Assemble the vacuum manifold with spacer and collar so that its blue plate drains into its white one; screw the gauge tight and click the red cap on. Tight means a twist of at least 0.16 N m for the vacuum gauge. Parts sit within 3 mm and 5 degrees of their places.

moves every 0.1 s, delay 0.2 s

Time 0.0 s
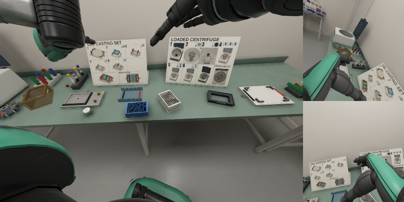C547 R502510327436559549542474587096t515488623i521606624m504606625r487607622l472604602e600517257 L431519339489546588599500512096t515512623i521394624m504394625r487393622l472396602e390482264 E520538

hold
Rt500499499i500502499
Rt500492497i500509496m500505498r500503499
Rt499485492i500518489m500514492r500509495l499505497
Rt500480488i500521486m500516489r500515490l499511492
Rt500484487i500515488m500515488r500517488l498517485
Rt499491492i500509492m500509492r500511491
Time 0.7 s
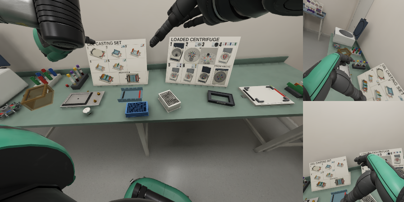C547 R502510327436559549542474587096t515480620i521614621m504612623r487610620l472605602e600517257 L431519339489546588599500512096t515512623i521394624m504394625r487393622l472396602e390482264 E520538

Rt500496495i500504496m500508494r500508493
Rr500506495l500504495
Rt501500500i500498501m500501500r500502499l500502498
R505504502500500499500t500507506i500492506m500492506r500493506l502493506
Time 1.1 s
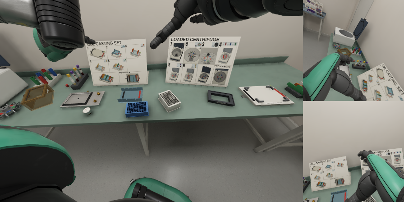C547 R502510327436559549542474587096t514465608i521629608m504628610r487627608l470621588e600517257 L431519339489546588599500512096t515512623i521394624m504394625r487393622l472396602e390482264 E520538

R513511504500500498500t500512510i500487510m500487510r500488510l501490510
R523520508499501497500t500512509i500488509m500487509r500487509l501491508
R531527511499501496500t500509506i500495504m500495504r500494504l500497503
R536531513499500495500i500495503m500496503r500496503l500499501
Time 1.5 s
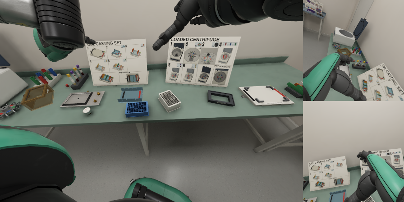C547 R506513328437560549542473587096t515473615i521620615m504620617r487621613l472614595e603520254 L431519339489546588599500512096t515512623i521394624m504394625r487393622l472396602e390482264 E520538

R538532513499500494500i500499500m501500500
R538532513499501494500t500500499i500494502m500496501
R537532514499501494500t500495496i500499501m500498501
R538533514499501494500t500499499
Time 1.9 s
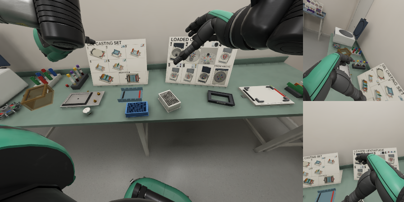C547 R519525333442565548540471587096t515479619i521614619m504616620r487616617l472612597e609526246 L431519339489546588599500512096t515512623i521394624m504394625r487393622l472396602e390482264 E520538

R538532514499501494500t500508503i500501500
R538533513499501494500t500521507i500493502m500496501
R538532514500501495500t500501501i500499500m499500500
R538533514500501495500t500503501i500496502m500498501
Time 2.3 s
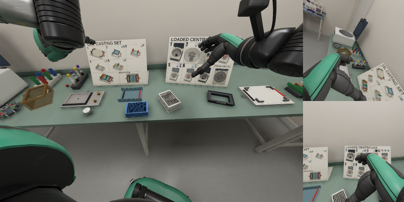C547 R538541339449571548538469587096t515482619i521613620m504614621r487615617l472612597e614532236 L431519339489546588599500512096t515512623i521394624m504394625r487393622l472396602e390482264 E520538

R537533513499501494500t500490497i500504499m500502500
R537533513499501494500e503503491
R537532514499501494500m500502499
R537532514499501494500
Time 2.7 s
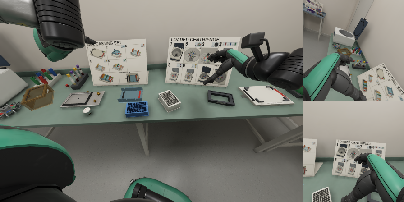C547 R554555345455576548536467587096t515484620i521611621m504613622r487615617l472612597e616535230 L431519339489546588599500512096t515512623i521394624m504394625r487393622l472396602e390482264 E520538

R538532514499501494500
R538532513499501494500
R537532513499501495500
R536533514498501494500
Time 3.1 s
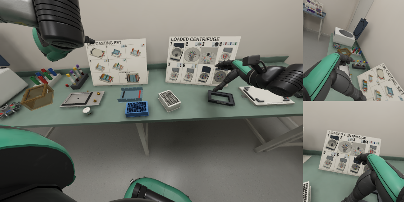C547 R570569351463580547534465587096t515480619i521613620m504614621r487615617l472612597e616537229 L431519339489546588599500512096t515512623i521394624m504394625r487393622l472396602e390482264 E520538

R535533514496501494500
R530530513493501494500
R526528511490501494500
R518523508487500494500e492489521
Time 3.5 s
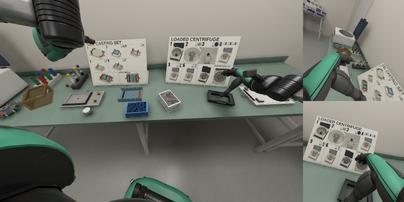C547 R586583356470585543532466588096t515480619i521613620m504614621r487615617l472612597e614538233 L431519339489546588599500512096t515512623i521394624m504394625r487393622l472396602e390482264 E520538

R511517506486500495500e491488521
R506512504487500496500
R504511503487500497500
R502508503488500497500
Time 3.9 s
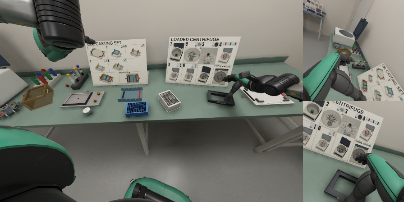C547 R593592359476593529530479593096t515480619i521613620m504614621r487615617l472612597e612535240 L431519339489546588599500512096t515512623i521394624m504394625r487393622l472396602e390482264 E520538

R501506502490500498500
R501504501494501499500
hold
R500499500500500499500 L500499499
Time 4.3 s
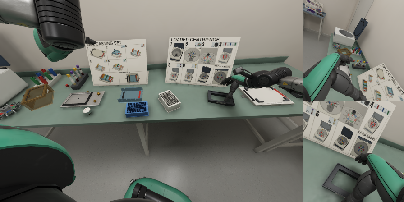C547 R594597359479597511530495595096t515480619i521613620m504614621r487615617l472612597e608534248 L431519339489546588599500512096t515512623i521394624m504394625r487393622l472396602e390482264 E520538

hold
Rt500501500r500498501l500497502
R500505500t500503501i500499500r500496502
R500512500t500510503i500496501m500498500
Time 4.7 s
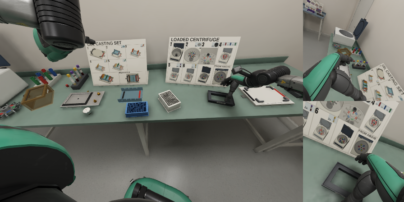C547 R594597360480597511530496595096t515480619i521613620m504614621r487615617l472612597e607534248 L431519339489546588599500512096t515512623i521394624m504394625r487393622l472396602e390482264 E520538

R501517499t500502502i500498502m500497502
R501519500501499500500t500506502i500498501m500498501
R501518500501499499500t500518504i500491503m500495502
R501517500t500502500i500497501m500499500
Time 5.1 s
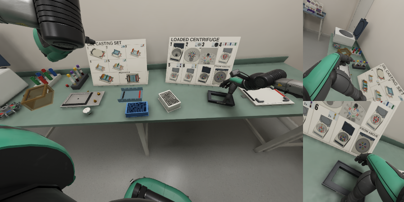C547 R594602360480597511530495595096t515485622i521611621m504612622r487611619l472609599e607537249 L431519339489546588599500512096t515512623i521394624m504394625r487393622l472396602e390482264 E520538

R501511500t500492498i500503500m500500501
Rt500487496
Ri500502499
Rt500498499
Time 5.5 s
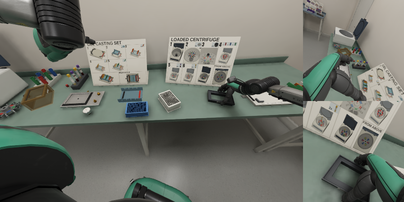C547 R595608360481597511529495595096t515487622i521610622m504611623r487611619l472609599e606539249 L431519339489546588599500512096t515512623i521394624m504394625r487393622l472396602e390482264 E520538

hold
hold
Rt500502502i500497502m500496502r500497502l500497502
Rt500504502i500496502m500494502r500495502l500495503
Rt500505503i500494503r500495502
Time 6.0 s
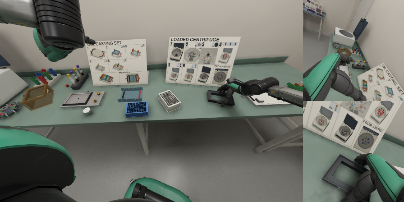C547 R595608360481597511529495595096t515484621i521610622m504611623r487611619l472609599e606539249 L431519339489546588599500512096t515512623i521394624m504394625r487393622l472396602e390482264 E520538

Rt500506502i500495502m500495501r500495501l500497502
Rm500495500r500494500
Rt500503501i500501500m500495500
Ri500502499m500495500r500495500
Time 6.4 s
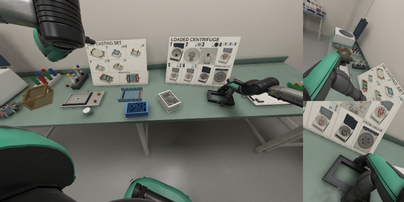C547 R595608360481597511529495595096t515489623i521604625m504604625r488604622l472604602e606539249 L431519339489546588599500512096t515512623i521394624m504394625r487393622l472396602e390482264 E520538

Rt500506501m500495500r500495500
Rm500495500r500495500
Rt500504501i500499500m500499500r500498500l500498502
Rt500509502i500496501m500498500r500498500l501494503
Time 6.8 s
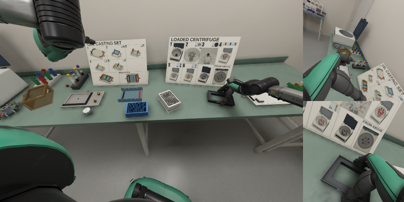C547 R595608360481597511529495595093t515493624i521603625m504599625r488598621l472603603e606539249 L431519339489546588599500512096t515512623i521394624m504394625r487393622l472396602e390482264 E520538

Rt500517503i500494501m500496500r500497500
Rt500520503m500495500
Ri500495501m500494500r500497501l499501500
Rr500496501
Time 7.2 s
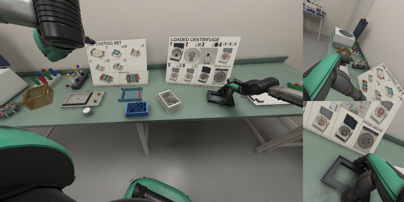C547 R595608360481597512529494595091t515493624i521600626m504598625r488597621l473596607e606539249 L431519339489546588599500512096t515512623i521394624m504394625r487393622l472396602e390482264 E520538

Rt499518502i500494501
Rr500497500l500499500
R499498500
R498490500l500501500
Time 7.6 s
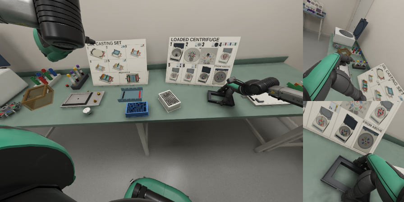C547 R595608360481597512529494595090t515494625i521600626m504598625r487597622l472596606e606539249 L431519339489546588599500512096t515512623i521394624m504394625r487393622l472396602e390482264 E520538

R496480500
R492469501
R486463501i500496501l500502499
R475462503
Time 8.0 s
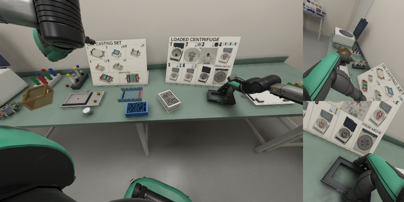C547 R593603360481597511530495595090t515494624i521599626m504597625r487597621l472597606e607536248 L431519339489546588599500512096t515512623i521394624m504394625r487393622l472396602e390482264 E520538

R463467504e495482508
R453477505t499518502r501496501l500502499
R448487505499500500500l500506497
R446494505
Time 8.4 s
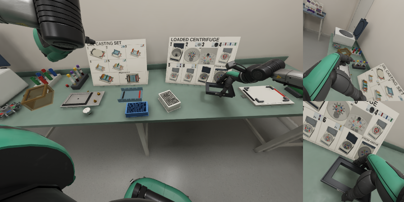C547 R584590361481597512530494595090t515494624i521600626m504598625r487597621l472598605e606531250 L431519339489546588599500512096t515512623i521394624m504394625r487393622l472396602e390482264 E520538

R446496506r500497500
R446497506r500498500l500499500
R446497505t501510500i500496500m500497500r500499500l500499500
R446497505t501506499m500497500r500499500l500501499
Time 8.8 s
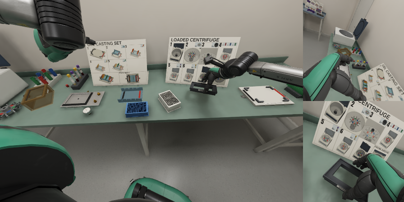C547 R559586364481598511530495595070t514508626i521593628m504593625r488594622l472604602e598528260 L431520339489546588599500512096t515512623i521394624m504394625r487393622l472396602e390482264 E520538

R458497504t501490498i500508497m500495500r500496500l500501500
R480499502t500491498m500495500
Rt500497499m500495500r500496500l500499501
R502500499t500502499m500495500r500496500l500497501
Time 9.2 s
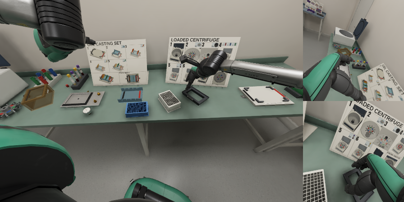C547 R540585365481598511529495595061t515513626i520588628m504590625r488593622l472604602e591528266 L431520339489546588599500512096t515512623i521394624m504394625r487393622l472396602e390482264 E520538

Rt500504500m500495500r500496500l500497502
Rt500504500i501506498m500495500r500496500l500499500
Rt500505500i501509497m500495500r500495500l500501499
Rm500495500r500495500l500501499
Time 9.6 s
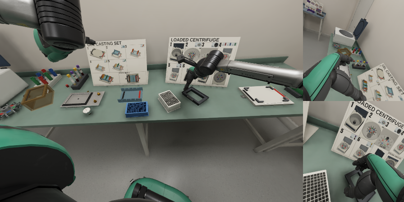C547 R539585366481597511530495595064t515510624i520595627m504582625r488587622l472601604e590528267 L431519339489546588599500512096t515512623i521394624m504394625r487393622l472396602e390482264 E520538

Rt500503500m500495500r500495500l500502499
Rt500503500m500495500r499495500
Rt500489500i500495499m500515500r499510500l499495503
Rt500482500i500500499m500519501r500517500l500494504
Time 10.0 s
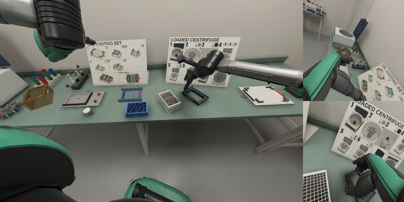C547 R539585366481598511529495595059t515514624i521599626m504577625r488581622l472602603e590528267 L431520339489546588599500512096t515512623i521394624m504394625r487393622l472396602e390482264 E520538

Rt500481500i500503499m500522500r500521500l500499501
Rt500481497i500512497m500520498r500519498l500507496
Rt500483495i500513495m500518496r500517496l501509494
Rm500513496
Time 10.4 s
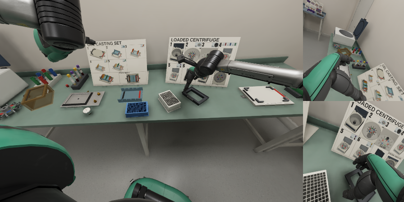C547 R539585366481598511529495595088t515496624i521601625m504597626r487600622l472599605e590528267 L431520339489546588599500512096t515512623i521394624m504394625r487393622l472396602e390482264 E520538

Rl500505497
Rl499503498
Rl499504498
Rl499504497
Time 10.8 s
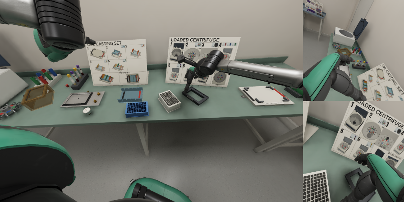C547 R539585366481598511529495595096t515482620i521612621m504613622r487613618l473606601e590528267 L431520339489546588599500512096t515512623i521394624m504394625r487393622l472396602e390482264 E520538

hold
hold
R500488500500501500500t500499499i500501499m500501499r500501499l499503497
R502477500501502500500
R506469500504505501500
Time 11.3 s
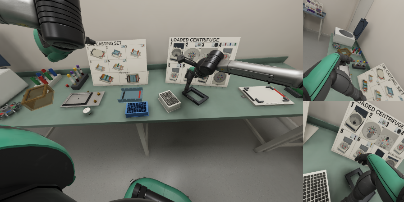C547 R539585365481598511530495595096t515481620i521612621m504613622r487613618l472609599e590527267 L431520339489546588599500512096t515512623i521394624m504394625r487393622l472396602e390482264 E520538

R509472499506509502500
R513486499507513503500l499504497
R515504500508514503500
R515515500509515503500l500503498
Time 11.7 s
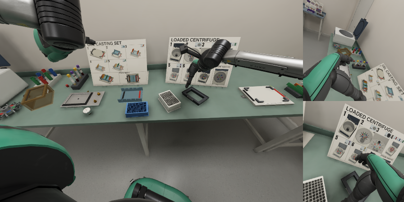C547 R542573366480596519539490592096t515481619i521613620m504614621r487614617l472609599e593524264 L431520339489546588599500512096t515512623i521394624m504394625r487393622l472396602e390482264 E520538

R516516500509515503500l500501499
R515516500509515503500
R515516500509515503500
R515517500508515503500
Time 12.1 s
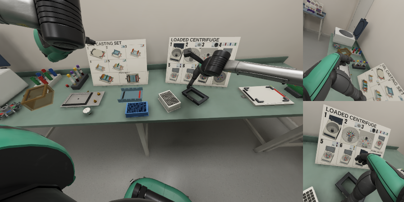C547 R548578366481592533556482581096t515481619i521613620m504614621r487614617l472612597e595527262 L431520339489546588599500512096t515512623i521394624m504394625r487393622l472396602e390482264 E520538

R516519500506515502500
R514522501500514502500
R512522502494511501500
R508518503490507500500
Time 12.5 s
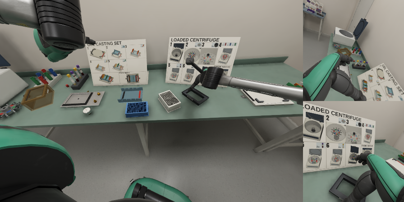C547 R556586367488587548575477562096t515481619i521613620m504614621r487614617l472612597e595535263 L431520339489546588599500512096t515512623i521394624m504394625r487393622l472396602e390482264 E520538

R504515502487504500500
R502511502486501500500
R501509502487500500500
R501507502490500500500
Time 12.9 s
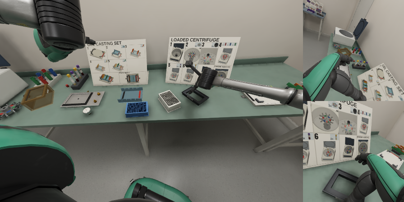C547 R559594368491593534581487558096t515481619i521613620m504614621r487614617l472612597e589536267 L431520339489546588599500512096t515512623i521394624m504394625r487393622l472396602e390482264 E520538

R500506501492500500500
hold
hold
R500499500500500500500
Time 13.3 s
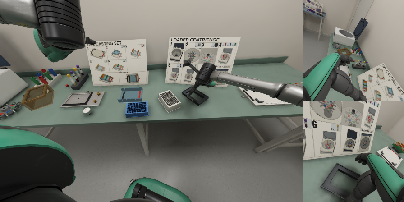C547 R559597368490597521581495559096t515481619i521613620m504614621r487614617l472612597e586536269 L431520339489546588599500512096t515512623i521394624m504394625r487393622l472396602e390482264 E520538

hold
R500501500t500502501i500499501m500498501r500497502l500497502
R500507500i500501500m501500500
R500514499t500507503i500497501m500498501
R500518499t500501500i500499500m500501500l500499501
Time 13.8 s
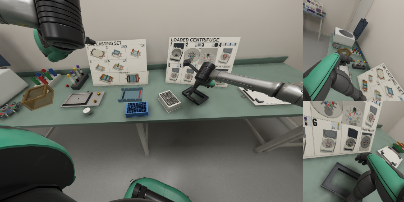C547 R559598368490597521581495559096t515482619i521613620m504613621r487612619l472610598e586536270 L431520339489546588599500512096t515512623i521394624m504394625r487393622l472396602e390482264 E520538

R500519499t500505501i500496501m500499500
R500517499500499500500t500498500i500501500m500499501
R500514500t500499500m500499500
R501509500t500506502i500498501m500498501
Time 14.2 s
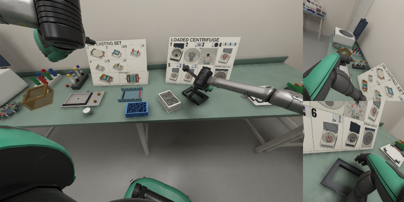C547 R559606367490597521580496560096t515486621i521610621m504613621r487611619l472609599e585540270 L431520339489546588599500512096t515512623i521394624m504394625r487393622l472396602e390482264 E520538

Rt500499500i500500501m500501500
Rt500504501i500498500m500499500
Rt500496499i500500501m500499501
Rt500497499
hold
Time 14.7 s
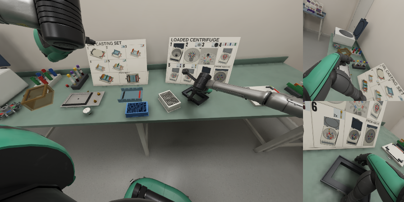C547 R559608368490597520580495560096t515487622i521610621m504612622r487611619l472609599e584541270 L431520339489546588599500512096t515512623i521394624m504394625r487393622l472396602e390482264 E520538

Ri500499499
R500499499i500499500
hold
R500499500
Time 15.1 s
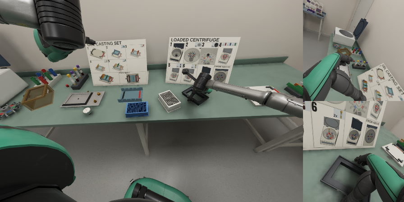C547 R559608367490597520580495560096t515484621i521609622m504611623r487611619l472609599e584541270 L431520339489546588599500512096t515512623i521394624m504394625r487393622l472396602e390482264 E520538

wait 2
Rt500504503i500494503m500495503r500494502l500496503
hold
Rt500505502i500494502m500495501l500495503
Rt500506502i500496501m500494500r500496501l500496503
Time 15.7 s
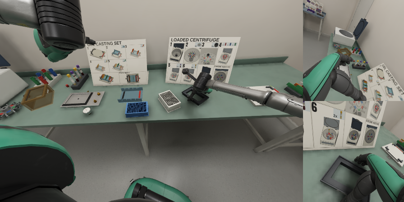C547 R559608367490597521580495560096t515485622i521607624m504608625r487608620l472607601e584541270 L431520339489546588599500512096t515512623i521394624m504394625r487393622l472396602e390482264 E520538

Ri500495501r500494500
Rt500502501i500494500m500494500
Rt500497499i500494500m500495500r500495500l500496502
Ri500501500m500495500r500494500l500495502
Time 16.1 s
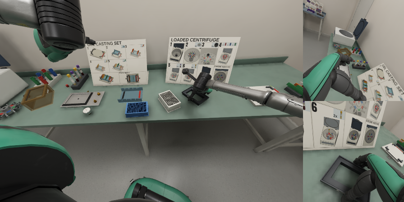C547 R559608367490597521580495560095t515491624i521600625m504602625r487601622l472601604e584541270 L431520339489546588599500512096t515512623i521394624m504394625r487393622l472396602e390482264 E520538

Rm500495500l500495502
Rm500495500r500495500l500495502
Rm500495500r500494500l500495501
Rt500502500m500499500r500498500l499502499
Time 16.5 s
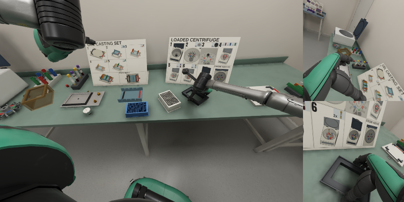C547 R559608367490597520580495560096t515487623i521600625m504595625r488595621l473592608e584541270 L431520339489546588599500512096t515512623i521394624m504394625r487393622l472396602e390482264 E520538

Rt499509503i500496501
Rt499516504i500492501m500498500
Rt499519504i500491502m500495500r500497500
Rt500516503m500494500l500502499
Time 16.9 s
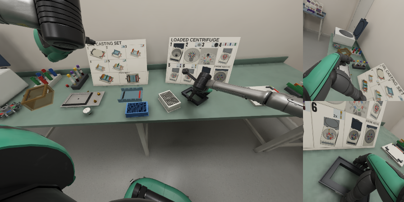C547 R559608367490597521580495560093t516488623i521598626m504594625r487593621l473590609e584541270 L431520339489546588599500512096t515512623i521394624m504394625r487393622l472396602e390482264 E520538

Rt499518504i500491501m500490500l500497501
Rt498517503r500495501
Rt497518504i500492500l500498501
Rt497520504i500494500m500493500l500501500
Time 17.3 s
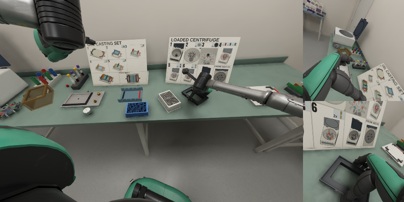C547 R559608368490597520580496560090t517489623i521594626m504593625r487592622l473589609e584541270 L431520339489546588599500512096t515512623i521394624m504394625r487393622l472396602e390482264 E520538

hold
R499496500r501498500
R498487500
R496476501501498500500t496519504i500493501l500499500
R491467500501496500500
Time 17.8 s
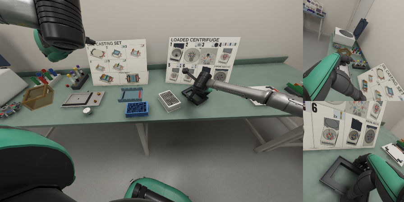C547 R559606367490597520580496560090t516489624i521595626m504593626r487592622l473590609e585540270 L431520339489546588599500512096t515512623i521394624m504394625r487393622l472396602e390482264 E520538

R482462500500493500500
R470463501500490500500
R460470503500486500500t500519504m501491499l499503499
R453480504500483500500
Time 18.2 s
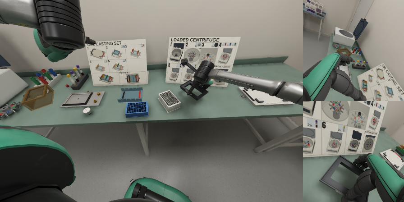C547 R551592368488597520574495567090t514489623i521595626m504594626r488593622l474586610e585533270 L431519339489546588599500512096t515512623i521394624m504394625r487393622l472396602e390482264 E520538

R449488504500482500500
R447492503500482500500
R448494503500482500500
R450494503500482501500
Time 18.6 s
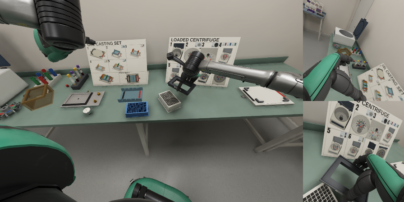C547 R530586369484597516555495584090t516490624i521595626m504593625r488593622l473587610e578531274 L431520339489546588599500512096t515512623i521394624m504394625r487393622l472396602e390482264 E520538

R454495503500484501500
R461496502500487500500
R470497502500490500500
R478497502500492501500
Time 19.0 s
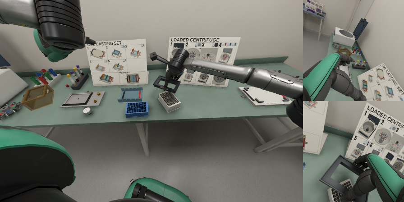C547 R511584370481597511534496594090t516490624i521595626m504593625r488593622l473587610e569531278 L431520339489546588599500512096t515512623i521394624m504394625r487393622l472396602e390482264 E520538

R487497501500495501500
R495498500
R499499500501500500500t500518504i500492501r500497500l498503499
hold
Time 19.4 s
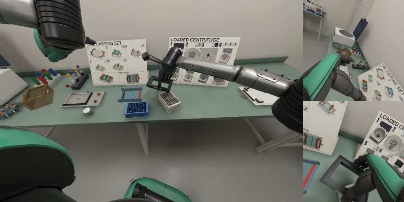C547 R504583371479597509526496596090t516490624i521595626m504593625r488593622l473587610e566531279 L431520339489546588599500512096t515512623i521394624m504394625r487393622l472396602e390482264 E520538

hold
R501499499 B500502501
B499507504
B498514509
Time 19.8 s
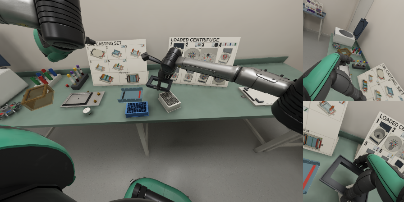C547 R504583371479597510526496596090t516489623i521595626m504593625r488592622l473587610e566531279 L431519339489546588599500512096t515512623i521394624m504394625r487393622l472396602e390482264 E520538

B498522514
B497530519
B496537522
B495542526
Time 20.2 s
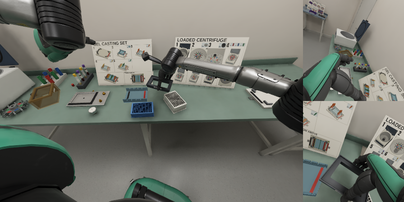C547 R504583371479597510526495596090t516489623i521595626m504593625r488592622l473587610e565531279 L431519339489546588599500512096t515512623i521394624m504394625r487393622l472396602e389482264 E520538

B494547529
B493551532
B493553533
B493554534
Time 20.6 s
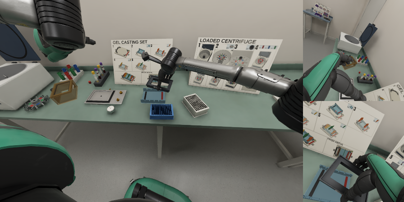C547 R504583371479597510526496596090t516489623i521595626m504593625r488592622l473587610e565531279 L431519339489546588599500512096t515512623i521394624m504394625r487393622l472396602e389482264 E520538

B493555534
Rt498518504 B493555534
B493553533
B493550532
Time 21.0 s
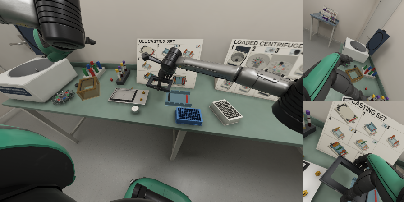C547 R504583371479597510526496596090t516489623i521595626m504593625r488592622l473588610e570531277 L431520339489546588599500512096t515512623i521394624m504394625r487393622l472396602e393482264 E520538

B494546529
B495541526
B496536522
B497529518
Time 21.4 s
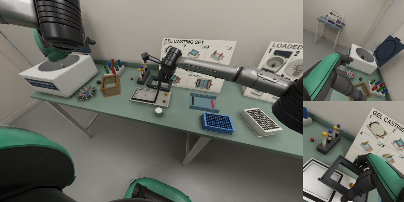C547 R505583371480597510526495596090t516489623i521594626m504593625r488592622l473588610e567531279 L431520339489546588599500512096t515512623i521394624m504394625r487393622l472396602e390482264 E520538

B498522513
B498514508
B499506504
Rt500517504l500503499
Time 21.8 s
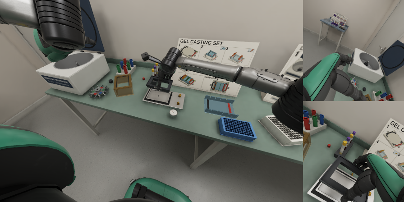C547 R505583371480597510526496596090t516489623i521594626m504593625r488592622l472588610e567531278 L431520339489546588599500512096t515512623i521394624m504394625r487393622l472396602e391482264 E520538

hold
hold
hold
hold
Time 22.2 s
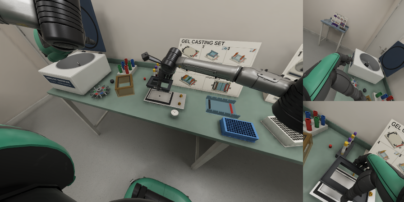C547 R504583371479597510527496596090t516489623i521594626m504593625r488592622l473590609e565531279 L431519339489546588599500512096t515512623i521394624m504394625r487393622l472396602e389482264 E520538

hold
hold
hold
R500506500499500499500
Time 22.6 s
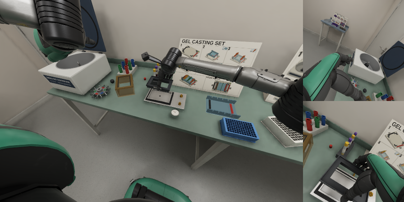C547 R504583371479597510526495596090t516489623i521594626m504593625r488592622l473590609e566531279 L431520339489546588599500512096t515512623i521394624m504394625r487393622l472396602e390482264 E520538

R499513499499500498500
R499520499498500498500
R500524499498500497500
R499525499498500497500e490515502
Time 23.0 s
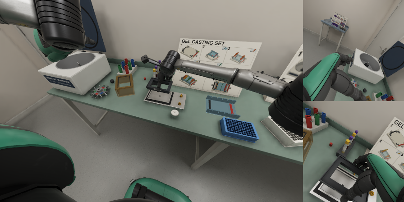C547 R504588371481598509526497596090t516489623i521594626m504593625r488592622l473590609e564533279 L431520339489546588599500512096t515512623i521394624m504394625r487393622l472396602e390482264 E520538

R498521499498500497500e491519500
R499517499498501498500t498516504i500492501m500492500l499500500e492517500
R499512499499500498500e494512500
R500506500500500499500
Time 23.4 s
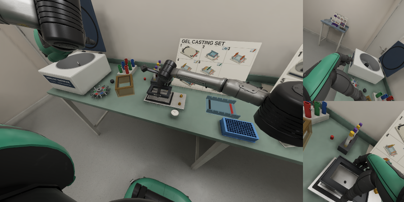C547 R504597370485599505526499596090t516489623i521594626m504593625r488592622l473590609e561538279 L431520339489546588599500512096t515512623i521394624m504394625r487393622l472396602e390482264 E520538

hold
hold
hold
hold
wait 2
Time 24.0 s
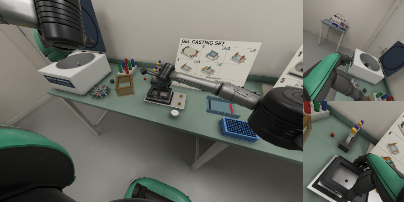C547 R504599370486599505527499596090t516489623i521594626m504593625r488592622l472589609e560541279 L431520339489546588599500512096t515512623i521394624m504394625r487393622l472396602e390482264 E520538

R500501499
R501503499500500501500
R501505499
R501505500500500502500
R501505500
R501505500
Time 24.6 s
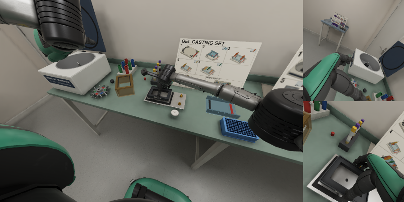C547 R504601370485599505526499596090t516489623i521594626m504593625r488592622l472589609e561542279 L431520339489546588599500512096t515512623i521394624m504394625r487393622l472396602e390482264 E520538

R500505499
R500504499
R500504500
R500504500
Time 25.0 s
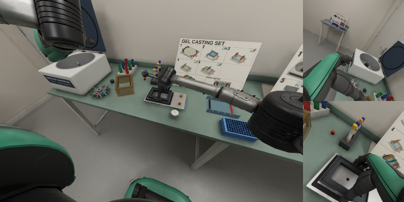C547 R504604370484599505526499596090t515489623i521594626m504593626r488592622l472589609e561543279 L431520339489546588599500512096t515512623i521394624m504394625r487393622l472396602e390482264 E520538

hold
hold
hold
hold
hold
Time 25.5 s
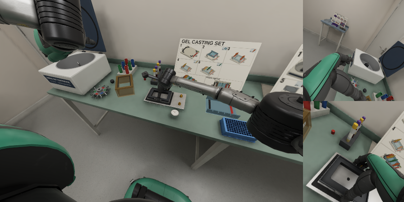C547 R504604370484599505526499596090t516488623i521594626m504593626r488592622l472589609e560544279 L431520339489546588599500512096t515512623i521394624m504394625r487393622l472396602e390482264 E520538

hold
Rt500516504r499497500l501501500
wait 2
R500499500
hold
R500500500
hold
Rt500511503i500495501m500495500
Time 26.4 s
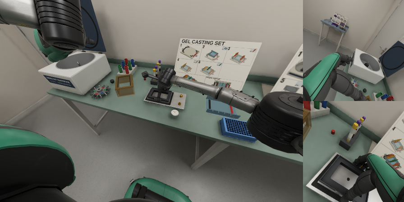C547 R504604370484599505526499596090t516488623i521594626m504593626r487592622l473590609e560544279 L431520339489546588599500512096t515512623i521394624m504394625r487393622l472396602e390482264 E520538

Rt500503501i500498500m500499500r500499500
Rt500499500i500501500m500501500r500501500l500501500
Rt500499500m500501500r500502500l500502499
Rt500499499i500502500m500502500r500503500l500502499
Rt500498499i500503500m500503500r500503500l500503499
Rt500495498i500507499m500508500r500508500l499509496
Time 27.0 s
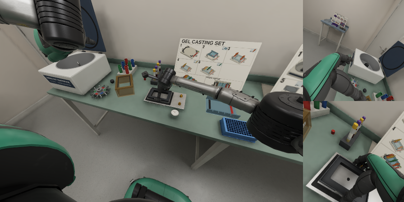C547 R504604370484599505526499596094t516486622i521595626m504594626r487593622l474590609e560544279 L431520339489546588599500512096t515512623i521394624m504394625r487393622l472396602e390482264 E520538

Rt499491495i500513495m500517496r500516497l498516492
Rt498490494i500515493m500517495r501519494l499518490
Rt498495496i500512494m500513495l499515491
Rt500500499
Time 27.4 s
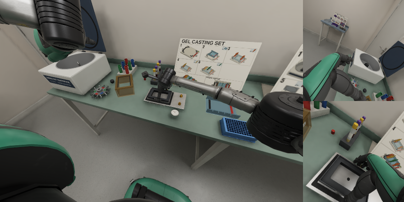C547 R504604370484599505526499596096t515478618i521608622m504610623r487609619l473602603e560544279 L431520339489546588599500512096t515512623i521394624m504394625r487393622l472396602e390482264 E520538

Rt503502501m500502499l499504497
Rt502502501r500501500l499504497
hold
Rt498500500
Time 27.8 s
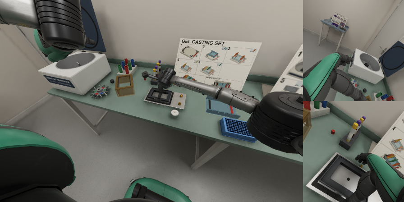C547 R504604370484599505526499596096t517478618i521615619m504616620r488616616l472611598e560544279 L431520339489546588599500512096t515512623i521394624m504394625r487393622l472396602e390482264 E520538

hold
Rt499500500
R500498500
R500489500
R500477499
R500464499
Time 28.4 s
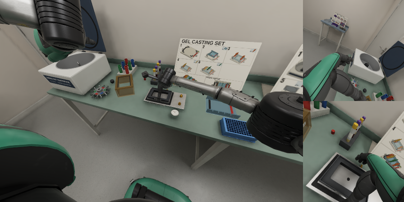C547 R504604370484599505526499596096t515478618i521615619m504616620r488616616l472613596e560543279 L431520339489546588599500512096t515512623i521394624m504394625r487393622l472396602e390482264 E520538

R500456500
R500452500
R500456500
R500465500
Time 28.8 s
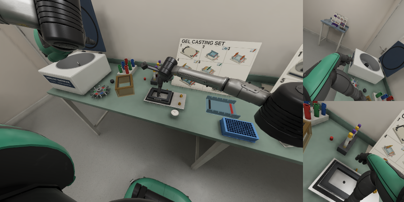C547 R504588370484599505527499596096t515478618i521615619m504616620r488616616l472613596e563535279 L431520339489546588599500512096t515512623i521394624m504394625r487393622l472396602e390482264 E520538

R500477500
R500488500
hold
hold
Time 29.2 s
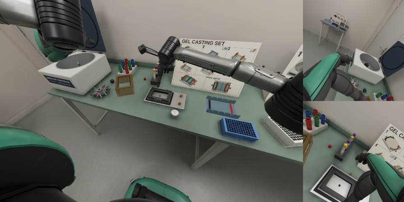C547 R504575370484599505527499596096t515478618i521615619m504616620r488616616l472613596e563530279 L431520339489546588599500512096t515512623i521394624m504394625r487393622l472396602e390482264 E520538

hold
hold
hold
R500501499
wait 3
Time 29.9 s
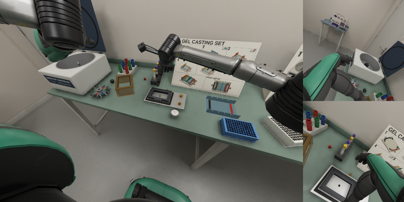C547 R504575370484599505526499596096t515478618i521615619m504616620r488616616l472613596e563530279 L431520339489546588599500512096t515512623i521394624m504394625r487393622l472396602e390482264 E520538

hold
R497501499499501504500
R493502498498502510500
R489503496497504516500
R485503494495507522500
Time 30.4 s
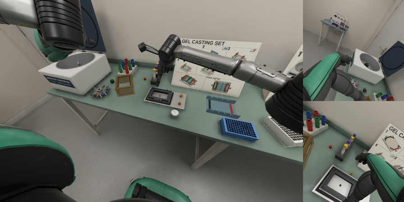C547 R503576370478597504528502596096t515478618i521615619m504616620r488616616l472613596e564531279 L431520339489546588599500512096t515512623i521394624m504394625r487393622l472396602e390482264 E520538

R481501493493509528500e510515496
R480497492491512535500e513517495
R480491493489515541500e516520493
R485484494486518546500e518524491
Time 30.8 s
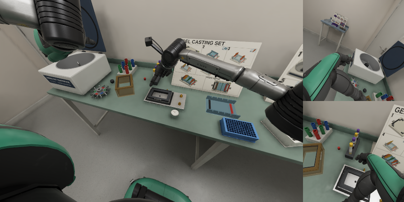C547 R494576367442581501535524591096t515478618i521615619m504616620r488616616l472613596e568538278 L431520339489546588599500512096t515512623i521394624m504394625r487393622l472396602e390482264 E520538

R491477497482520550500e518528488
R501470501479522554500e519530485
R515465504476524558500e521531481
R532462508473526561500e522532477
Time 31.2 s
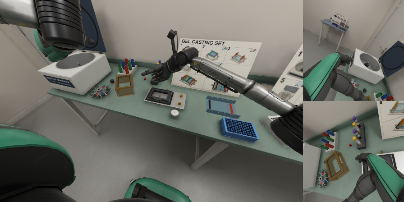C547 R488564366404524511525567569096t515478618i521615619m504616620r488616616l472613596e575548273 L431519339489546588599500512096t515512623i521394624m504394625r487393622l472396602e390482264 E520538

R551461511470526564500e522533473
R569466513468526567500e521533469
R587474512468525570500e521532465
R601484508468524572500e520530461
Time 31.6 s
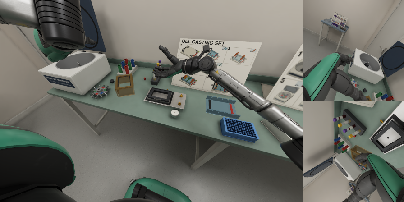C547 R509546372429454553467588534096t515478618i521615619m504616620r488616616l472613596e585561262 L431520339489546588599500512096t515512623i521394624m504394625r487393622l472396602e390482264 E520538

R612496501470522574500e519529457
R617506492473521575500e518525455
R618516482476520575500e517522452
R614522472481519574500e515517451
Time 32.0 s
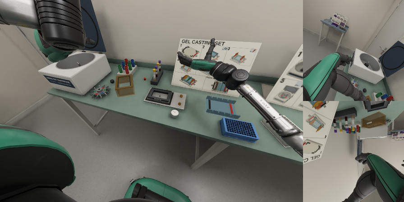C547 R557543374511453588408528527096t515478618i521615619m504616620r488616616l472613596e594572244 L431520339489546588599500512096t515512623i521394624m504394625r487393622l472396602e390482264 E520538

R607527464486518572500e513512451
R597529457490518570500e511507452
R585529453493518567500e511503454
R572526450497519564500e510498456
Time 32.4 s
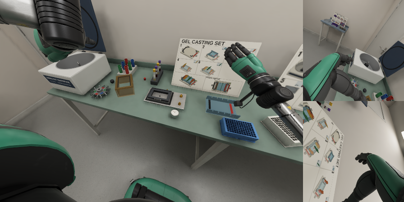C547 R604557360554514583435444552096t515478618i521615619m504616620r488616616l472613596e600577224 L431520339489546588599500512096t515512623i521394624m504394625r487393622l472396602e390482264 E520538

R561522450500520560500e510494459
R552516450502521556500e509490463
R542513450502522552500e508488466
R533508452503523548500e508485470
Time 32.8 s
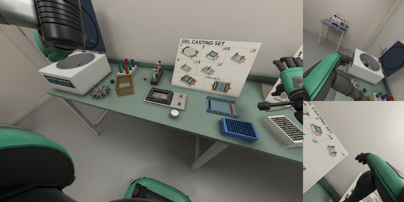C547 R628567340543556570506420560096t515478618i521615619m504616620r488616616l472613596e604575210 L431520339489546588599500512096t515512623i521394624m504394625r487393622l472396602e390482264 E520538

R523507456503523543500e508484474
R514505461502521538500e507483479
R507504466501519533500e506483482
R503503470501518528500e506483485
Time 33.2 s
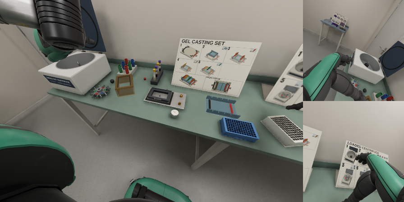C547 R640572319516575564576449540096t515478618i521615619m504616620r488616616l472613596e608567195 L431519339489546588599500512096t515512623i521394624m504394625r487393622l472396602e390482264 E520538

R499503474500516523500e505485488
R497502478499513519500e504487491
R496500483499511515500e504488493
R496501487499508511500e503490495
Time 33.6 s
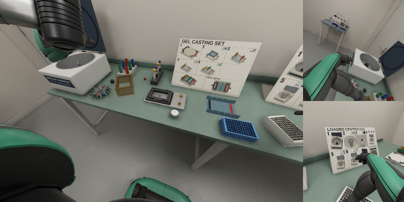C547 R640573307504578563596480519096t515478618i521615619m504616620r488616616l472613596e610562189 L431520339489546588599500512096t515512623i521394624m504394625r487393622l472396602e390482264 E520538

R496500491499506508500e503492497
R498500495e502496498
R499500498499501502500
hold
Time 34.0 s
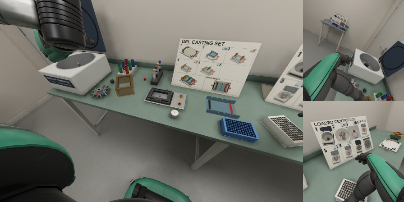C547 R638573303500578562599492510096t515478618i521615619m504616620r488616616l472613596e610559188 L431520339489546588599500512096t515512623i521394624m504394625r487393622l472396602e390482264 E520538

R500499500500500500500
hold
E498500
E481498
E452495
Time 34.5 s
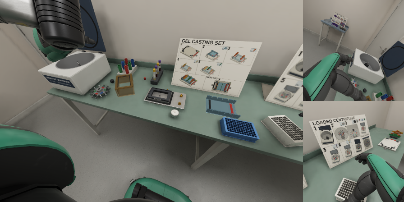C547 R638573303499579562599493510096t515478618i521615619m504616620r488616616l472613596e611558188 L431519339489546588599500512096t515512623i521394624m504394625r487393622l472396602e390482264 E520538

E418491
E394489
E387488
E401490
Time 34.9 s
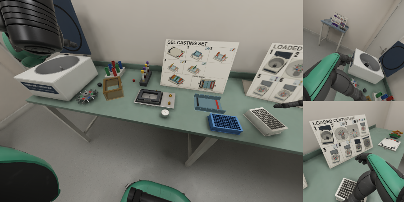C546 R625573324490579561597493525096t515478618i521615619m504616620r488616616l472613596e616559205 L415520328476546585596500527096t515512623i521394624m504394625r487393622l472396602e386482247 E511537

E433493
hold
hold
hold
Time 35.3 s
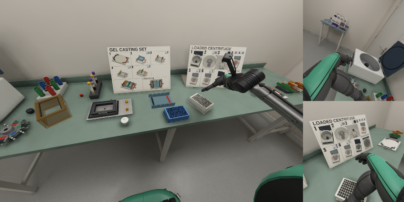C544 R572575370465579551577493564096t515478618i521615619m504616620r488616616l472613596e614560259 L380521283441546567575500566096t515512623i521394624m504394625r487393622l472396602e388484198 E485535

hold
hold
hold
R500512500t500501501i500499501m500498501r500498501l500498501
R500525500t500502501i500499500m500499500r500495503l500495503
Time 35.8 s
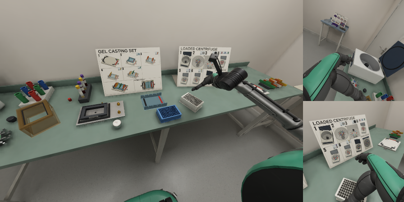C543 R568575372463579550575493566096t515478618i521615619m504616620r488616616l472613596e613560262 L378521280439546565573500568096t515512623i521394624m504394625r487393622l472396602e389484195 E484535

R501535500t500505502i500497501m500498500l500496503
R501537501t500501500i500497501m500498501r500499501e496512492
R500534501t500503501i500497502m500497502r500499501e496510493
R500525500501500500500t500502501i500498502m500497502e497508495
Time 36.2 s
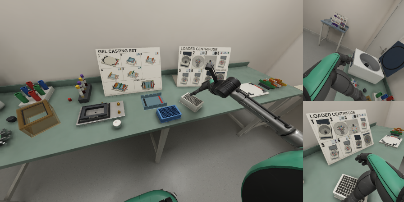C543 R568588372463579549575493566096t515482619i521612620m504614621r488612619l472609599e611565259 L378521280439546565573500568096t515512623i521394624m504394625r487393622l472396602e389484195 E484535

R500514499t500503501i500501500m500499500
Rt500509503i500496501m500497501
Rt500499500i500499500m500501500
Rt500503501i500496501m500499500
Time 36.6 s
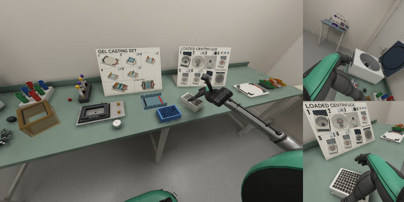C543 R568595372463578550575493566096t515484620i521611621m504611622r488611619l472609599e611567258 L378521280439546565573500568096t515512623i521394624m504394625r487393622l472396602e389484195 E484535

Rt500508502i500495502m500498500
Rt500513503i500493503m500496501
R501504500t500497500i500502500m500498502r500497501l500497502
R501511500t500493499m500501501
R501517500t500492499i500502500m500500501
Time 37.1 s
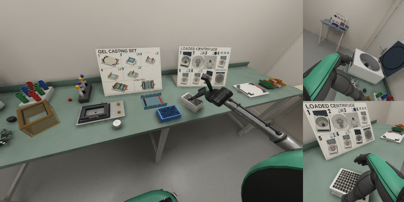C543 R568595372463578550575493566095t515496623i521604624m504608623r488611619l472609599e611568258 L378521280439546565573500568096t515512623i521394624m504394625r487393622l472396602e389484195 E484535

R501519500499500500500i500500501
R501519499
R501517499
R501513499
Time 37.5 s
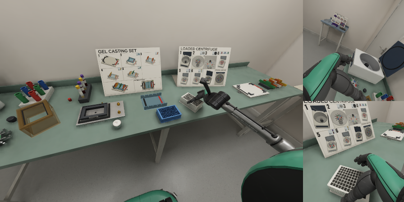C543 R568602372463579549575493566096t515486622i521608623m504608624r488609620l472606601e609570257 L378521280439546565573500568096t515512623i521394624m504394625r487393622l472396602e389484195 E484535

hold
hold
hold
hold
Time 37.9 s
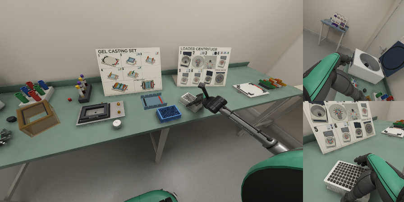C543 R569606372463579549575493566096t515487622i521607624m504608624r488609620l472606601e608572256 L378521280439546565573500568096t515512623i521394624m504394625r487393622l472396602e389484195 E484535

Rt500503501i500496501m500498501r500498501l500498501
Rt500505502i500494502m500496501r500496501l500497502
Rm500496501r500496501
Ri500496501m500495501r500495500
Rt500505500i500495500m500495500r500494500l500498501
R500500500t500505500i500496500m500495500r500495500l500497502
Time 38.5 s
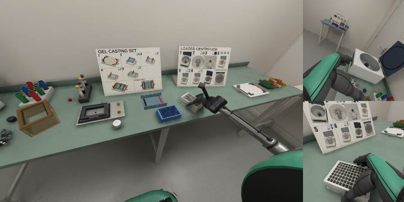C543 R569606372463579549575493566096t515491624i521602625m504604625r488605621l472603603e608572256 L378521280439546565573500568096t515512623i521394624m504394625r487393622l472396602e389484195 E484535

Rt500505500i500497500m500496500r500494500l500499501
Rt500505500i500496500m500495500r500494500
Rt500505500m500495500r500494500l500498501
Rt500501500i500496500m500495500r500494500l499500500
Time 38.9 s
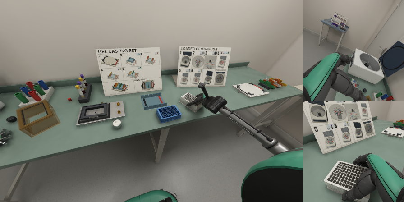C543 R569606372463579549575493566085t515497624i521596626m504598625r488597621l472601604e608572256 L378521280439546565573500568096t515512623i521394624m504394625r487393622l472396602e389484195 E484535

Ri500496500m500495500r500494500l500501500
Rm500495500r500494500
Ri500501500m500495500r500494500
Rm500495500r500495500l500502499
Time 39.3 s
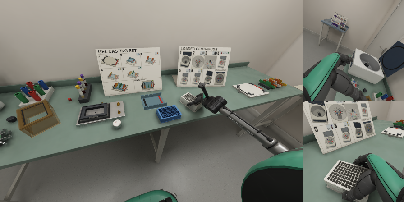C543 R569606372463579549575493566079t516498624i521592626m504592625r488590621l472600605e608572256 L378521280439546565573500568096t515512623i521394624m504394625r487393622l472396602e389484195 E484535

Rt499503501i500501500m500500499r500499500l500505497
Rt500511501i500496500m500499500l500503498
Rt500518501i500492500m500498500r500499500l500499500
Rt500521501i500491501m500495500r500497500l500498501
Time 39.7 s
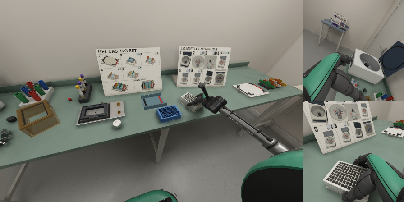C543 R569606372463579549575493566078t516498624i521592626m504590625r488588621l473603603e608572256 L378521280439546565573500568096t515512623i521394624m504394625r487393622l472396602e389484195 E484535

Rt500518501m500494500l499498501
Rt499519500i500490500m500493499r500496500l499498501
hold
Rr500496500
hold
R499498500
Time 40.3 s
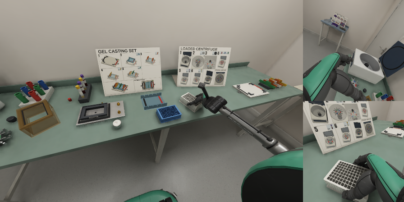C543 R569606372463579549575493566075t516499624i521590625m504589625r488587621l472598606e608572256 L378521280439546565573500568096t515512623i521394624m504394625r487393622l472396602e389484195 E484535

R498487499500499500500e505491503
R495474499500497500500e508485504
R487462498500495500500t498520501i500492501m500495500l501501500e508482507
R477458496500492500500e507483510
R465464494500490500500l501502499e504486514
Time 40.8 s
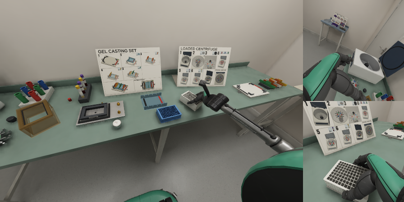C543 R567600372462579548573493568075t516499624i521590625m504589625r487587621l472597606e611567258 L378521280439546565573500568096t515512623i521394624m504394625r487393622l472396602e389484195 E484535

R454476492500488500500i500491500l501504498e499493516
R448487492500487500500e493500518
R446495491500486500500t499519500l499500500e488508518
R445499491500486501500e484515518
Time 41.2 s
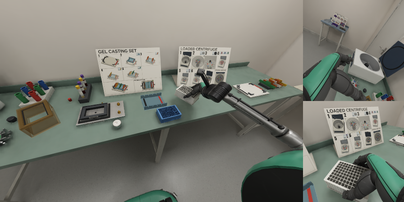C543 R551586369456579542562493578075t515500625i521590626m504589625r487588621l473601604e610564264 L378521280439546565573500568096t515512623i521394624m504394625r487393622l472396602e389484195 E484535

R446500491500487501500e481518518
R446499491500487501500l500504498e478519518
R445498491500487501500e475518519
R445499491500487500500e473517519
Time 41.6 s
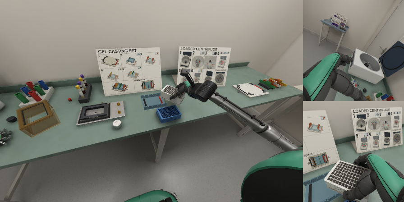C543 R530586365449579534548493588075t515500624i521590626m504589625r487588621l472600605e605569270 L378521280439546565573500568096t515512623i521394624m504394625r487393622l472396602e389484195 E484535

R445500491500487500500t500519501l500499500e471515519
R445500491500487501500
R445499491500487501500l500501499
R446499491501487501500l500504497
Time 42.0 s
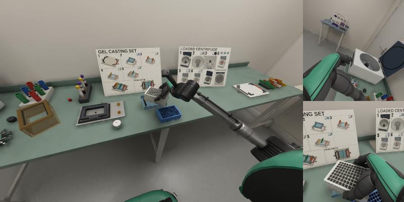C543 R503586361443579522528494596075t515499624i521590626m504589625r487588621l472602603e590578281 L378521280439546565573500568096t515512623i521394624m504394625r487393622l472396602e389484195 E484535

R446499491501487500500
R445499491500487500500
R445499491500487501500e465502517
R445500491500487501500e465499516
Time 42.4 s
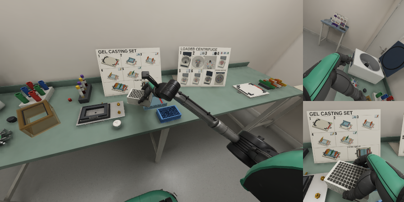C543 R480586357440579511509493599075t515499624i521590626m504589625r487588621l472606601e574582288 L378521280439546565573500568096t515512623i521394624m504394625r487393622l472396602e389484195 E484535

R446499492500488501500e463498515
R446499492500488501500e462497513
R445500491500487500500t501519500
R446501492500488500500
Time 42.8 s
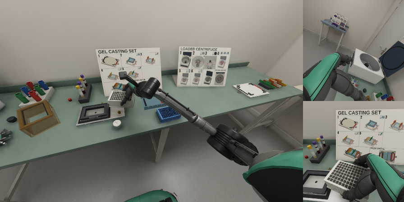C543 R456586353438579499490493599075t515499624i521590626m504589625r487588621l472606600e559581294 L378521280439546565573500568096t515512623i521394624m504394625r487393622l472396602e389484195 E484535

R447502492500488501500
R451508492500490501500
R457514494500491501500
R470518496
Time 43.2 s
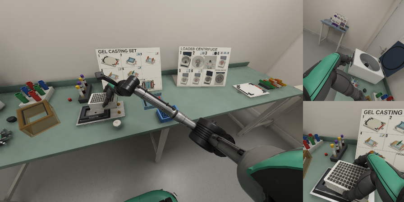C543 R433587349440579487472493596075t515500624i521590626m504589625r487588621l472606600e542578298 L378521280439546565573500568096t515512623i521394624m504394625r487393622l472396602e389484195 E484535

R484518498500498501500
R495512499
hold
hold
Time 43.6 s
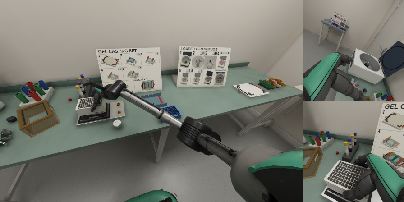C543 R422594347440579483465493593075t515500624i521590626m504589625r487588621l472606600e535578296 L378521280439546565573500568096t515512623i521394624m504394625r487393622l472396602e389484195 E484535

hold
R500500500
hold
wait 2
R500500501
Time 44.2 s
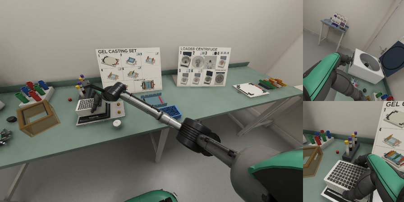C543 R422595347440578483465493593075t515500624i521590626m504589625r487588621l472606600e535578296 L378521280439546565573500568096t515512623i521394624m504394625r487393622l472396602e389484195 E484535

R499502501501500499500
R499504501
R499505501500500499500
R499505501500501499500
R499505501e500498502
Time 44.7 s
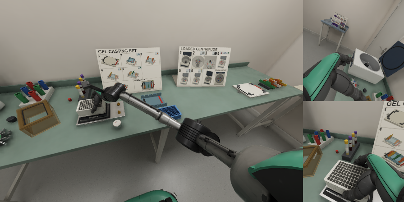C543 R422596347441579484465493593075t515500624i521590626m504589625r487588621l472606600e535578296 L378521280439546565573500568096t515512623i521394624m504394625r487393622l472396602e389484195 E484535

R500505500e501498501
R501505500e501500500
R501505500
R500505500
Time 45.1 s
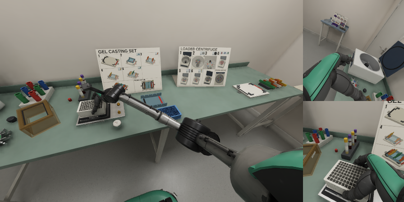C543 R421599348441579484466493594075t515500624i521590626m504589625r487588621l472606600e535578296 L378521280439546565573500568096t515512623i521394624m504394625r487393622l472396602e389484195 E484535

R500500500
hold
hold
hold
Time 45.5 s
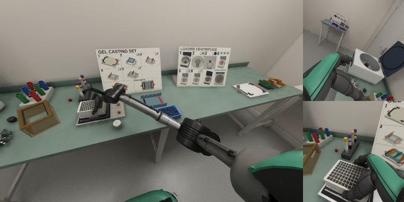C543 R421599348441579484466493594075t516500624i521590625m504589625r487588621l472606600e535578296 L378521280439546565573500568096t515512623i521394624m504394625r487393622l472396602e389484195 E484535

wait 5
Rt499518501i499491501m501494500r501496500
hold
hold
hold
R499500500
hold
R499499500
R500498499501500499500
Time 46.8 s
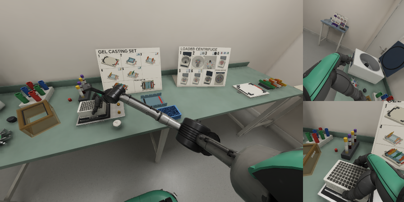C543 R421599348441579484466493594075t515499624i520590626m504589626r488588621l472606600e535578296 L378521280439546565573500568096t515512623i521394624m504394625r487393622l472396602e389484195 E484535

R500498499
hold
R500501500500500499500
R500503500
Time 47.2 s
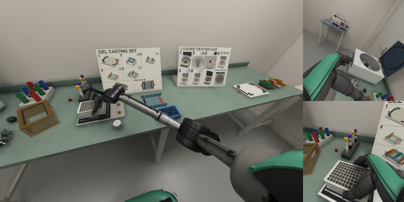C543 R421599347442580485466493594075t515499624i520590626m504589626r488588621l472606600e534578296 L378521280439546565573500568096t515512623i521394624m504394625r487393622l472396602e389484195 E484535

R500504500501500499500
hold
R500503500500500499500
hold
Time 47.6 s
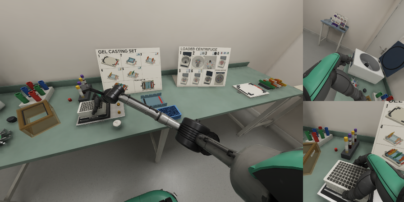C543 R421599348443581485465492594075t516499624i520590626m504589626r488587621l472606600e534578296 L378521280439546565573500568096t515512623i521394624m504394625r487393622l472396602e389484195 E484535

hold
R500500500500500500500
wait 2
R500500500
hold
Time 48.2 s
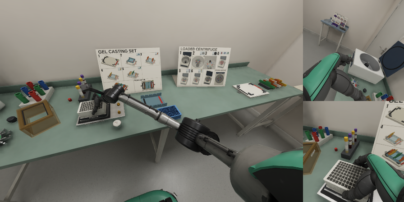C543 R421599348443581485465493593075t516499624i520590626m504589626r488587621l472606600e534577296 L378521280439546565573500568096t515512623i521394624m504394625r487393622l472396602e389484195 E484535

hold
Rt498518501i500492500r500497500l500500501
Rt499509501i500496500m500498500r500499500l500501500
Rt500499500i500501500m500501500r500501500l500499500
Rl500500499
Rt500499500i500502500m500502500r500502500l500502498
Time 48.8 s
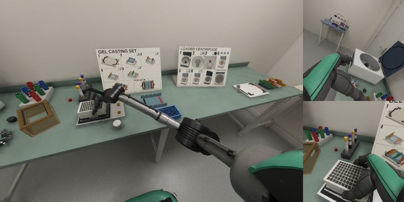C543 R421599348443581485465493594077t516498624i520591626m504590626r488588622l472606601e534577296 L378521280439546565573500568096t515512623i521394624m504394625r487393622l472396602e389484195 E484535

Rt500498500i500502500m500502500r500502500l500504498
Rt500497500i500503500m500503500r500504500l500504497
Rt500492499i500509500m500512500r500511500l500508494
Rt499488497i500515497m500517499r500516499l499512490
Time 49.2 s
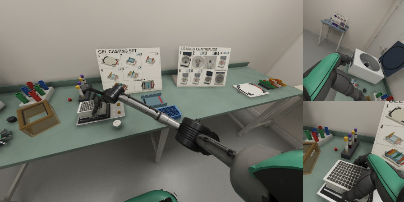C543 R421599348443581485465493594083t516495624i520594626m504592626r488591622l472609598e534577296 L378521280439546565573500568096t515512623i521394624m504394625r487393622l472396602e389484195 E484535

Rt499492498m500514498l499509492
Rt499496498r500509498l499503497
Rt500499499i501503498r500505499l500499501
Rl501497503
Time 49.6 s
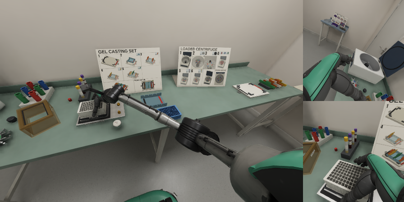C543 R421599348443581485465493594096t515485622i520606624m504609624r488607620l471620589e534577296 L378521280439546565573500568096t515512623i521394624m504394625r487393622l472396602e389484195 E484535

Rl501497503
Ri500504498l501496504
Ri500505498l500496504
Rl500496504
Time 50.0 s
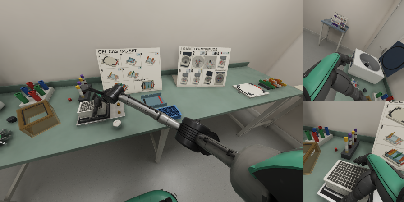C543 R421599348443581485465493594096t515485621i521604625m504609624r488610620l472617592e534577296 L378521280439546565573500568096t515512623i521394624m504394625r487393622l472396602e389484195 E484535

Rl500496503
R501493500l500496503
R501482500500501500500l500496503
R502468501501504500500l500496503
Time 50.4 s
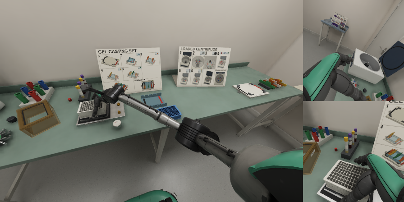C543 R421598348443581485465493594096t515485621i521607624m504609624r488610620l472611598e534577297 L378521280439546565573500568096t515512623i521394624m504394625r487393622l472396602e389484195 E484535

R504457501501506499500
R508460501501509499500
R513471503502513498500i500502499
R516485505503517498500
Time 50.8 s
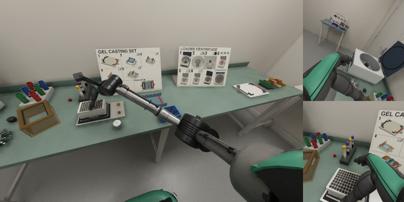C543 R423583348443581491473492596096t515485621i521607624m504609624r488610620l472607600e533574299 L378521280439546565573500568096t515512623i521394624m504394625r487393622l472396602e389484195 E484535

R517494505504518498500e503501500
R517500504503518498500i500504498
R516500505503517498500
R516501504503517498500
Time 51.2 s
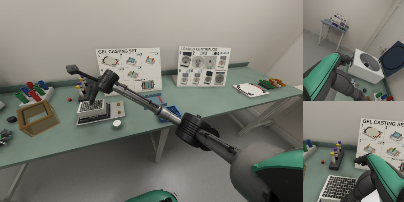C543 R430579351445583509498488599096t515485621i521605624m504609624r488610620l472607600e534574299 L378521280439546565573500568096t515512623i521394624m504394625r487393622l472396602e389484195 E484535

R516501504503518498500
R516500504503518498500
R515499505503518498500
R516500505503518498500
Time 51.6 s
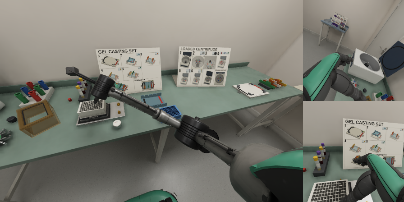C543 R438579354452583527523483596096t515485621i521605624m504609624r488610620l472607600e533576297 L378521280439546565573500568096t515512623i521394624m504394625r487393622l472396602e389484195 E484535

R516500505503518498500
R515500505503517498500e492496500
R515500505503517498500e491495501
R515500505503517498500e490495500
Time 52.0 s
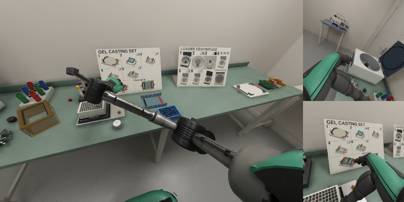C543 R445579356463583542547478586096t515485621i521605624m504609624r488610620l472607600e529575296 L378521280439546565573500568096t515512623i521394624m504394625r487393622l472396602e389484195 E484535

R514501505503517498500
R512500505502514498500
R508500503502510498500
R505500502501506499500
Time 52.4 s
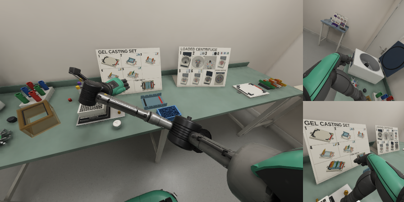C543 R451579359476582552565473572096t515485621i521605624m504609624r488610620l472607600e525574296 L378521280439546565573500568096t515512623i521394624m504394625r487393622l472396602e389484195 E484535

hold
hold
hold
B500502500
B500507500
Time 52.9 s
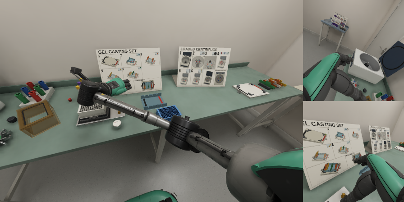C543 R452579359479581554568472568096t515485621i521605624m504609624r488610620l472607600e524573296 L378521280439546565573500568096t515512623i521394624m504394625r487393622l472396602e389484195 E484535

B500514500
B500522500
B500529500
B500536501
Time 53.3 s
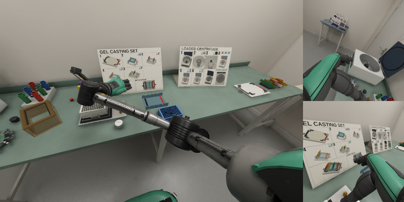C543 R452579359479581554568473568096t515485621i521605624m504609624r488610620l472607600e523573296 L378521280439546565573500568096t515512623i521394624m504394625r487393622l472396602e388484195 E484535

B500541501
B500546500
B500550500
B500554501
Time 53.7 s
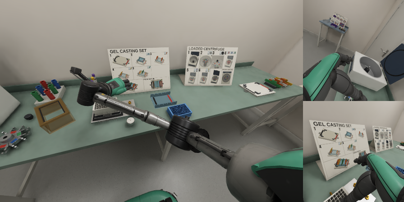C543 R452579359479581554568472568096t515485621i521606624m504609624r488610620l472607600e524573296 L378521280439546565573500568096t515512623i521394624m504394625r487393622l472396602e389484195 E484535

B500557501
B500559501
B500560500
B500560500
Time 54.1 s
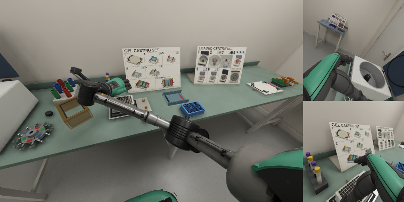C543 R452579359479582554568472568096t515485621i521606624m504609624r488610620l472607600e524573296 L378521280439546565573500568096t515512623i521394624m504394625r487393622l472396602e389484195 E484535

B500559501
B500558501
B500555501
B500551500
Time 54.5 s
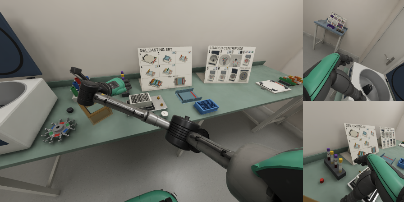C543 R452579359479582554568472568096t515485621i521606624m504609624r488610620l472607600e524573296 L378522280439546565573500568096t515512623i521394624m504394625r487393622l472396602e389484195 E484535

B499546501
B499541500
R502499500 B500535500
B500529500
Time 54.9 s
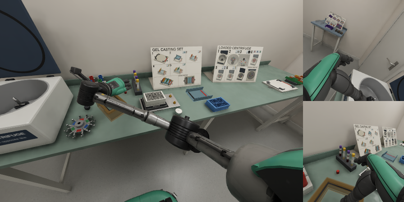C543 R453579359480582554568472568096t515485621i521606624m504609624r488610620l472607600e525573296 L378522280440546565573500568096t515512623i521394624m504394625r487393622l472396602e390484195 E484535

B500523501
B500516500
B500508500
hold
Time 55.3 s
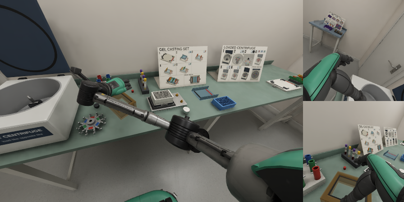C543 R453579359480582554568472568096t515485621i521606624m504609624r488610620l472607600e525573296 L378522280440546565573500568096t515512623i521394624m504394625r487393622l472396602e391484195 E484535

hold
hold
hold
hold
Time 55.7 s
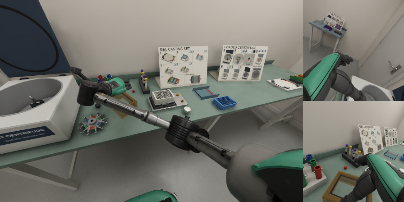C543 R452579359479581554568472568096t515485621i521606624m504609624r488610620l472607600e524573296 L378521280439546565573500568096t515512623i521394624m504394625r487393622l472396602e389484195 E484535

hold
hold
R501500500i500503499
R501502501496500499500t500495497i500508495m500505496r500505497l500505496
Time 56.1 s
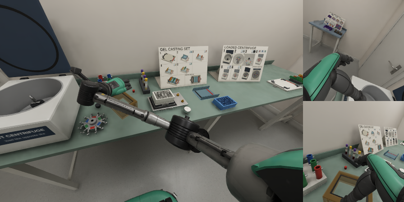C543 R452579359479582554568472568096t515485621i521606624m504609624r488610620l472607600e524573296 L378521280439546565573500568096t515512623i521394624m504394625r487393622l472396602e389484195 E484535

R502505502492500498500t500490495i500513492m500511493r500507495l500508494e499493504
R502507503490500498500t500485492i500519488m500514490r500510492l499511490e500489508
R503509504488500497500t499485489i500516486m500513490r500512491l498512488e500487509
R503510504487500497500i500510491m500510492e499486509
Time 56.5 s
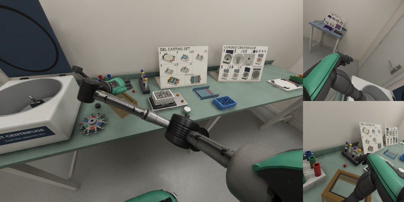C543 R453582360481587546568477570096t515475617i521619617m504620617r488617615l472615594e524571298 L378522280439546565573500568096t515512623i521394624m504394625r487393622l472396602e389484195 E484535

R503509504487500497500t500496495i500504495m500506495r500509493e499485509
R503510503487500497500t500498497e498485508
R503510503487500497500m500501499l499503496e497485507
R503507503489500498500l499503496e497487505
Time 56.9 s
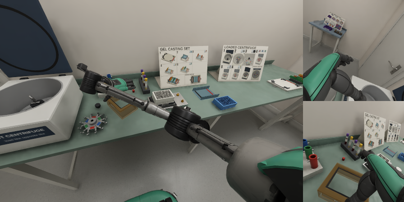C543 R454586361485594529567488573096t515465608i521629608m504629609r488629606l470621588e523565301 L378521280439546565573500568096t515512623i521394624m504394625r487393622l472396602e389484195 E484535

R502505502492500498500e498491504
R501502501e499495502
hold
R500499500
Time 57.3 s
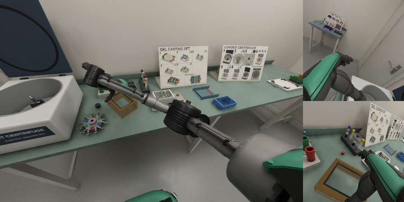C543 R455589361488598518567495574096t515464606i521629607m504630609r488630605l470622587e522561303 L378521280439546565573500568096t515512623i521394624m504394625r487393622l472396602e389484195 E484535

hold
R501501500t500502502i500498502m500497502r500498502l500501500
R500507500i500499500m500499500r500497503
R500514499t500505504i500498502m500498501r500498502
R500518499499500500500t500501500i501500500m500501500
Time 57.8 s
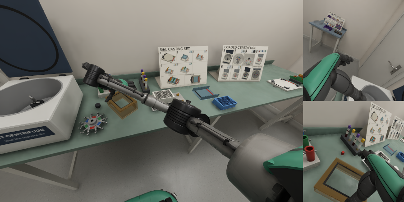C543 R456589361488598518567495574096t515465607i521628608m504628610r488629606l470622587e522561303 L378521280439546565573500568096t515512623i521394624m504394625r487393622l472396602e389484195 E484535

R501518499t500504503i500498502m500499501
R500517499t500499500i500499501m500499501l500501500
R500514499t500501501m500499500
R500508499t500498499m500499501
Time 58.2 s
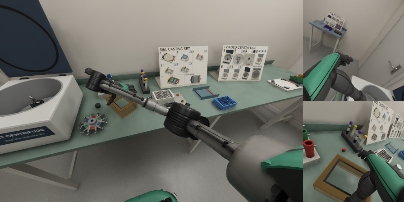C543 R456597361488598517567495574096t515468610i521626610m504628610r488628607l470622586e523564301 L378521280439546565573500568096t515512623i521394624m504394625r487393622l472396602e389484195 E484535

hold
Rm500500501
Rl500501499
Rt500503502i500498502m500498502r500497502l501497504
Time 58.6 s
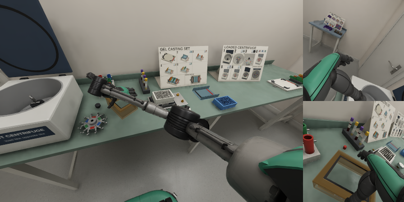C543 R455600361488598517567495574096t515467610i521626610m504627611r488628607l470622587e523565301 L378521280439546565573500568096t515512623i521394624m504394625r487393622l472396602e389484195 E484535

Rt500505504i500496504m500495504r500495504l501495505
Rt500505504i500495504m500495504
Ri500494504m500495504r500496504l501496504
Ri500494504m500495504r500496504l500497503
Rt500501501m500495504r500495504l500496504
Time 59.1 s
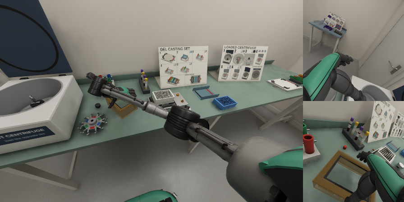C543 R455600361488598517567495574096t515472614i521621614m504622616r488622612l472617593e523565301 L378521280439546565573500568096t515512623i521394624m504394625r487393622l472396602e389484195 E484535

Rt500502501i500496503m500494503r500494504l500495504
Rt500503502i500496503m500494503r500493504l500495504
Rt500504503i500496503m500495503r500494504l500496503
Rt500504503i500495503m500496503r500494503l500496503
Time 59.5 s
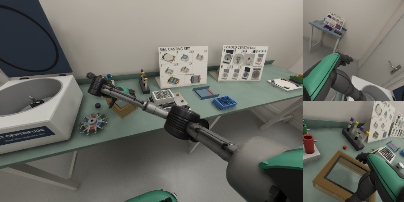C543 R455600361488598517567495574096t515475615i521615619m504614620r488615617l472611598e523565301 L378521280439546565573500568096t515512623i521394624m504394625r487393622l472396602e389484195 E484535

Rt500505503i500494504m500496503r500494503l500495503
Rt500505503i500499501m500495503r500494502l500494504
Rt500505502m500495502l500498501
Rt500503501m500494501r500496501l500501500
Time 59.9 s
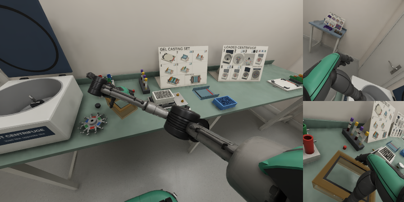C543 R455600361488598517567495574096t515479619i521613621m504609624r488608621l472606601e523565301 L378521280439546565573500568096t515512623i521394624m504394625r487393622l472396602e389484195 E484535

Rt500506502i500496502m500499500r500498501l500499500
Rt499511503i500490504m500498500r500497501l500499501
Rt499517505i500487505m500496501l500501500
Rt499520505i500485505m500493501r500496501
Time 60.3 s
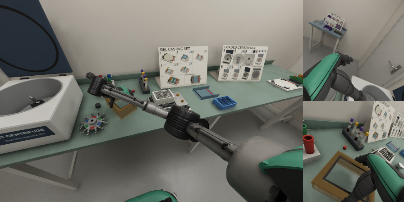C543 R455600361488598517567495574096t516480619i521612622m504608625r488607621l472605602e523565301 L378521280439546565573500568096t515512623i521394624m504394625r487393622l472396602e389484195 E484535

Rt498518505l500498501
Ri500484505r500495501
Rt497518504m500492501
Rt496519504i500485505l500498501
hold
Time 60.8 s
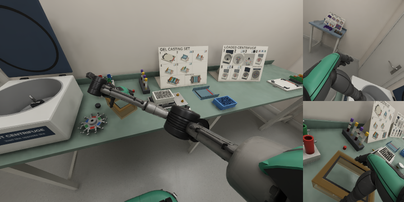C543 R455599361488598517567495574096t517482620i521611622m504608625r488607621l472604602e523565301 L378521280439546565573500568096t515512623i521394624m504394625r487393622l472396602e389484195 E484535

R501500500
R501492501t494517503r501494502
R501481501500498500500
R501467500500496500500t494516503i500484505m501491501r501497501l499499501
R501458499500493500500m501490501r501494502
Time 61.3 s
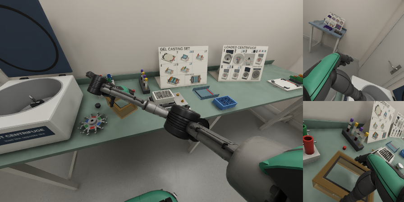C543 R456596361488598517566495575096t516484621i521611622m504609625r488608621l473602603e523564301 L378521280439546565573500568096t515512623i521394624m504394625r487393622l472396602e389484195 E484535

R502457499500488500500e513486511
R503464499500483500500t496515503r501493502l498500500e519489512
R504477499500481500500e522496509
R503487499500481501500e523501506
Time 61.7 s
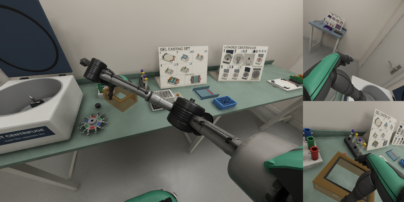C543 R456580360486598514552495585096t515484621i521611622m504609625r488609621l472603603e528559306 L378521280439546565573500568096t515512623i521394624m504394625r487393622l472396602e389484195 E484535

R503493499500481501500
R503494499500480500500
R504494499500480500500
R504494499500481501500
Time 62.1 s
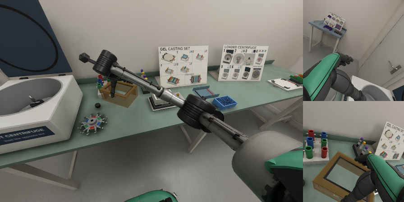C543 R457577360482598509526496596096t515483621i521611622m504609625r488608621l472602603e537560307 L378521280439546565573500568096t515512623i521394624m504394625r487393622l472396602e389484195 E484535

R503494499500481501500
R503494499500481500500t497514503i499484505m502489502r501492502
R503493499500481500500
R503494499500482501500
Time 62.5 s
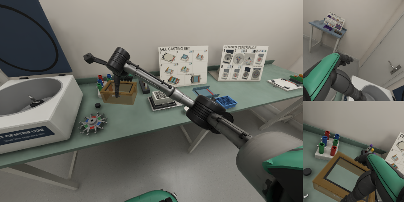C543 R458575359479598504498496600096t515483621i521611622m504609625r488608621l472602603e545561308 L378521280439546565573500568096t515512623i521394624m504394625r487393622l472396602e389484195 E484535

R503495500500484501500
R502496499500487501500e511497501
R501496499500491500500
R501496499500493500500t498514503l498502499
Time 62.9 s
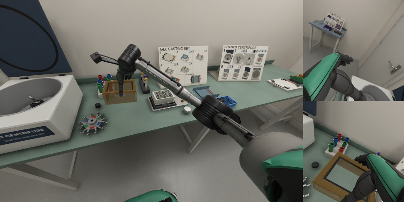C543 R459573359478598498474496597096t515483621i521611622m504609625r488608621l472602603e550561308 L378521280439546565573500568096t515512623i521394624m504394625r487393622l472396602e389484195 E484535

hold
hold
Rl498502499
hold
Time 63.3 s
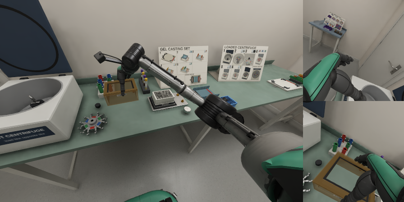C543 R460573359479598497468496595096t515483621i521611622m504609625r488608621l471604602e552560308 L378521280439546565573500568096t515512623i521394624m504394625r487393622l472396602e389484195 E484535

hold
hold
B500497500
Rt497513503r501492502l501500500 B500489500
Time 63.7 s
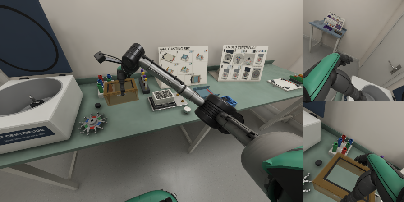C543 R460573359479598497468496595096t515483621i521610622m504609625r488608621l470606601e552560308 L378521280439546565573500568096t515512623i521394624m504394625r487393622l472396602e389484195 E484535

B500478500
B500466500
Ri499486505m501490501l501498501 B500455500
B499447500
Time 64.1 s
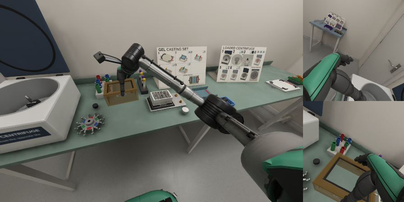C543 R460573359479598497468496595096t515482621i521610623m504608625r488608621l471606601e553560309 L378522280440546565573500568096t515512623i521394624m504394625r487393622l472396602e390484195 E484535

B499442501
Ri499488504l500501500 B500439501
Ri500501500m501489501r502492502l499499500 B500439501
Ri499503499r502491502l499498501 B499442500
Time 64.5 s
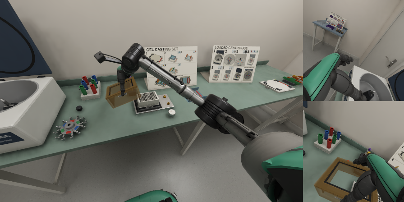C543 R460573359479598497468496595096t515483621i521599626m504608625r488608621l472606601e552560309 L378521280439546565573500568096t515512623i521394624m504394625r487393622l472396602e389484195 E484535

R500499500m501488501l499497502 B499447500
Rt496513503l499497502 B500453500
B500462500
B500474500
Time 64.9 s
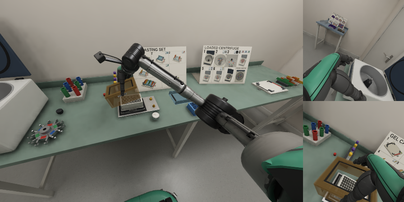C543 R459573359478598497468496595096t516483621i521601626m504609625r488608621l472604602e551560308 L378521280439546565573500568096t515512623i521394624m504394625r487393622l472396602e388484195 E484535

B500486500
hold
hold
Rt495513502i500502499m502487501r502490502l498498501
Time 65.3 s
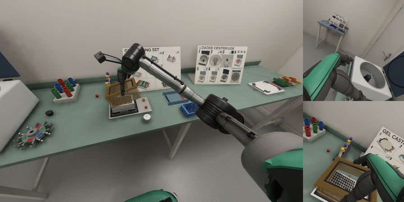C543 R459573359478598497468496595096t516483621i521601626m504609625r488608621l472604602e551560308 L378521280439546565573500568096t515512623i521394624m504394625r487393622l472396602e388484195 E484535

hold
hold
Rt494513502i500503499l498497502
hold
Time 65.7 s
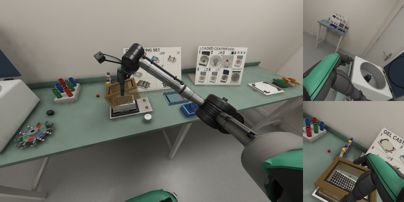C543 R460573359479598497468496595096t516484621i521600626m504609625r487608621l472603603e552560308 L378521280439546565573500568096t515512623i521394624m504394625r487393622l472396602e389484195 E484535

hold
R501503499501500501500
R502507498501501503500
R503509498501501504500l498498501
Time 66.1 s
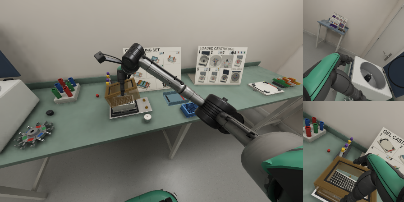C543 R460573359478598498468495595096t516484621i521601626m504609625r487608621l471602603e552561308 L378521280439546565573500568096t515512623i521394624m504394625r487393622l472396602e389484195 E484535

R502507498501500503500
hold
R500501499500500500500r502489503l499501499
hold
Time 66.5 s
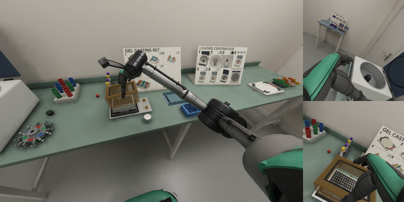C543 R460576359473596499469492595096t516484621i521602626m504609625r487608621l471600605e555564307 L378521280439546565573500568096t515512623i521394624m504394625r487393622l472396602e389484195 E484535

hold
hold
Rt494513503i499501500m502487502l499503498
hold
hold
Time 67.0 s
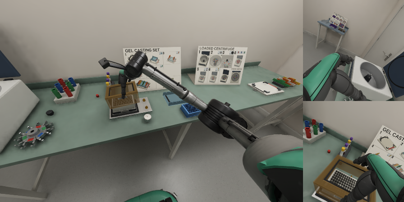C543 R460576359473596499470492595096t516484621i521602626m504609625r487608622l471599605e555564306 L378521280439546565573500568096t515512623i521394624m504394625r487393622l472396602e389484195 E484535

R496501498501499497500
R493504497502499495500
R493509497502499495500l501501499
R495514498501499497500
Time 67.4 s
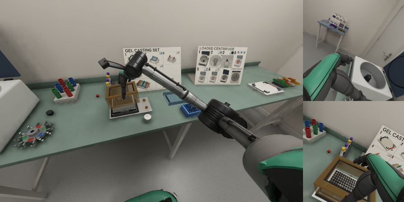C543 R459577358476597500469492595096t514483621i521602625m504609626r488608622l471599605e553564307 L378521280439546565573500568096t515512623i521394624m504394625r487393622l472396602e389484195 E484535

R498518499
R500519499
R501519499t497513503l498502499
R500517499
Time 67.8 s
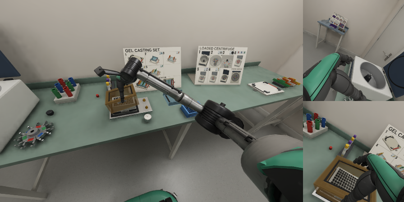C543 R458584358479598501467492594096t514483621i521602625m504609626r488608622l473599605e553566305 L378521280439546565573500568096t515512623i521394624m504394625r487393622l472396602e389484195 E484535

R501510500
hold
hold
hold
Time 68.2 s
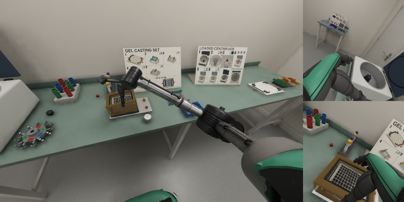C543 R458590358479598501468491594096t515484621i521604625m504609626r488608622l472598606e554568304 L378521280439546565573500568096t515512623i521394624m504394625r487393622l472396602e389484195 E484535

R500500500
hold
hold
R501500500
R502499500500500501500
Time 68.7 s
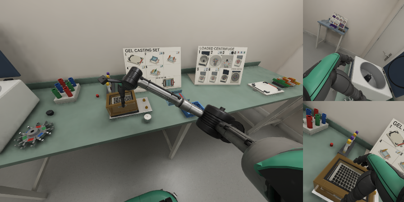C543 R458590358479598501467492594096t515484621i521604625m504610626r488608622l472598606e553569304 L378521280439546565573500568096t515512623i521394624m504394625r487393622l472396602e389484195 E484535

R503499500501500502500
R504500500501500503500
R504499501
R504499501501501502500
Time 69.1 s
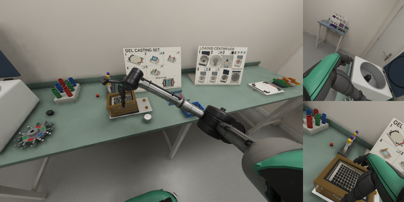C543 R458591358477597501467491594096t515484621i521604625m504610626r488608622l472598606e555569304 L378521280439546565573500568096t515512623i521394624m504394625r487393622l472396602e389484195 E484535

R504500500501501503500
R504500500501500503500
R504500501501500503500
R504499501
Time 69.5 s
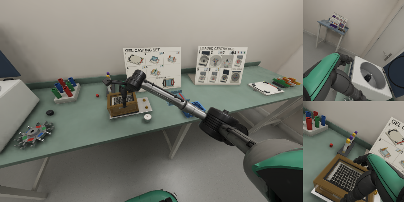C543 R459592358473596502468489594096t515484621i522604625m504609626r488608622l472598605e558571302 L378521280439546565573500568096t515512623i521394624m504394625r487393622l472396602e389484195 E484535

R504500501500501502500
R503502501
R502503500
R501504500
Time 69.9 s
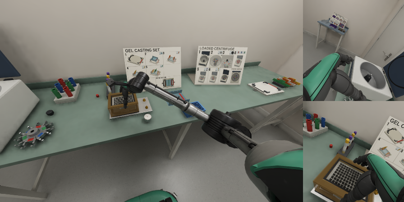C543 R460592358469595502468487594096t515484621i522604625m504609626r488608622l471599605e560572301 L378521280439546565573500568096t515512623i521394624m504394625r487393622l472396602e389484195 E484535

R501504500
R501505500e502499500
R500498500500500500500
hold
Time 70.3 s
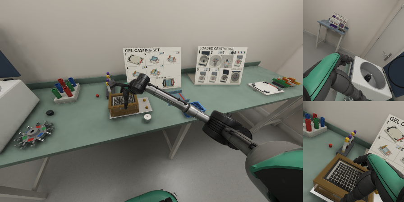C543 R460594358469595502468487594096t516484621i522604625m504610626r488608622l471599605e560572301 L378521280439546565573500568096t515512623i521394624m504394625r487393622l472396602e389484195 E484535

hold
hold
hold
R500499499
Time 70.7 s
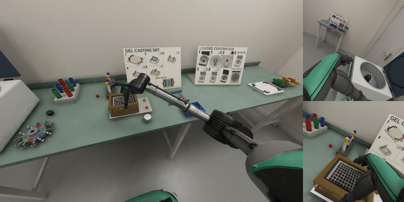C543 R460594358469595502468488594096t516484622i521604625m504610626r488608622l471599605e560572301 L378521280439546565573500568096t515512623i521394624m504394625r487393622l472396602e389484195 E484535

hold
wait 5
R500500500t496508502i499499500m501490501r501492502l501501499
Rt499502500m500497500r500498501l500501500
Rt500499500i500501500m500501500r500501500
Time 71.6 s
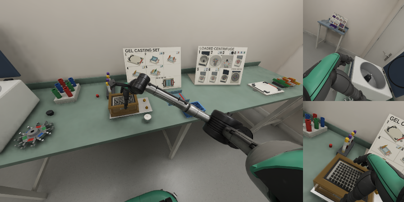C543 R460594358468595502469488594096t516484621i521604625m504610625r488608622l472599605e560572301 L378521280439546565573500568096t515512623i521394624m504394625r487393622l472396602e389484195 E484535

Rt500499500i500501500m500501499r500501499l499502499
Rt500499500i500502500m500502499r500502499l499502499
Rt500499499i500503499m500502498r500502498l500502499
Rt500496498i500506497m500505496r500506496l500506496
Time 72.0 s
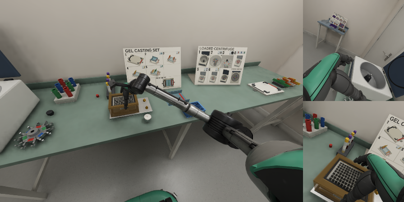C543 R460594358469595502468487594096t516481621i521606624m504612624r487610621l471600604e560572301 L378521280439546565573500568096t515512623i521394624m504394625r487393622l472396602e389484195 E484535

R500500500t499492495i500512493m500509493r501506495l500512492
Rt499491494i500514492m500511491r500512491l500515489
Rt499489492i500516489m500510491r500513490l499516486
Rt499493493i500513489m500509492r500509493
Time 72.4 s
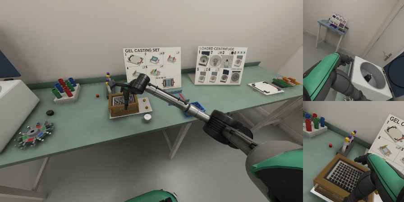C543 R460594358469595502468487594096t516474616i521613621m504621617r488618615l472612597e560572301 L378521280439546565573500568096t515512623i521394624m504394625r487393622l472396602e389484195 E484535

Rm500504496r500505496l499506494
Rm500501499r500501499l499504496
hold
hold
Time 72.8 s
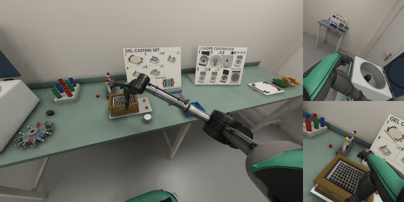C543 R460594358469595502468487594096t515467609i521626610m503628610r488628608l471621588e560572301 L378521280439546565573500568096t515512623i521394624m504394625r487393622l472396602e389484195 E484535

hold
R501487499
R503474498
R507461497500500501500
R513456493500499503500
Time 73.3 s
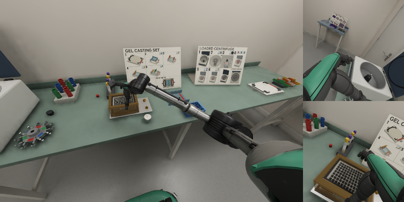C543 R461590358469595503469487594096t515467609i521626610m503627611r488628608l470622587e560570302 L378521280439546565573500568096t515512623i521394624m504394625r487393622l472396602e389484195 E484535

R527464486500499505500
R541480479500498507500
R549492475499498508500
R551498474499498508500
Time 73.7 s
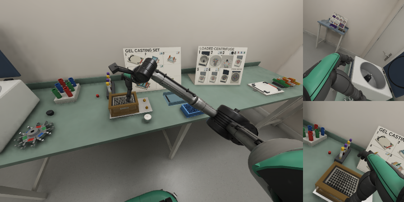C543 R469575354464593503468485594096t515467609i521626610m504627611r488628608l470622587e571568300 L378522280439546565573500568096t515512623i521394624m504394625r487393622l472396602e389484195 E484535

R549501474499498508500
R545502475499498508500
R536501480499498506500
R525501486499498504500
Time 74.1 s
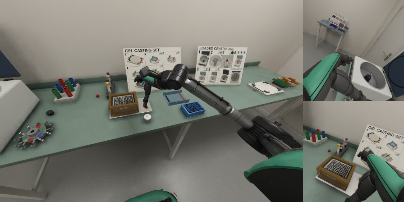C543 R489574343453588502468481593096t515467609i521626610m504627611r488628608l470622587e596566285 L378521280439546565573500568096t515512623i521394624m504394625r487393622l472396602e389484195 E484535

R512501494
R504501498
hold
hold
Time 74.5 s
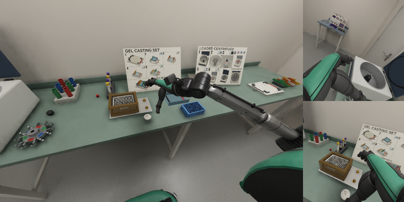C543 R497574338448585500467480592096t515467609i521626610m503627611r488628608l470622587e605560279 L378521280439546565573500568096t515512623i521394624m504394625r487393622l472396602e389484195 E484535

hold
R500499500 B500495500
B500486500
B500475500
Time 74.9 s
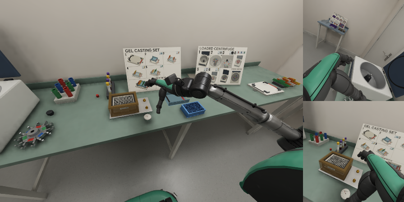C543 R498574338448586500467480592096t515467609i521626610m503627611r488628608l470622587e605560279 L378522280439546565573500568096t515512623i521394624m504394625r487393622l472396602e390484195 E484535

B500466500
B500457500
B500450500
B500445500
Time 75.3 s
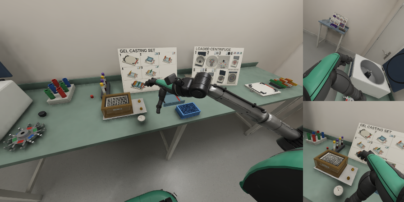C543 R498574338448586500467480592096t515467609i521626610m503627611r488628608l470622587e605560279 L378522280440546565573500568096t515512623i521394624m504394625r487393622l472396602e389484195 E484535

B500443500
B500441500
B500441500
R500500500 B500443500
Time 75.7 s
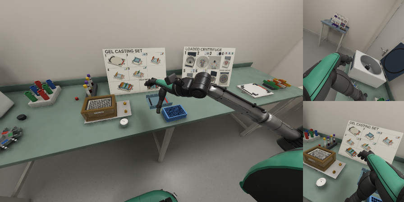C543 R498574338448586500467480592096t515467609i521626610m503627611r488628608l470622587e605560279 L378521280439546565573500568096t515512623i521394624m504394625r487393622l472396602e389484195 E484535

B500448500
B500453500
B500460500
B500469500
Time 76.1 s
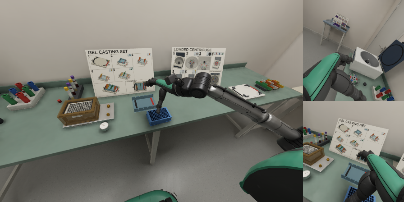C543 R498574338448585500467480592096t515467609i521626610m503627611r488628608l470622587e604560278 L378521280439546565573500568096t515512623i521394624m504394625r487393622l472396602e388484195 E484535

B500479500
B500489500
hold
hold
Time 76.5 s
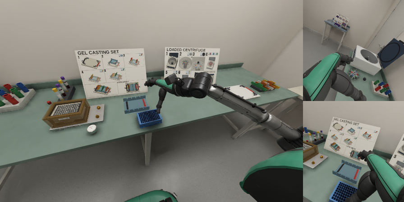C543 R497574338448585500467480592096t515467609i521626610m503627611r488628608l470622587e604560278 L378521280439546565573501568096t515512623i521394624m504394625r487393622l472396602e388484195 E484535

hold
hold
hold
R501508500499500499500t500503503i500497503m501497503r500496503l501497504
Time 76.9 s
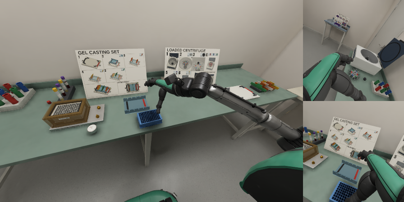C543 R498574338448586500467480592096t515467609i521626610m503627611r488628608l470622587e605560279 L378522280439546565573500568096t515512623i521394624m504394625r487393622l472396602e389484195 E484535

R499518500497500498500t500509507i500491507m501491507r500490507l502492508
R499526501495500497500t500512508i500488509m500488509r500487509l501489510
R499530501495500497500i500487509m500487509r500488508l501489509
R500531502495500496500i500487508m500488508r500489507l500490508
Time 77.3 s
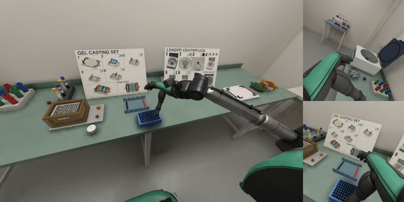C543 R498580339450587496467485593096t515474615i521619616m504620617r488619614l472615594e604562279 L378521280439546565573500568096t515512623i521394624m504394625r487393622l472396602e389484195 E484535

R500531501495500496500t500503502i500493504m500495503r500496503l500495504
R500525501496501497500t500503502i500495502m500495502r500496503l500496503
R500518500497501498500t500506503i500497501m500497501r500497501
R500509500t500503501m500498500r500497501
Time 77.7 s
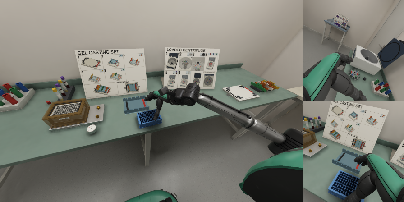C543 R498593339455589490467493594096t515481619i521605624m504609624r488610620l472606601e601566279 L378521280439546565573500568096t515512623i521394624m504394625r487393622l472396602e389484195 E484535

Rt500504501i500499500m500497501
Rt500503502i500503499m500499501
Rt500503501i500501499m500499500
Rt500499500i500505498m500501500
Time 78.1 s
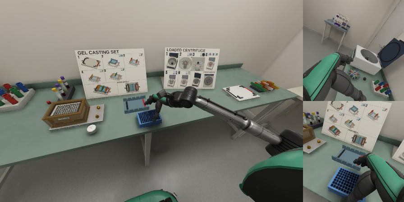C543 R498596339455589489467495594096t515486622i521601626m504606625r488607621l472604602e601567278 L378521280439546565573500568096t515512623i521394624m504394625r487393622l472396602e389484195 E484535

Rt501501501
R499499500t501501501
Rt500501501
R500499500
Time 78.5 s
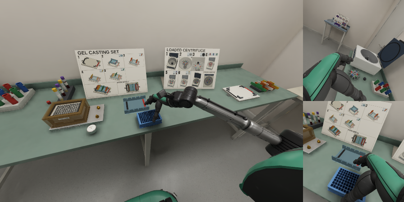C543 R498595339455589489467495594096t515487623i520601626m504607625r488607621l472604602e601567279 L378521280439546565573500568096t515512623i521394624m504394625r487393622l472396602e389484195 E484535

hold
hold
hold
R500507500t500504501i501502499m500499500r500497500l500498501
R500515500t500508502i501500500m500498500
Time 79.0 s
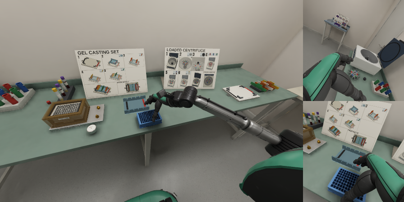C543 R498595339455589489467495594096t515487623i520601626m504607625r488607621l472604602e601567279 L378521280439546565573500568096t515512623i521394624m504394625r487393622l472396602e389484195 E484535

R500520500500499500500t500502501i500503499l500499500
R501520499i500504499m500497500
R501519499m500498500
R501516500
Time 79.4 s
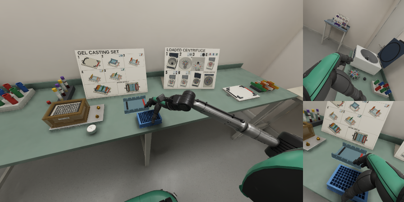C543 R498602339456589489466495594096t515492624i521601626m504605625r488604621l472602603e601569277 L378521280439546565573500568096t515512623i521394624m504394625r487393622l472396602e389484195 E484535

R500509500
hold
hold
hold
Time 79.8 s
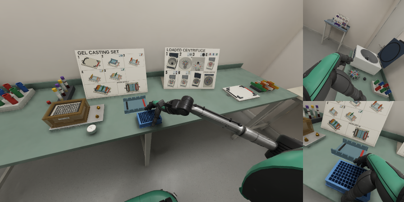C543 R498607339456589489466495594096t515490624i521603625m504603625r488604621l472603603e600570276 L378521280439546565573500568096t515512623i521394624m504394625r487393622l472396602e389484195 E484535

Rt500507500i500496500m500495500r500494500
hold
Rt500506500i500495500m500495500r500494500
Rt500506500i500495500m500495500r500494500
Rt500507500i500495500m500495500r500494500
Rt500507500i500495500m500495500r500494500l500502499
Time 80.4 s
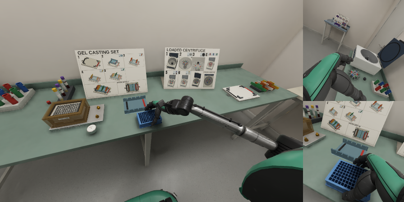C543 R498607339456589489466495594085t515498624i521597625m504598625r488597621l472603603e600570276 L378521280439546565573500568096t515512623i521394624m504394625r487393622l472396602e389484195 E484535

Rt500502500i501500500m500495500r500494500l500504498
Rm500495500r499500500
Rt500508501i500497500m500499500r500499500
Rt500516501i499493501m500499500r500499500
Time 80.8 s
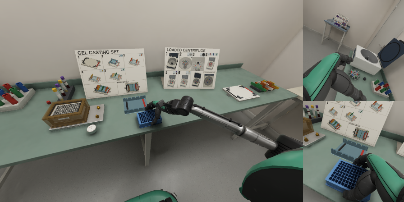C543 R498607339456589489466495594078t515500624i522595625m504592625r487592621l472607601e600570276 L378521280439546565573500568096t515512623i521394624m504394625r487393622l472396602e389484195 E484535

Rt500522500i499490501m500497500r500497500l500499501
Rm500495500
Ri500489501
Rr500496501l500498501
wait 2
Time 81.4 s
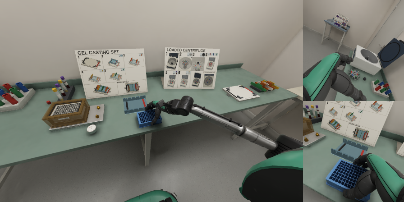C543 R498607339456589489466495594075t516503625i521594625m504593625r487592622l472604602e600570276 L378521280439546565573500568096t515512623i521394624m504394625r487393622l472396602e389484195 E484535

R499488500r500497500l500502499
R496475501
R490462504
R483456506t499519499l500498501
R473456509
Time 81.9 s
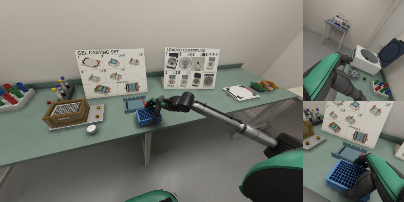C543 R496598340456589489466495594075t515503625i521594626m504593625r487592622l472606601e599569279 L378521280439546565573500568096t515512623i521394624m504394625r487393622l472396602e389484195 E484535

R464463512500501500500
R457472515l499502499
R454478517500501500500e451501532
R452481517e450496529
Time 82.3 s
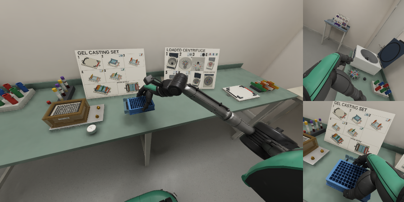C543 R482582345456589489467495594075t515503624i521594626m504593625r487592622l472605602e584572291 L378521280439546565573500568096t515512623i521394624m504394625r487393622l472396602e389484195 E484535

R451482517l500499501
R452484517501501500500
R456486515501502500500
R466488512l500499501
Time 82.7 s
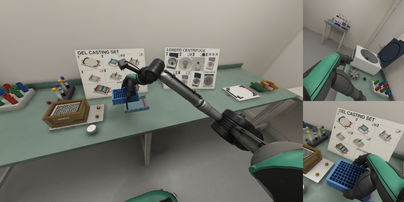C543 R461575352456589489467495594075t515503624i521594626m504593625r487592622l472605602e562569302 L378521280439546565573500568096t515512623i521394624m504394625r487393622l472396602e389484195 E484535

R477492509
R489496505
hold
hold
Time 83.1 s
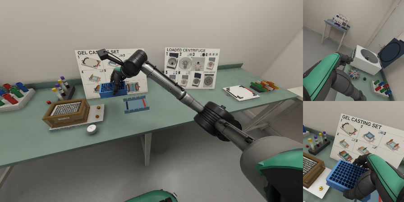C543 R450571356456589490469495595075t515503624i521594626m504593625r487592622l472604603e551566306 L378522280439546565573500568096t515512623i521394624m504394625r487393622l472396602e389484195 E484535

hold
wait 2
B500503500
B500510500
B500520500
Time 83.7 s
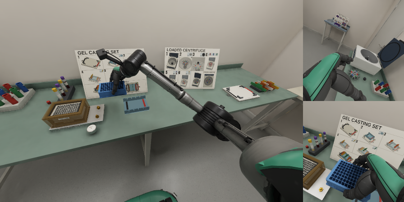C543 R450572356456589490469495595075t515503624i521594626m504593625r487592622l472604603e551566305 L378521280439546565573500568096t515512623i521394624m504394625r487393622l472396602e389484195 E484535

B500531500
B500540500
B500547500
B500552499
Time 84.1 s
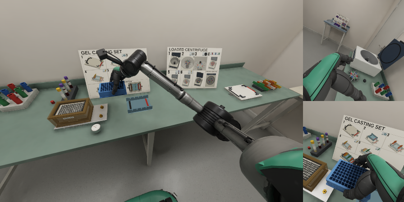C543 R450571356455589490469495595075t515503624i521594626m504593625r487592622l472604603e548566305 L378521280439546565573501568096t515512623i521394624m504394625r487393622l472396602e386484194 E484535

B499556499
Rt501519500l500501499 B499557499
R499499499 B500556500
B500552500
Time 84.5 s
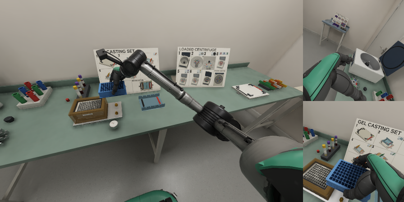C543 R450572356456589490469495595075t515503624i521594626m504593625r487592622l472604603e548566304 L378521280439546565573500568096t515512623i521394624m504394625r487393622l472396602e386484194 E484535

Rl500502499 B500547500
B500540500
B500531500
B500521500
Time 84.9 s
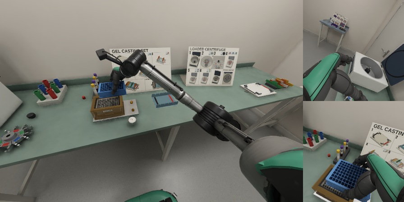C543 R450572356456589490469495595075t515503625i521594626m504593625r487592622l472605601e552566306 L378522280440546565573500568096t515512623i521394624m504394625r487393622l472396602e390484195 E484535

B500510500
hold
hold
R503506500 B500500500
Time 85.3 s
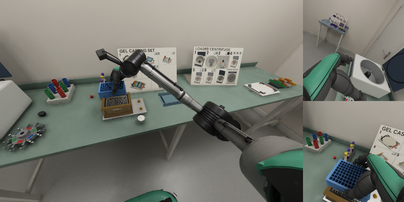C543 R451572356456589490469495595075t515503625i521594626m504593625r487592622l472606601e552566306 L378522280440546565573500568096t515512623i521394624m504394625r487393622l472396602e390484195 E484535

R501514500500501500500
R500521499500501500500
R502522500500501501500
R504519501
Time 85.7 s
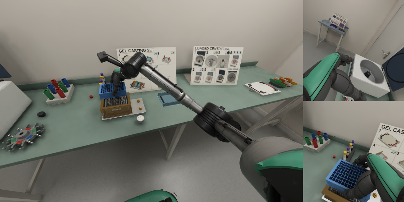C543 R451574356456589490469495595075t515503625i521594626m504593625r487592622l472606601e551568305 L378521280439546565573500568096t515512623i521394624m504394625r487393622l472396602e389484195 E484535

R503513501500501500500
R501507500
hold
hold
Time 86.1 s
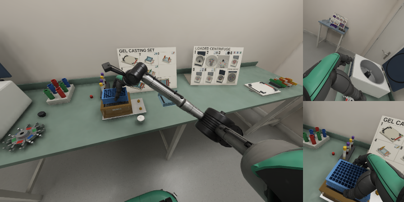C543 R452583356455589491471495595075t515503625i521594626m504593625r487592622l472606601e553572302 L378521280439546565573500568096t515512623i521394624m504394625r487393622l472396602e389484195 E484535

hold
hold
hold
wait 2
R500502500
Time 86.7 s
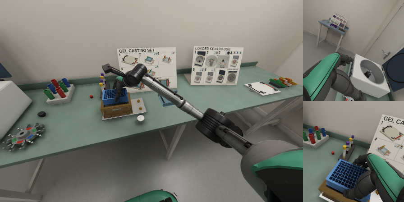C543 R452583356455589491471495595075t515503625i521594626m504593625r487592622l472606601e554572302 L378521280439546565573500568096t515512623i521394624m504394625r487393622l472396602e389484195 E484535

R500504500
R499506500
R499505500
R499505499
R500505499500499500500
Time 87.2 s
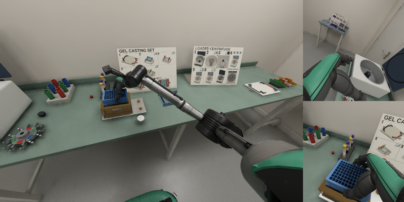C543 R451585356455589491471495595075t515503625i521594626m504593625r487592622l472606601e554572302 L378521280439546565573500568096t515512623i521394624m504394625r487393622l472396602e389484195 E484535

R500505500
R500505500
R500505500
R500504500
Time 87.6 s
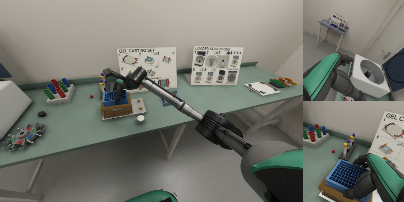C543 R451587356455589491470495595075t515503625i521594626m504593625r487592622l472606601e554573301 L378521280439546565573500568096t515512623i521394624m504394625r487393622l472396602e389484195 E484535

R501503500
hold
hold
R500500500500500500500
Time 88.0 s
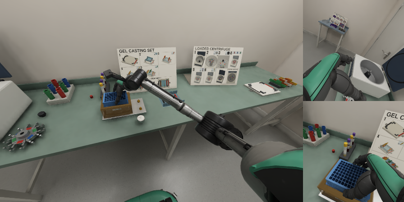C543 R451588356455589491470494595075t516503625i521594626m504593625r487592622l472606601e554574301 L378521280439546565573500568096t515512623i521394624m504394625r487393622l472396602e389484195 E484535

Rt499519499l500499501
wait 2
R500500500
Rt499519499l500499501
Rt499516500i500491501
Rt499507500i500496500m500498500r500499500
Rt500499500i500501500m500501500r500501500l500501499
Rt500499500l500502498
Rt500499500i500502500m500502500r500502500l500503498
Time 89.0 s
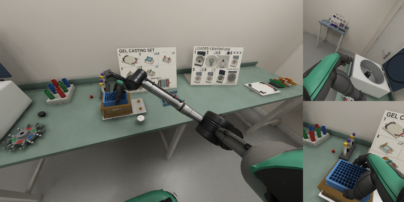C543 R451588356455589491470494595077t515502624i521594625m504594625r487593621l472604602e554574301 L378521280439546565573500568096t515512623i521394624m504394625r487393622l472396602e389484195 E484535

Rt500499500i500502500m500503500r500503500l500504498
R500500500t500496500i500504500m500505500r500505500l500505497
Rt500490500i500509499m500509500r500509500l500508494
Rt500485498i500513496m500513498r500511499l499510491
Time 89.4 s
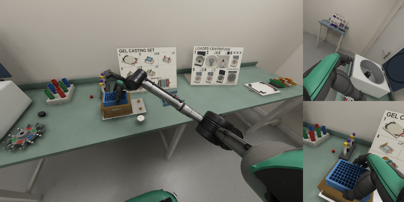C543 R451588356455589491470494595083t515499624i521598625m504597625r487596622l472609599e554574301 L378521280439546565573500568096t515512623i521394624m504394625r487393622l472396602e389484195 E484535

Rt500489497m500509498r500510498
Ri500503499m500505499r500507499l500504496
Rl500501499
Rl500500501
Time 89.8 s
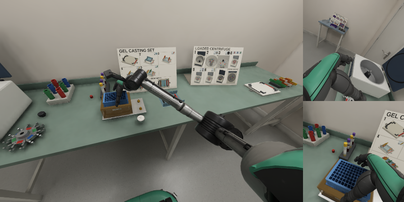C543 R451588356455589491470494595096t515486622i522610622m504609624r487609620l472616593e554574301 L378521280439546565573500568096t515512623i521394624m504394625r487393622l472396602e389484195 E484535

Ri500499500l500499501
Rl500498502
Rl500497503
Rl500496503
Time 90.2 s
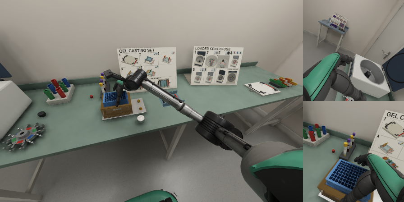C543 R451588356455589491470494595096t515485621i521608623m504610624r487610620l472615594e554574301 L378521280439546565573500568096t515512623i521394624m504394625r487393622l472396602e389484195 E484535

R500499500l500496503
R501490500l500496503
R501478499501500500500l500496503
R504463497503501500500
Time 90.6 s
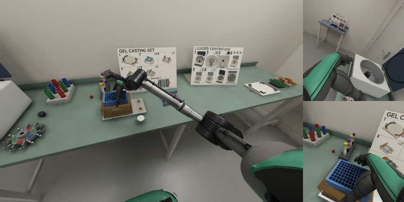C543 R451587356455589491470495595096t515485621i521608623m504610624r487610620l472610598e554573301 L378521280439546565573500568096t515512623i521394624m504394625r487393622l472396602e389484195 E484535

R508454494504501499500l500499501
R519461487509503498500
R529476480514504498500
R536490477516505497500
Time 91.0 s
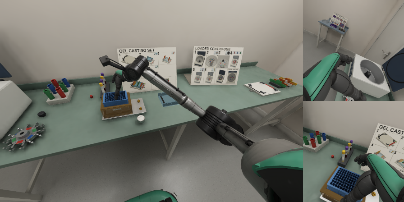C543 R455571354456590499472487595096t515485621i521609623m504610624r487610620l472608600e556569304 L378522280439546565573500568096t515512623i521394624m504394625r487393622l472396602e389484195 E484535

R536498476516505497500e538504488
R529501480513504497500
R520502485510503498500
R510501492
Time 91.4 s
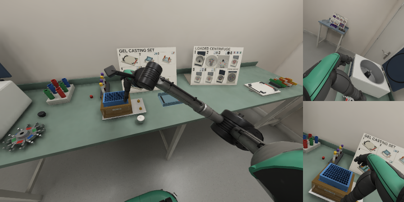C543 R468568346459589520477469592096t515485621i521609623m504610624r487610620l472607600e567571300 L378521280439546565573500568096t515512623i521394624m504394625r487393622l472396602e389484195 E484535

hold
R501500500500500499500
hold
Rl499501499
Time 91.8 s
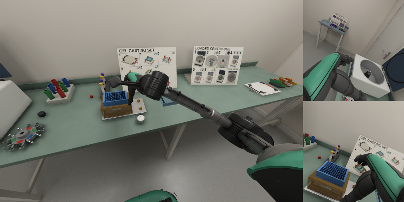C543 R472568343461588527479463591096t515485621i521609623m504610624r487610620l472607600e573571298 L378521280439546565573500568096t515512623i521394624m504394625r487393622l472396602e389484195 E484535

Ri499500500m500496500r500499500
Rt500501501i497499501m500476498r500484502l500498501
Rt500502501i495498501m501449482r500455493l502470507
Rt500503501i495497501m502443459r502436466l506441491
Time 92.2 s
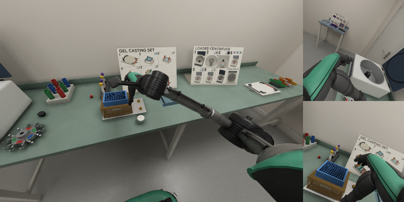C543 R472568343462588527479463590096t515485622i520609623m504601624r487606621l472605602e573571298 L378521280439546565573500568096t515512623i521394624m504394625r487393622l472396602e389484195 E484535

Rm502463456r503450450l507440462
Rm501486475r502478460l504466455
Rl501493470
Rm500499495l500500491
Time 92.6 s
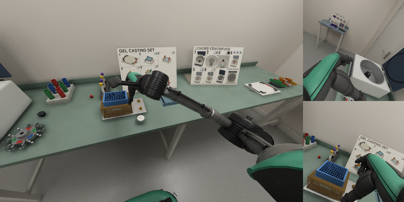C543 R472568343462588527479463590072t515488623i515606624m506544579r490540575l479538572e573571298 L378521280439546565573500568096t515512623i521394624m504394625r487393622l472396602e389484195 E484535

Rr500500498l501500498
Rr500500498l501500498
Rr500500498
Rr500500498
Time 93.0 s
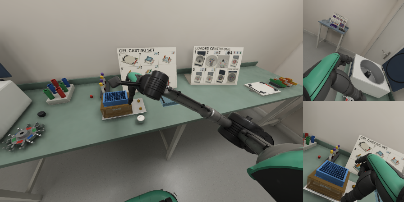C543 R472568343462588527479463590072t515488623i515606624m506544574r490540569l479538561e573571298 L378521280439546565573500568096t515512623i521394624m504394625r487393622l472396602e389484195 E484535

Rr500500498l500500499
Rr500500498
Rl500501499
hold
Rr500501499
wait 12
R501502499t500502501
R506510496503501500500t500512502i500494502
R512520492506502499500t500517502i500489502
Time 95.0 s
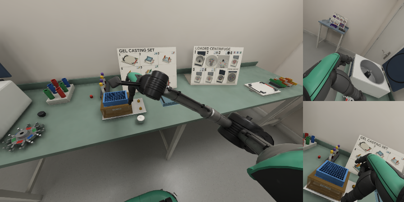C543 R472568343462588527479463590072t515488623i515606624m506544574r490540567l479539559e574571297 L378521280439546565573500568096t515512623i521394624m504394625r487393622l472396602e389484195 E484535

R519531487509502497500i500488501
R523538485509503496500t500508500i500489500
R523540486505503494500t500503499i500497499e524504479
R519537489499503491500i500496500e515500488
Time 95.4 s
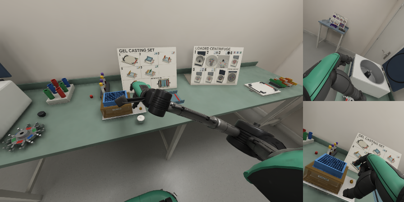C543 R479580339466586538480454587048t515505625i515592626m506544574r490540567l479539559e583575289 L378521280439546565573500568096t515512623i521394624m504394625r487393622l472396602e389484195 E484535

R511526494494502490500t500504500i500496500r500500499
R505516498490501490500t500510500i500490500m500500498r500500497l500500498
R501509501488500491500t499500500i500499500m501500500r500500499l500499500
R500505502488500492500t500497500m500500501l500500501
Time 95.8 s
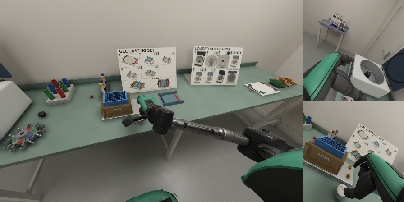C543 R485593336479592533477463590039t515510624i515585625m506544574r490540566l479539559e585575287 L378522280439546565573500568096t515512623i521394624m504394625r487393622l472396602e389484195 E484535

R499504501488499492500m500500501r500500501l500500501
R499504501488499492500
R499504502488500492500t500499500
R499505502488500492500
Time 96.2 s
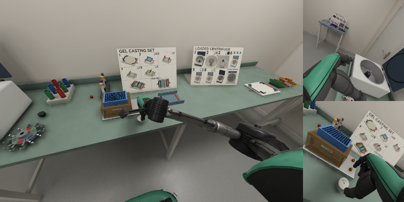C543 R486595336489598516473482595043t515507624i515587625m506543574r490540566l478539559e580575292 L378522280439546565573500568096t515512623i521394624m504394625r487393622l472396602e389484195 E484535

R499504502490500493500
R500502501493500495500
R500501500496500497500
hold
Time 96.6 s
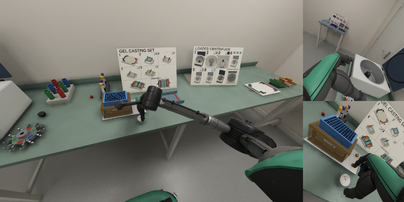C543 R486597336499600501472499596043t515507624i515587625m506544574r490540566l478539559e574574295 L378522280439546565573500568096t515512623i521394624m504394625r487393622l472396602e389484195 E484535

hold
R500506500t500502500i500497500
R500513499t500503500i500496500
R500516499t500509500i500491500m500500498r500500498l501500498
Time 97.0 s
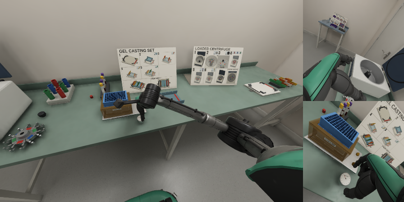C543 R486597336500600500472500596043t515507624i515587625m506544574r490540566l478539559e573574296 L378522280439546565573500568096t515512623i521394624m504394625r487393622l472396602e389484195 E484535

R500516499t500501500i500499500m500500499r500500501l501500500
R501515499t500499500m500500501r500500501
R500513499501501501500m500500501l500500501
R500508500t500499500e503500499
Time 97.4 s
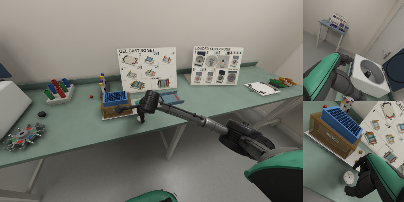C543 R486605336500600500472500596037t515511624i515582625m506543574r490540566l479539559e574576293 L378522280439546565573500568096t515512623i521394624m504394625r487393622l472396602e389484195 E484535

hold
hold
hold
R500502500499499499500
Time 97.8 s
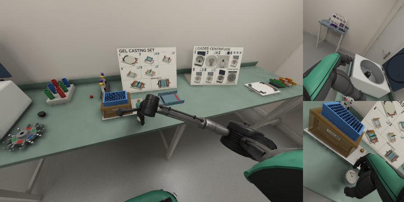C543 R486607336499600501473499596039t515510624i515583625m506544574r490540566l479539560e575576293 L378521280439546565573500568096t515512623i521394624m504394625r487393622l472396602e389484195 E484535

R500504501
hold
hold
hold
Rt500505500i500495500
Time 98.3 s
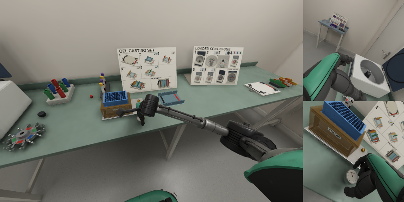C543 R486608336500600500472500596039t515510624i515583625m506544574r490540566l479539560e575576293 L378521280439546565573500568096t515512623i521394624m504394625r487393622l472396602e389484195 E484535

hold
Ri500495500
Rt500504500i500495500
Ri500495500
Rt500504500i500495500
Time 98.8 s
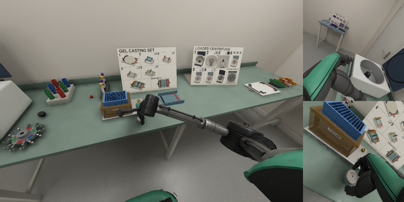C543 R486608336500600500472500596031t515514624i515578625m506544574r490540566l479539560e575576293 L378521280439546565573500568096t515512623i521394624m504394625r487393622l472396602e389484195 E484535

Rt500504500i500495500
Rt500504500i500495500
Rt500501500i500498500
Rt500507499i500493499m500500499r500500499l500500499
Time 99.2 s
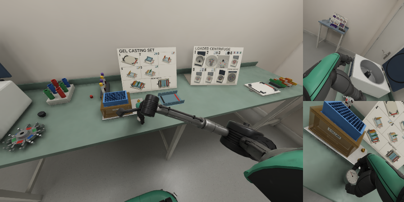C543 R486608336500600500472500596025t515518625i515573626m506543574r490540566l479539559e575576293 L378521280439546565573500568096t515512623i521394624m504394625r487393622l472396602e389484195 E484535

Rt501514498i501486497m500500497r500500497l500500497
Rt501517496i502483495l501500497
Rm500500497r500500497
Rt501519496i502482496m500500497r500500497l501501498
Rm500500497l501500498
Ri502482496m500500497r500500497l500500498
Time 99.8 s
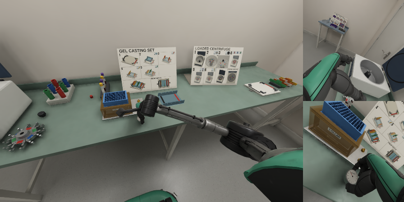C543 R486608336500600500472500596023t515519624i515571625m506544571r490540563l479539556e575576293 L378521280439546565573500568096t515512623i521394624m504394625r487393622l472396602e389484195 E484535

Rm500500497r500500497l500500498
R500494500
R500482501m500500497r500501497l500501498
R500468502500498500500
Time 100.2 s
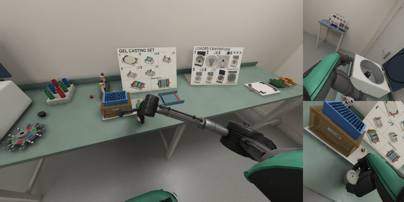C543 R486608336500600500472500596023t515520624i515571625m506544567r490540559l479540554e575576293 L378521280439546565573500568096t515512623i521394624m504394625r487393622l472396602e389484195 E484535

R499456503500497500500
R498452509500494500500m500501498r500501499l500501499
R497453516500490500500
R496463524500486500500
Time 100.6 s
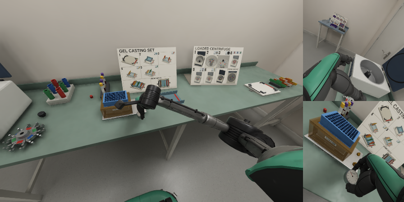C543 R486593337500600500469500595023t515520624i515571625m506544564r490541557l479541552e572572298 L378521280439546565573500568096t515512623i521394624m504394625r487393622l472396602e389484195 E484535

R495478528500483500500r499501499
R494491530500482500500
R494497531500482501500
R494500531500482501500e496491506
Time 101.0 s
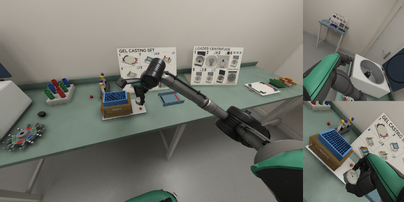C543 R484581347501600500450501586023t515520624i515571625m506545563r490542556l478541551e570566302 L378521280439546565573500568096t515512623i521394624m504394625r487393622l472396602e389484195 E484535

R495501531501482501500
R495504531501482501500
R494511530500482501500
R495521527501485500500
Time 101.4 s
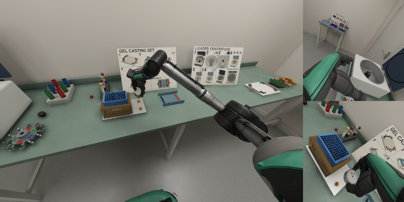C543 R481581360500600500429500570023t515520624i515571625m506545563r490542556l478541551e567562305 L378521280439546565573500568096t515512623i521394624m504394625r487393622l472396602e389484195 E484535

R496531521501489500500
R497534514501493500500
R499529507
R500519502
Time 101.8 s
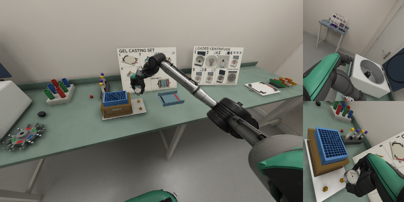C543 R479591371500600499416500554023t515520624i515571625m506545563r490542556l478541551e561564306 L378522280439546565573500568096t515512623i521394624m504394625r487393622l472396602e389484195 E484535

R500508500500500500500
R500502500
hold
hold
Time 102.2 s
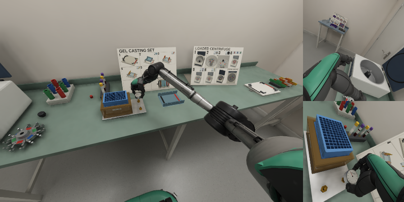C543 R479597372500600500415500553023t515520624i515571625m506545563r490542556l478541551e561565305 L378521280439546565573500568096t515512623i521394624m504394625r487393622l472396602e389484195 E484535

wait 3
R500500500
R500502501
R500505502
R500505501
R500505501
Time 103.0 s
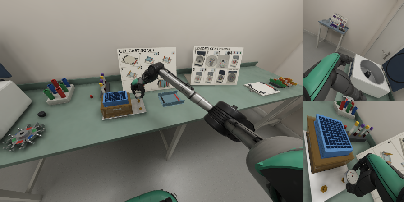C543 R479598372500600500415500553023t515520624i515571625m506545563r490542556l478541551e561565305 L378522280439546565573500568096t515512623i521394624m504394625r487393622l472396602e389484195 E484535

R500505501
R500505500
R500504500
R500505500
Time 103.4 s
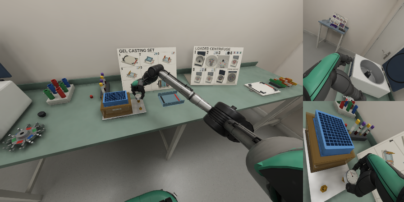C543 R479601373500600500415500553023t515520624i515571625m506545563r490542556l478541551e560566305 L378521280439546565573500568096t515512623i521394624m504394625r487393622l472396602e389484195 E484535

R499506500
R500500501
hold
R500500501
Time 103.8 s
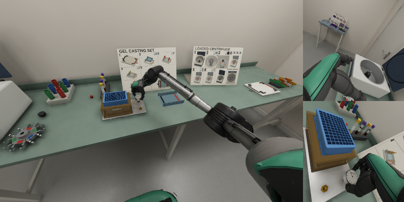C543 R479602373500600500415500553024t515519624i515570625m506545563r490542556l478541551e560567305 L378521280439546565573500568096t515512623i521394624m504394625r487393622l472396602e389484196 E484535

hold
hold
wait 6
R500500500500511500500t500522495i503481495r500501500
R500501500499532500500t500523495
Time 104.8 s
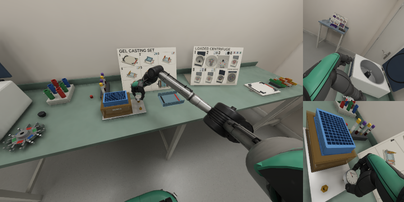C543 R479602373500600500415500553024t515519624i515570625m506545563r490542556l478541551e560566305 L378521280439546565573500568096t515512623i521394624m504394625r487393622l472396602e389484195 E484535

R500501500500547500500i502480494
R500500501500552499500t502522495
R499500501500553500500
R500500501500554500500
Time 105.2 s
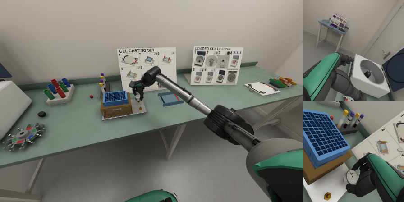C543 R479602373500600499449501586023t513519624i516570625m506545563r490543556l478541551e558569303 L378521280439546565573500568096t515512623i521394624m504394625r487393622l472396602e389484195 E484535

R500500501500554499500t505522495
R499500501500554499500
R499500501501553499500
R499500501501553499500
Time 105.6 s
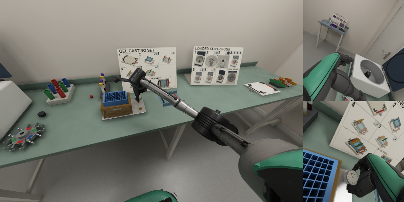C543 R479602373499600499523501597024t512518624i515570625m506545563r490543556l478541551e542570303 L378521280439546565573500568096t515512623i521394624m504394625r487393622l472396602e389484195 E484535

R499499501500550499500
R498499500500532499500
R498499500500513499500
Rt507523495i503481495
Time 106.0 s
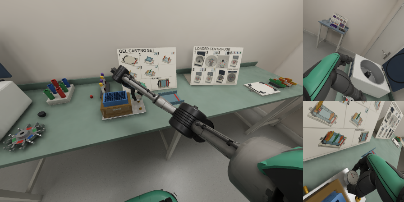C543 R479602373500600499581501558024t511519624i514570625m506545563r490543556l478541551e522562302 L378521280439546565573500568096t515512623i521394624m504394625r487393622l472396602e389484195 E484535

hold
R500500500
hold
hold
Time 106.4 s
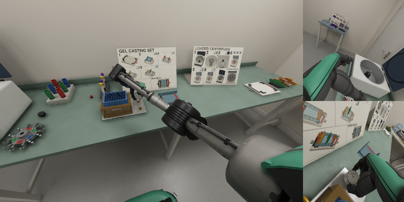C543 R479602373500600499584500554023t512519624i514571625m506545563r490543556l478541551e521562302 L378521280439546565573500568096t515512623i521394624m504394625r487393622l472396602e389484195 E484535

hold
R498500501t506519496i503483496
R497500502t502508499i501493499
R498500502500499500500t500499500i500501500e502496503
R498500502500495501500e508499504
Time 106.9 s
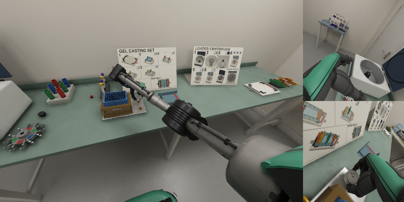C543 R479602372500600499584500554023t513519624i514571625m506545563r490543556l478541551e521562302 L378521280439546565573500568096t515512623i521394624m504394625r487393622l472396602e389484195 E484535

R499500502500477501500t500498500i500501500
R500499500500457500500t500498500i500501500
R501500498500447500500t500495500i500504500m500500501e558522503
R501500498500445500500t502494500i501507500m500499505r500498504l500499504
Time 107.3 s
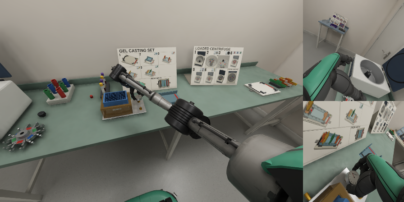C543 R479602373500600499570501571027t512517624i514573625m506545563r490543556l478541551e532566303 L378522280439546565573500568096t515512623i521394624m504394625r487393622l472396602e389484195 E484535

R501500499500444500500t503497500i501505500m500499506r500499504l500499503
R500500499500444501500t502500500m500500506r500498507l501498506
R500499500500444501500m500500506l501499504
R500499500500444501500m500500505r500499505l501499504
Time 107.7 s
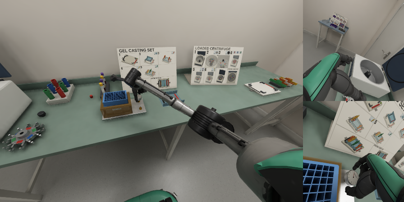C543 R479602373501600500498500600034t514512624i515579625m506544568r490541560l478540554e553570303 L378521280439546565573500568096t515512623i521394624m504394625r487393622l472396602e389484195 E484535

R501499500500445501500r500500502
R501499501500449502500m500500502r500500502
R500498502500467502500
hold
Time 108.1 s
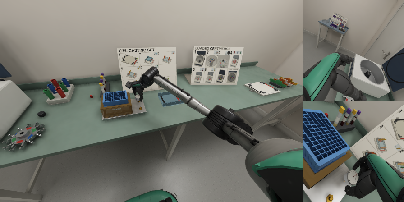C543 R479602372502600500433501575033t515513624i515579626m506544573r490540565l479539559e560568304 L378521280439546565573500568096t515512623i521394624m504394625r487393622l472396602e389484195 E484535

R500499500500498501500
hold
R500499500500500500500
Rt500503500i500497500
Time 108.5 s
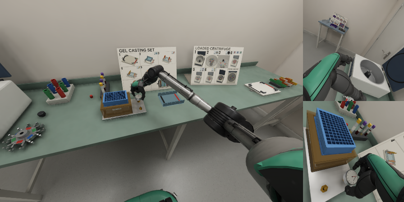C543 R479601373500600500415500552033t515513624i515579626m506544574r490540566l479539559e561566304 L378521280439546565573500568096t515512623i521394624m504394625r487393622l472396602e389484195 E484535

Rt500505500i500495500
Rt500505500i500495500
Rt500504500i500495500
R500499500500501500500t500499500i500495500
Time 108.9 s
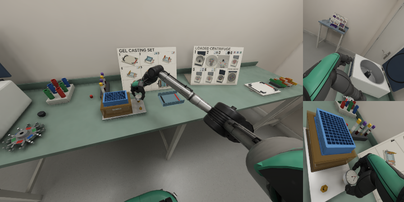C543 R479601373500600500415500552028t515516624i515575626m506544574r490540566l479539559e560566305 L378521280439546565573500568096t515512623i521394624m504394625r487393622l472396602e389484195 E484535

Ri500495500
R500500500i500494500
Rt500502500i500498500
R501500500500504500500t501510499i501492498m500500499r500500499l500500499
R501500499500522500500t501518497i502485495m500500497r500500497l500500498
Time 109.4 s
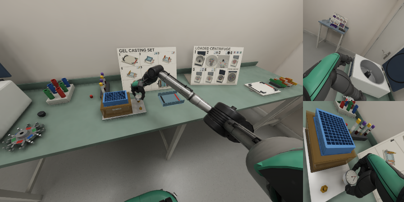C543 R479601373500600500415500553027t515515624i515570626m506544574r490540566l479539559e560566305 L378521280439546565573500568096t515512623i521394624m504394625r487393622l472396602e389484195 E484535

R500500499499541500500t502521496i503480494l501500497
R500500499500550500500m500500497r500500497
R499500499500552500500t503521496i502480494m500500497r500500497l501501497
R499499500500553500500m500500497r500500497
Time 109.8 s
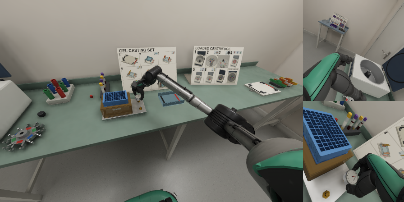C543 R479601373500600499442501581024t513518624i516569625m506544572r490540563l479539557e560569303 L378521280439546565573500568096t515512623i521394624m504394625r487393622l472396602e389484195 E484535

R498499500500553500500m500500497r500500497l500500498
R498499500500553500500m500500497r500501497l500500498
R498499500500553500500
R498499501500553499500m500500497r500501498l500501498
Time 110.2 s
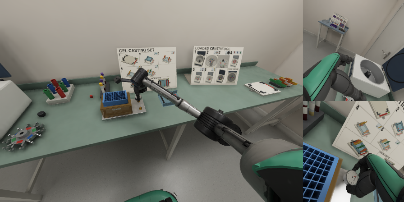C543 R479601373499600499505501600024t512518624i515569625m507544568r490540560l479540554e550571303 L378521280439546565573500568096t515512623i521394624m504394625r487393622l472396602e389484195 E484535

R498499501500553499500
R498500500500542499500m500501497r500501498
R498500500500521499500
R498499500r499501499l500501499
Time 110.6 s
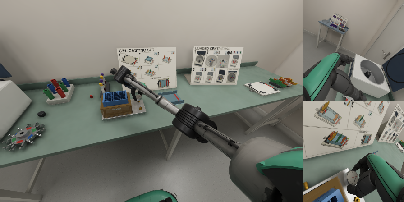C543 R479602373499600500578501562023t510518624i514569625m507544564r490541557l478541552e524563302 L378521280439546565573500568096t515512623i521394624m504394625r487393622l472396602e389484195 E484535

hold
hold
R500500500500500500500
hold
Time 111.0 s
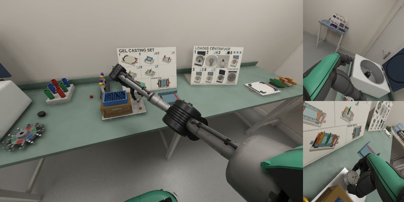C543 R479601373500600500584500554024t510518624i514569625m507545563r490542556l478541551e522562302 L378521280439546565573500568096t515512623i521394624m504394625r487393622l472396602e389484195 E484535

hold
hold
R500500500
hold
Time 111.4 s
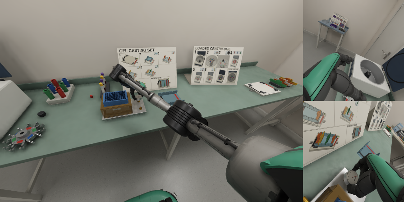C543 R480602372500600501584500554024t511518624i514569625m507545563r490542556l478542551e522562302 L378521280439546565573500568096t515512623i521394624m504394625r487393622l472396602e389484195 E484535

hold
hold
R500500500
hold
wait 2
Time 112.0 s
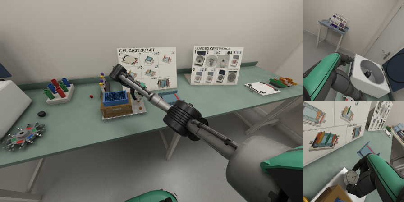C543 R480602372500600500584500554024t512518624i514569625m507545563r490542556l478542551e523563302 L378521280439546565573500568096t515512623i521394624m504394625r487393622l472396602e389484195 E484535

R498500501t504517497i503484496r500501500
R497499501t501506499i501494499
R497499501500499500500t500499500i500501500r500499500e501496503
R498500501500495501500r500499500e508498504
R499500501500477500500t501497500i500501500
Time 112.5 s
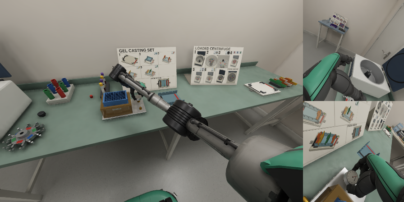C543 R479601372500600500584500554025t511518624i515571625m507545563r490543556l478542551e522562303 L378521280439546565573500568096t515512623i521394624m504394625r487393622l472396602e389484195 E484535

R500500500501457500500t501497500i500501500
R501501499501447500500t500495500i500505500m500500501r500500501l500500501
R501500498500445500500t501497500i500507500m500499505r500500503l500499504
R500499499500445500500t502499500m500498507r500499504l500499503
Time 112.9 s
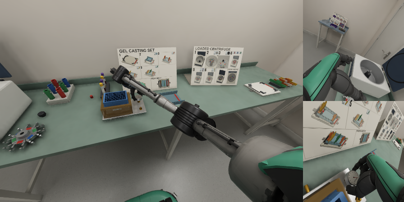C543 R479602373500600501555500584029t512515624i514573625m507545563r490542556l478542551e539569303 L378522280439546565573500568096t515512623i521394624m504394625r487393622l472396602e389484195 E484535

R500499500500444500500i501503500m500499507r500499507l501498505
R500499500500444500500t502501500m500500506l501500503
R501500500500445501500r500500504l500500503
R501499500500445501500m500500503r500500502l500500502
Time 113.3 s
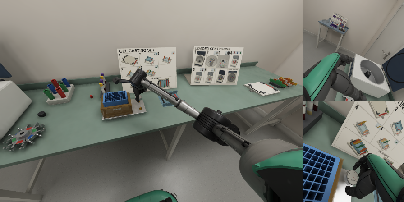C543 R479602373500600500488500599033t514513624i514579625m507543570r490541561l478540555e553571303 L378521280439546565573500568096t515512623i521394624m504394625r487393622l472396602e389484195 E484535

R501498501501448501500r500500502
R500497502501467502500
R500498502500488502500l501500501
hold
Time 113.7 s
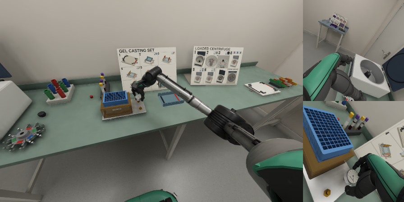C543 R479602372500600501417500556033t515513624i515580625m507543574r490540566l478540558e561567304 L378521280439546565573500568096t515512623i521394624m504394625r487393622l472396602e389484195 E484535

hold
Rl500499501
hold
R500501500
hold
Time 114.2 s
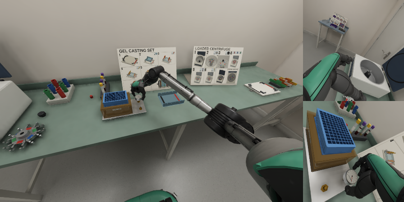C543 R479602373499600501415499552033t515513624i515580625m507543574r490540566l479539560e561567304 L378521280439546565573500568096t515512623i521394624m504394625r487393622l472396602e389484195 E484535

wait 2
Rt500505500i500495500
hold
Rt500505500i500495500
Rt500504500i500495500
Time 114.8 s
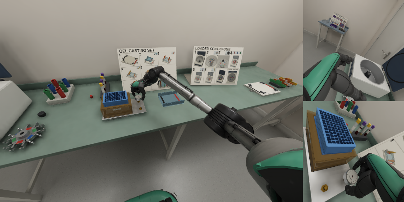C543 R479602373499600500415499552029t515516624i515577625m507543574r490540566l478539560e561567304 L378521280439546565573500568096t515512623i521394624m504394625r487393622l472396602e389484195 E484535

R500499500500501500500t500499500i500495500
Ri500495500
Rt500504499i500496499
Rt501513498i501489497m500500498r500500497l501501498
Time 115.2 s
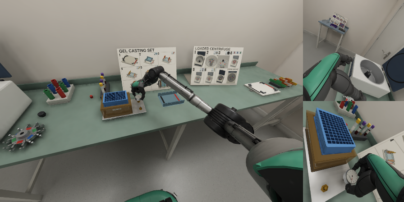C543 R479602373499600500415499553026t515517624i515572626m507543574r490540566l478539560e561567304 L378521280439546565573500568096t515512623i521394624m504394625r487393622l472396602e389484195 E484535

R500500499500512500500t501520496i502483495m500500497
R500500499499532500500t502521496i503482495m500500497r500500497l501500497
R500499499499547500500i502481495m500500497r500500497l501500497
R499499500500552500500m500500497r500500497
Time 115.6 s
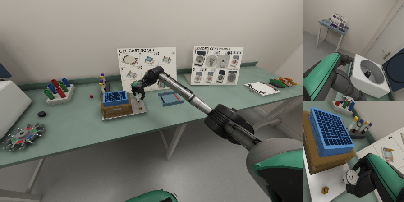C543 R479602373499600500428500569023t514519624i516571625m507543572r490540564l479539558e561568303 L378521280439546565573500568096t515512623i521394624m504394625r487393622l472396602e389484195 E484535

R499499500500553500500t503520496m500500497r500500497l500500498
R499499500500553500500m500500497r500500497l500500498
R499499501500553500500
R498499501500553500500m500500497r500501497l500501498
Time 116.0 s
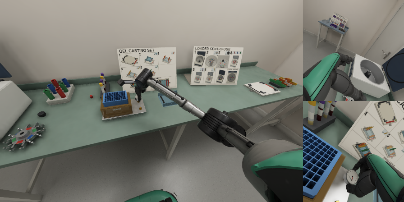C543 R479602373499600500495500600023t513519624i514570625m507543568r490540560l479539555e552571303 L378521280439546565573500568096t515512623i521394624m504394625r487393622l472396602e389484195 E484535

R498499501500553499500
R499499501499553499500
R499499500500549500500m500501498r500501499l500501498
R498499500500531500500
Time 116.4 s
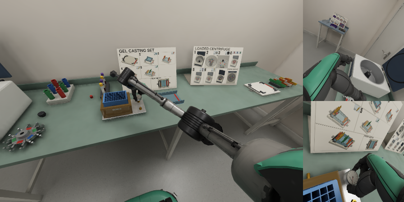C543 R479602373499600500558501581023t511518624i514570625m507543565r490541558l479540553e536570303 L378521280439546565573500568096t515512623i521394624m504394625r487393622l472396602e389484195 E484535

R498499500500512499500
Rm500501499r499501499l500501500
R499499501500500500500
R500500500500500500500
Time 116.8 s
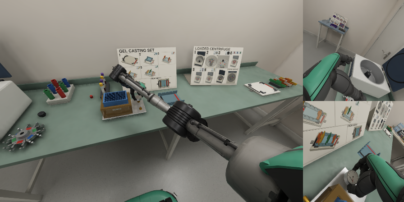C543 R479602372500600501584500554024t511519624i514570625m507545563r490542556l478542551e522563302 L378521280439546565573500568096t515512623i521394624m504394625r487393622l472396602e389484195 E484535

hold
hold
hold
R500500500500500500500
hold
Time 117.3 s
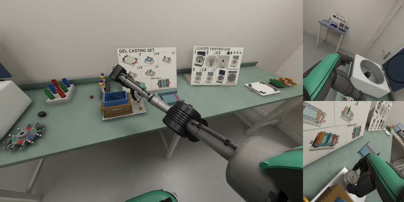C543 R480602372500600501584500554024t512519624i514570625m507545563r489542556l478542551e522563302 L378521280439546565573500568096t515512623i521394624m504394625r487393622l472396602e389484195 E484535

hold
hold
R500500500
hold
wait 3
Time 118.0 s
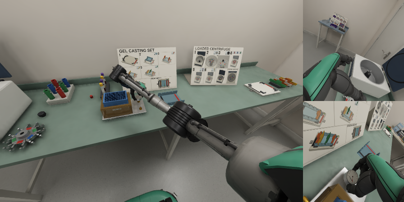C543 R480602372500600501584500554024t512519624i514570625m507545563r489542556l478542551e522563302 L378521280439546565573500568096t515512623i521394624m504394625r487393622l472396602e389484195 E484535

R499500501t502512498i502490498
R498499502500499500500t500501500i500499500
Rt500499500i500501500e501495503
R498500501500496501500t501498500i500501500
R499500501500477500500t501498500i500501500
R500500500500457500500t500497500i500502500e547521504
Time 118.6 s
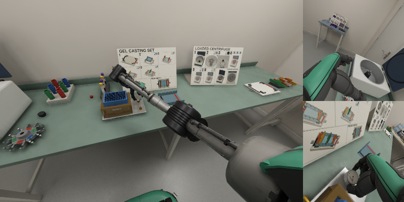C543 R479602373500600501584500555026t511518624i514572625m507545563r489542556l478542551e522562302 L378521280439546565573500568096t515512623i521394624m504394625r487393622l472396602e389484195 E484535

R501500499500447500500t501496500i500506500m500499504r500498502l500499501
R501500498500445500500t502497500i501506500m500498507r500499504l501498505
R500500498500444500500t502499500m500498507l500499503
R500499499501444500500t502500500m500500506r500499506l501499505
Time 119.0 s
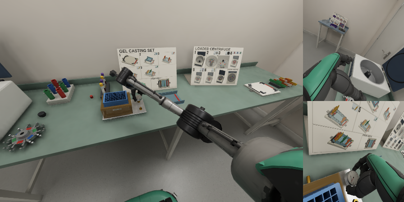C543 R479602373499600500537500593032t513514624i514577625m507544565r490541557l478541552e543570303 L378522280439546565573500568096t515512623i521394624m504394625r487393622l472396602e389484195 E484535

R500499500501445501500m500501504l501499504
R501499500500445501500m500501503r500499505
R501499501500445501500r500500502l500500502
R500498501501448501500r500500502l500500501
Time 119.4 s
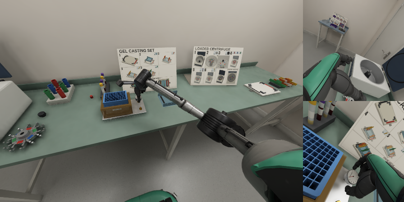C543 R479602372500600500459500591033t515513624i515579625m507544573r490540564l479539558e559570303 L378522280439546565573500568096t515512623i521394624m504394625r487393622l472396602e389484195 E484535

R500498502501467502500
hold
R500499500500498501500
hold
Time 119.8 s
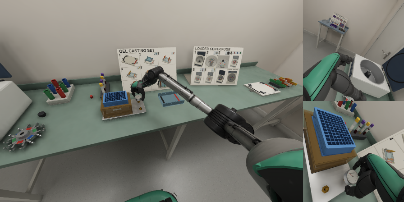C543 R479602373499600501416499554033t515513624i515579625m507544574r490540566l478539559e561567304 L378522280439546565573500568096t515512623i521394624m504394625r487393622l472396602e389484195 E484535

hold
Rt500503500i500497500
Rt500505500i500495500
Rt500505500
R500499500500501499500t500504500i500495500
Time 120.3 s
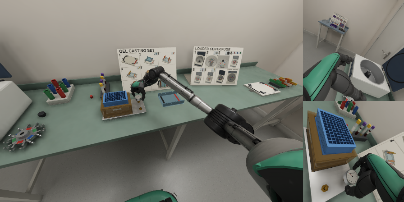C543 R479602373499600501415498552031t515515624i515578625m507544574r490540566l478539559e561567304 L378522280439546565573500568096t515512623i521394624m504394625r487393622l472396602e389484195 E484535

Rt500504500i500496500
Rt500499500i500496500
Rt500501500i500499500
R499500501500501500500t501509499i501492499m500500499r500500499
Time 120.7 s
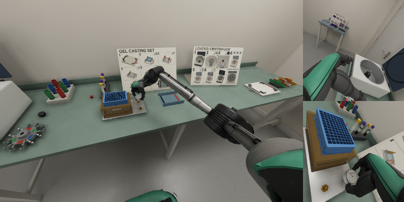C543 R479602373499600501415499553026t515517624i515573625m507544574r490540566l478539559e561567304 L378522280439546565573500568096t515512623i521394624m504394625r487393622l472396602e389484195 E484535

R500500501499504500500t501517497i502485497m500500497r500500497l501500497
R500500500499521500500t501521495i502481495
R500500499499540500500m500500497r500500497
R500500499500550500500t502522495i502481495m500500497r500500497l501500498
R499500500500552500500m500500497l501501498
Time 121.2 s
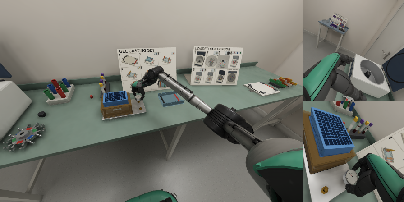C543 R479602373500600500428500569023t514519624i515571625m507544571r490540564l479539557e561569303 L378522280439546565573500568096t515512623i521394624m504394625r487393622l472396602e389484195 E484535

R499499500500553500500m500500497r500500497l500500498
R499499501499553500500m500500497r500501497l500500498
R499499501499553500500
R499499501500553500500m500500497r500501497l500501498
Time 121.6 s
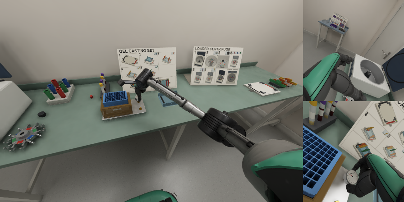C543 R479602373499600500494500600023t513519624i515570625m507544567r490540560l479540554e549572303 L378522280439546565573500568096t515512623i521394624m504394625r487393622l472396602e389484195 E484535

R499499501500553500500
R499499501500553500500
R498499500500541500500m500501499r500501499l500501499
R498499500500521499500
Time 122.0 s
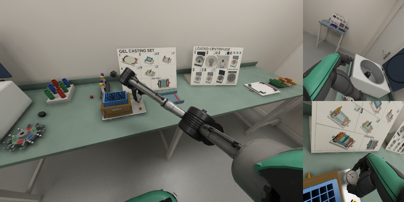C543 R479602373498600500565501576023t511519624i515570625m507544564r490541557l478541552e528567302 L378522280439546565573500568096t515512623i521394624m504394625r487393622l472396602e389484195 E484535

hold
Rr500501499
hold
R500500500500500500500
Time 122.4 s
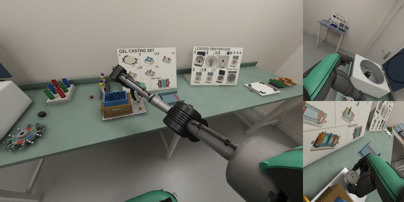C543 R479602373499600501584500555023t510519624i515570625m507545563r490542557l478541551e522563302 L378522280439546565573500568096t515512623i521394624m504394625r487393622l472396602e389484195 E484535

hold
hold
hold
R500500500500500500500
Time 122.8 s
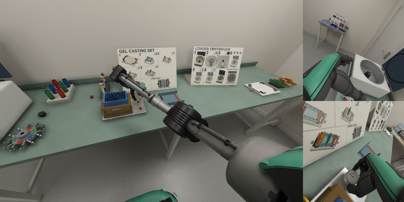C543 R480602373499600502584500555024t511519624i515570625m507545563r490542556l478541551e523564302 L378522280439546565573500568096t515512623i521394624m504394625r487393622l472396602e389484195 E484535

hold
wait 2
R499500501499499501500t504515497i502486497r500501500
R498499501t501505499i501496499r500501500
R498499501499499501500t500499500i500501500r500499500e502495503
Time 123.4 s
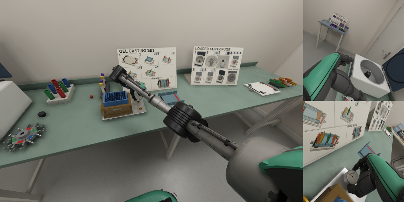C543 R480602372499600502584500555024t512519624i515570625m507545563r490542556l478541551e523564302 L378522280439546565573500568096t515512623i521394624m504394625r487393622l472396602e389484195 E484535

R498499501499495500500t500499500i500501500r500499500e507497504
R499500501500477500500t500498500i500501500
R500500500500457500500t500498500i500502500
R501500499501447500500t501494500i500506500m500499502r500500502l500499501e557520502
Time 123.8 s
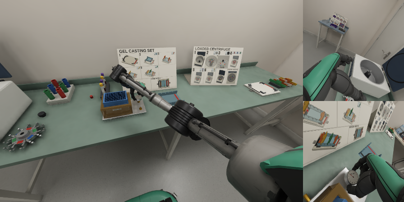C543 R479602373499600501575501566027t511517624i515573625m507545563r490542556l478541551e527565303 L378522280439546565573500568096t515512623i521394624m504394625r487393622l472396602e389484195 E484535

R501500498501445500500t502496500i500506500m500499506r500500504
R500500498501444500500t503498500r500499503l501498505
R500500499501444500500m500500506r500499506l501499504
R500499500501445500500t502501500m499500506
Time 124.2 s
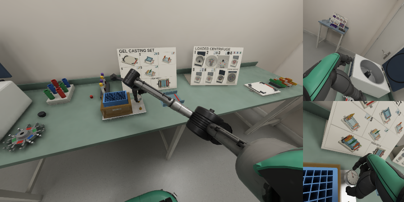C543 R479602373499600501507499600034t513513624i515579625m507544568r490541559l478540553e549571303 L378521280439546565573500568096t515512623i521394624m504394625r487393622l472396602e389484195 E484535

R501500500500445500500r500499504l500500502
R501499501500445500500
R501498502501449501500m500500501r500500502l500500502
R500498502501467502500
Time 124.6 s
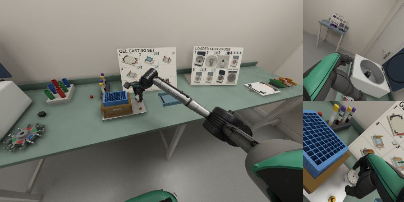C543 R479602372500600500433500574033t515514624i515579625m506544574r491540564l478539557e561569303 L378522280439546565573500568096t515512623i521394624m504394625r487393622l472396602e389484195 E484535

Rl500500502
hold
hold
Rt500503500i500497500
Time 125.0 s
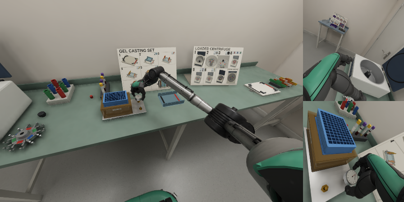C543 R479602373498600501414498552033t515514624i515579625m506544574r490540566l478539559e561567304 L378522280439546565573500568096t515512623i521394624m504394625r487393622l472396602e389484195 E484535

Rt500505500i500495500
Ri500495500
Rt500504500i500495500
Rt500499500i500495500
R500500500500501500500i500495500
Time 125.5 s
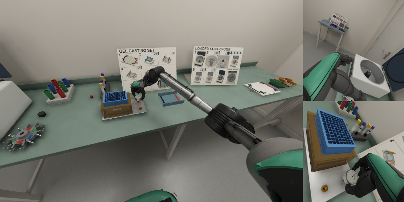C543 R479602373498600501415498552027t515517624i515574625m506544574r490540566l478539559e561567304 L378522280439546565573500568096t515512623i521394624m504394625r487393622l472396602e389484195 E484535

Ri500498500
R500500500t501508499i501493498m500500499r500500499
R500500500500504500500t501516498i501486497m500500497r500500497l501500498
R500500500499521500500t502521496i503481495
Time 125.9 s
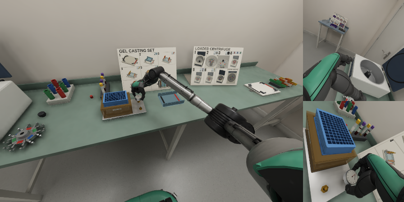C543 R479602373498600501415498553026t515517624i515571625m506544574r490540566l478539559e561567304 L378522280439546565573500568096t515512623i521394624m504394625r487393622l472396602e389484195 E484535

R500500500499540500500m500500497r500500497l501501497
R500500500499550500500t502521496i502481495m500500497r499500497
R499500499499552500500m500500497l500500498
R499500500499552500500m500500497r500500497l500500498
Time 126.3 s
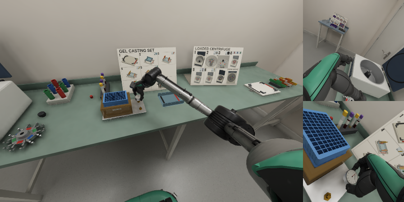C543 R479602373498600500449499586023t514519624i516570625m506544570r490540562l479540556e560570303 L378522280439546565573500568096t515512623i521394624m504394625r487393622l472396602e389484195 E484535

R499499500500552500500
R499499500499553500500m500500497r500501497l500501498
R499499501499553500500
R498499501499552500500m500500497r500501498l500501498
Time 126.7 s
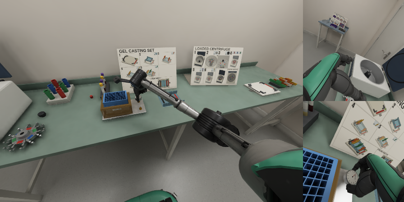C543 R479602373497600500522500598023t513518624i515570625m506544567r490541559l479540554e546571303 L378522280439546565573500568096t515512623i521394624m504394625r487393622l472396602e389484195 E484535

R498499501499552500500
R498499500499541499500
R498499500499521499500m500501499r499501499l500501499
R498499500500506500500
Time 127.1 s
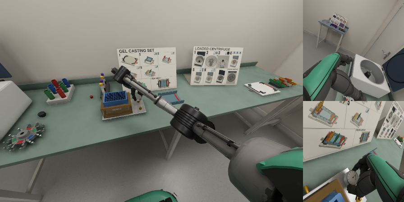C543 R479602373498600501580501560023t510518624i515570625m506544564r490541557l478541552e525565302 L378522280439546565573500568096t515512623i521394624m504394625r487393622l472396602e389484195 E484535

hold
hold
R500500500500500500500
hold
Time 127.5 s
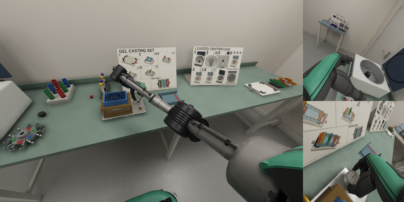C543 R479602373498600501583501556024t510519624i515570625m506545563r490542556l478542551e523564302 L378521280439546565573500568096t515512623i521394624m504394625r487393622l472396602e389484195 E484535

hold
hold
R500500500500500500500
hold
hold
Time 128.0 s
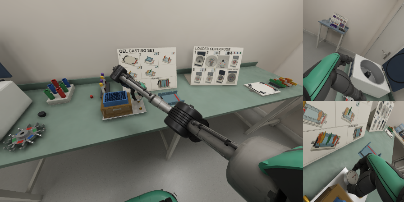C543 R480602373498600502583500556024t511518624i515570625m506545563r490542556l478542551e524564302 L378522280439546565573500568096t515512623i521394624m504394625r487393622l472396602e389484195 E484535

hold
R498500501499499500500t503515497i502487497
R497499501t501504499i501496499
R497499501499498501500t500499500i500501500e501495503
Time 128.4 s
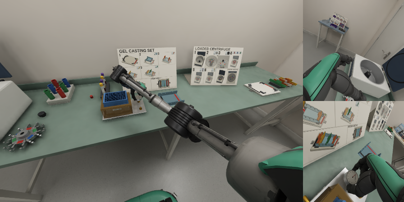C543 R480602373499600502583500556024t511518624i515570625m506545563r490542556l478542551e523564302 L378522280439546565573500568096t515512623i521394624m504394625r487393622l472396602e389484195 E484535

R498499501499495501500t500499500i500501500e508497504
R499500500500477500500t501498500i500501500
R500500500500457500500t501497500i500501500
R501500498500447500500t501494500i500507500m500499502r500499502l500499501
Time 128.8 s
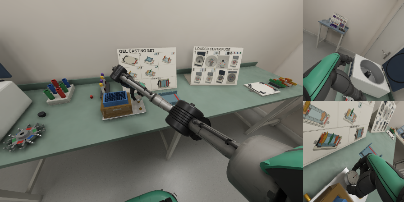C543 R479602373498600501575501567027t511517624i515573625m506545563r490542556l478542551e528565303 L378522280439546565573500568096t515512623i521394624m504394625r487393622l472396602e389484195 E484535

R501499499501446500500t502497500m500499506r500500504l500498503
R500500499502445500500t502499500m500498507r500499503l501498505
R500500499501445500500t502501500m500499507r500499506l501499503
R500500499501445500500m500500505l501498503
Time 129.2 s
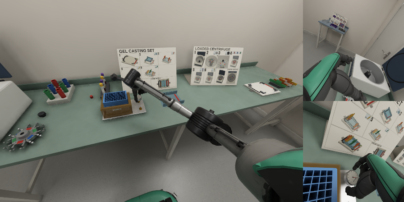C543 R479602373498600501506500600034t513513624i515579625m506543568r490541560l478540554e549571303 L378522280439546565573500568096t515512623i521394624m504394625r487393622l472396602e389484195 E484535

R500499500501445500500t501501500r500499505l501499503
R501499501501445501500m500501502r500500502
R501499502501449501500r500500502l500500502
R500498502501468502500
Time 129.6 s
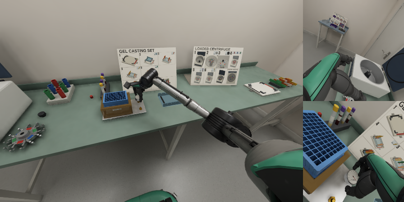C543 R479602373499600500433499574033t514513624i515579625m506543573r490540565l479539558e561569303 L378522280439546565573500568096t515512623i521394624m504394625r487393622l472396602e389484195 E484535

R499498501501488502500
R500499500500498501500
hold
hold
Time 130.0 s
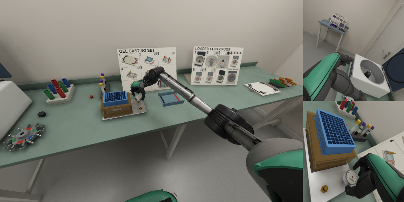C543 R479602373498600501414497552033t514514624i515579625m506544574r490540566l478539559e561568304 L378522280439546565573500568096t515512623i521394624m504394625r487393622l472396602e389484195 E484535

Rt500503500i500497500
Rt500505500i500495500
hold
Rt500504500i500495500
Rt500499500i500495500
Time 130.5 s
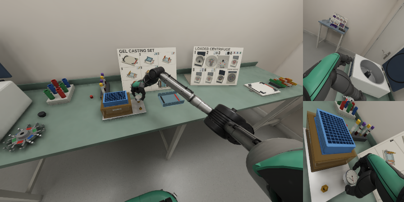C543 R479602373497600501415497552030t515516624i515577625m506544574r490540566l478539559e561568304 L378522280439546565573500568096t515512623i521394624m504394625r487393622l472396602e389484195 E484535

R500500500500501499500i500495500
Ri500495500
Rt501507499i501494499r500500499
R500500500500504500500t502516498i502487497m500500497r500500497l501501498
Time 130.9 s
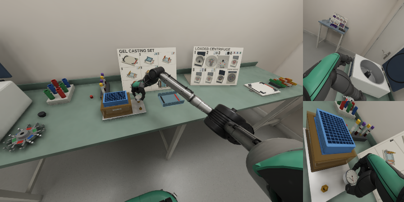C543 R479602373498600501415498553027t514516624i515572625m506544574r490540566l478539559e561568304 L378522280439546565573500568096t515512623i521394624m504394625r487393622l472396602e389484195 E484535

R501500500499521500500t502522496i503481495
R501500499499540500500m500500497r500500497l501501497
R500500499499550501500t502521496i502480495m500500497r500500497
R499500499499552501500m500500497l500500498
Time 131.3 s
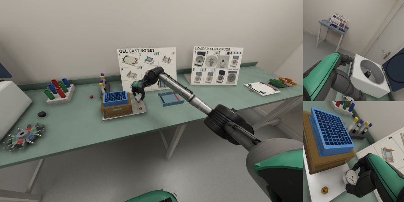C543 R479602373499600500422499563024t514519624i516571625m506544572r490540564l479540558e561568303 L378522280439546565573500568096t515512623i521394624m504394625r487393622l472396602e389484195 E484535

R499500500499552500500m500500497r500500497l500500498
R499500500499552500500
R499500500499552500500m500500497r500501497l500501498
R498500501498552500500
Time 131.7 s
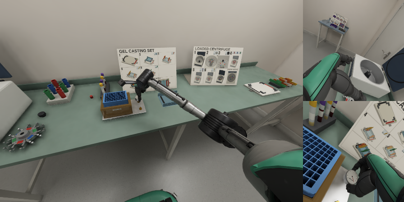C543 R479602373497600500494500600023t513518624i515570625m506544568r490540560l479540555e550572302 L378522280439546565573500568096t515512623i521394624m504394625r487393622l472396602e389484195 E484535

R498500501498553500500t504522495m500500497r500501498l500501498
R499500501498553500500
R499500500499541499500m500501498r500501498l500501498
R498499500499520499500
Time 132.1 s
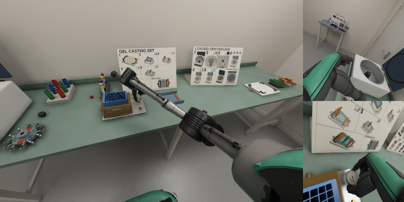C543 R479602373497600501564502577024t510518624i515569625m506544564r490541558l478541552e529567302 L378522280439546565573500568096t515512623i521394624m504394625r487393622l472396602e389484196 E484535

hold
Rr500502499
R498500500500500500500
hold
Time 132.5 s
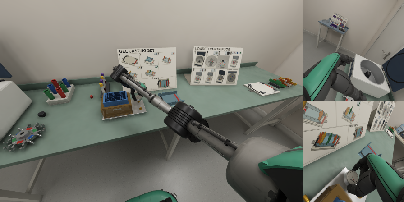C543 R479602373498600501583501556024t510518624i515570625m506545563r490542556l478542551e523564302 L378522280439546565573500568096t515512623i521394624m504394625r487393622l472396602e389484195 E484535

hold
R500500500500500500500
hold
hold
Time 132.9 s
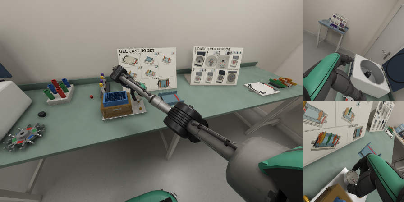C543 R479602373498600501583500556024t510518624i515570625m506545563r490543555l478542551e523564302 L378522280439546565573500568096t515512623i521394624m504394625r487393622l472396602e389484195 E484535

R499500501
R500500500500500500500
hold
hold
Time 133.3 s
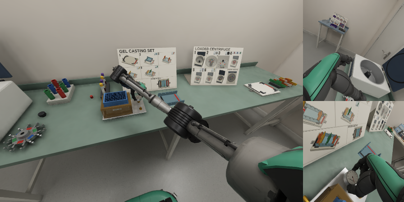C543 R480602373499600502583500555024t511518624i515570625m506545563r490543555l478542551e523564302 L378522280439546565573500568096t515512623i521394624m504394625r487393622l472396602e389484195 E484535

hold
R498500501499499501500t504515497i502486496
R497500502498498501500t501505499i500496499
R497499502498498501500t500499500i500501500e501494504
R498499501499495501500t500499500i500501500e507497505
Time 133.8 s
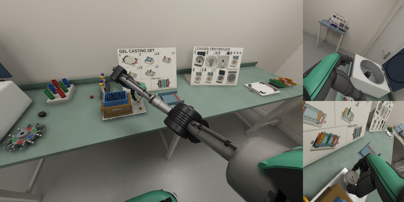C543 R479602373498600502583500556025t511518624i515570625m506545563r490543555l478542551e523564302 L378522280439546565573500568096t515512623i521394624m504394625r487393622l472396602e389484195 E484535

R499500500500477500500t501498500i501501500
R500500499500457500500t501498500i501502500
R501501498500447500500t501495500i500507500m500499502r500499502l500499501
R501500499501446500500t502496500i500508500m500499506r500498504l500498504
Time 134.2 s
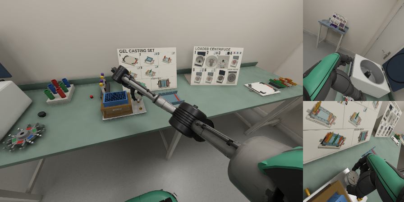C543 R479602373498600501561501579028t511516624i515573625m506545563r490543555l478542551e534568303 L378522280439546565573500568096t515512623i521394624m504394625r487393622l472396602e389484195 E484535

R500500500502445500500t503499500i500505500m500498507r500496505l501497504
R500499500501445500500m500499507r500498506l501499505
R500499499501445500500m500500505r500499503
R501499500501445501500m500501504r500500502l500500503
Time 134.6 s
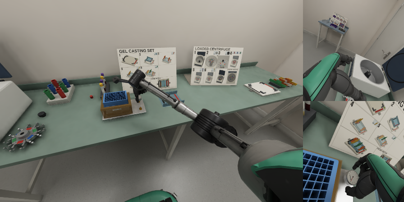C543 R479602373499600500486500599033t514513624i515580625m506543570r490540561l478539555e553572302 L378522280439546565573500568096t515512623i521394624m504394625r487393622l472396602e389484195 E484535

R501499501501445501500r500500502
R501498502501449501500l500500502
R500498501501468502500r500500502
R499498501501488502500r500500502l501500501
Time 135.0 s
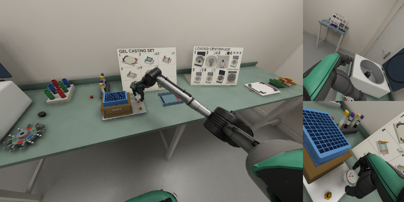C543 R479603373499600500421499561033t514513624i515580625m506544574r490540564l478539558e561569303 L378522280439546565573500568096t515512623i521394624m504394625r487393622l472396602e389484195 E484535

R500500500500498501500
hold
hold
Rt501503500i500497500
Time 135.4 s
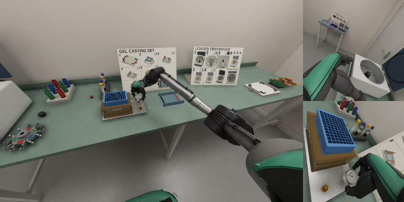C543 R479602373497600501415497552033t514513624i515580625m506544574r490540566l479539559e561568304 L378522280439546565573500568096t515512623i521394624m504394625r487393622l472396602e389484195 E484535

Rt501505500i500495500
R499499500
Rt500504500i499495500
R500499500500501500500t500499500i500495500
Ri500495500
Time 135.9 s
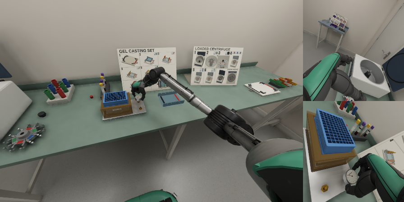C543 R479602373497600501415497552027t515517624i515575626m506544574r490540566l479539559e561568304 L378522280439546565573500568096t515512623i521394624m504394625r487393622l472396602e389484195 E484535

Ri500497500
Rt501508499i501492498m500500499r500500499
R500500499500504500500t501516498i502485497m500500497r500500497l500500497
R500500499499522499500t501521496i502480494
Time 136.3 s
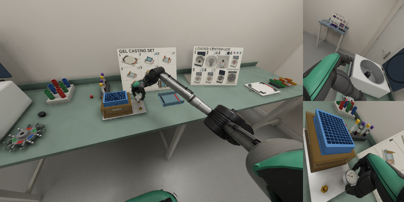C543 R479602373497600501415497553026t515517624i515571626m506544574r490540566l479539559e561568303 L378522280439546565573500568096t515512623i521394624m504394625r487393622l472396602e389484195 E484535

R500500499498542499500t502520496m500500497r500500497
R499500499499552500500t503521496i502480495m500500497r500500497l501501498
R499500500499554501500i503480495m500500497l501501498
R499500500499555501500m500500497r500500497l500501498
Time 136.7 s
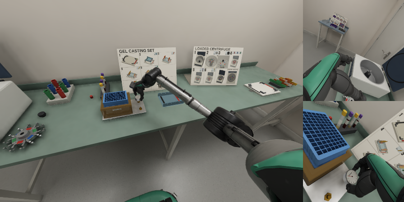C543 R479602373498600500451499587023t513519624i515570625m506544570r491540562l479540556e559571302 L378522280439546565573500568096t515512623i521394624m504394625r487393622l472396602e389484195 E484535

R499500500499555500500
R498500500499555500500m500500497r500500497l500500498
R498499500499554500500
R498499501498554500500m500500497r499501498l500501498
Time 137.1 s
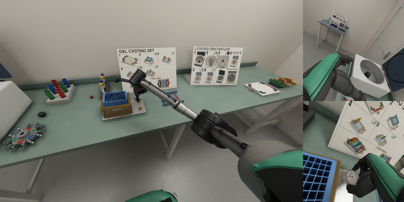C543 R479602373497600500517500598023t512518624i515570625m506544567r491540559l479541554e549573302 L378522280439546565573500568096t515512623i521394624m504394625r487393622l472396602e389484195 E484535

R498499501498551500500
R498499500499533499500
R498499500500513499500m500501499r500502499l500501499
hold
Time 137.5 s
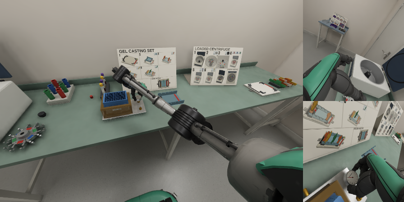C543 R479602373497600501581502559023t509519624i515570625m506544564r490541557l478542552e524565302 L378522280439546565573500568096t515512623i521394624m504394625r487393622l472396602e389484195 E484535

hold
R500500500500500500500
hold
hold
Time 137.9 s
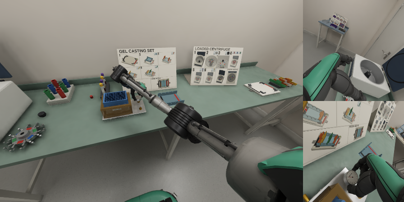C543 R480602373498600501582501557024t510518624i515570625m506545563r490542556l478542551e524565302 L378522280439546565573500568096t515512623i521394624m504394625r487393622l472396602e389484195 E484535

hold
R500500500500500500500
hold
hold
hold
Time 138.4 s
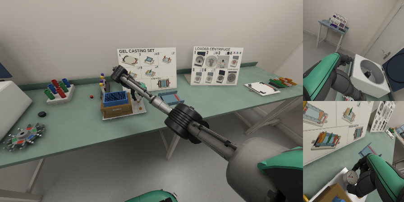C543 R480602373498600502582501557024t511518624i515570625m506545563r490542556l478542551e524565301 L378522280439546565573500568096t515512623i521394624m504394625r487393622l472396602e389484195 E484535

R500500500
hold
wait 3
R498500501t502512498i501489497
R497499502499499501500t500501500i500499500
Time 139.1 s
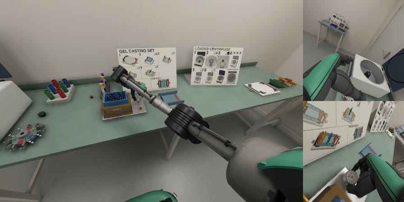C543 R480602373498600502582501557024t512518624i515570625m506545563r490542556l478542551e524565301 L378522280439546565573500568096t515512623i521394624m504394625r487393622l472396602e389484195 E484535

R497499502t500499500i500501500e502495503
R498499501500496501500t501498500i501501500e507497504
R499500500501478500500t501498500i500501500e526510503
R500500500501458500500t501497500i500501500
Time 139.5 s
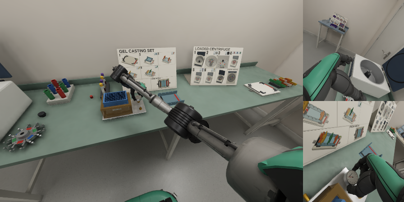C543 R479602373497600501581502558026t510517624i515572626m506545563r490542556l478542551e524564302 L378522280439546565573500568096t515512623i521394624m504394625r487393622l472396602e389484195 E484535

R501500498501448500500t501495500i500507500m500499504r500499502l500499501
R501499499502446500500t502497500i500507500m500499507r500498506l501497503
R500500499502445500500t503499500i500505500m500499507l500499503
R500500500502445500500t502501500m500500506l501499505
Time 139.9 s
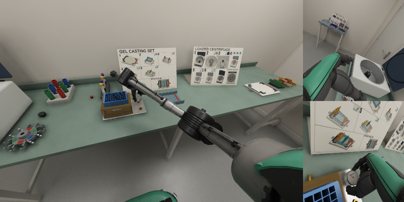C543 R479602373497600501544501590031t512514624i515575626m506544564r490542557l478542551e539570303 L378522280439546565573500568096t515512623i521394624m504394625r487393622l472396602e389484195 E484535

R500499500502446500500m500500504r500500502l500499504
R501499500501446500500t501501500m500500503r500500502l501499504
R501498501501446500500r500500502
R501498502502450501500r500500502
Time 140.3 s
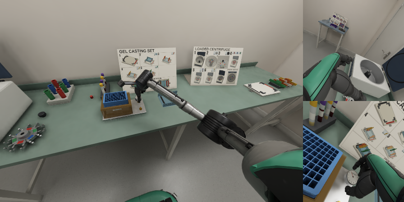C543 R479603373498600501457499590033t514513624i515580626m506543573r490540563l478539557e559571302 L378522280439546565573500568096t515512623i521394624m504394625r487393622l472396602e389484195 E484535

R500498501501468502500r500500502l500500501
R500498501
R500499500500498501500
hold
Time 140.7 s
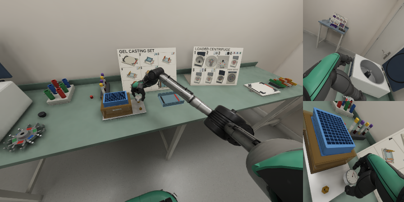C543 R479602373497600501415497552033t515513624i515580626m506543574r490540565l479539559e561568303 L378522280439546565573500568096t515512623i521394624m504394625r487393622l472396602e389484195 E484535

R500500500500500500500
Rt500503500i500497500
R500500500t500505500i500495500
Rt500505500i500495500
Rt500504500i500494500
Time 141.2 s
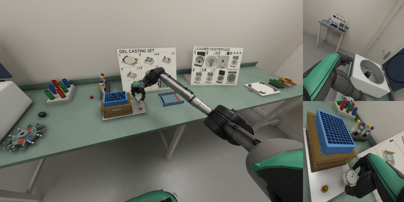C543 R479602373497600501415497552030t515516624i515577626m506543574r490540566l479539560e561568303 L378522280439546565573500568096t515512623i521394624m504394625r487393622l472396602e389484195 E484535

R500500500500501500500t500499500i500494500
Ri500494500
Rt500503499i500496499
Rt501510499i501491498m500500498r500500498l500500498
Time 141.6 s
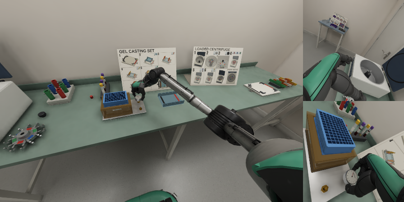C543 R479602373497600501415497553026t515516624i515572626m506543574r490540566l479539560e561568303 L378522280439546565573500568096t515512623i521394624m504394625r487393622l472396602e389484195 E484535

R501501500500504500500t501513498i502489497m500500497r500500497l501500497
R500501499499522500500m500500497r500500497
R500500499498542500500t501513498i501488497m500500497r500500497l501501497
R500500499498552500500t502514498i501487497m500500497r500500497
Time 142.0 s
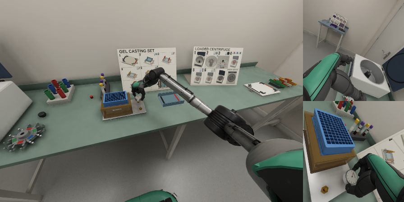C543 R479603373497600501422497563024t514518624i516571625m507543571r490540563l479539557e561569303 L378522280439546565573500568096t515512623i521394624m504394625r487393622l472396602e389484195 E484535

R499500500499554500500t503516498i502485497m500500497r500500497l500500498
R499500500499554500500t502518497i502483496m500500497r500500497l500500498
R499500500499554501500t503520496i502481495m500500497l500500498
R499500500498554500500t503521496i502480495m500500497r500501498l500501498
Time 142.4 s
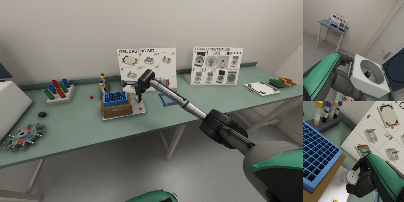C543 R479603373497600500487499599024t513518624i515570625m507543567r490540559l479540554e553573302 L378522280439546565573500568096t515512623i521394624m504394625r487393622l472396602e389484196 E484535

R499500501498555500500t504521496m500500497r500501498l500501498
R498500501498555500500m500501498
R498499500498551500500
R498499500499532499500m500501499r499501499l500501499
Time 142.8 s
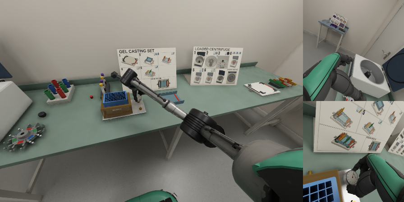C543 R479603373496600501561502579024t510518624i514569625m507544564r490541557l479541552e533570302 L378522280439546565573500568096t515512623i521394624m504394625r487393622l472396602e389484196 E484535

R498500500500512499500
hold
Rr500502499
R500500500500500500500
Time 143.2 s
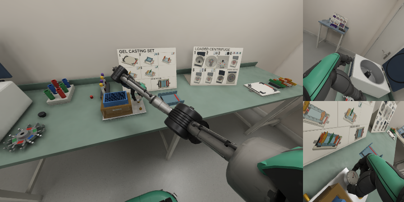C543 R479603373497600501581501558024t510518624i514570625m507545563r490542556l478542551e524565301 L378522280439546565573500568096t515512623i521394624m504394625r487393622l472396602e389484196 E484535

hold
hold
hold
R498500501t505518497i503484496
R497500501499499501500t502508499i501493499
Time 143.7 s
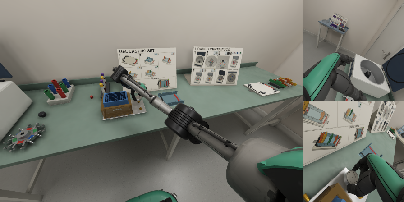C543 R479603373498600502581501558024t511518624i515570625m507545563r490543555l478542551e524565301 L378522280439546565573500568096t515512623i521394624m504394625r487393622l472396602e389484195 E484535

Rt500499500i499500500e502496503
R498500500500495501500i500501500
R498500500500478500500t500498500i500501500
R499500500501458500500t500497500i500501500e545518503
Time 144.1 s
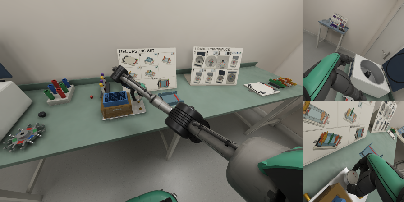C543 R479602373497600501581502559026t511517624i514572626m507545563r490543555l478542551e524565302 L378522280439546565573500568096t515512623i521394624m504394625r487393622l472396602e389484196 E484535

R501500499501448500500t500495500i500503500m500500501
R501500498502446500500t502496500i501507500m500499505r500499502l500499501
R500499499502446500500t503499500m500500506r500498506l501498505
R500499500502446500500t503500500m500500506r500497506l500498504
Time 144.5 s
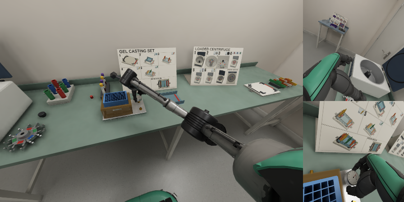C543 R478603373497600501524500597032t511513624i514576626m507544565r490543556l478542551e545572302 L378522280439546565573500568096t515512623i521394624m504394625r487393622l472396602e389484195 E484535

R501499500502446500500t502501500i500501500m500500506r500499506l501498506
R501500500502446500500m500499505r500499505
R501499501502446500500t501501500r500501503l501500504
R501498502502450501500r500500502
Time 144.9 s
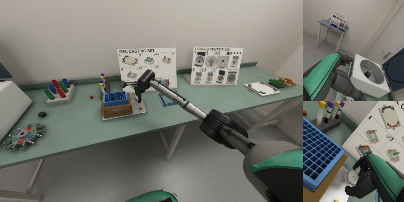C543 R479603373498600501449498586034t514513624i515580626m507544573r490540564l479539558e560571302 L378522280439546565573500568096t515512623i521394624m504394625r487393622l472396602e389484195 E484535

R500498502501468501500l500500501
R500498501
R500499500500498501500
hold
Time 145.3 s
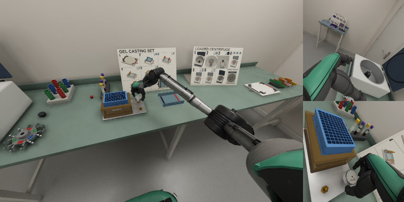C543 R479603373497600501415497552033t515514624i515580626m507543574r490540566l479539560e561568303 L378522280439546565573500568096t515512623i521394624m504394625r487393622l472396602e389484195 E484535

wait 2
R500500500
Rt500505500i500495500
hold
Rt500505500i500495500
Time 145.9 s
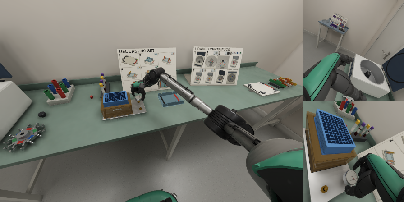C543 R479603373496600501415496552033t515514624i515580626m507543574r490540566l479539560e561568303 L378522280439546565573500568096t515512623i521394624m504394625r487393622l472396602e389484195 E484535

Rt500499500i500494500
R500500500500501500500i500494500
Ri500494500
Rt500501500i500498500
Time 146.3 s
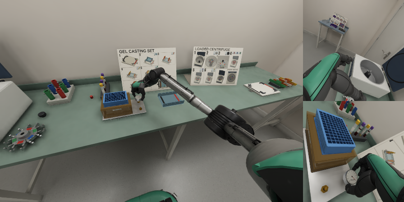C543 R479603373496600501415496552027t515517625i515574626m507543574r490540566l479539560e561568303 L378522280439546565573500568096t515512623i521394624m504394625r487393622l472396602e389484195 E484535

Rt501509499i501491498l500500499
R501500499499512500500t501517498i502484496m500500497r500500497l501500497
R500501499498533500500t502521496i503479494
R500501499498548500500i503480494m500500497r500500497l501501497
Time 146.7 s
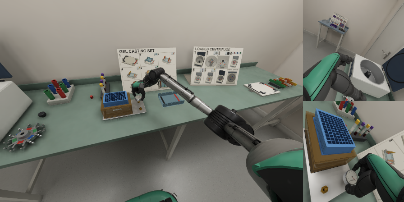C543 R479603373496600501419497558024t514518624i515570626m507543573r490540565l479539558e561569303 L378522280439546565573500568096t515512623i521394624m504394625r487393622l472396602e389484195 E484535

R500500499498553500500t503521496i503478494m500500497r500500497l501500497
R499500499498555500500m500500497l500500498
R499500500498555500500m500500497r500500497l500500498
R499500500498555501500
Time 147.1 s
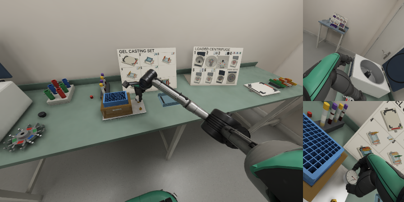C543 R479603373496600500469499595023t514518624i515570626m507543569r490540561l479539555e559571302 L378522280439546565573500568096t515512623i521394624m504394625r487393622l472396602e389484195 E484535

R498500500498554501500m500500497r500501497l500501498
R498500500498554500500
R498500500498555500500m500500497l500501498
R497500499499543500500t505522495m500501498r499501498
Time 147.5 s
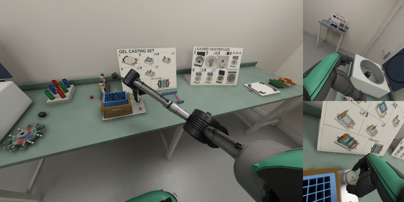C543 R479603373495600501554502584024t511517625i515568625m507543565r490541558l479540553e536571302 L378522280439546565573500568096t515512623i521394624m504394625r487393622l472396602e389484196 E484535

R497499499499521499500
R497499500499506500500
Rm500501499r500502499l500501499
hold
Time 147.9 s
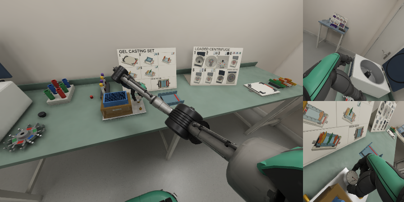C543 R479603373497600502582502557024t510518624i515569626m507544563r490542556l478541551e524565301 L378522280439546565573500568096t515512623i521394624m504394625r487393622l472396602e389484195 E484535

R500500500500500500500
hold
hold
hold
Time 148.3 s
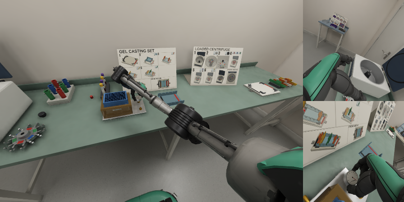C543 R480603373497600503583501556024t511518624i515569626m507545563r490543556l478542550e524566301 L378522280439546565573500568096t515512623i521394624m504394625r487393622l472396602e389484196 E484535

R500500500500500500500
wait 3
R500500500500500500500
hold
hold
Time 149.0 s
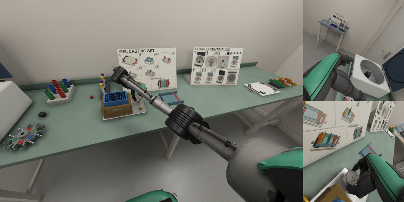C543 R480603373498600503583500556025t511517624i515568626m507545563r490543556l478542550e524566301 L378522280439546565573500568096t515512623i521394624m504394625r487393622l472396602e389484195 E484535

hold
R498500501499499501500t504518497i502484495
R496500501498499502500t502507499i501494498
Rt500499500i500501500e501495504
R497499501500495501500t500498500
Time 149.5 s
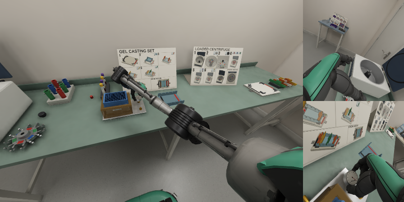C543 R479603373497600502582501557025t511517624i515569625m507545563r490543556l478542550e524565301 L378522280439546565573500568096t515512623i521394624m504394625r487393622l472396602e389484196 E484535

R498500501501477500500t500497500i501500500
R499500500501458500500t501497500i501500500e545518502
R501500498501448499500t501495500i501504500m500500501r500499501l500500501
R501499498502446499500t502496500i500509500m500499505r500498504l500499503
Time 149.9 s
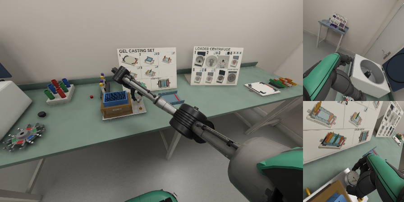C543 R479603373496600502561501580029t511515624i516572626m507545563r490543556l478542550e534569302 L378522280440546565573500568096t515512623i521394624m504394625r487393622l472396602e389484195 E484535

R501500499502445500500t502499500i499507500m500498507l501497504
R500500500502445500500t502502500m500498508r500498506l500499504
R500499500502446500500m500500506r500500504l500499502
R500499500502446500500t501502500r500500504l500500502
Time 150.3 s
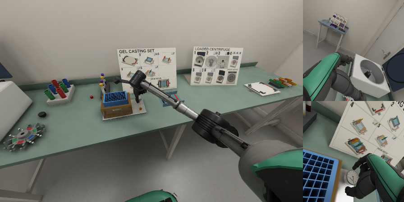C543 R479603373497600501486499599034t514512624i515580626m507543570r490541560l478539554e554572302 L378522280439546565573500568096t515512623i521394624m504394625r487393622l472396602e389484195 E484535

R501499500502446500500m499501502r500500502
R501499501502449501500t501500500r500500502l501500502
R501498502502468502500m500500501r500500502
R500498502501488502500l501500502
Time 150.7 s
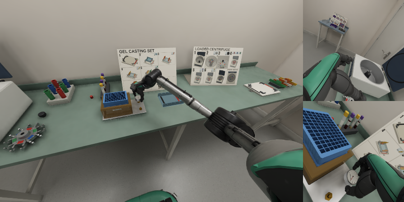C543 R479603373498600501426497568033t514514624i515580626m506544573r490541564l478539556e561570302 L378522280439546565573500568096t515512623i521394624m504394625r487393622l472396602e389484195 E484535

Rr500499501l500500502
hold
Rt500503500i500497500
Rt500505500i500495500
Ri500495500
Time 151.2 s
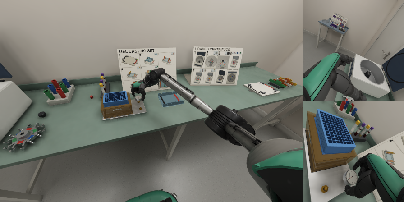C543 R479603373496600502415495552033t515514624i515580626m506544574r490540566l478539559e562568303 L378522280439546565573500568096t515512623i521394624m504394625r487393622l472396602e389484195 E484535

Rt500504500i500494500
R500500499500501499500t500499500i500494500
Ri500494500
Rt500501500i500497500
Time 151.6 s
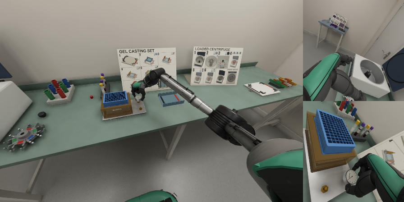C543 R479603373496600502415495552027t515517624i515574626m506544574r490540566l478539559e562568303 L378522280439546565573500568096t515512623i521394624m504394625r487393622l472396602e389484195 E484535

Rt501515498i502486497m500500499r500500499l501500499
Rt502527494i504474491m500500497r500500497l501500497
R500499500500501500500t503535489i505466486
R500499500500504501500m500500497r500500497l501500497
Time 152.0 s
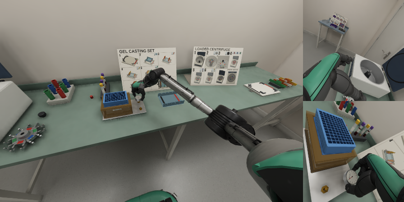C543 R479603373496600502415496553023t515519624i515570626m507544573r490540565l479539558e562568303 L378522280439546565573500568096t515512623i521394624m504394625r487393622l472396602e389484195 E484535

R500499499499520501500t503535489i504466486m500500497r500500497l500500498
R499499499498537500500t505534489m500500497l500500498
R499499499498546500500t507534489m500500497r500500497l500500498
R500499500498549501500
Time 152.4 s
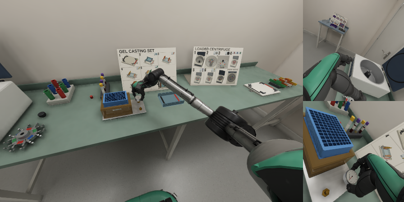C543 R479603373496600501433497574022t512519624i516570625m507544569r490540561l479539555e562570302 L378522280439546565573500568096t515512623i521394624m504394625r487393622l472396602e389484195 E484535

R500499500498549501500t507535489m500500497r500501497l500501498
R499499500499547501500
R499499499499537500500i506467487m500500497l500501498
R498499499499526500500m500501498r500501499l500501499
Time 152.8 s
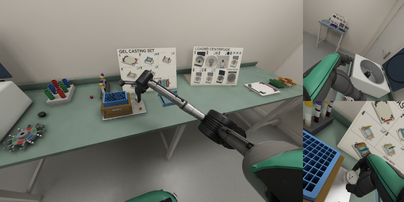C543 R479603373495600501496499600023t514519624i515569625m507544565r490540558l479540552e552573302 L378522280439546565573500568096t515512623i521394624m504394625r487393622l472396602e389484195 E484535

R498499500499521500500
R498499500499519500500
R498499500499519500500m500500499r499501499l500501499
R498499500499518500500e482493503
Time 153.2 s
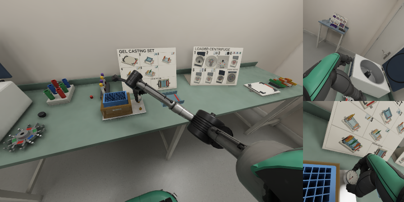C543 R479603373496600502530499595023t512519624i514569625m507545563r490541557l478541551e544573302 L378522280439546565573500568096t515512623i521394624m504394625r487393622l472396602e389484195 E484535

R498499500499512500500
Rt511535488i506467487r500501499
R499498499
hold
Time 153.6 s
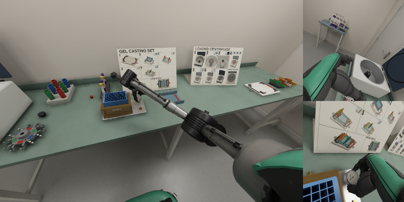C543 R479603373496600502546500589023t510519624i514569625m507545563r490542556l478542551e539571302 L378522280439546565573500568096t515512623i521394624m504394625r487393622l472396602e389484195 E484535

hold
R498499500499505500500
R498499500499510500500
R498499500499512501500t512535489
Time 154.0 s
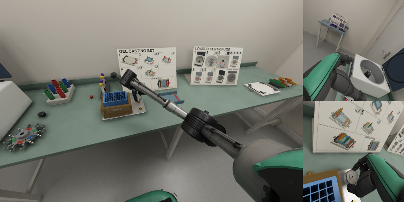C543 R479603373497600502548500588023t511519624i516569625m507545563r490543556l478542550e538571302 L378522280439546565573500568096t515512623i521394624m504394625r487393622l472396602e389484195 E484535

R498499500499512501500
R498499500498508501500
Rt514536488
R498499500499501500500
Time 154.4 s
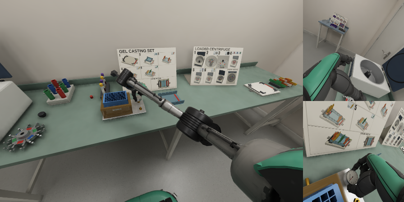C543 R479603373496600502561500579023t510519624i517569625m507545563r490543556l478542550e534570302 L378522280439546565573500568096t515512623i521394624m504394625r487393622l472396602e389484195 E484535

hold
R500500500500500500500
Rt516536488
hold
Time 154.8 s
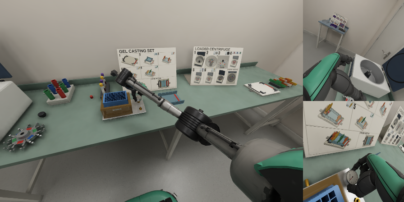C543 R479603373497600503561500579023t511519624i517569625m507545563r490543556l478542550e534570302 L378522280439546565573500568096t515512623i521394624m504394625r487393622l472396602e389484195 E484535

hold
Rt513531491i503471490
R497499501t505514498i500488497
R496499501499501501500t499500500i499500500
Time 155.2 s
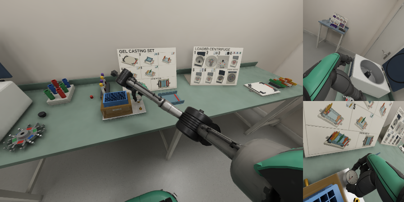C543 R480603373497600503561500579023t513519624i517569626m507545563r490543556l478542550e534570302 L378522280439546565573500568096t515512623i521394624m504394625r487393622l472396602e389484195 E484535

R496499501t499499500i499501500
Rt500499500i500501500
Rt501498500i501501500
Rt501496500i501503500m500500501r500500501
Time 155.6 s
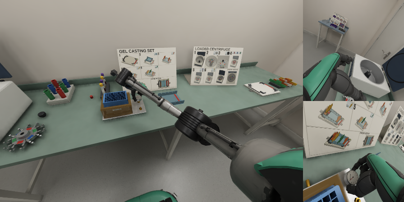C543 R479603373496600502562501579027t512517624i516572626m507545563r490543556l478542550e534569302 L378522280439546565573500568096t515512623i521394624m504394625r487393622l472396602e389484195 E484535

Rt502494500i500509500m500499505r500497503l500499501
Rt502497500m500498507r500498506l501498505
Ri499504500m500499507r500499504l501497505
Rt501501500i499500500m500500506r500500506l501498506
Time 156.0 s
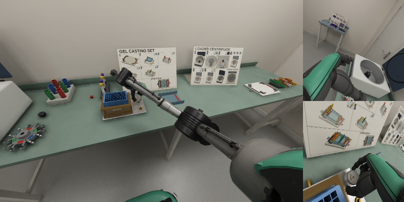C543 R479603373496600502562501579035t514512624i517580626m507543567r490540559l478541552e533569302 L378522280439546565573500568096t515512623i521394624m504394625r487393622l472396602e389484195 E484535

Rm500501504l500500503
Rm500500503r500500504l500500503
R500499500
hold
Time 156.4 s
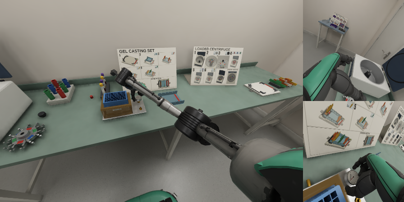C543 R479603373496600502562501579034t515513624i516580626m507543574r490540565l478539558e533569302 L378522280439546565573500568096t515512623i521394624m504394625r487393622l472396602e389484195 E484535

Rl500500501
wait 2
R500488500
R501474499501501501500
R501460499502503502500
R503455498503504502500
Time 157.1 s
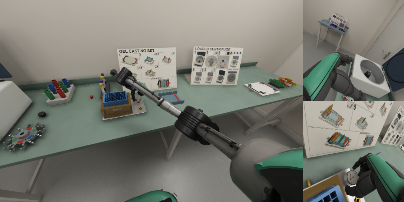C543 R479599373496600502562501579034t515513624i516580626m507543574r490540566l478539560e533568303 L378522280439546565573500568096t515512623i521394624m504394625r487393622l472396602e389484195 E484535

R504461497507507504500
R506474496510511506500
R506485495511513508500
R506491495511512508500
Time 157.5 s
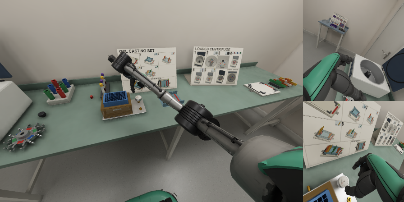C543 R480583372491599511568498573034t515513624i516580626m507543574r490540566l478539560e534566304 L378522280439546565573500568096t515512623i521394624m504394625r487393622l472396602e389484195 E484535

R506494495511512508500e508509497
R506495495512513507500e506509496
R505495495512513507500e500513491
R505494495511512508500e493519486
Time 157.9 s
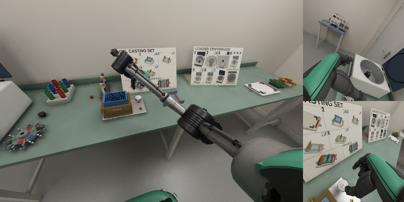C543 R482578371483594529581496559034t515513624i516580626m507543574r490540566l478539560e537570303 L378522280439546565573500568096t515512623i521394624m504394625r487393622l472396602e389484195 E484535

R505494495511512508500e492518485
R505496496510511507500e493515488
R504496497508509505500e495509491
R503498498506506503500
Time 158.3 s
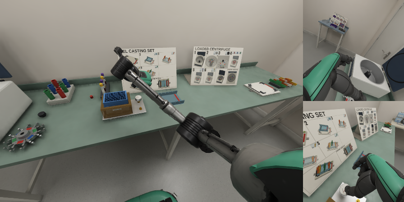C543 R484576370480586548590497543034t515513624i516580626m507543574r490540566l478539560e535577297 L378522280439546565573500568096t515512623i521394624m504394625r487393622l472396602e389484195 E484535

R501498499
R500499499501501500500
R500499500500501500500
R500500500
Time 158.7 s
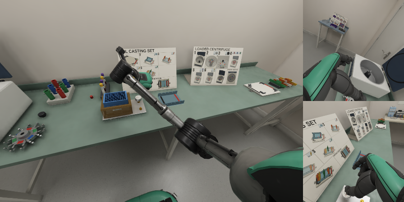C543 R485575369481581555593498536034t515513624i516580626m507543574r490540566l478539560e534578296 L378522280439546565573500568096t515512623i521394624m504394625r487393622l472396602e389484195 E484535

hold
hold
B501506500
B504515500
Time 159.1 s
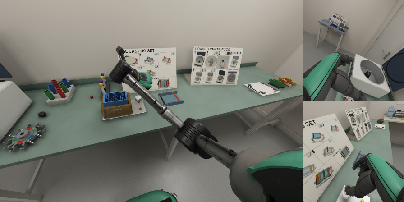C543 R485575369481581555594498535034t515513624i516580626m507543574r490540566l478539560e534578296 L378522280439546565573500568096t515512623i521394624m504394625r487393622l472396602e389484195 E484535

B507527500
B509538500
B511547500
B513554500
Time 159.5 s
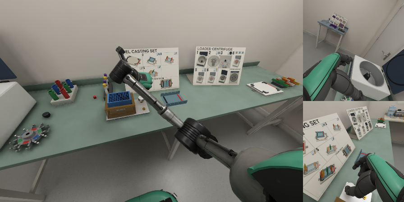C543 R485575369481581555594498535034t515513624i516580626m507543574r490540566l478539560e533578296 L378521280439546565573501568096t515512623i521394624m504394625r487393622l472396602e388484195 E484535

B515560500
B516564499
B516566499
B515565500
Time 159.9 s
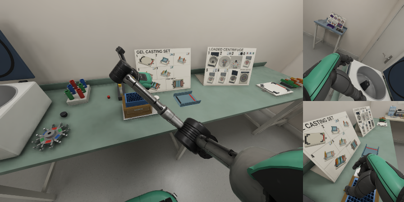C543 R485575369481581555594498535034t515513624i516580626m507543574r490540566l478539560e534578296 L378522280439546565573500568096t515512623i521394624m504394625r487393622l472396602e389484195 E484535

B515563500
B514559500
B513553500
B511545500
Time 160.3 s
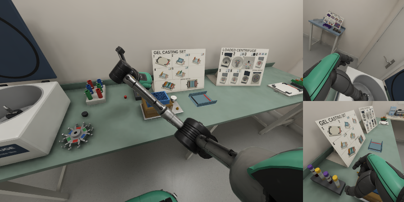C543 R485575369481581555594498535034t515513624i516580626m507543574r490540566l478539560e538578296 L378522280439546565573500568096t515512623i521394624m504394625r487393622l472396602e393484196 E484535

B509536500
B506526500
B503514500
hold
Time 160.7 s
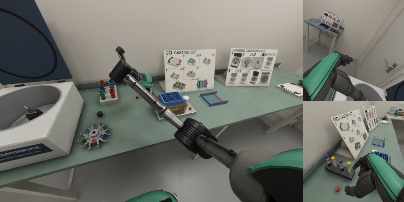C543 R485575369481581555594498535034t515513624i516580626m507543574r490540566l478539560e535578296 L378522280440546565573500568096t515512623i521394624m504394625r487393622l472396602e390484195 E484535

hold
hold
hold
hold
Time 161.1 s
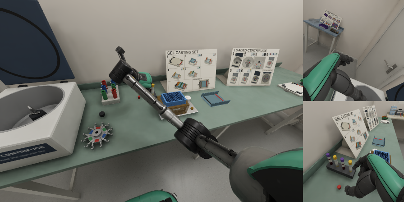C543 R485575369481581555594498535034t515513624i516580626m507543574r490540566l478539560e533578296 L378522280439546565573500568096t515512623i521394624m504394625r487393622l472396602e388484195 E484535

hold
hold
hold
hold
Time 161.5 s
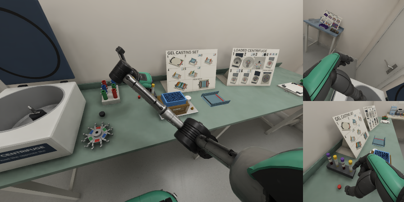C543 R485575369481581555594498535034t515513624i516580626m507543574r490540566l478539560e534578296 L378522280439546565573500568096t515512623i521394624m504394625r487393622l472396602e389484195 E484535

hold
R498509506t500502500i499497500
R496520513t500505500i499495500
R494532519499500500500i500495500
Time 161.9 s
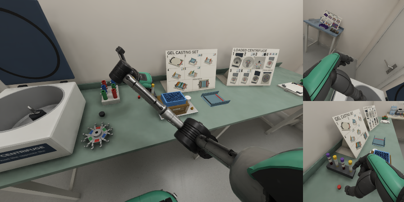C543 R485576370481581555593498535033t515513624i515579626m507543574r490540566l478539560e534578296 L378522280439546565573500568096t515512623i521394624m504394625r487393622l472396602e389484195 E484535

R493539521t500505500i500496500
R494543518498500500500i500495499
R496541514496499500500t501509499i501490498m500500498r500500498l501500498
R498533508496499500500t500501500i500501500m500501500r500500501l501500500
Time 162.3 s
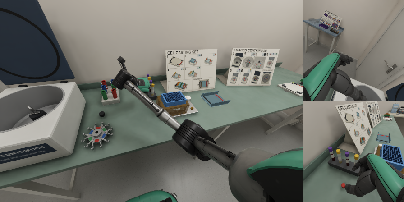C543 R482592378481582553594498535024t515519625i515573626m507543574r490540566l478539560e531579294 L378522280439546565573500568096t515512623i521394624m504394625r487393622l472396602e389484195 E484535

R499524504497500500500r500500501e499500500
R500513501l500500501
Ri500501500
hold
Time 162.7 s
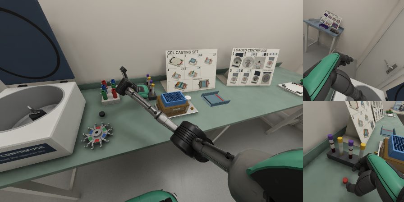C543 R481603381481585550593500536024t515520624i515574626m507544574r490540566l479539559e530580293 L378522280439546565573500568096t515512623i521394624m504394625r487393622l472396602e389484195 E484535

hold
R500500500
hold
R500503501t500503500i500497500
R499509503t501511498i501490498m500499499r500500498l500500499
R497514505t500504499i500496499m500499500r500500499l501500500
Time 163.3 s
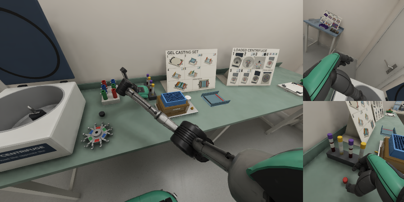C543 R481603381481585550593500536024t515520625i515573626m507544574r490540566l479539560e530580293 L378522280439546565573500568096t515512623i521394624m504394625r487393622l472396602e389484195 E484535

R497516507t500499500i500501500r500500501l500500501
R497515507i499504501r500500501l500500501
R497513507
R498509505
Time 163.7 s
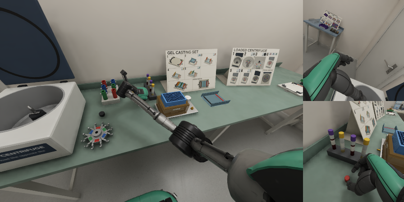C543 R481609383481585550593500536017t515524624i515569625m507543574r490540566l479539560e528579293 L378522280439546565573500568096t515512623i521394624m504394625r487393622l472396602e389484195 E484535

hold
hold
hold
R500500500499500500500
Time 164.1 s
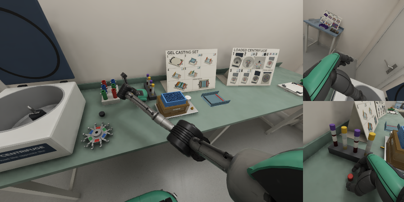C543 R480612385481585550593500536019t515523624i515571625m507543574r490540566l479539560e527578293 L378522280439546565573500568096t515512623i521394624m504394625r487393622l472396602e389484195 E484535

Rt500503500i500498500
Rt500505500i500495500
hold
Rt500504500i500495500
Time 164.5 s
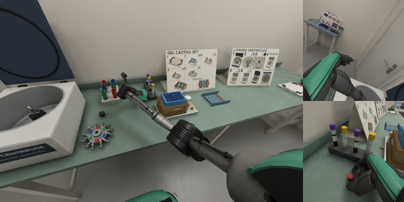C543 R480612385481585549593500536017t515524624i515570625m507543574r490540566l479539560e527578293 L378522280439546565573500568096t515512623i521394624m504394625r487393622l472396602e389484195 E484535

Rt500503500i500495500
Rt500503500i501495500
Rt500503500i501495500
Rt500504500i501495500
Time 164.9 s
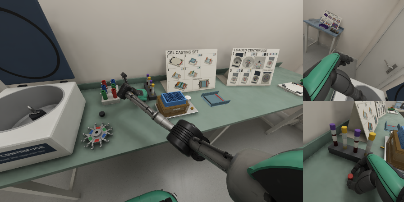C543 R480612385481585549593500536009t515529624i515563625m507543574r490540566l479539560e527578293 L378522280439546565573500568096t515512623i521394624m504394625r487393622l472396602e389484195 E484535

Rt500504500i500495500
Rt500503499i500497499
Rt500509497i501491496m500500498r500500498l500500498
Rt501515495i502485494m500500497r500500497l501500497
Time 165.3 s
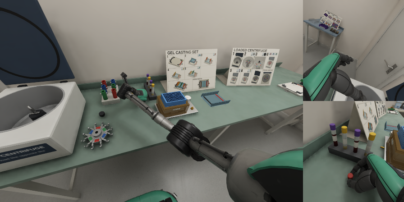C543 R480612385481585549593500536005t515531625i516560626m507543574r490540566l479539560e527578293 L378522280439546565573500568096t515512623i521394624m504394625r487393622l472396602e389484195 E484535

Rt502516495i503484494m500500497r500500497
Rt501511497i502490497m500500497r500500497l501501497
Rt501506498i501494498m500500497r500500497
Rm500500497r500500497l500500498
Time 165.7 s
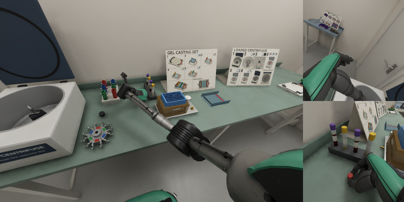C543 R480612385481585549593500536003t515533624i516558625m507543571r490540563l479539557e527578293 L378522280439546565573500568096t515512623i521394624m504394625r487393622l472396602e389484195 E484535

Rm500500497r500500497l500500498
Ri501494498m500500497l500500498
hold
R500499500m500501498r500501498l500501498
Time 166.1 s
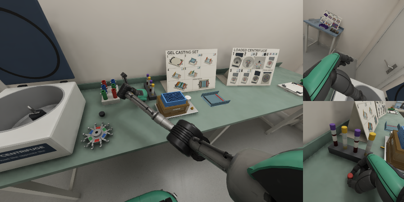C543 R480612385481585549593500536004t515532624i516558625m507543567r490540560l479540554e527578293 L378522280439546565573500568096t515512623i521394624m504394625r487393622l472396602e389484195 E484535

hold
hold
R500499500m500500499r499501499l500501499
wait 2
R500488500500499500500
R501474500
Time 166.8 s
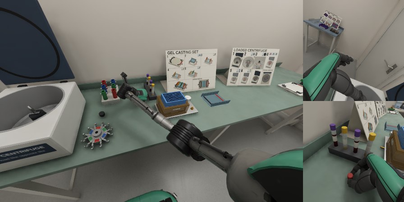C543 R480612385481585549593500536005t515532624i516559625m507544564r490542557l478542551e527578293 L378522280439546565573500568096t515512623i521394624m504394625r487393622l472396602e389484195 E484535

R502460500
R503452499500499500500
R503448499e504487511
R504446499500499500500t501509498i501492498m500501499r500501499e503484513
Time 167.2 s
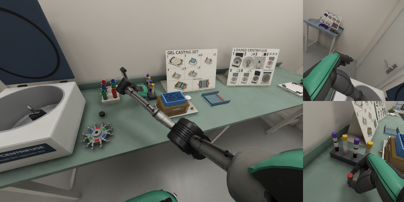C543 R480600385481585549593500537005t515532624i516559625m507544564r490542557l478542551e528576296 L378522280439546565573500568096t515512623i521394624m504394625r487393622l472396602e389484195 E484535

R505446498500498500500t501510497i501490497e502483512
R508447497500497500500t501507498i501493498e503484511
R518451495500495500500e513491510
R529459492500492500500e525500508
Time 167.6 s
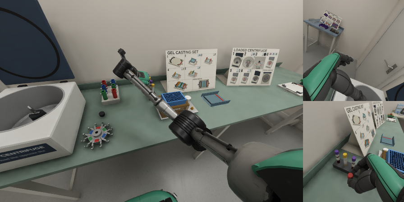C543 R482577384479585548592500539004t515533624i516559625m507545563r490542556l478542551e529569301 L378522280439546565573500568096t515512623i521394624m504394625r487393622l472396602e389484195 E484535

R541473489500489499500e538510502
R549485487500488500500t500509498i501491497e547517496
R553494485500487500500t501511497i502489496r500501500
R553499485500486500500t501513497i502487496
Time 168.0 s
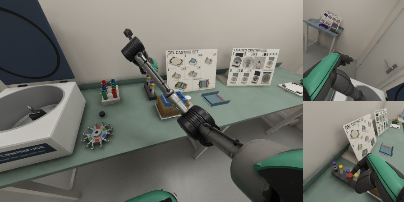C543 R495562380473585545586500551005t515532624i516559625m507545563r490542556l478542551e544572302 L378522280439546565573500568096t515512623i521394624m504394625r487393622l472396602e389484195 E484535

R553500485500486500500t501514496i502486495
R553500485500486500500t502516495i503485494
R553500485500486500500
R552500485500487500500t502517495i503484494e546507472
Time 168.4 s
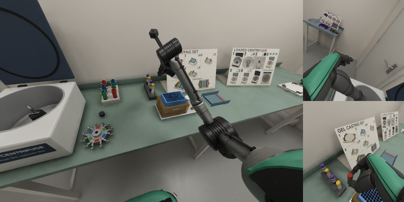C543 R517562373464585539574500567004t515533624i516558625m507545563r490543556l478542551e565580294 L378522280440546565573500568096t515512623i521394624m504394625r487393622l472396602e389484195 E484535

R552500485500487499500
R552500485500486499500
R551504485500487500500
R549509486500488500500
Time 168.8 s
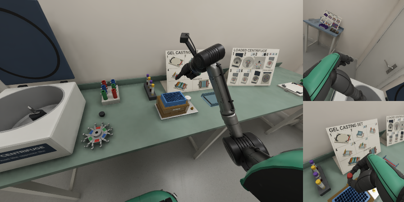C543 R539562367457585532559500581003t515534624i517558625m507545563r490543556l478542551e583583281 L378522280439546565573500568096t515512623i521394624m504394625r487393622l472396602e389484195 E484535

R543518489500489500500
R536527491500491500500
R525535493499494500500
R516539496500497500500
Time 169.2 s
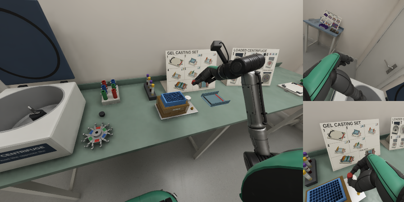C543 R558567361452585524544500590003t515534624i517559625m507545563r490543556l478542551e589587267 L378522280439546565573500568096t515512623i521394624m504394625r487393622l472396602e389484195 E484535

R509541498
R505541499500500499500
R503540499
R502539499t503511497i501488496r500500499
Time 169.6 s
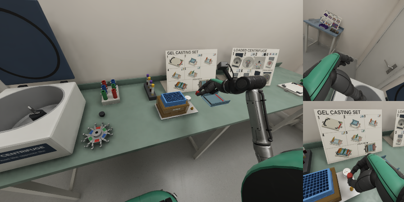C543 R565584359451584522540500592003t515534624i517559625m507545563r490543556l478542551e587593255 L378522280439546565573500568096t515512623i521394624m504394625r487393622l472396602e389484195 E484535

R501533499t502506498i499492498
R501524500i500492498
R501513500r500500501
R500504500
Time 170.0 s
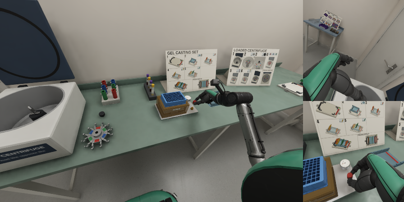C543 R565599359451585521540500592004t516533624i516559626m507545563r490543556l478542551e584596249 L378522280439546565573500568096t515512623i521394624m504394625r487393622l472396602e389484195 E484535

hold
hold
hold
hold
hold
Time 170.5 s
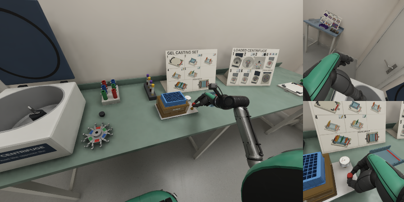C543 R566601359452585521540500592005t516533624i516559626m507545563r490543557l478542551e583596248 L378522280439546565573500568096t515512623i521394624m504394625r487393622l472396602e389484195 E484535

R500501500
R500503500502500499500
R501505499503500499500
R501505499503500499500
R500505499502500499500
R500506500501500499500
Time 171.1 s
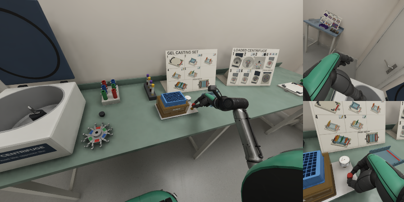C543 R566603359453585524540496592005t516533624i516559626m507545563r490543557l478542551e583597246 L378522280439546565573500568096t515512623i521394624m504394625r487393622l472396602e389484195 E484535

R500506500501500499500
R500506500
R500505500
R500505500t499507498i501492497
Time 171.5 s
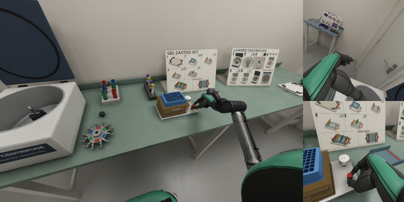C543 R566606359454585525540494592004t516533624i516559626m507545563r490543557l478542551e582597244 L378522280439546565573500568096t515512623i521394624m504394625r487393622l472396602e389484195 E484535

R500505500
hold
hold
hold
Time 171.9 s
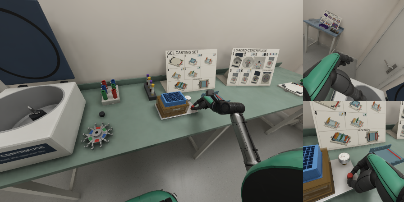C543 R566607359454585525540494592004t515533624i516559625m507545563r490543557l478542551e582597244 L378522280439546565573500568096t515512623i521394624m504394625r487393622l472396602e389484195 E484535

hold
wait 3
Rt501504499i501495499
Rt500501500i500499500
Rt500499500i500501500
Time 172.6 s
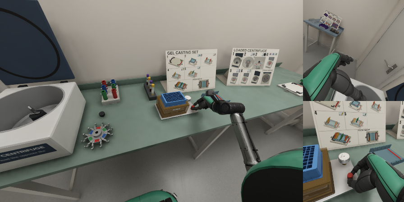C543 R566607359454585525540494592004t516533624i516559625m507545563r490543557l478542551e582597244 L378522280439546565573500568096t515512623i521394624m504394625r487393622l472396602e389484196 E484535

Rt500498500i500501500
R500500500t500498500i500502500
Rt500497500i500502500
Rt499493500i499508499m500499503r500499502l500499502
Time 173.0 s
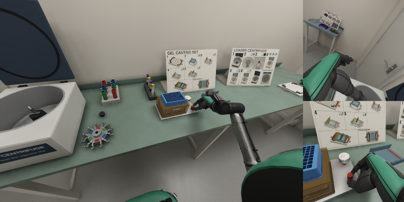C543 R566607359454585525540494592007t516531624i516561626m507545563r490543557l478542551e582597244 L378522280439546565573500568096t515512623i521394624m504394625r487393622l472396602e389484195 E484535

Ri499509500r500500504l501497503
Rm499499507r500498505l501498505
Rt500498500i500503500m499500505r500500504l500500504
Rm500498504r500500502l500500503
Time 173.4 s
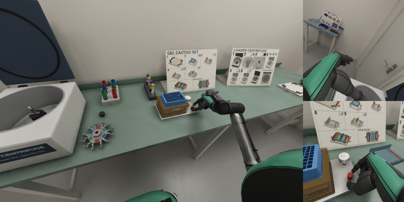C543 R566607359454585525540494592018t515524624i515570626m507544567r490542560l479539554e582597244 L378522280439546565573500568096t515512623i521394624m504394625r487393622l472396602e389484195 E484535

Rm500499504r500500502l500499502
Rr500500502l501499502
hold
Rm500501501r500499502l500500501
R500499500m500501501
R500497500
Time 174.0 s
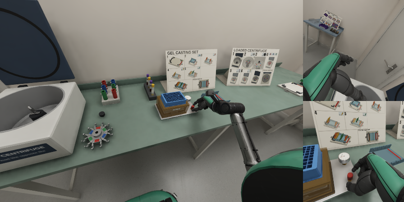C543 R566607359454585525540494592018t515523624i515571625m506543573r490541565l479539559e582597244 L378522280439546565573500568096t515512623i521394624m504394625r487393622l472396602e389484195 E484535

R500492500498500501500
R500488500497500502500
R500487499497500502500
R498489496497500501500
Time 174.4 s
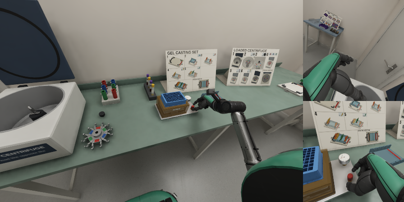C543 R566605359453585524540497592019t515523624i515571625m506543574r490541566l478539559e582597246 L378522280439546565573500568096t515512623i521394624m504394625r487393622l472396602e389484195 E484535

R496493493498500501500
R494498490
R494501489
R495501490
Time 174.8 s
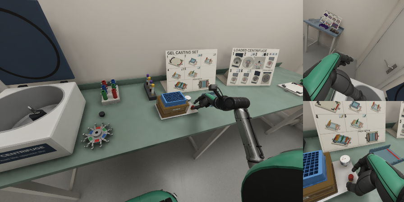C543 R564602356451585521540500592019t515523624i515571625m506543574r490541566l478539559e583596246 L378522280439546565573500568096t515512623i521394624m504394625r487393622l472396602e389484195 E484535

hold
hold
hold
hold
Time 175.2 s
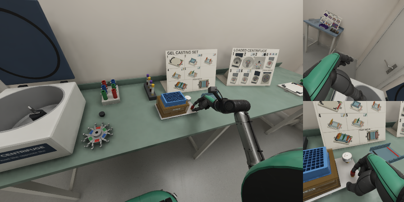C543 R563602354451585521540500592019t515523624i515571625m506543574r490541566l478539559e582597243 L378522280439546565573500568096t515512623i521394624m504394625r487393622l472396602e389484195 E484535

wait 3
R499501500
R499503500
R500505500
R500506499
R500508499
R500510499
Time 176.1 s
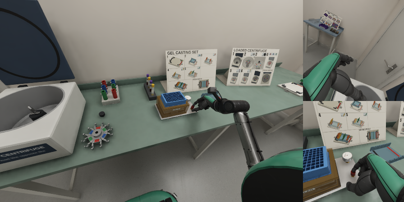C543 R563603354451585522540500592018t515523624i516570625m506543574r490541566l478539559e582597243 L378522280439546565573500568096t515512623i521394624m504394625r487393622l472396602e389484196 E484535

R500512499
R500513499
R500515499i498500501
R499516499
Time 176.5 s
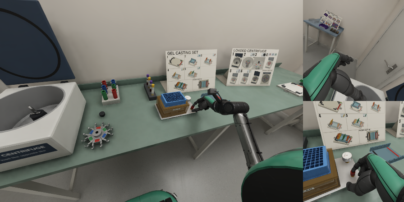C543 R564603354452584524540497592018t515523624i516570625m506544574r490541566l478539559e582597242 L378522280439546565573500568096t515512623i521394624m504394625r487393622l472396602e389484196 E484535

R499516498i497500501
hold
hold
Ri496500500
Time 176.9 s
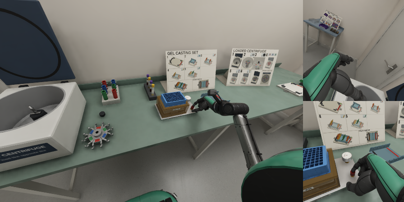C543 R564603354452584525540496591019t515523624i517570626m506544574r490541566l478539559e582598242 L378522280439546565573500568096t515512623i521394624m504394625r487393622l472396602e389484196 E484535

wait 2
R500507500i496500500
R500499502
R502496506
R504495508
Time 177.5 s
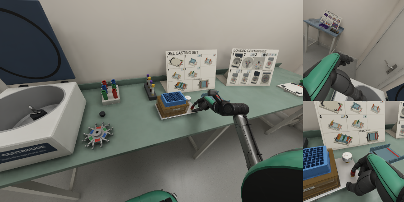C543 R563603354452584523540497592019t515523624i515571626m506544574r490541566l478539559e582597243 L378522280439546565573500568096t515512623i521394624m504394625r487393622l472396602e389484196 E484535

R505495510i499499499
R505498512i500499499
R504506510i501499500
R502512506i501500500
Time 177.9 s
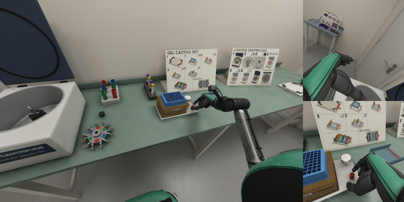C543 R565601357451585521540500592019t515523624i514570625m506544574r490541566l478539559e583596247 L378522280439546565573500568096t515512623i521394624m504394625r487393622l472396602e389484195 E484535

R501514502
R500513500
R500508499
hold
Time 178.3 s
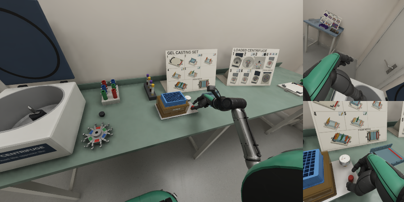C543 R566606359451585521540500592019t515523624i515570625m506544574r490541566l478539559e582597247 L378522280439546565573500568096t515512623i521394624m504394625r487393622l472396602e389484195 E484535

hold
Rt500503500i499498500
Rt500505500i499496500
Ri500496500
Rt500504500i500495500
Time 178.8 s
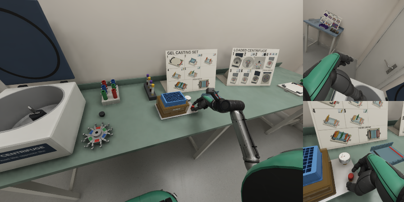C543 R566607359451585521540500592015t515526624i515569625m506544574r490541566l478539559e582597247 L378522280439546565573500568096t515512623i521394624m504394625r487393622l472396602e389484195 E484535

Rt500504500i500495500
Rt500504500i500495500
Rt500504500i501495500
Rt500499500i501495500
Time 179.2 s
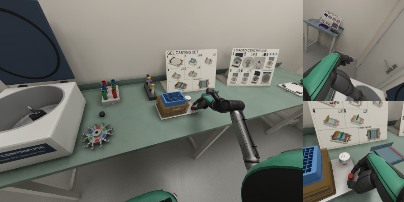C543 R566607359451585521540500592008t515530624i515563625m506544574r490541566l478539559e582597247 L378522280439546565573500568096t515512623i521394624m504394625r487393622l472396602e389484195 E484535

Ri500495500
Rt500504499i500497499
Rt501509498i501493497m500500498r500500499l501501499
Rt501513497i502490496m500500497r500500497l501501497
Ri502490496m500500497
R500499500i502489497m500500497r500500497l501500497
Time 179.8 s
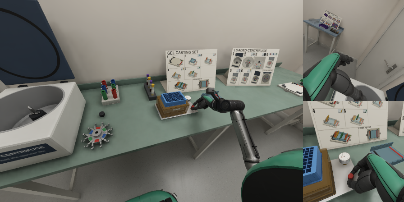C543 R566607359451585521540500592005t515532624i516559625m506544573r490541565l479539558e582597247 L378522280439546565573500568096t515512623i521394624m504394625r487393622l472396602e389484195 E484535

R500498500m500500497r500500497
R500497500m500500497l500500498
Rm500500497r500500497l500500498
hold
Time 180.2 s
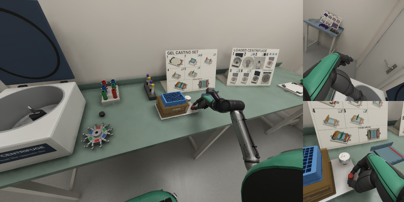C543 R566607359451585521540500592004t515532624i516559626m506544569r490541561l479539555e582597247 L378522280439546565573500568096t515512623i521394624m504394625r487393622l472396602e389484195 E484535

Rt502511497m500500497r500501497l500501498
hold
R500498500m500500497
Rm500501498r499501499l500501499
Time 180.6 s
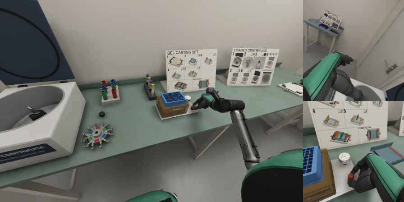C543 R566607359451585521540500592004t514532624i516559626m507544565r491541557l479540552e582597247 L378522280439546565573500568096t515512623i521394624m504394625r487393622l472396602e389484195 E484535

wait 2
Rt501506498i500495498
Rt500501500i500500501m500499500r501500500
Rt500499500i500501500
Rt500499500i500501500
Rt500498500i500502499
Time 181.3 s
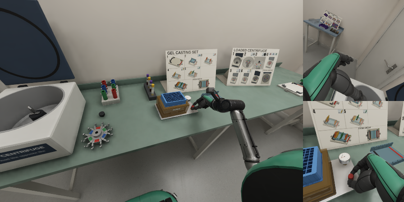C543 R566607359451585521540500592007t514530625i516560626m507544563r491542557l478541551e582597247 L378522280439546565573500568096t515512623i521394624m504394625r487393622l472396602e389484195 E484535

Rt501498500i500503500
Rt501493500i500509500m500500504r499499502l500500502
Ri499509500r500497504l500499503
Rm500498505r500499506
Rm500500506l501498505
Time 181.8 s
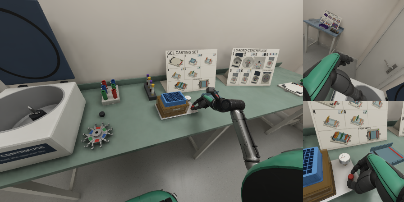C543 R566607359451585521540500592015t515526625i516566626m507544566r490541558l478541552e582597247 L378522280439546565573500568096t515512623i521394624m504394625r487393622l472396602e389484195 E484535

Rm500500506r500500502
Rm500500502r499500502l500499504
Rm499500502r499500502l500500502
Rr500500502
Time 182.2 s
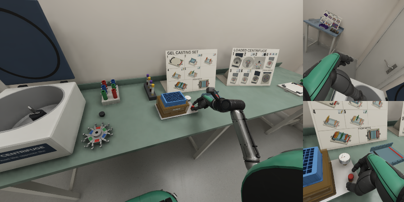C543 R566607359451585521540500592019t515523625i515571626m507543573r491540563l479539558e582597247 L378522280439546565573500568096t515512623i521394624m504394625r487393622l472396602e389484195 E484535

Rr500500502l500500501
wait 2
R500487499t500496500i500504500
R501473499t500490500i500510500
R504459498t500485500i500515500
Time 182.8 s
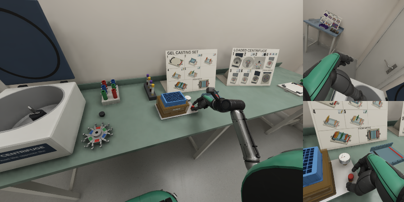C543 R566605359451585521540500592021t515522625i515572626m506543574r490540566l478539560e583596247 L378522280439546565573500568096t515512623i521394624m504394625r487393622l472396602e389484195 E484535

R509453495501500500500t501486500i500514500
R518454490502500501500t500491500
R527460485502500501500
R534466482503500501500
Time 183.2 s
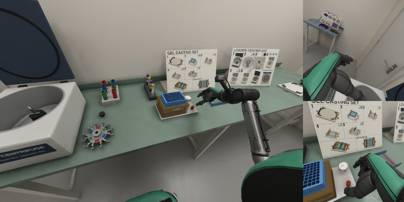C543 R570587357451584523540499591045t515506625i515588626m506543574r490540566l478539560e587593252 L378522280439546565573500568096t515512623i521394624m504394625r487393622l472396602e389484195 E484535

R535472481503500501500
R529480484502500501500
R521486489502499501500
R511492495
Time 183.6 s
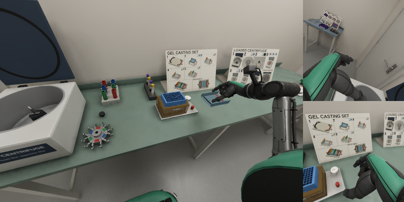C543 R582575350450583526541496591047t515504625i515589626m506543574r490540566l478539560e590592251 L378522280439546565573500568096t515512623i521394624m504394625r487393622l472396602e389484196 E484535

R504497499500500500500
R500500500
hold
hold
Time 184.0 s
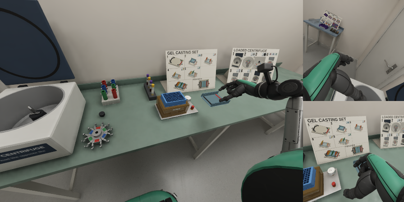C543 R586573348449582527540495591047t515504625i515589626m506543574r490540566l478539560e591591250 L378522280439546565573500568096t515512623i521394624m504394625r487393622l472396602e389484195 E484535

hold
hold
hold
hold
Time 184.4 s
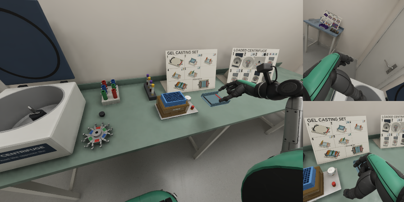C543 R586573348449582527540495591047t515504625i515589626m506543574r490540566l478539560e591591250 L378522280439546565573500568096t515512623i521394624m504394625r487393622l472396602e389484195 E484535

hold
hold
hold
hold
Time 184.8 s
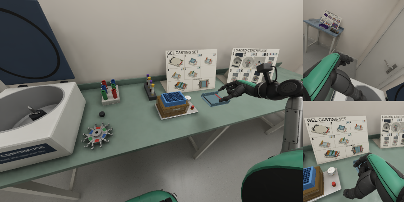C543 R586573348449582527540495591047t515504625i515589626m506543574r490540566l478539560e591591250 L378522280439546565573500568096t515512623i521394624m504394625r487393622l472396602e389484195 E484535

done
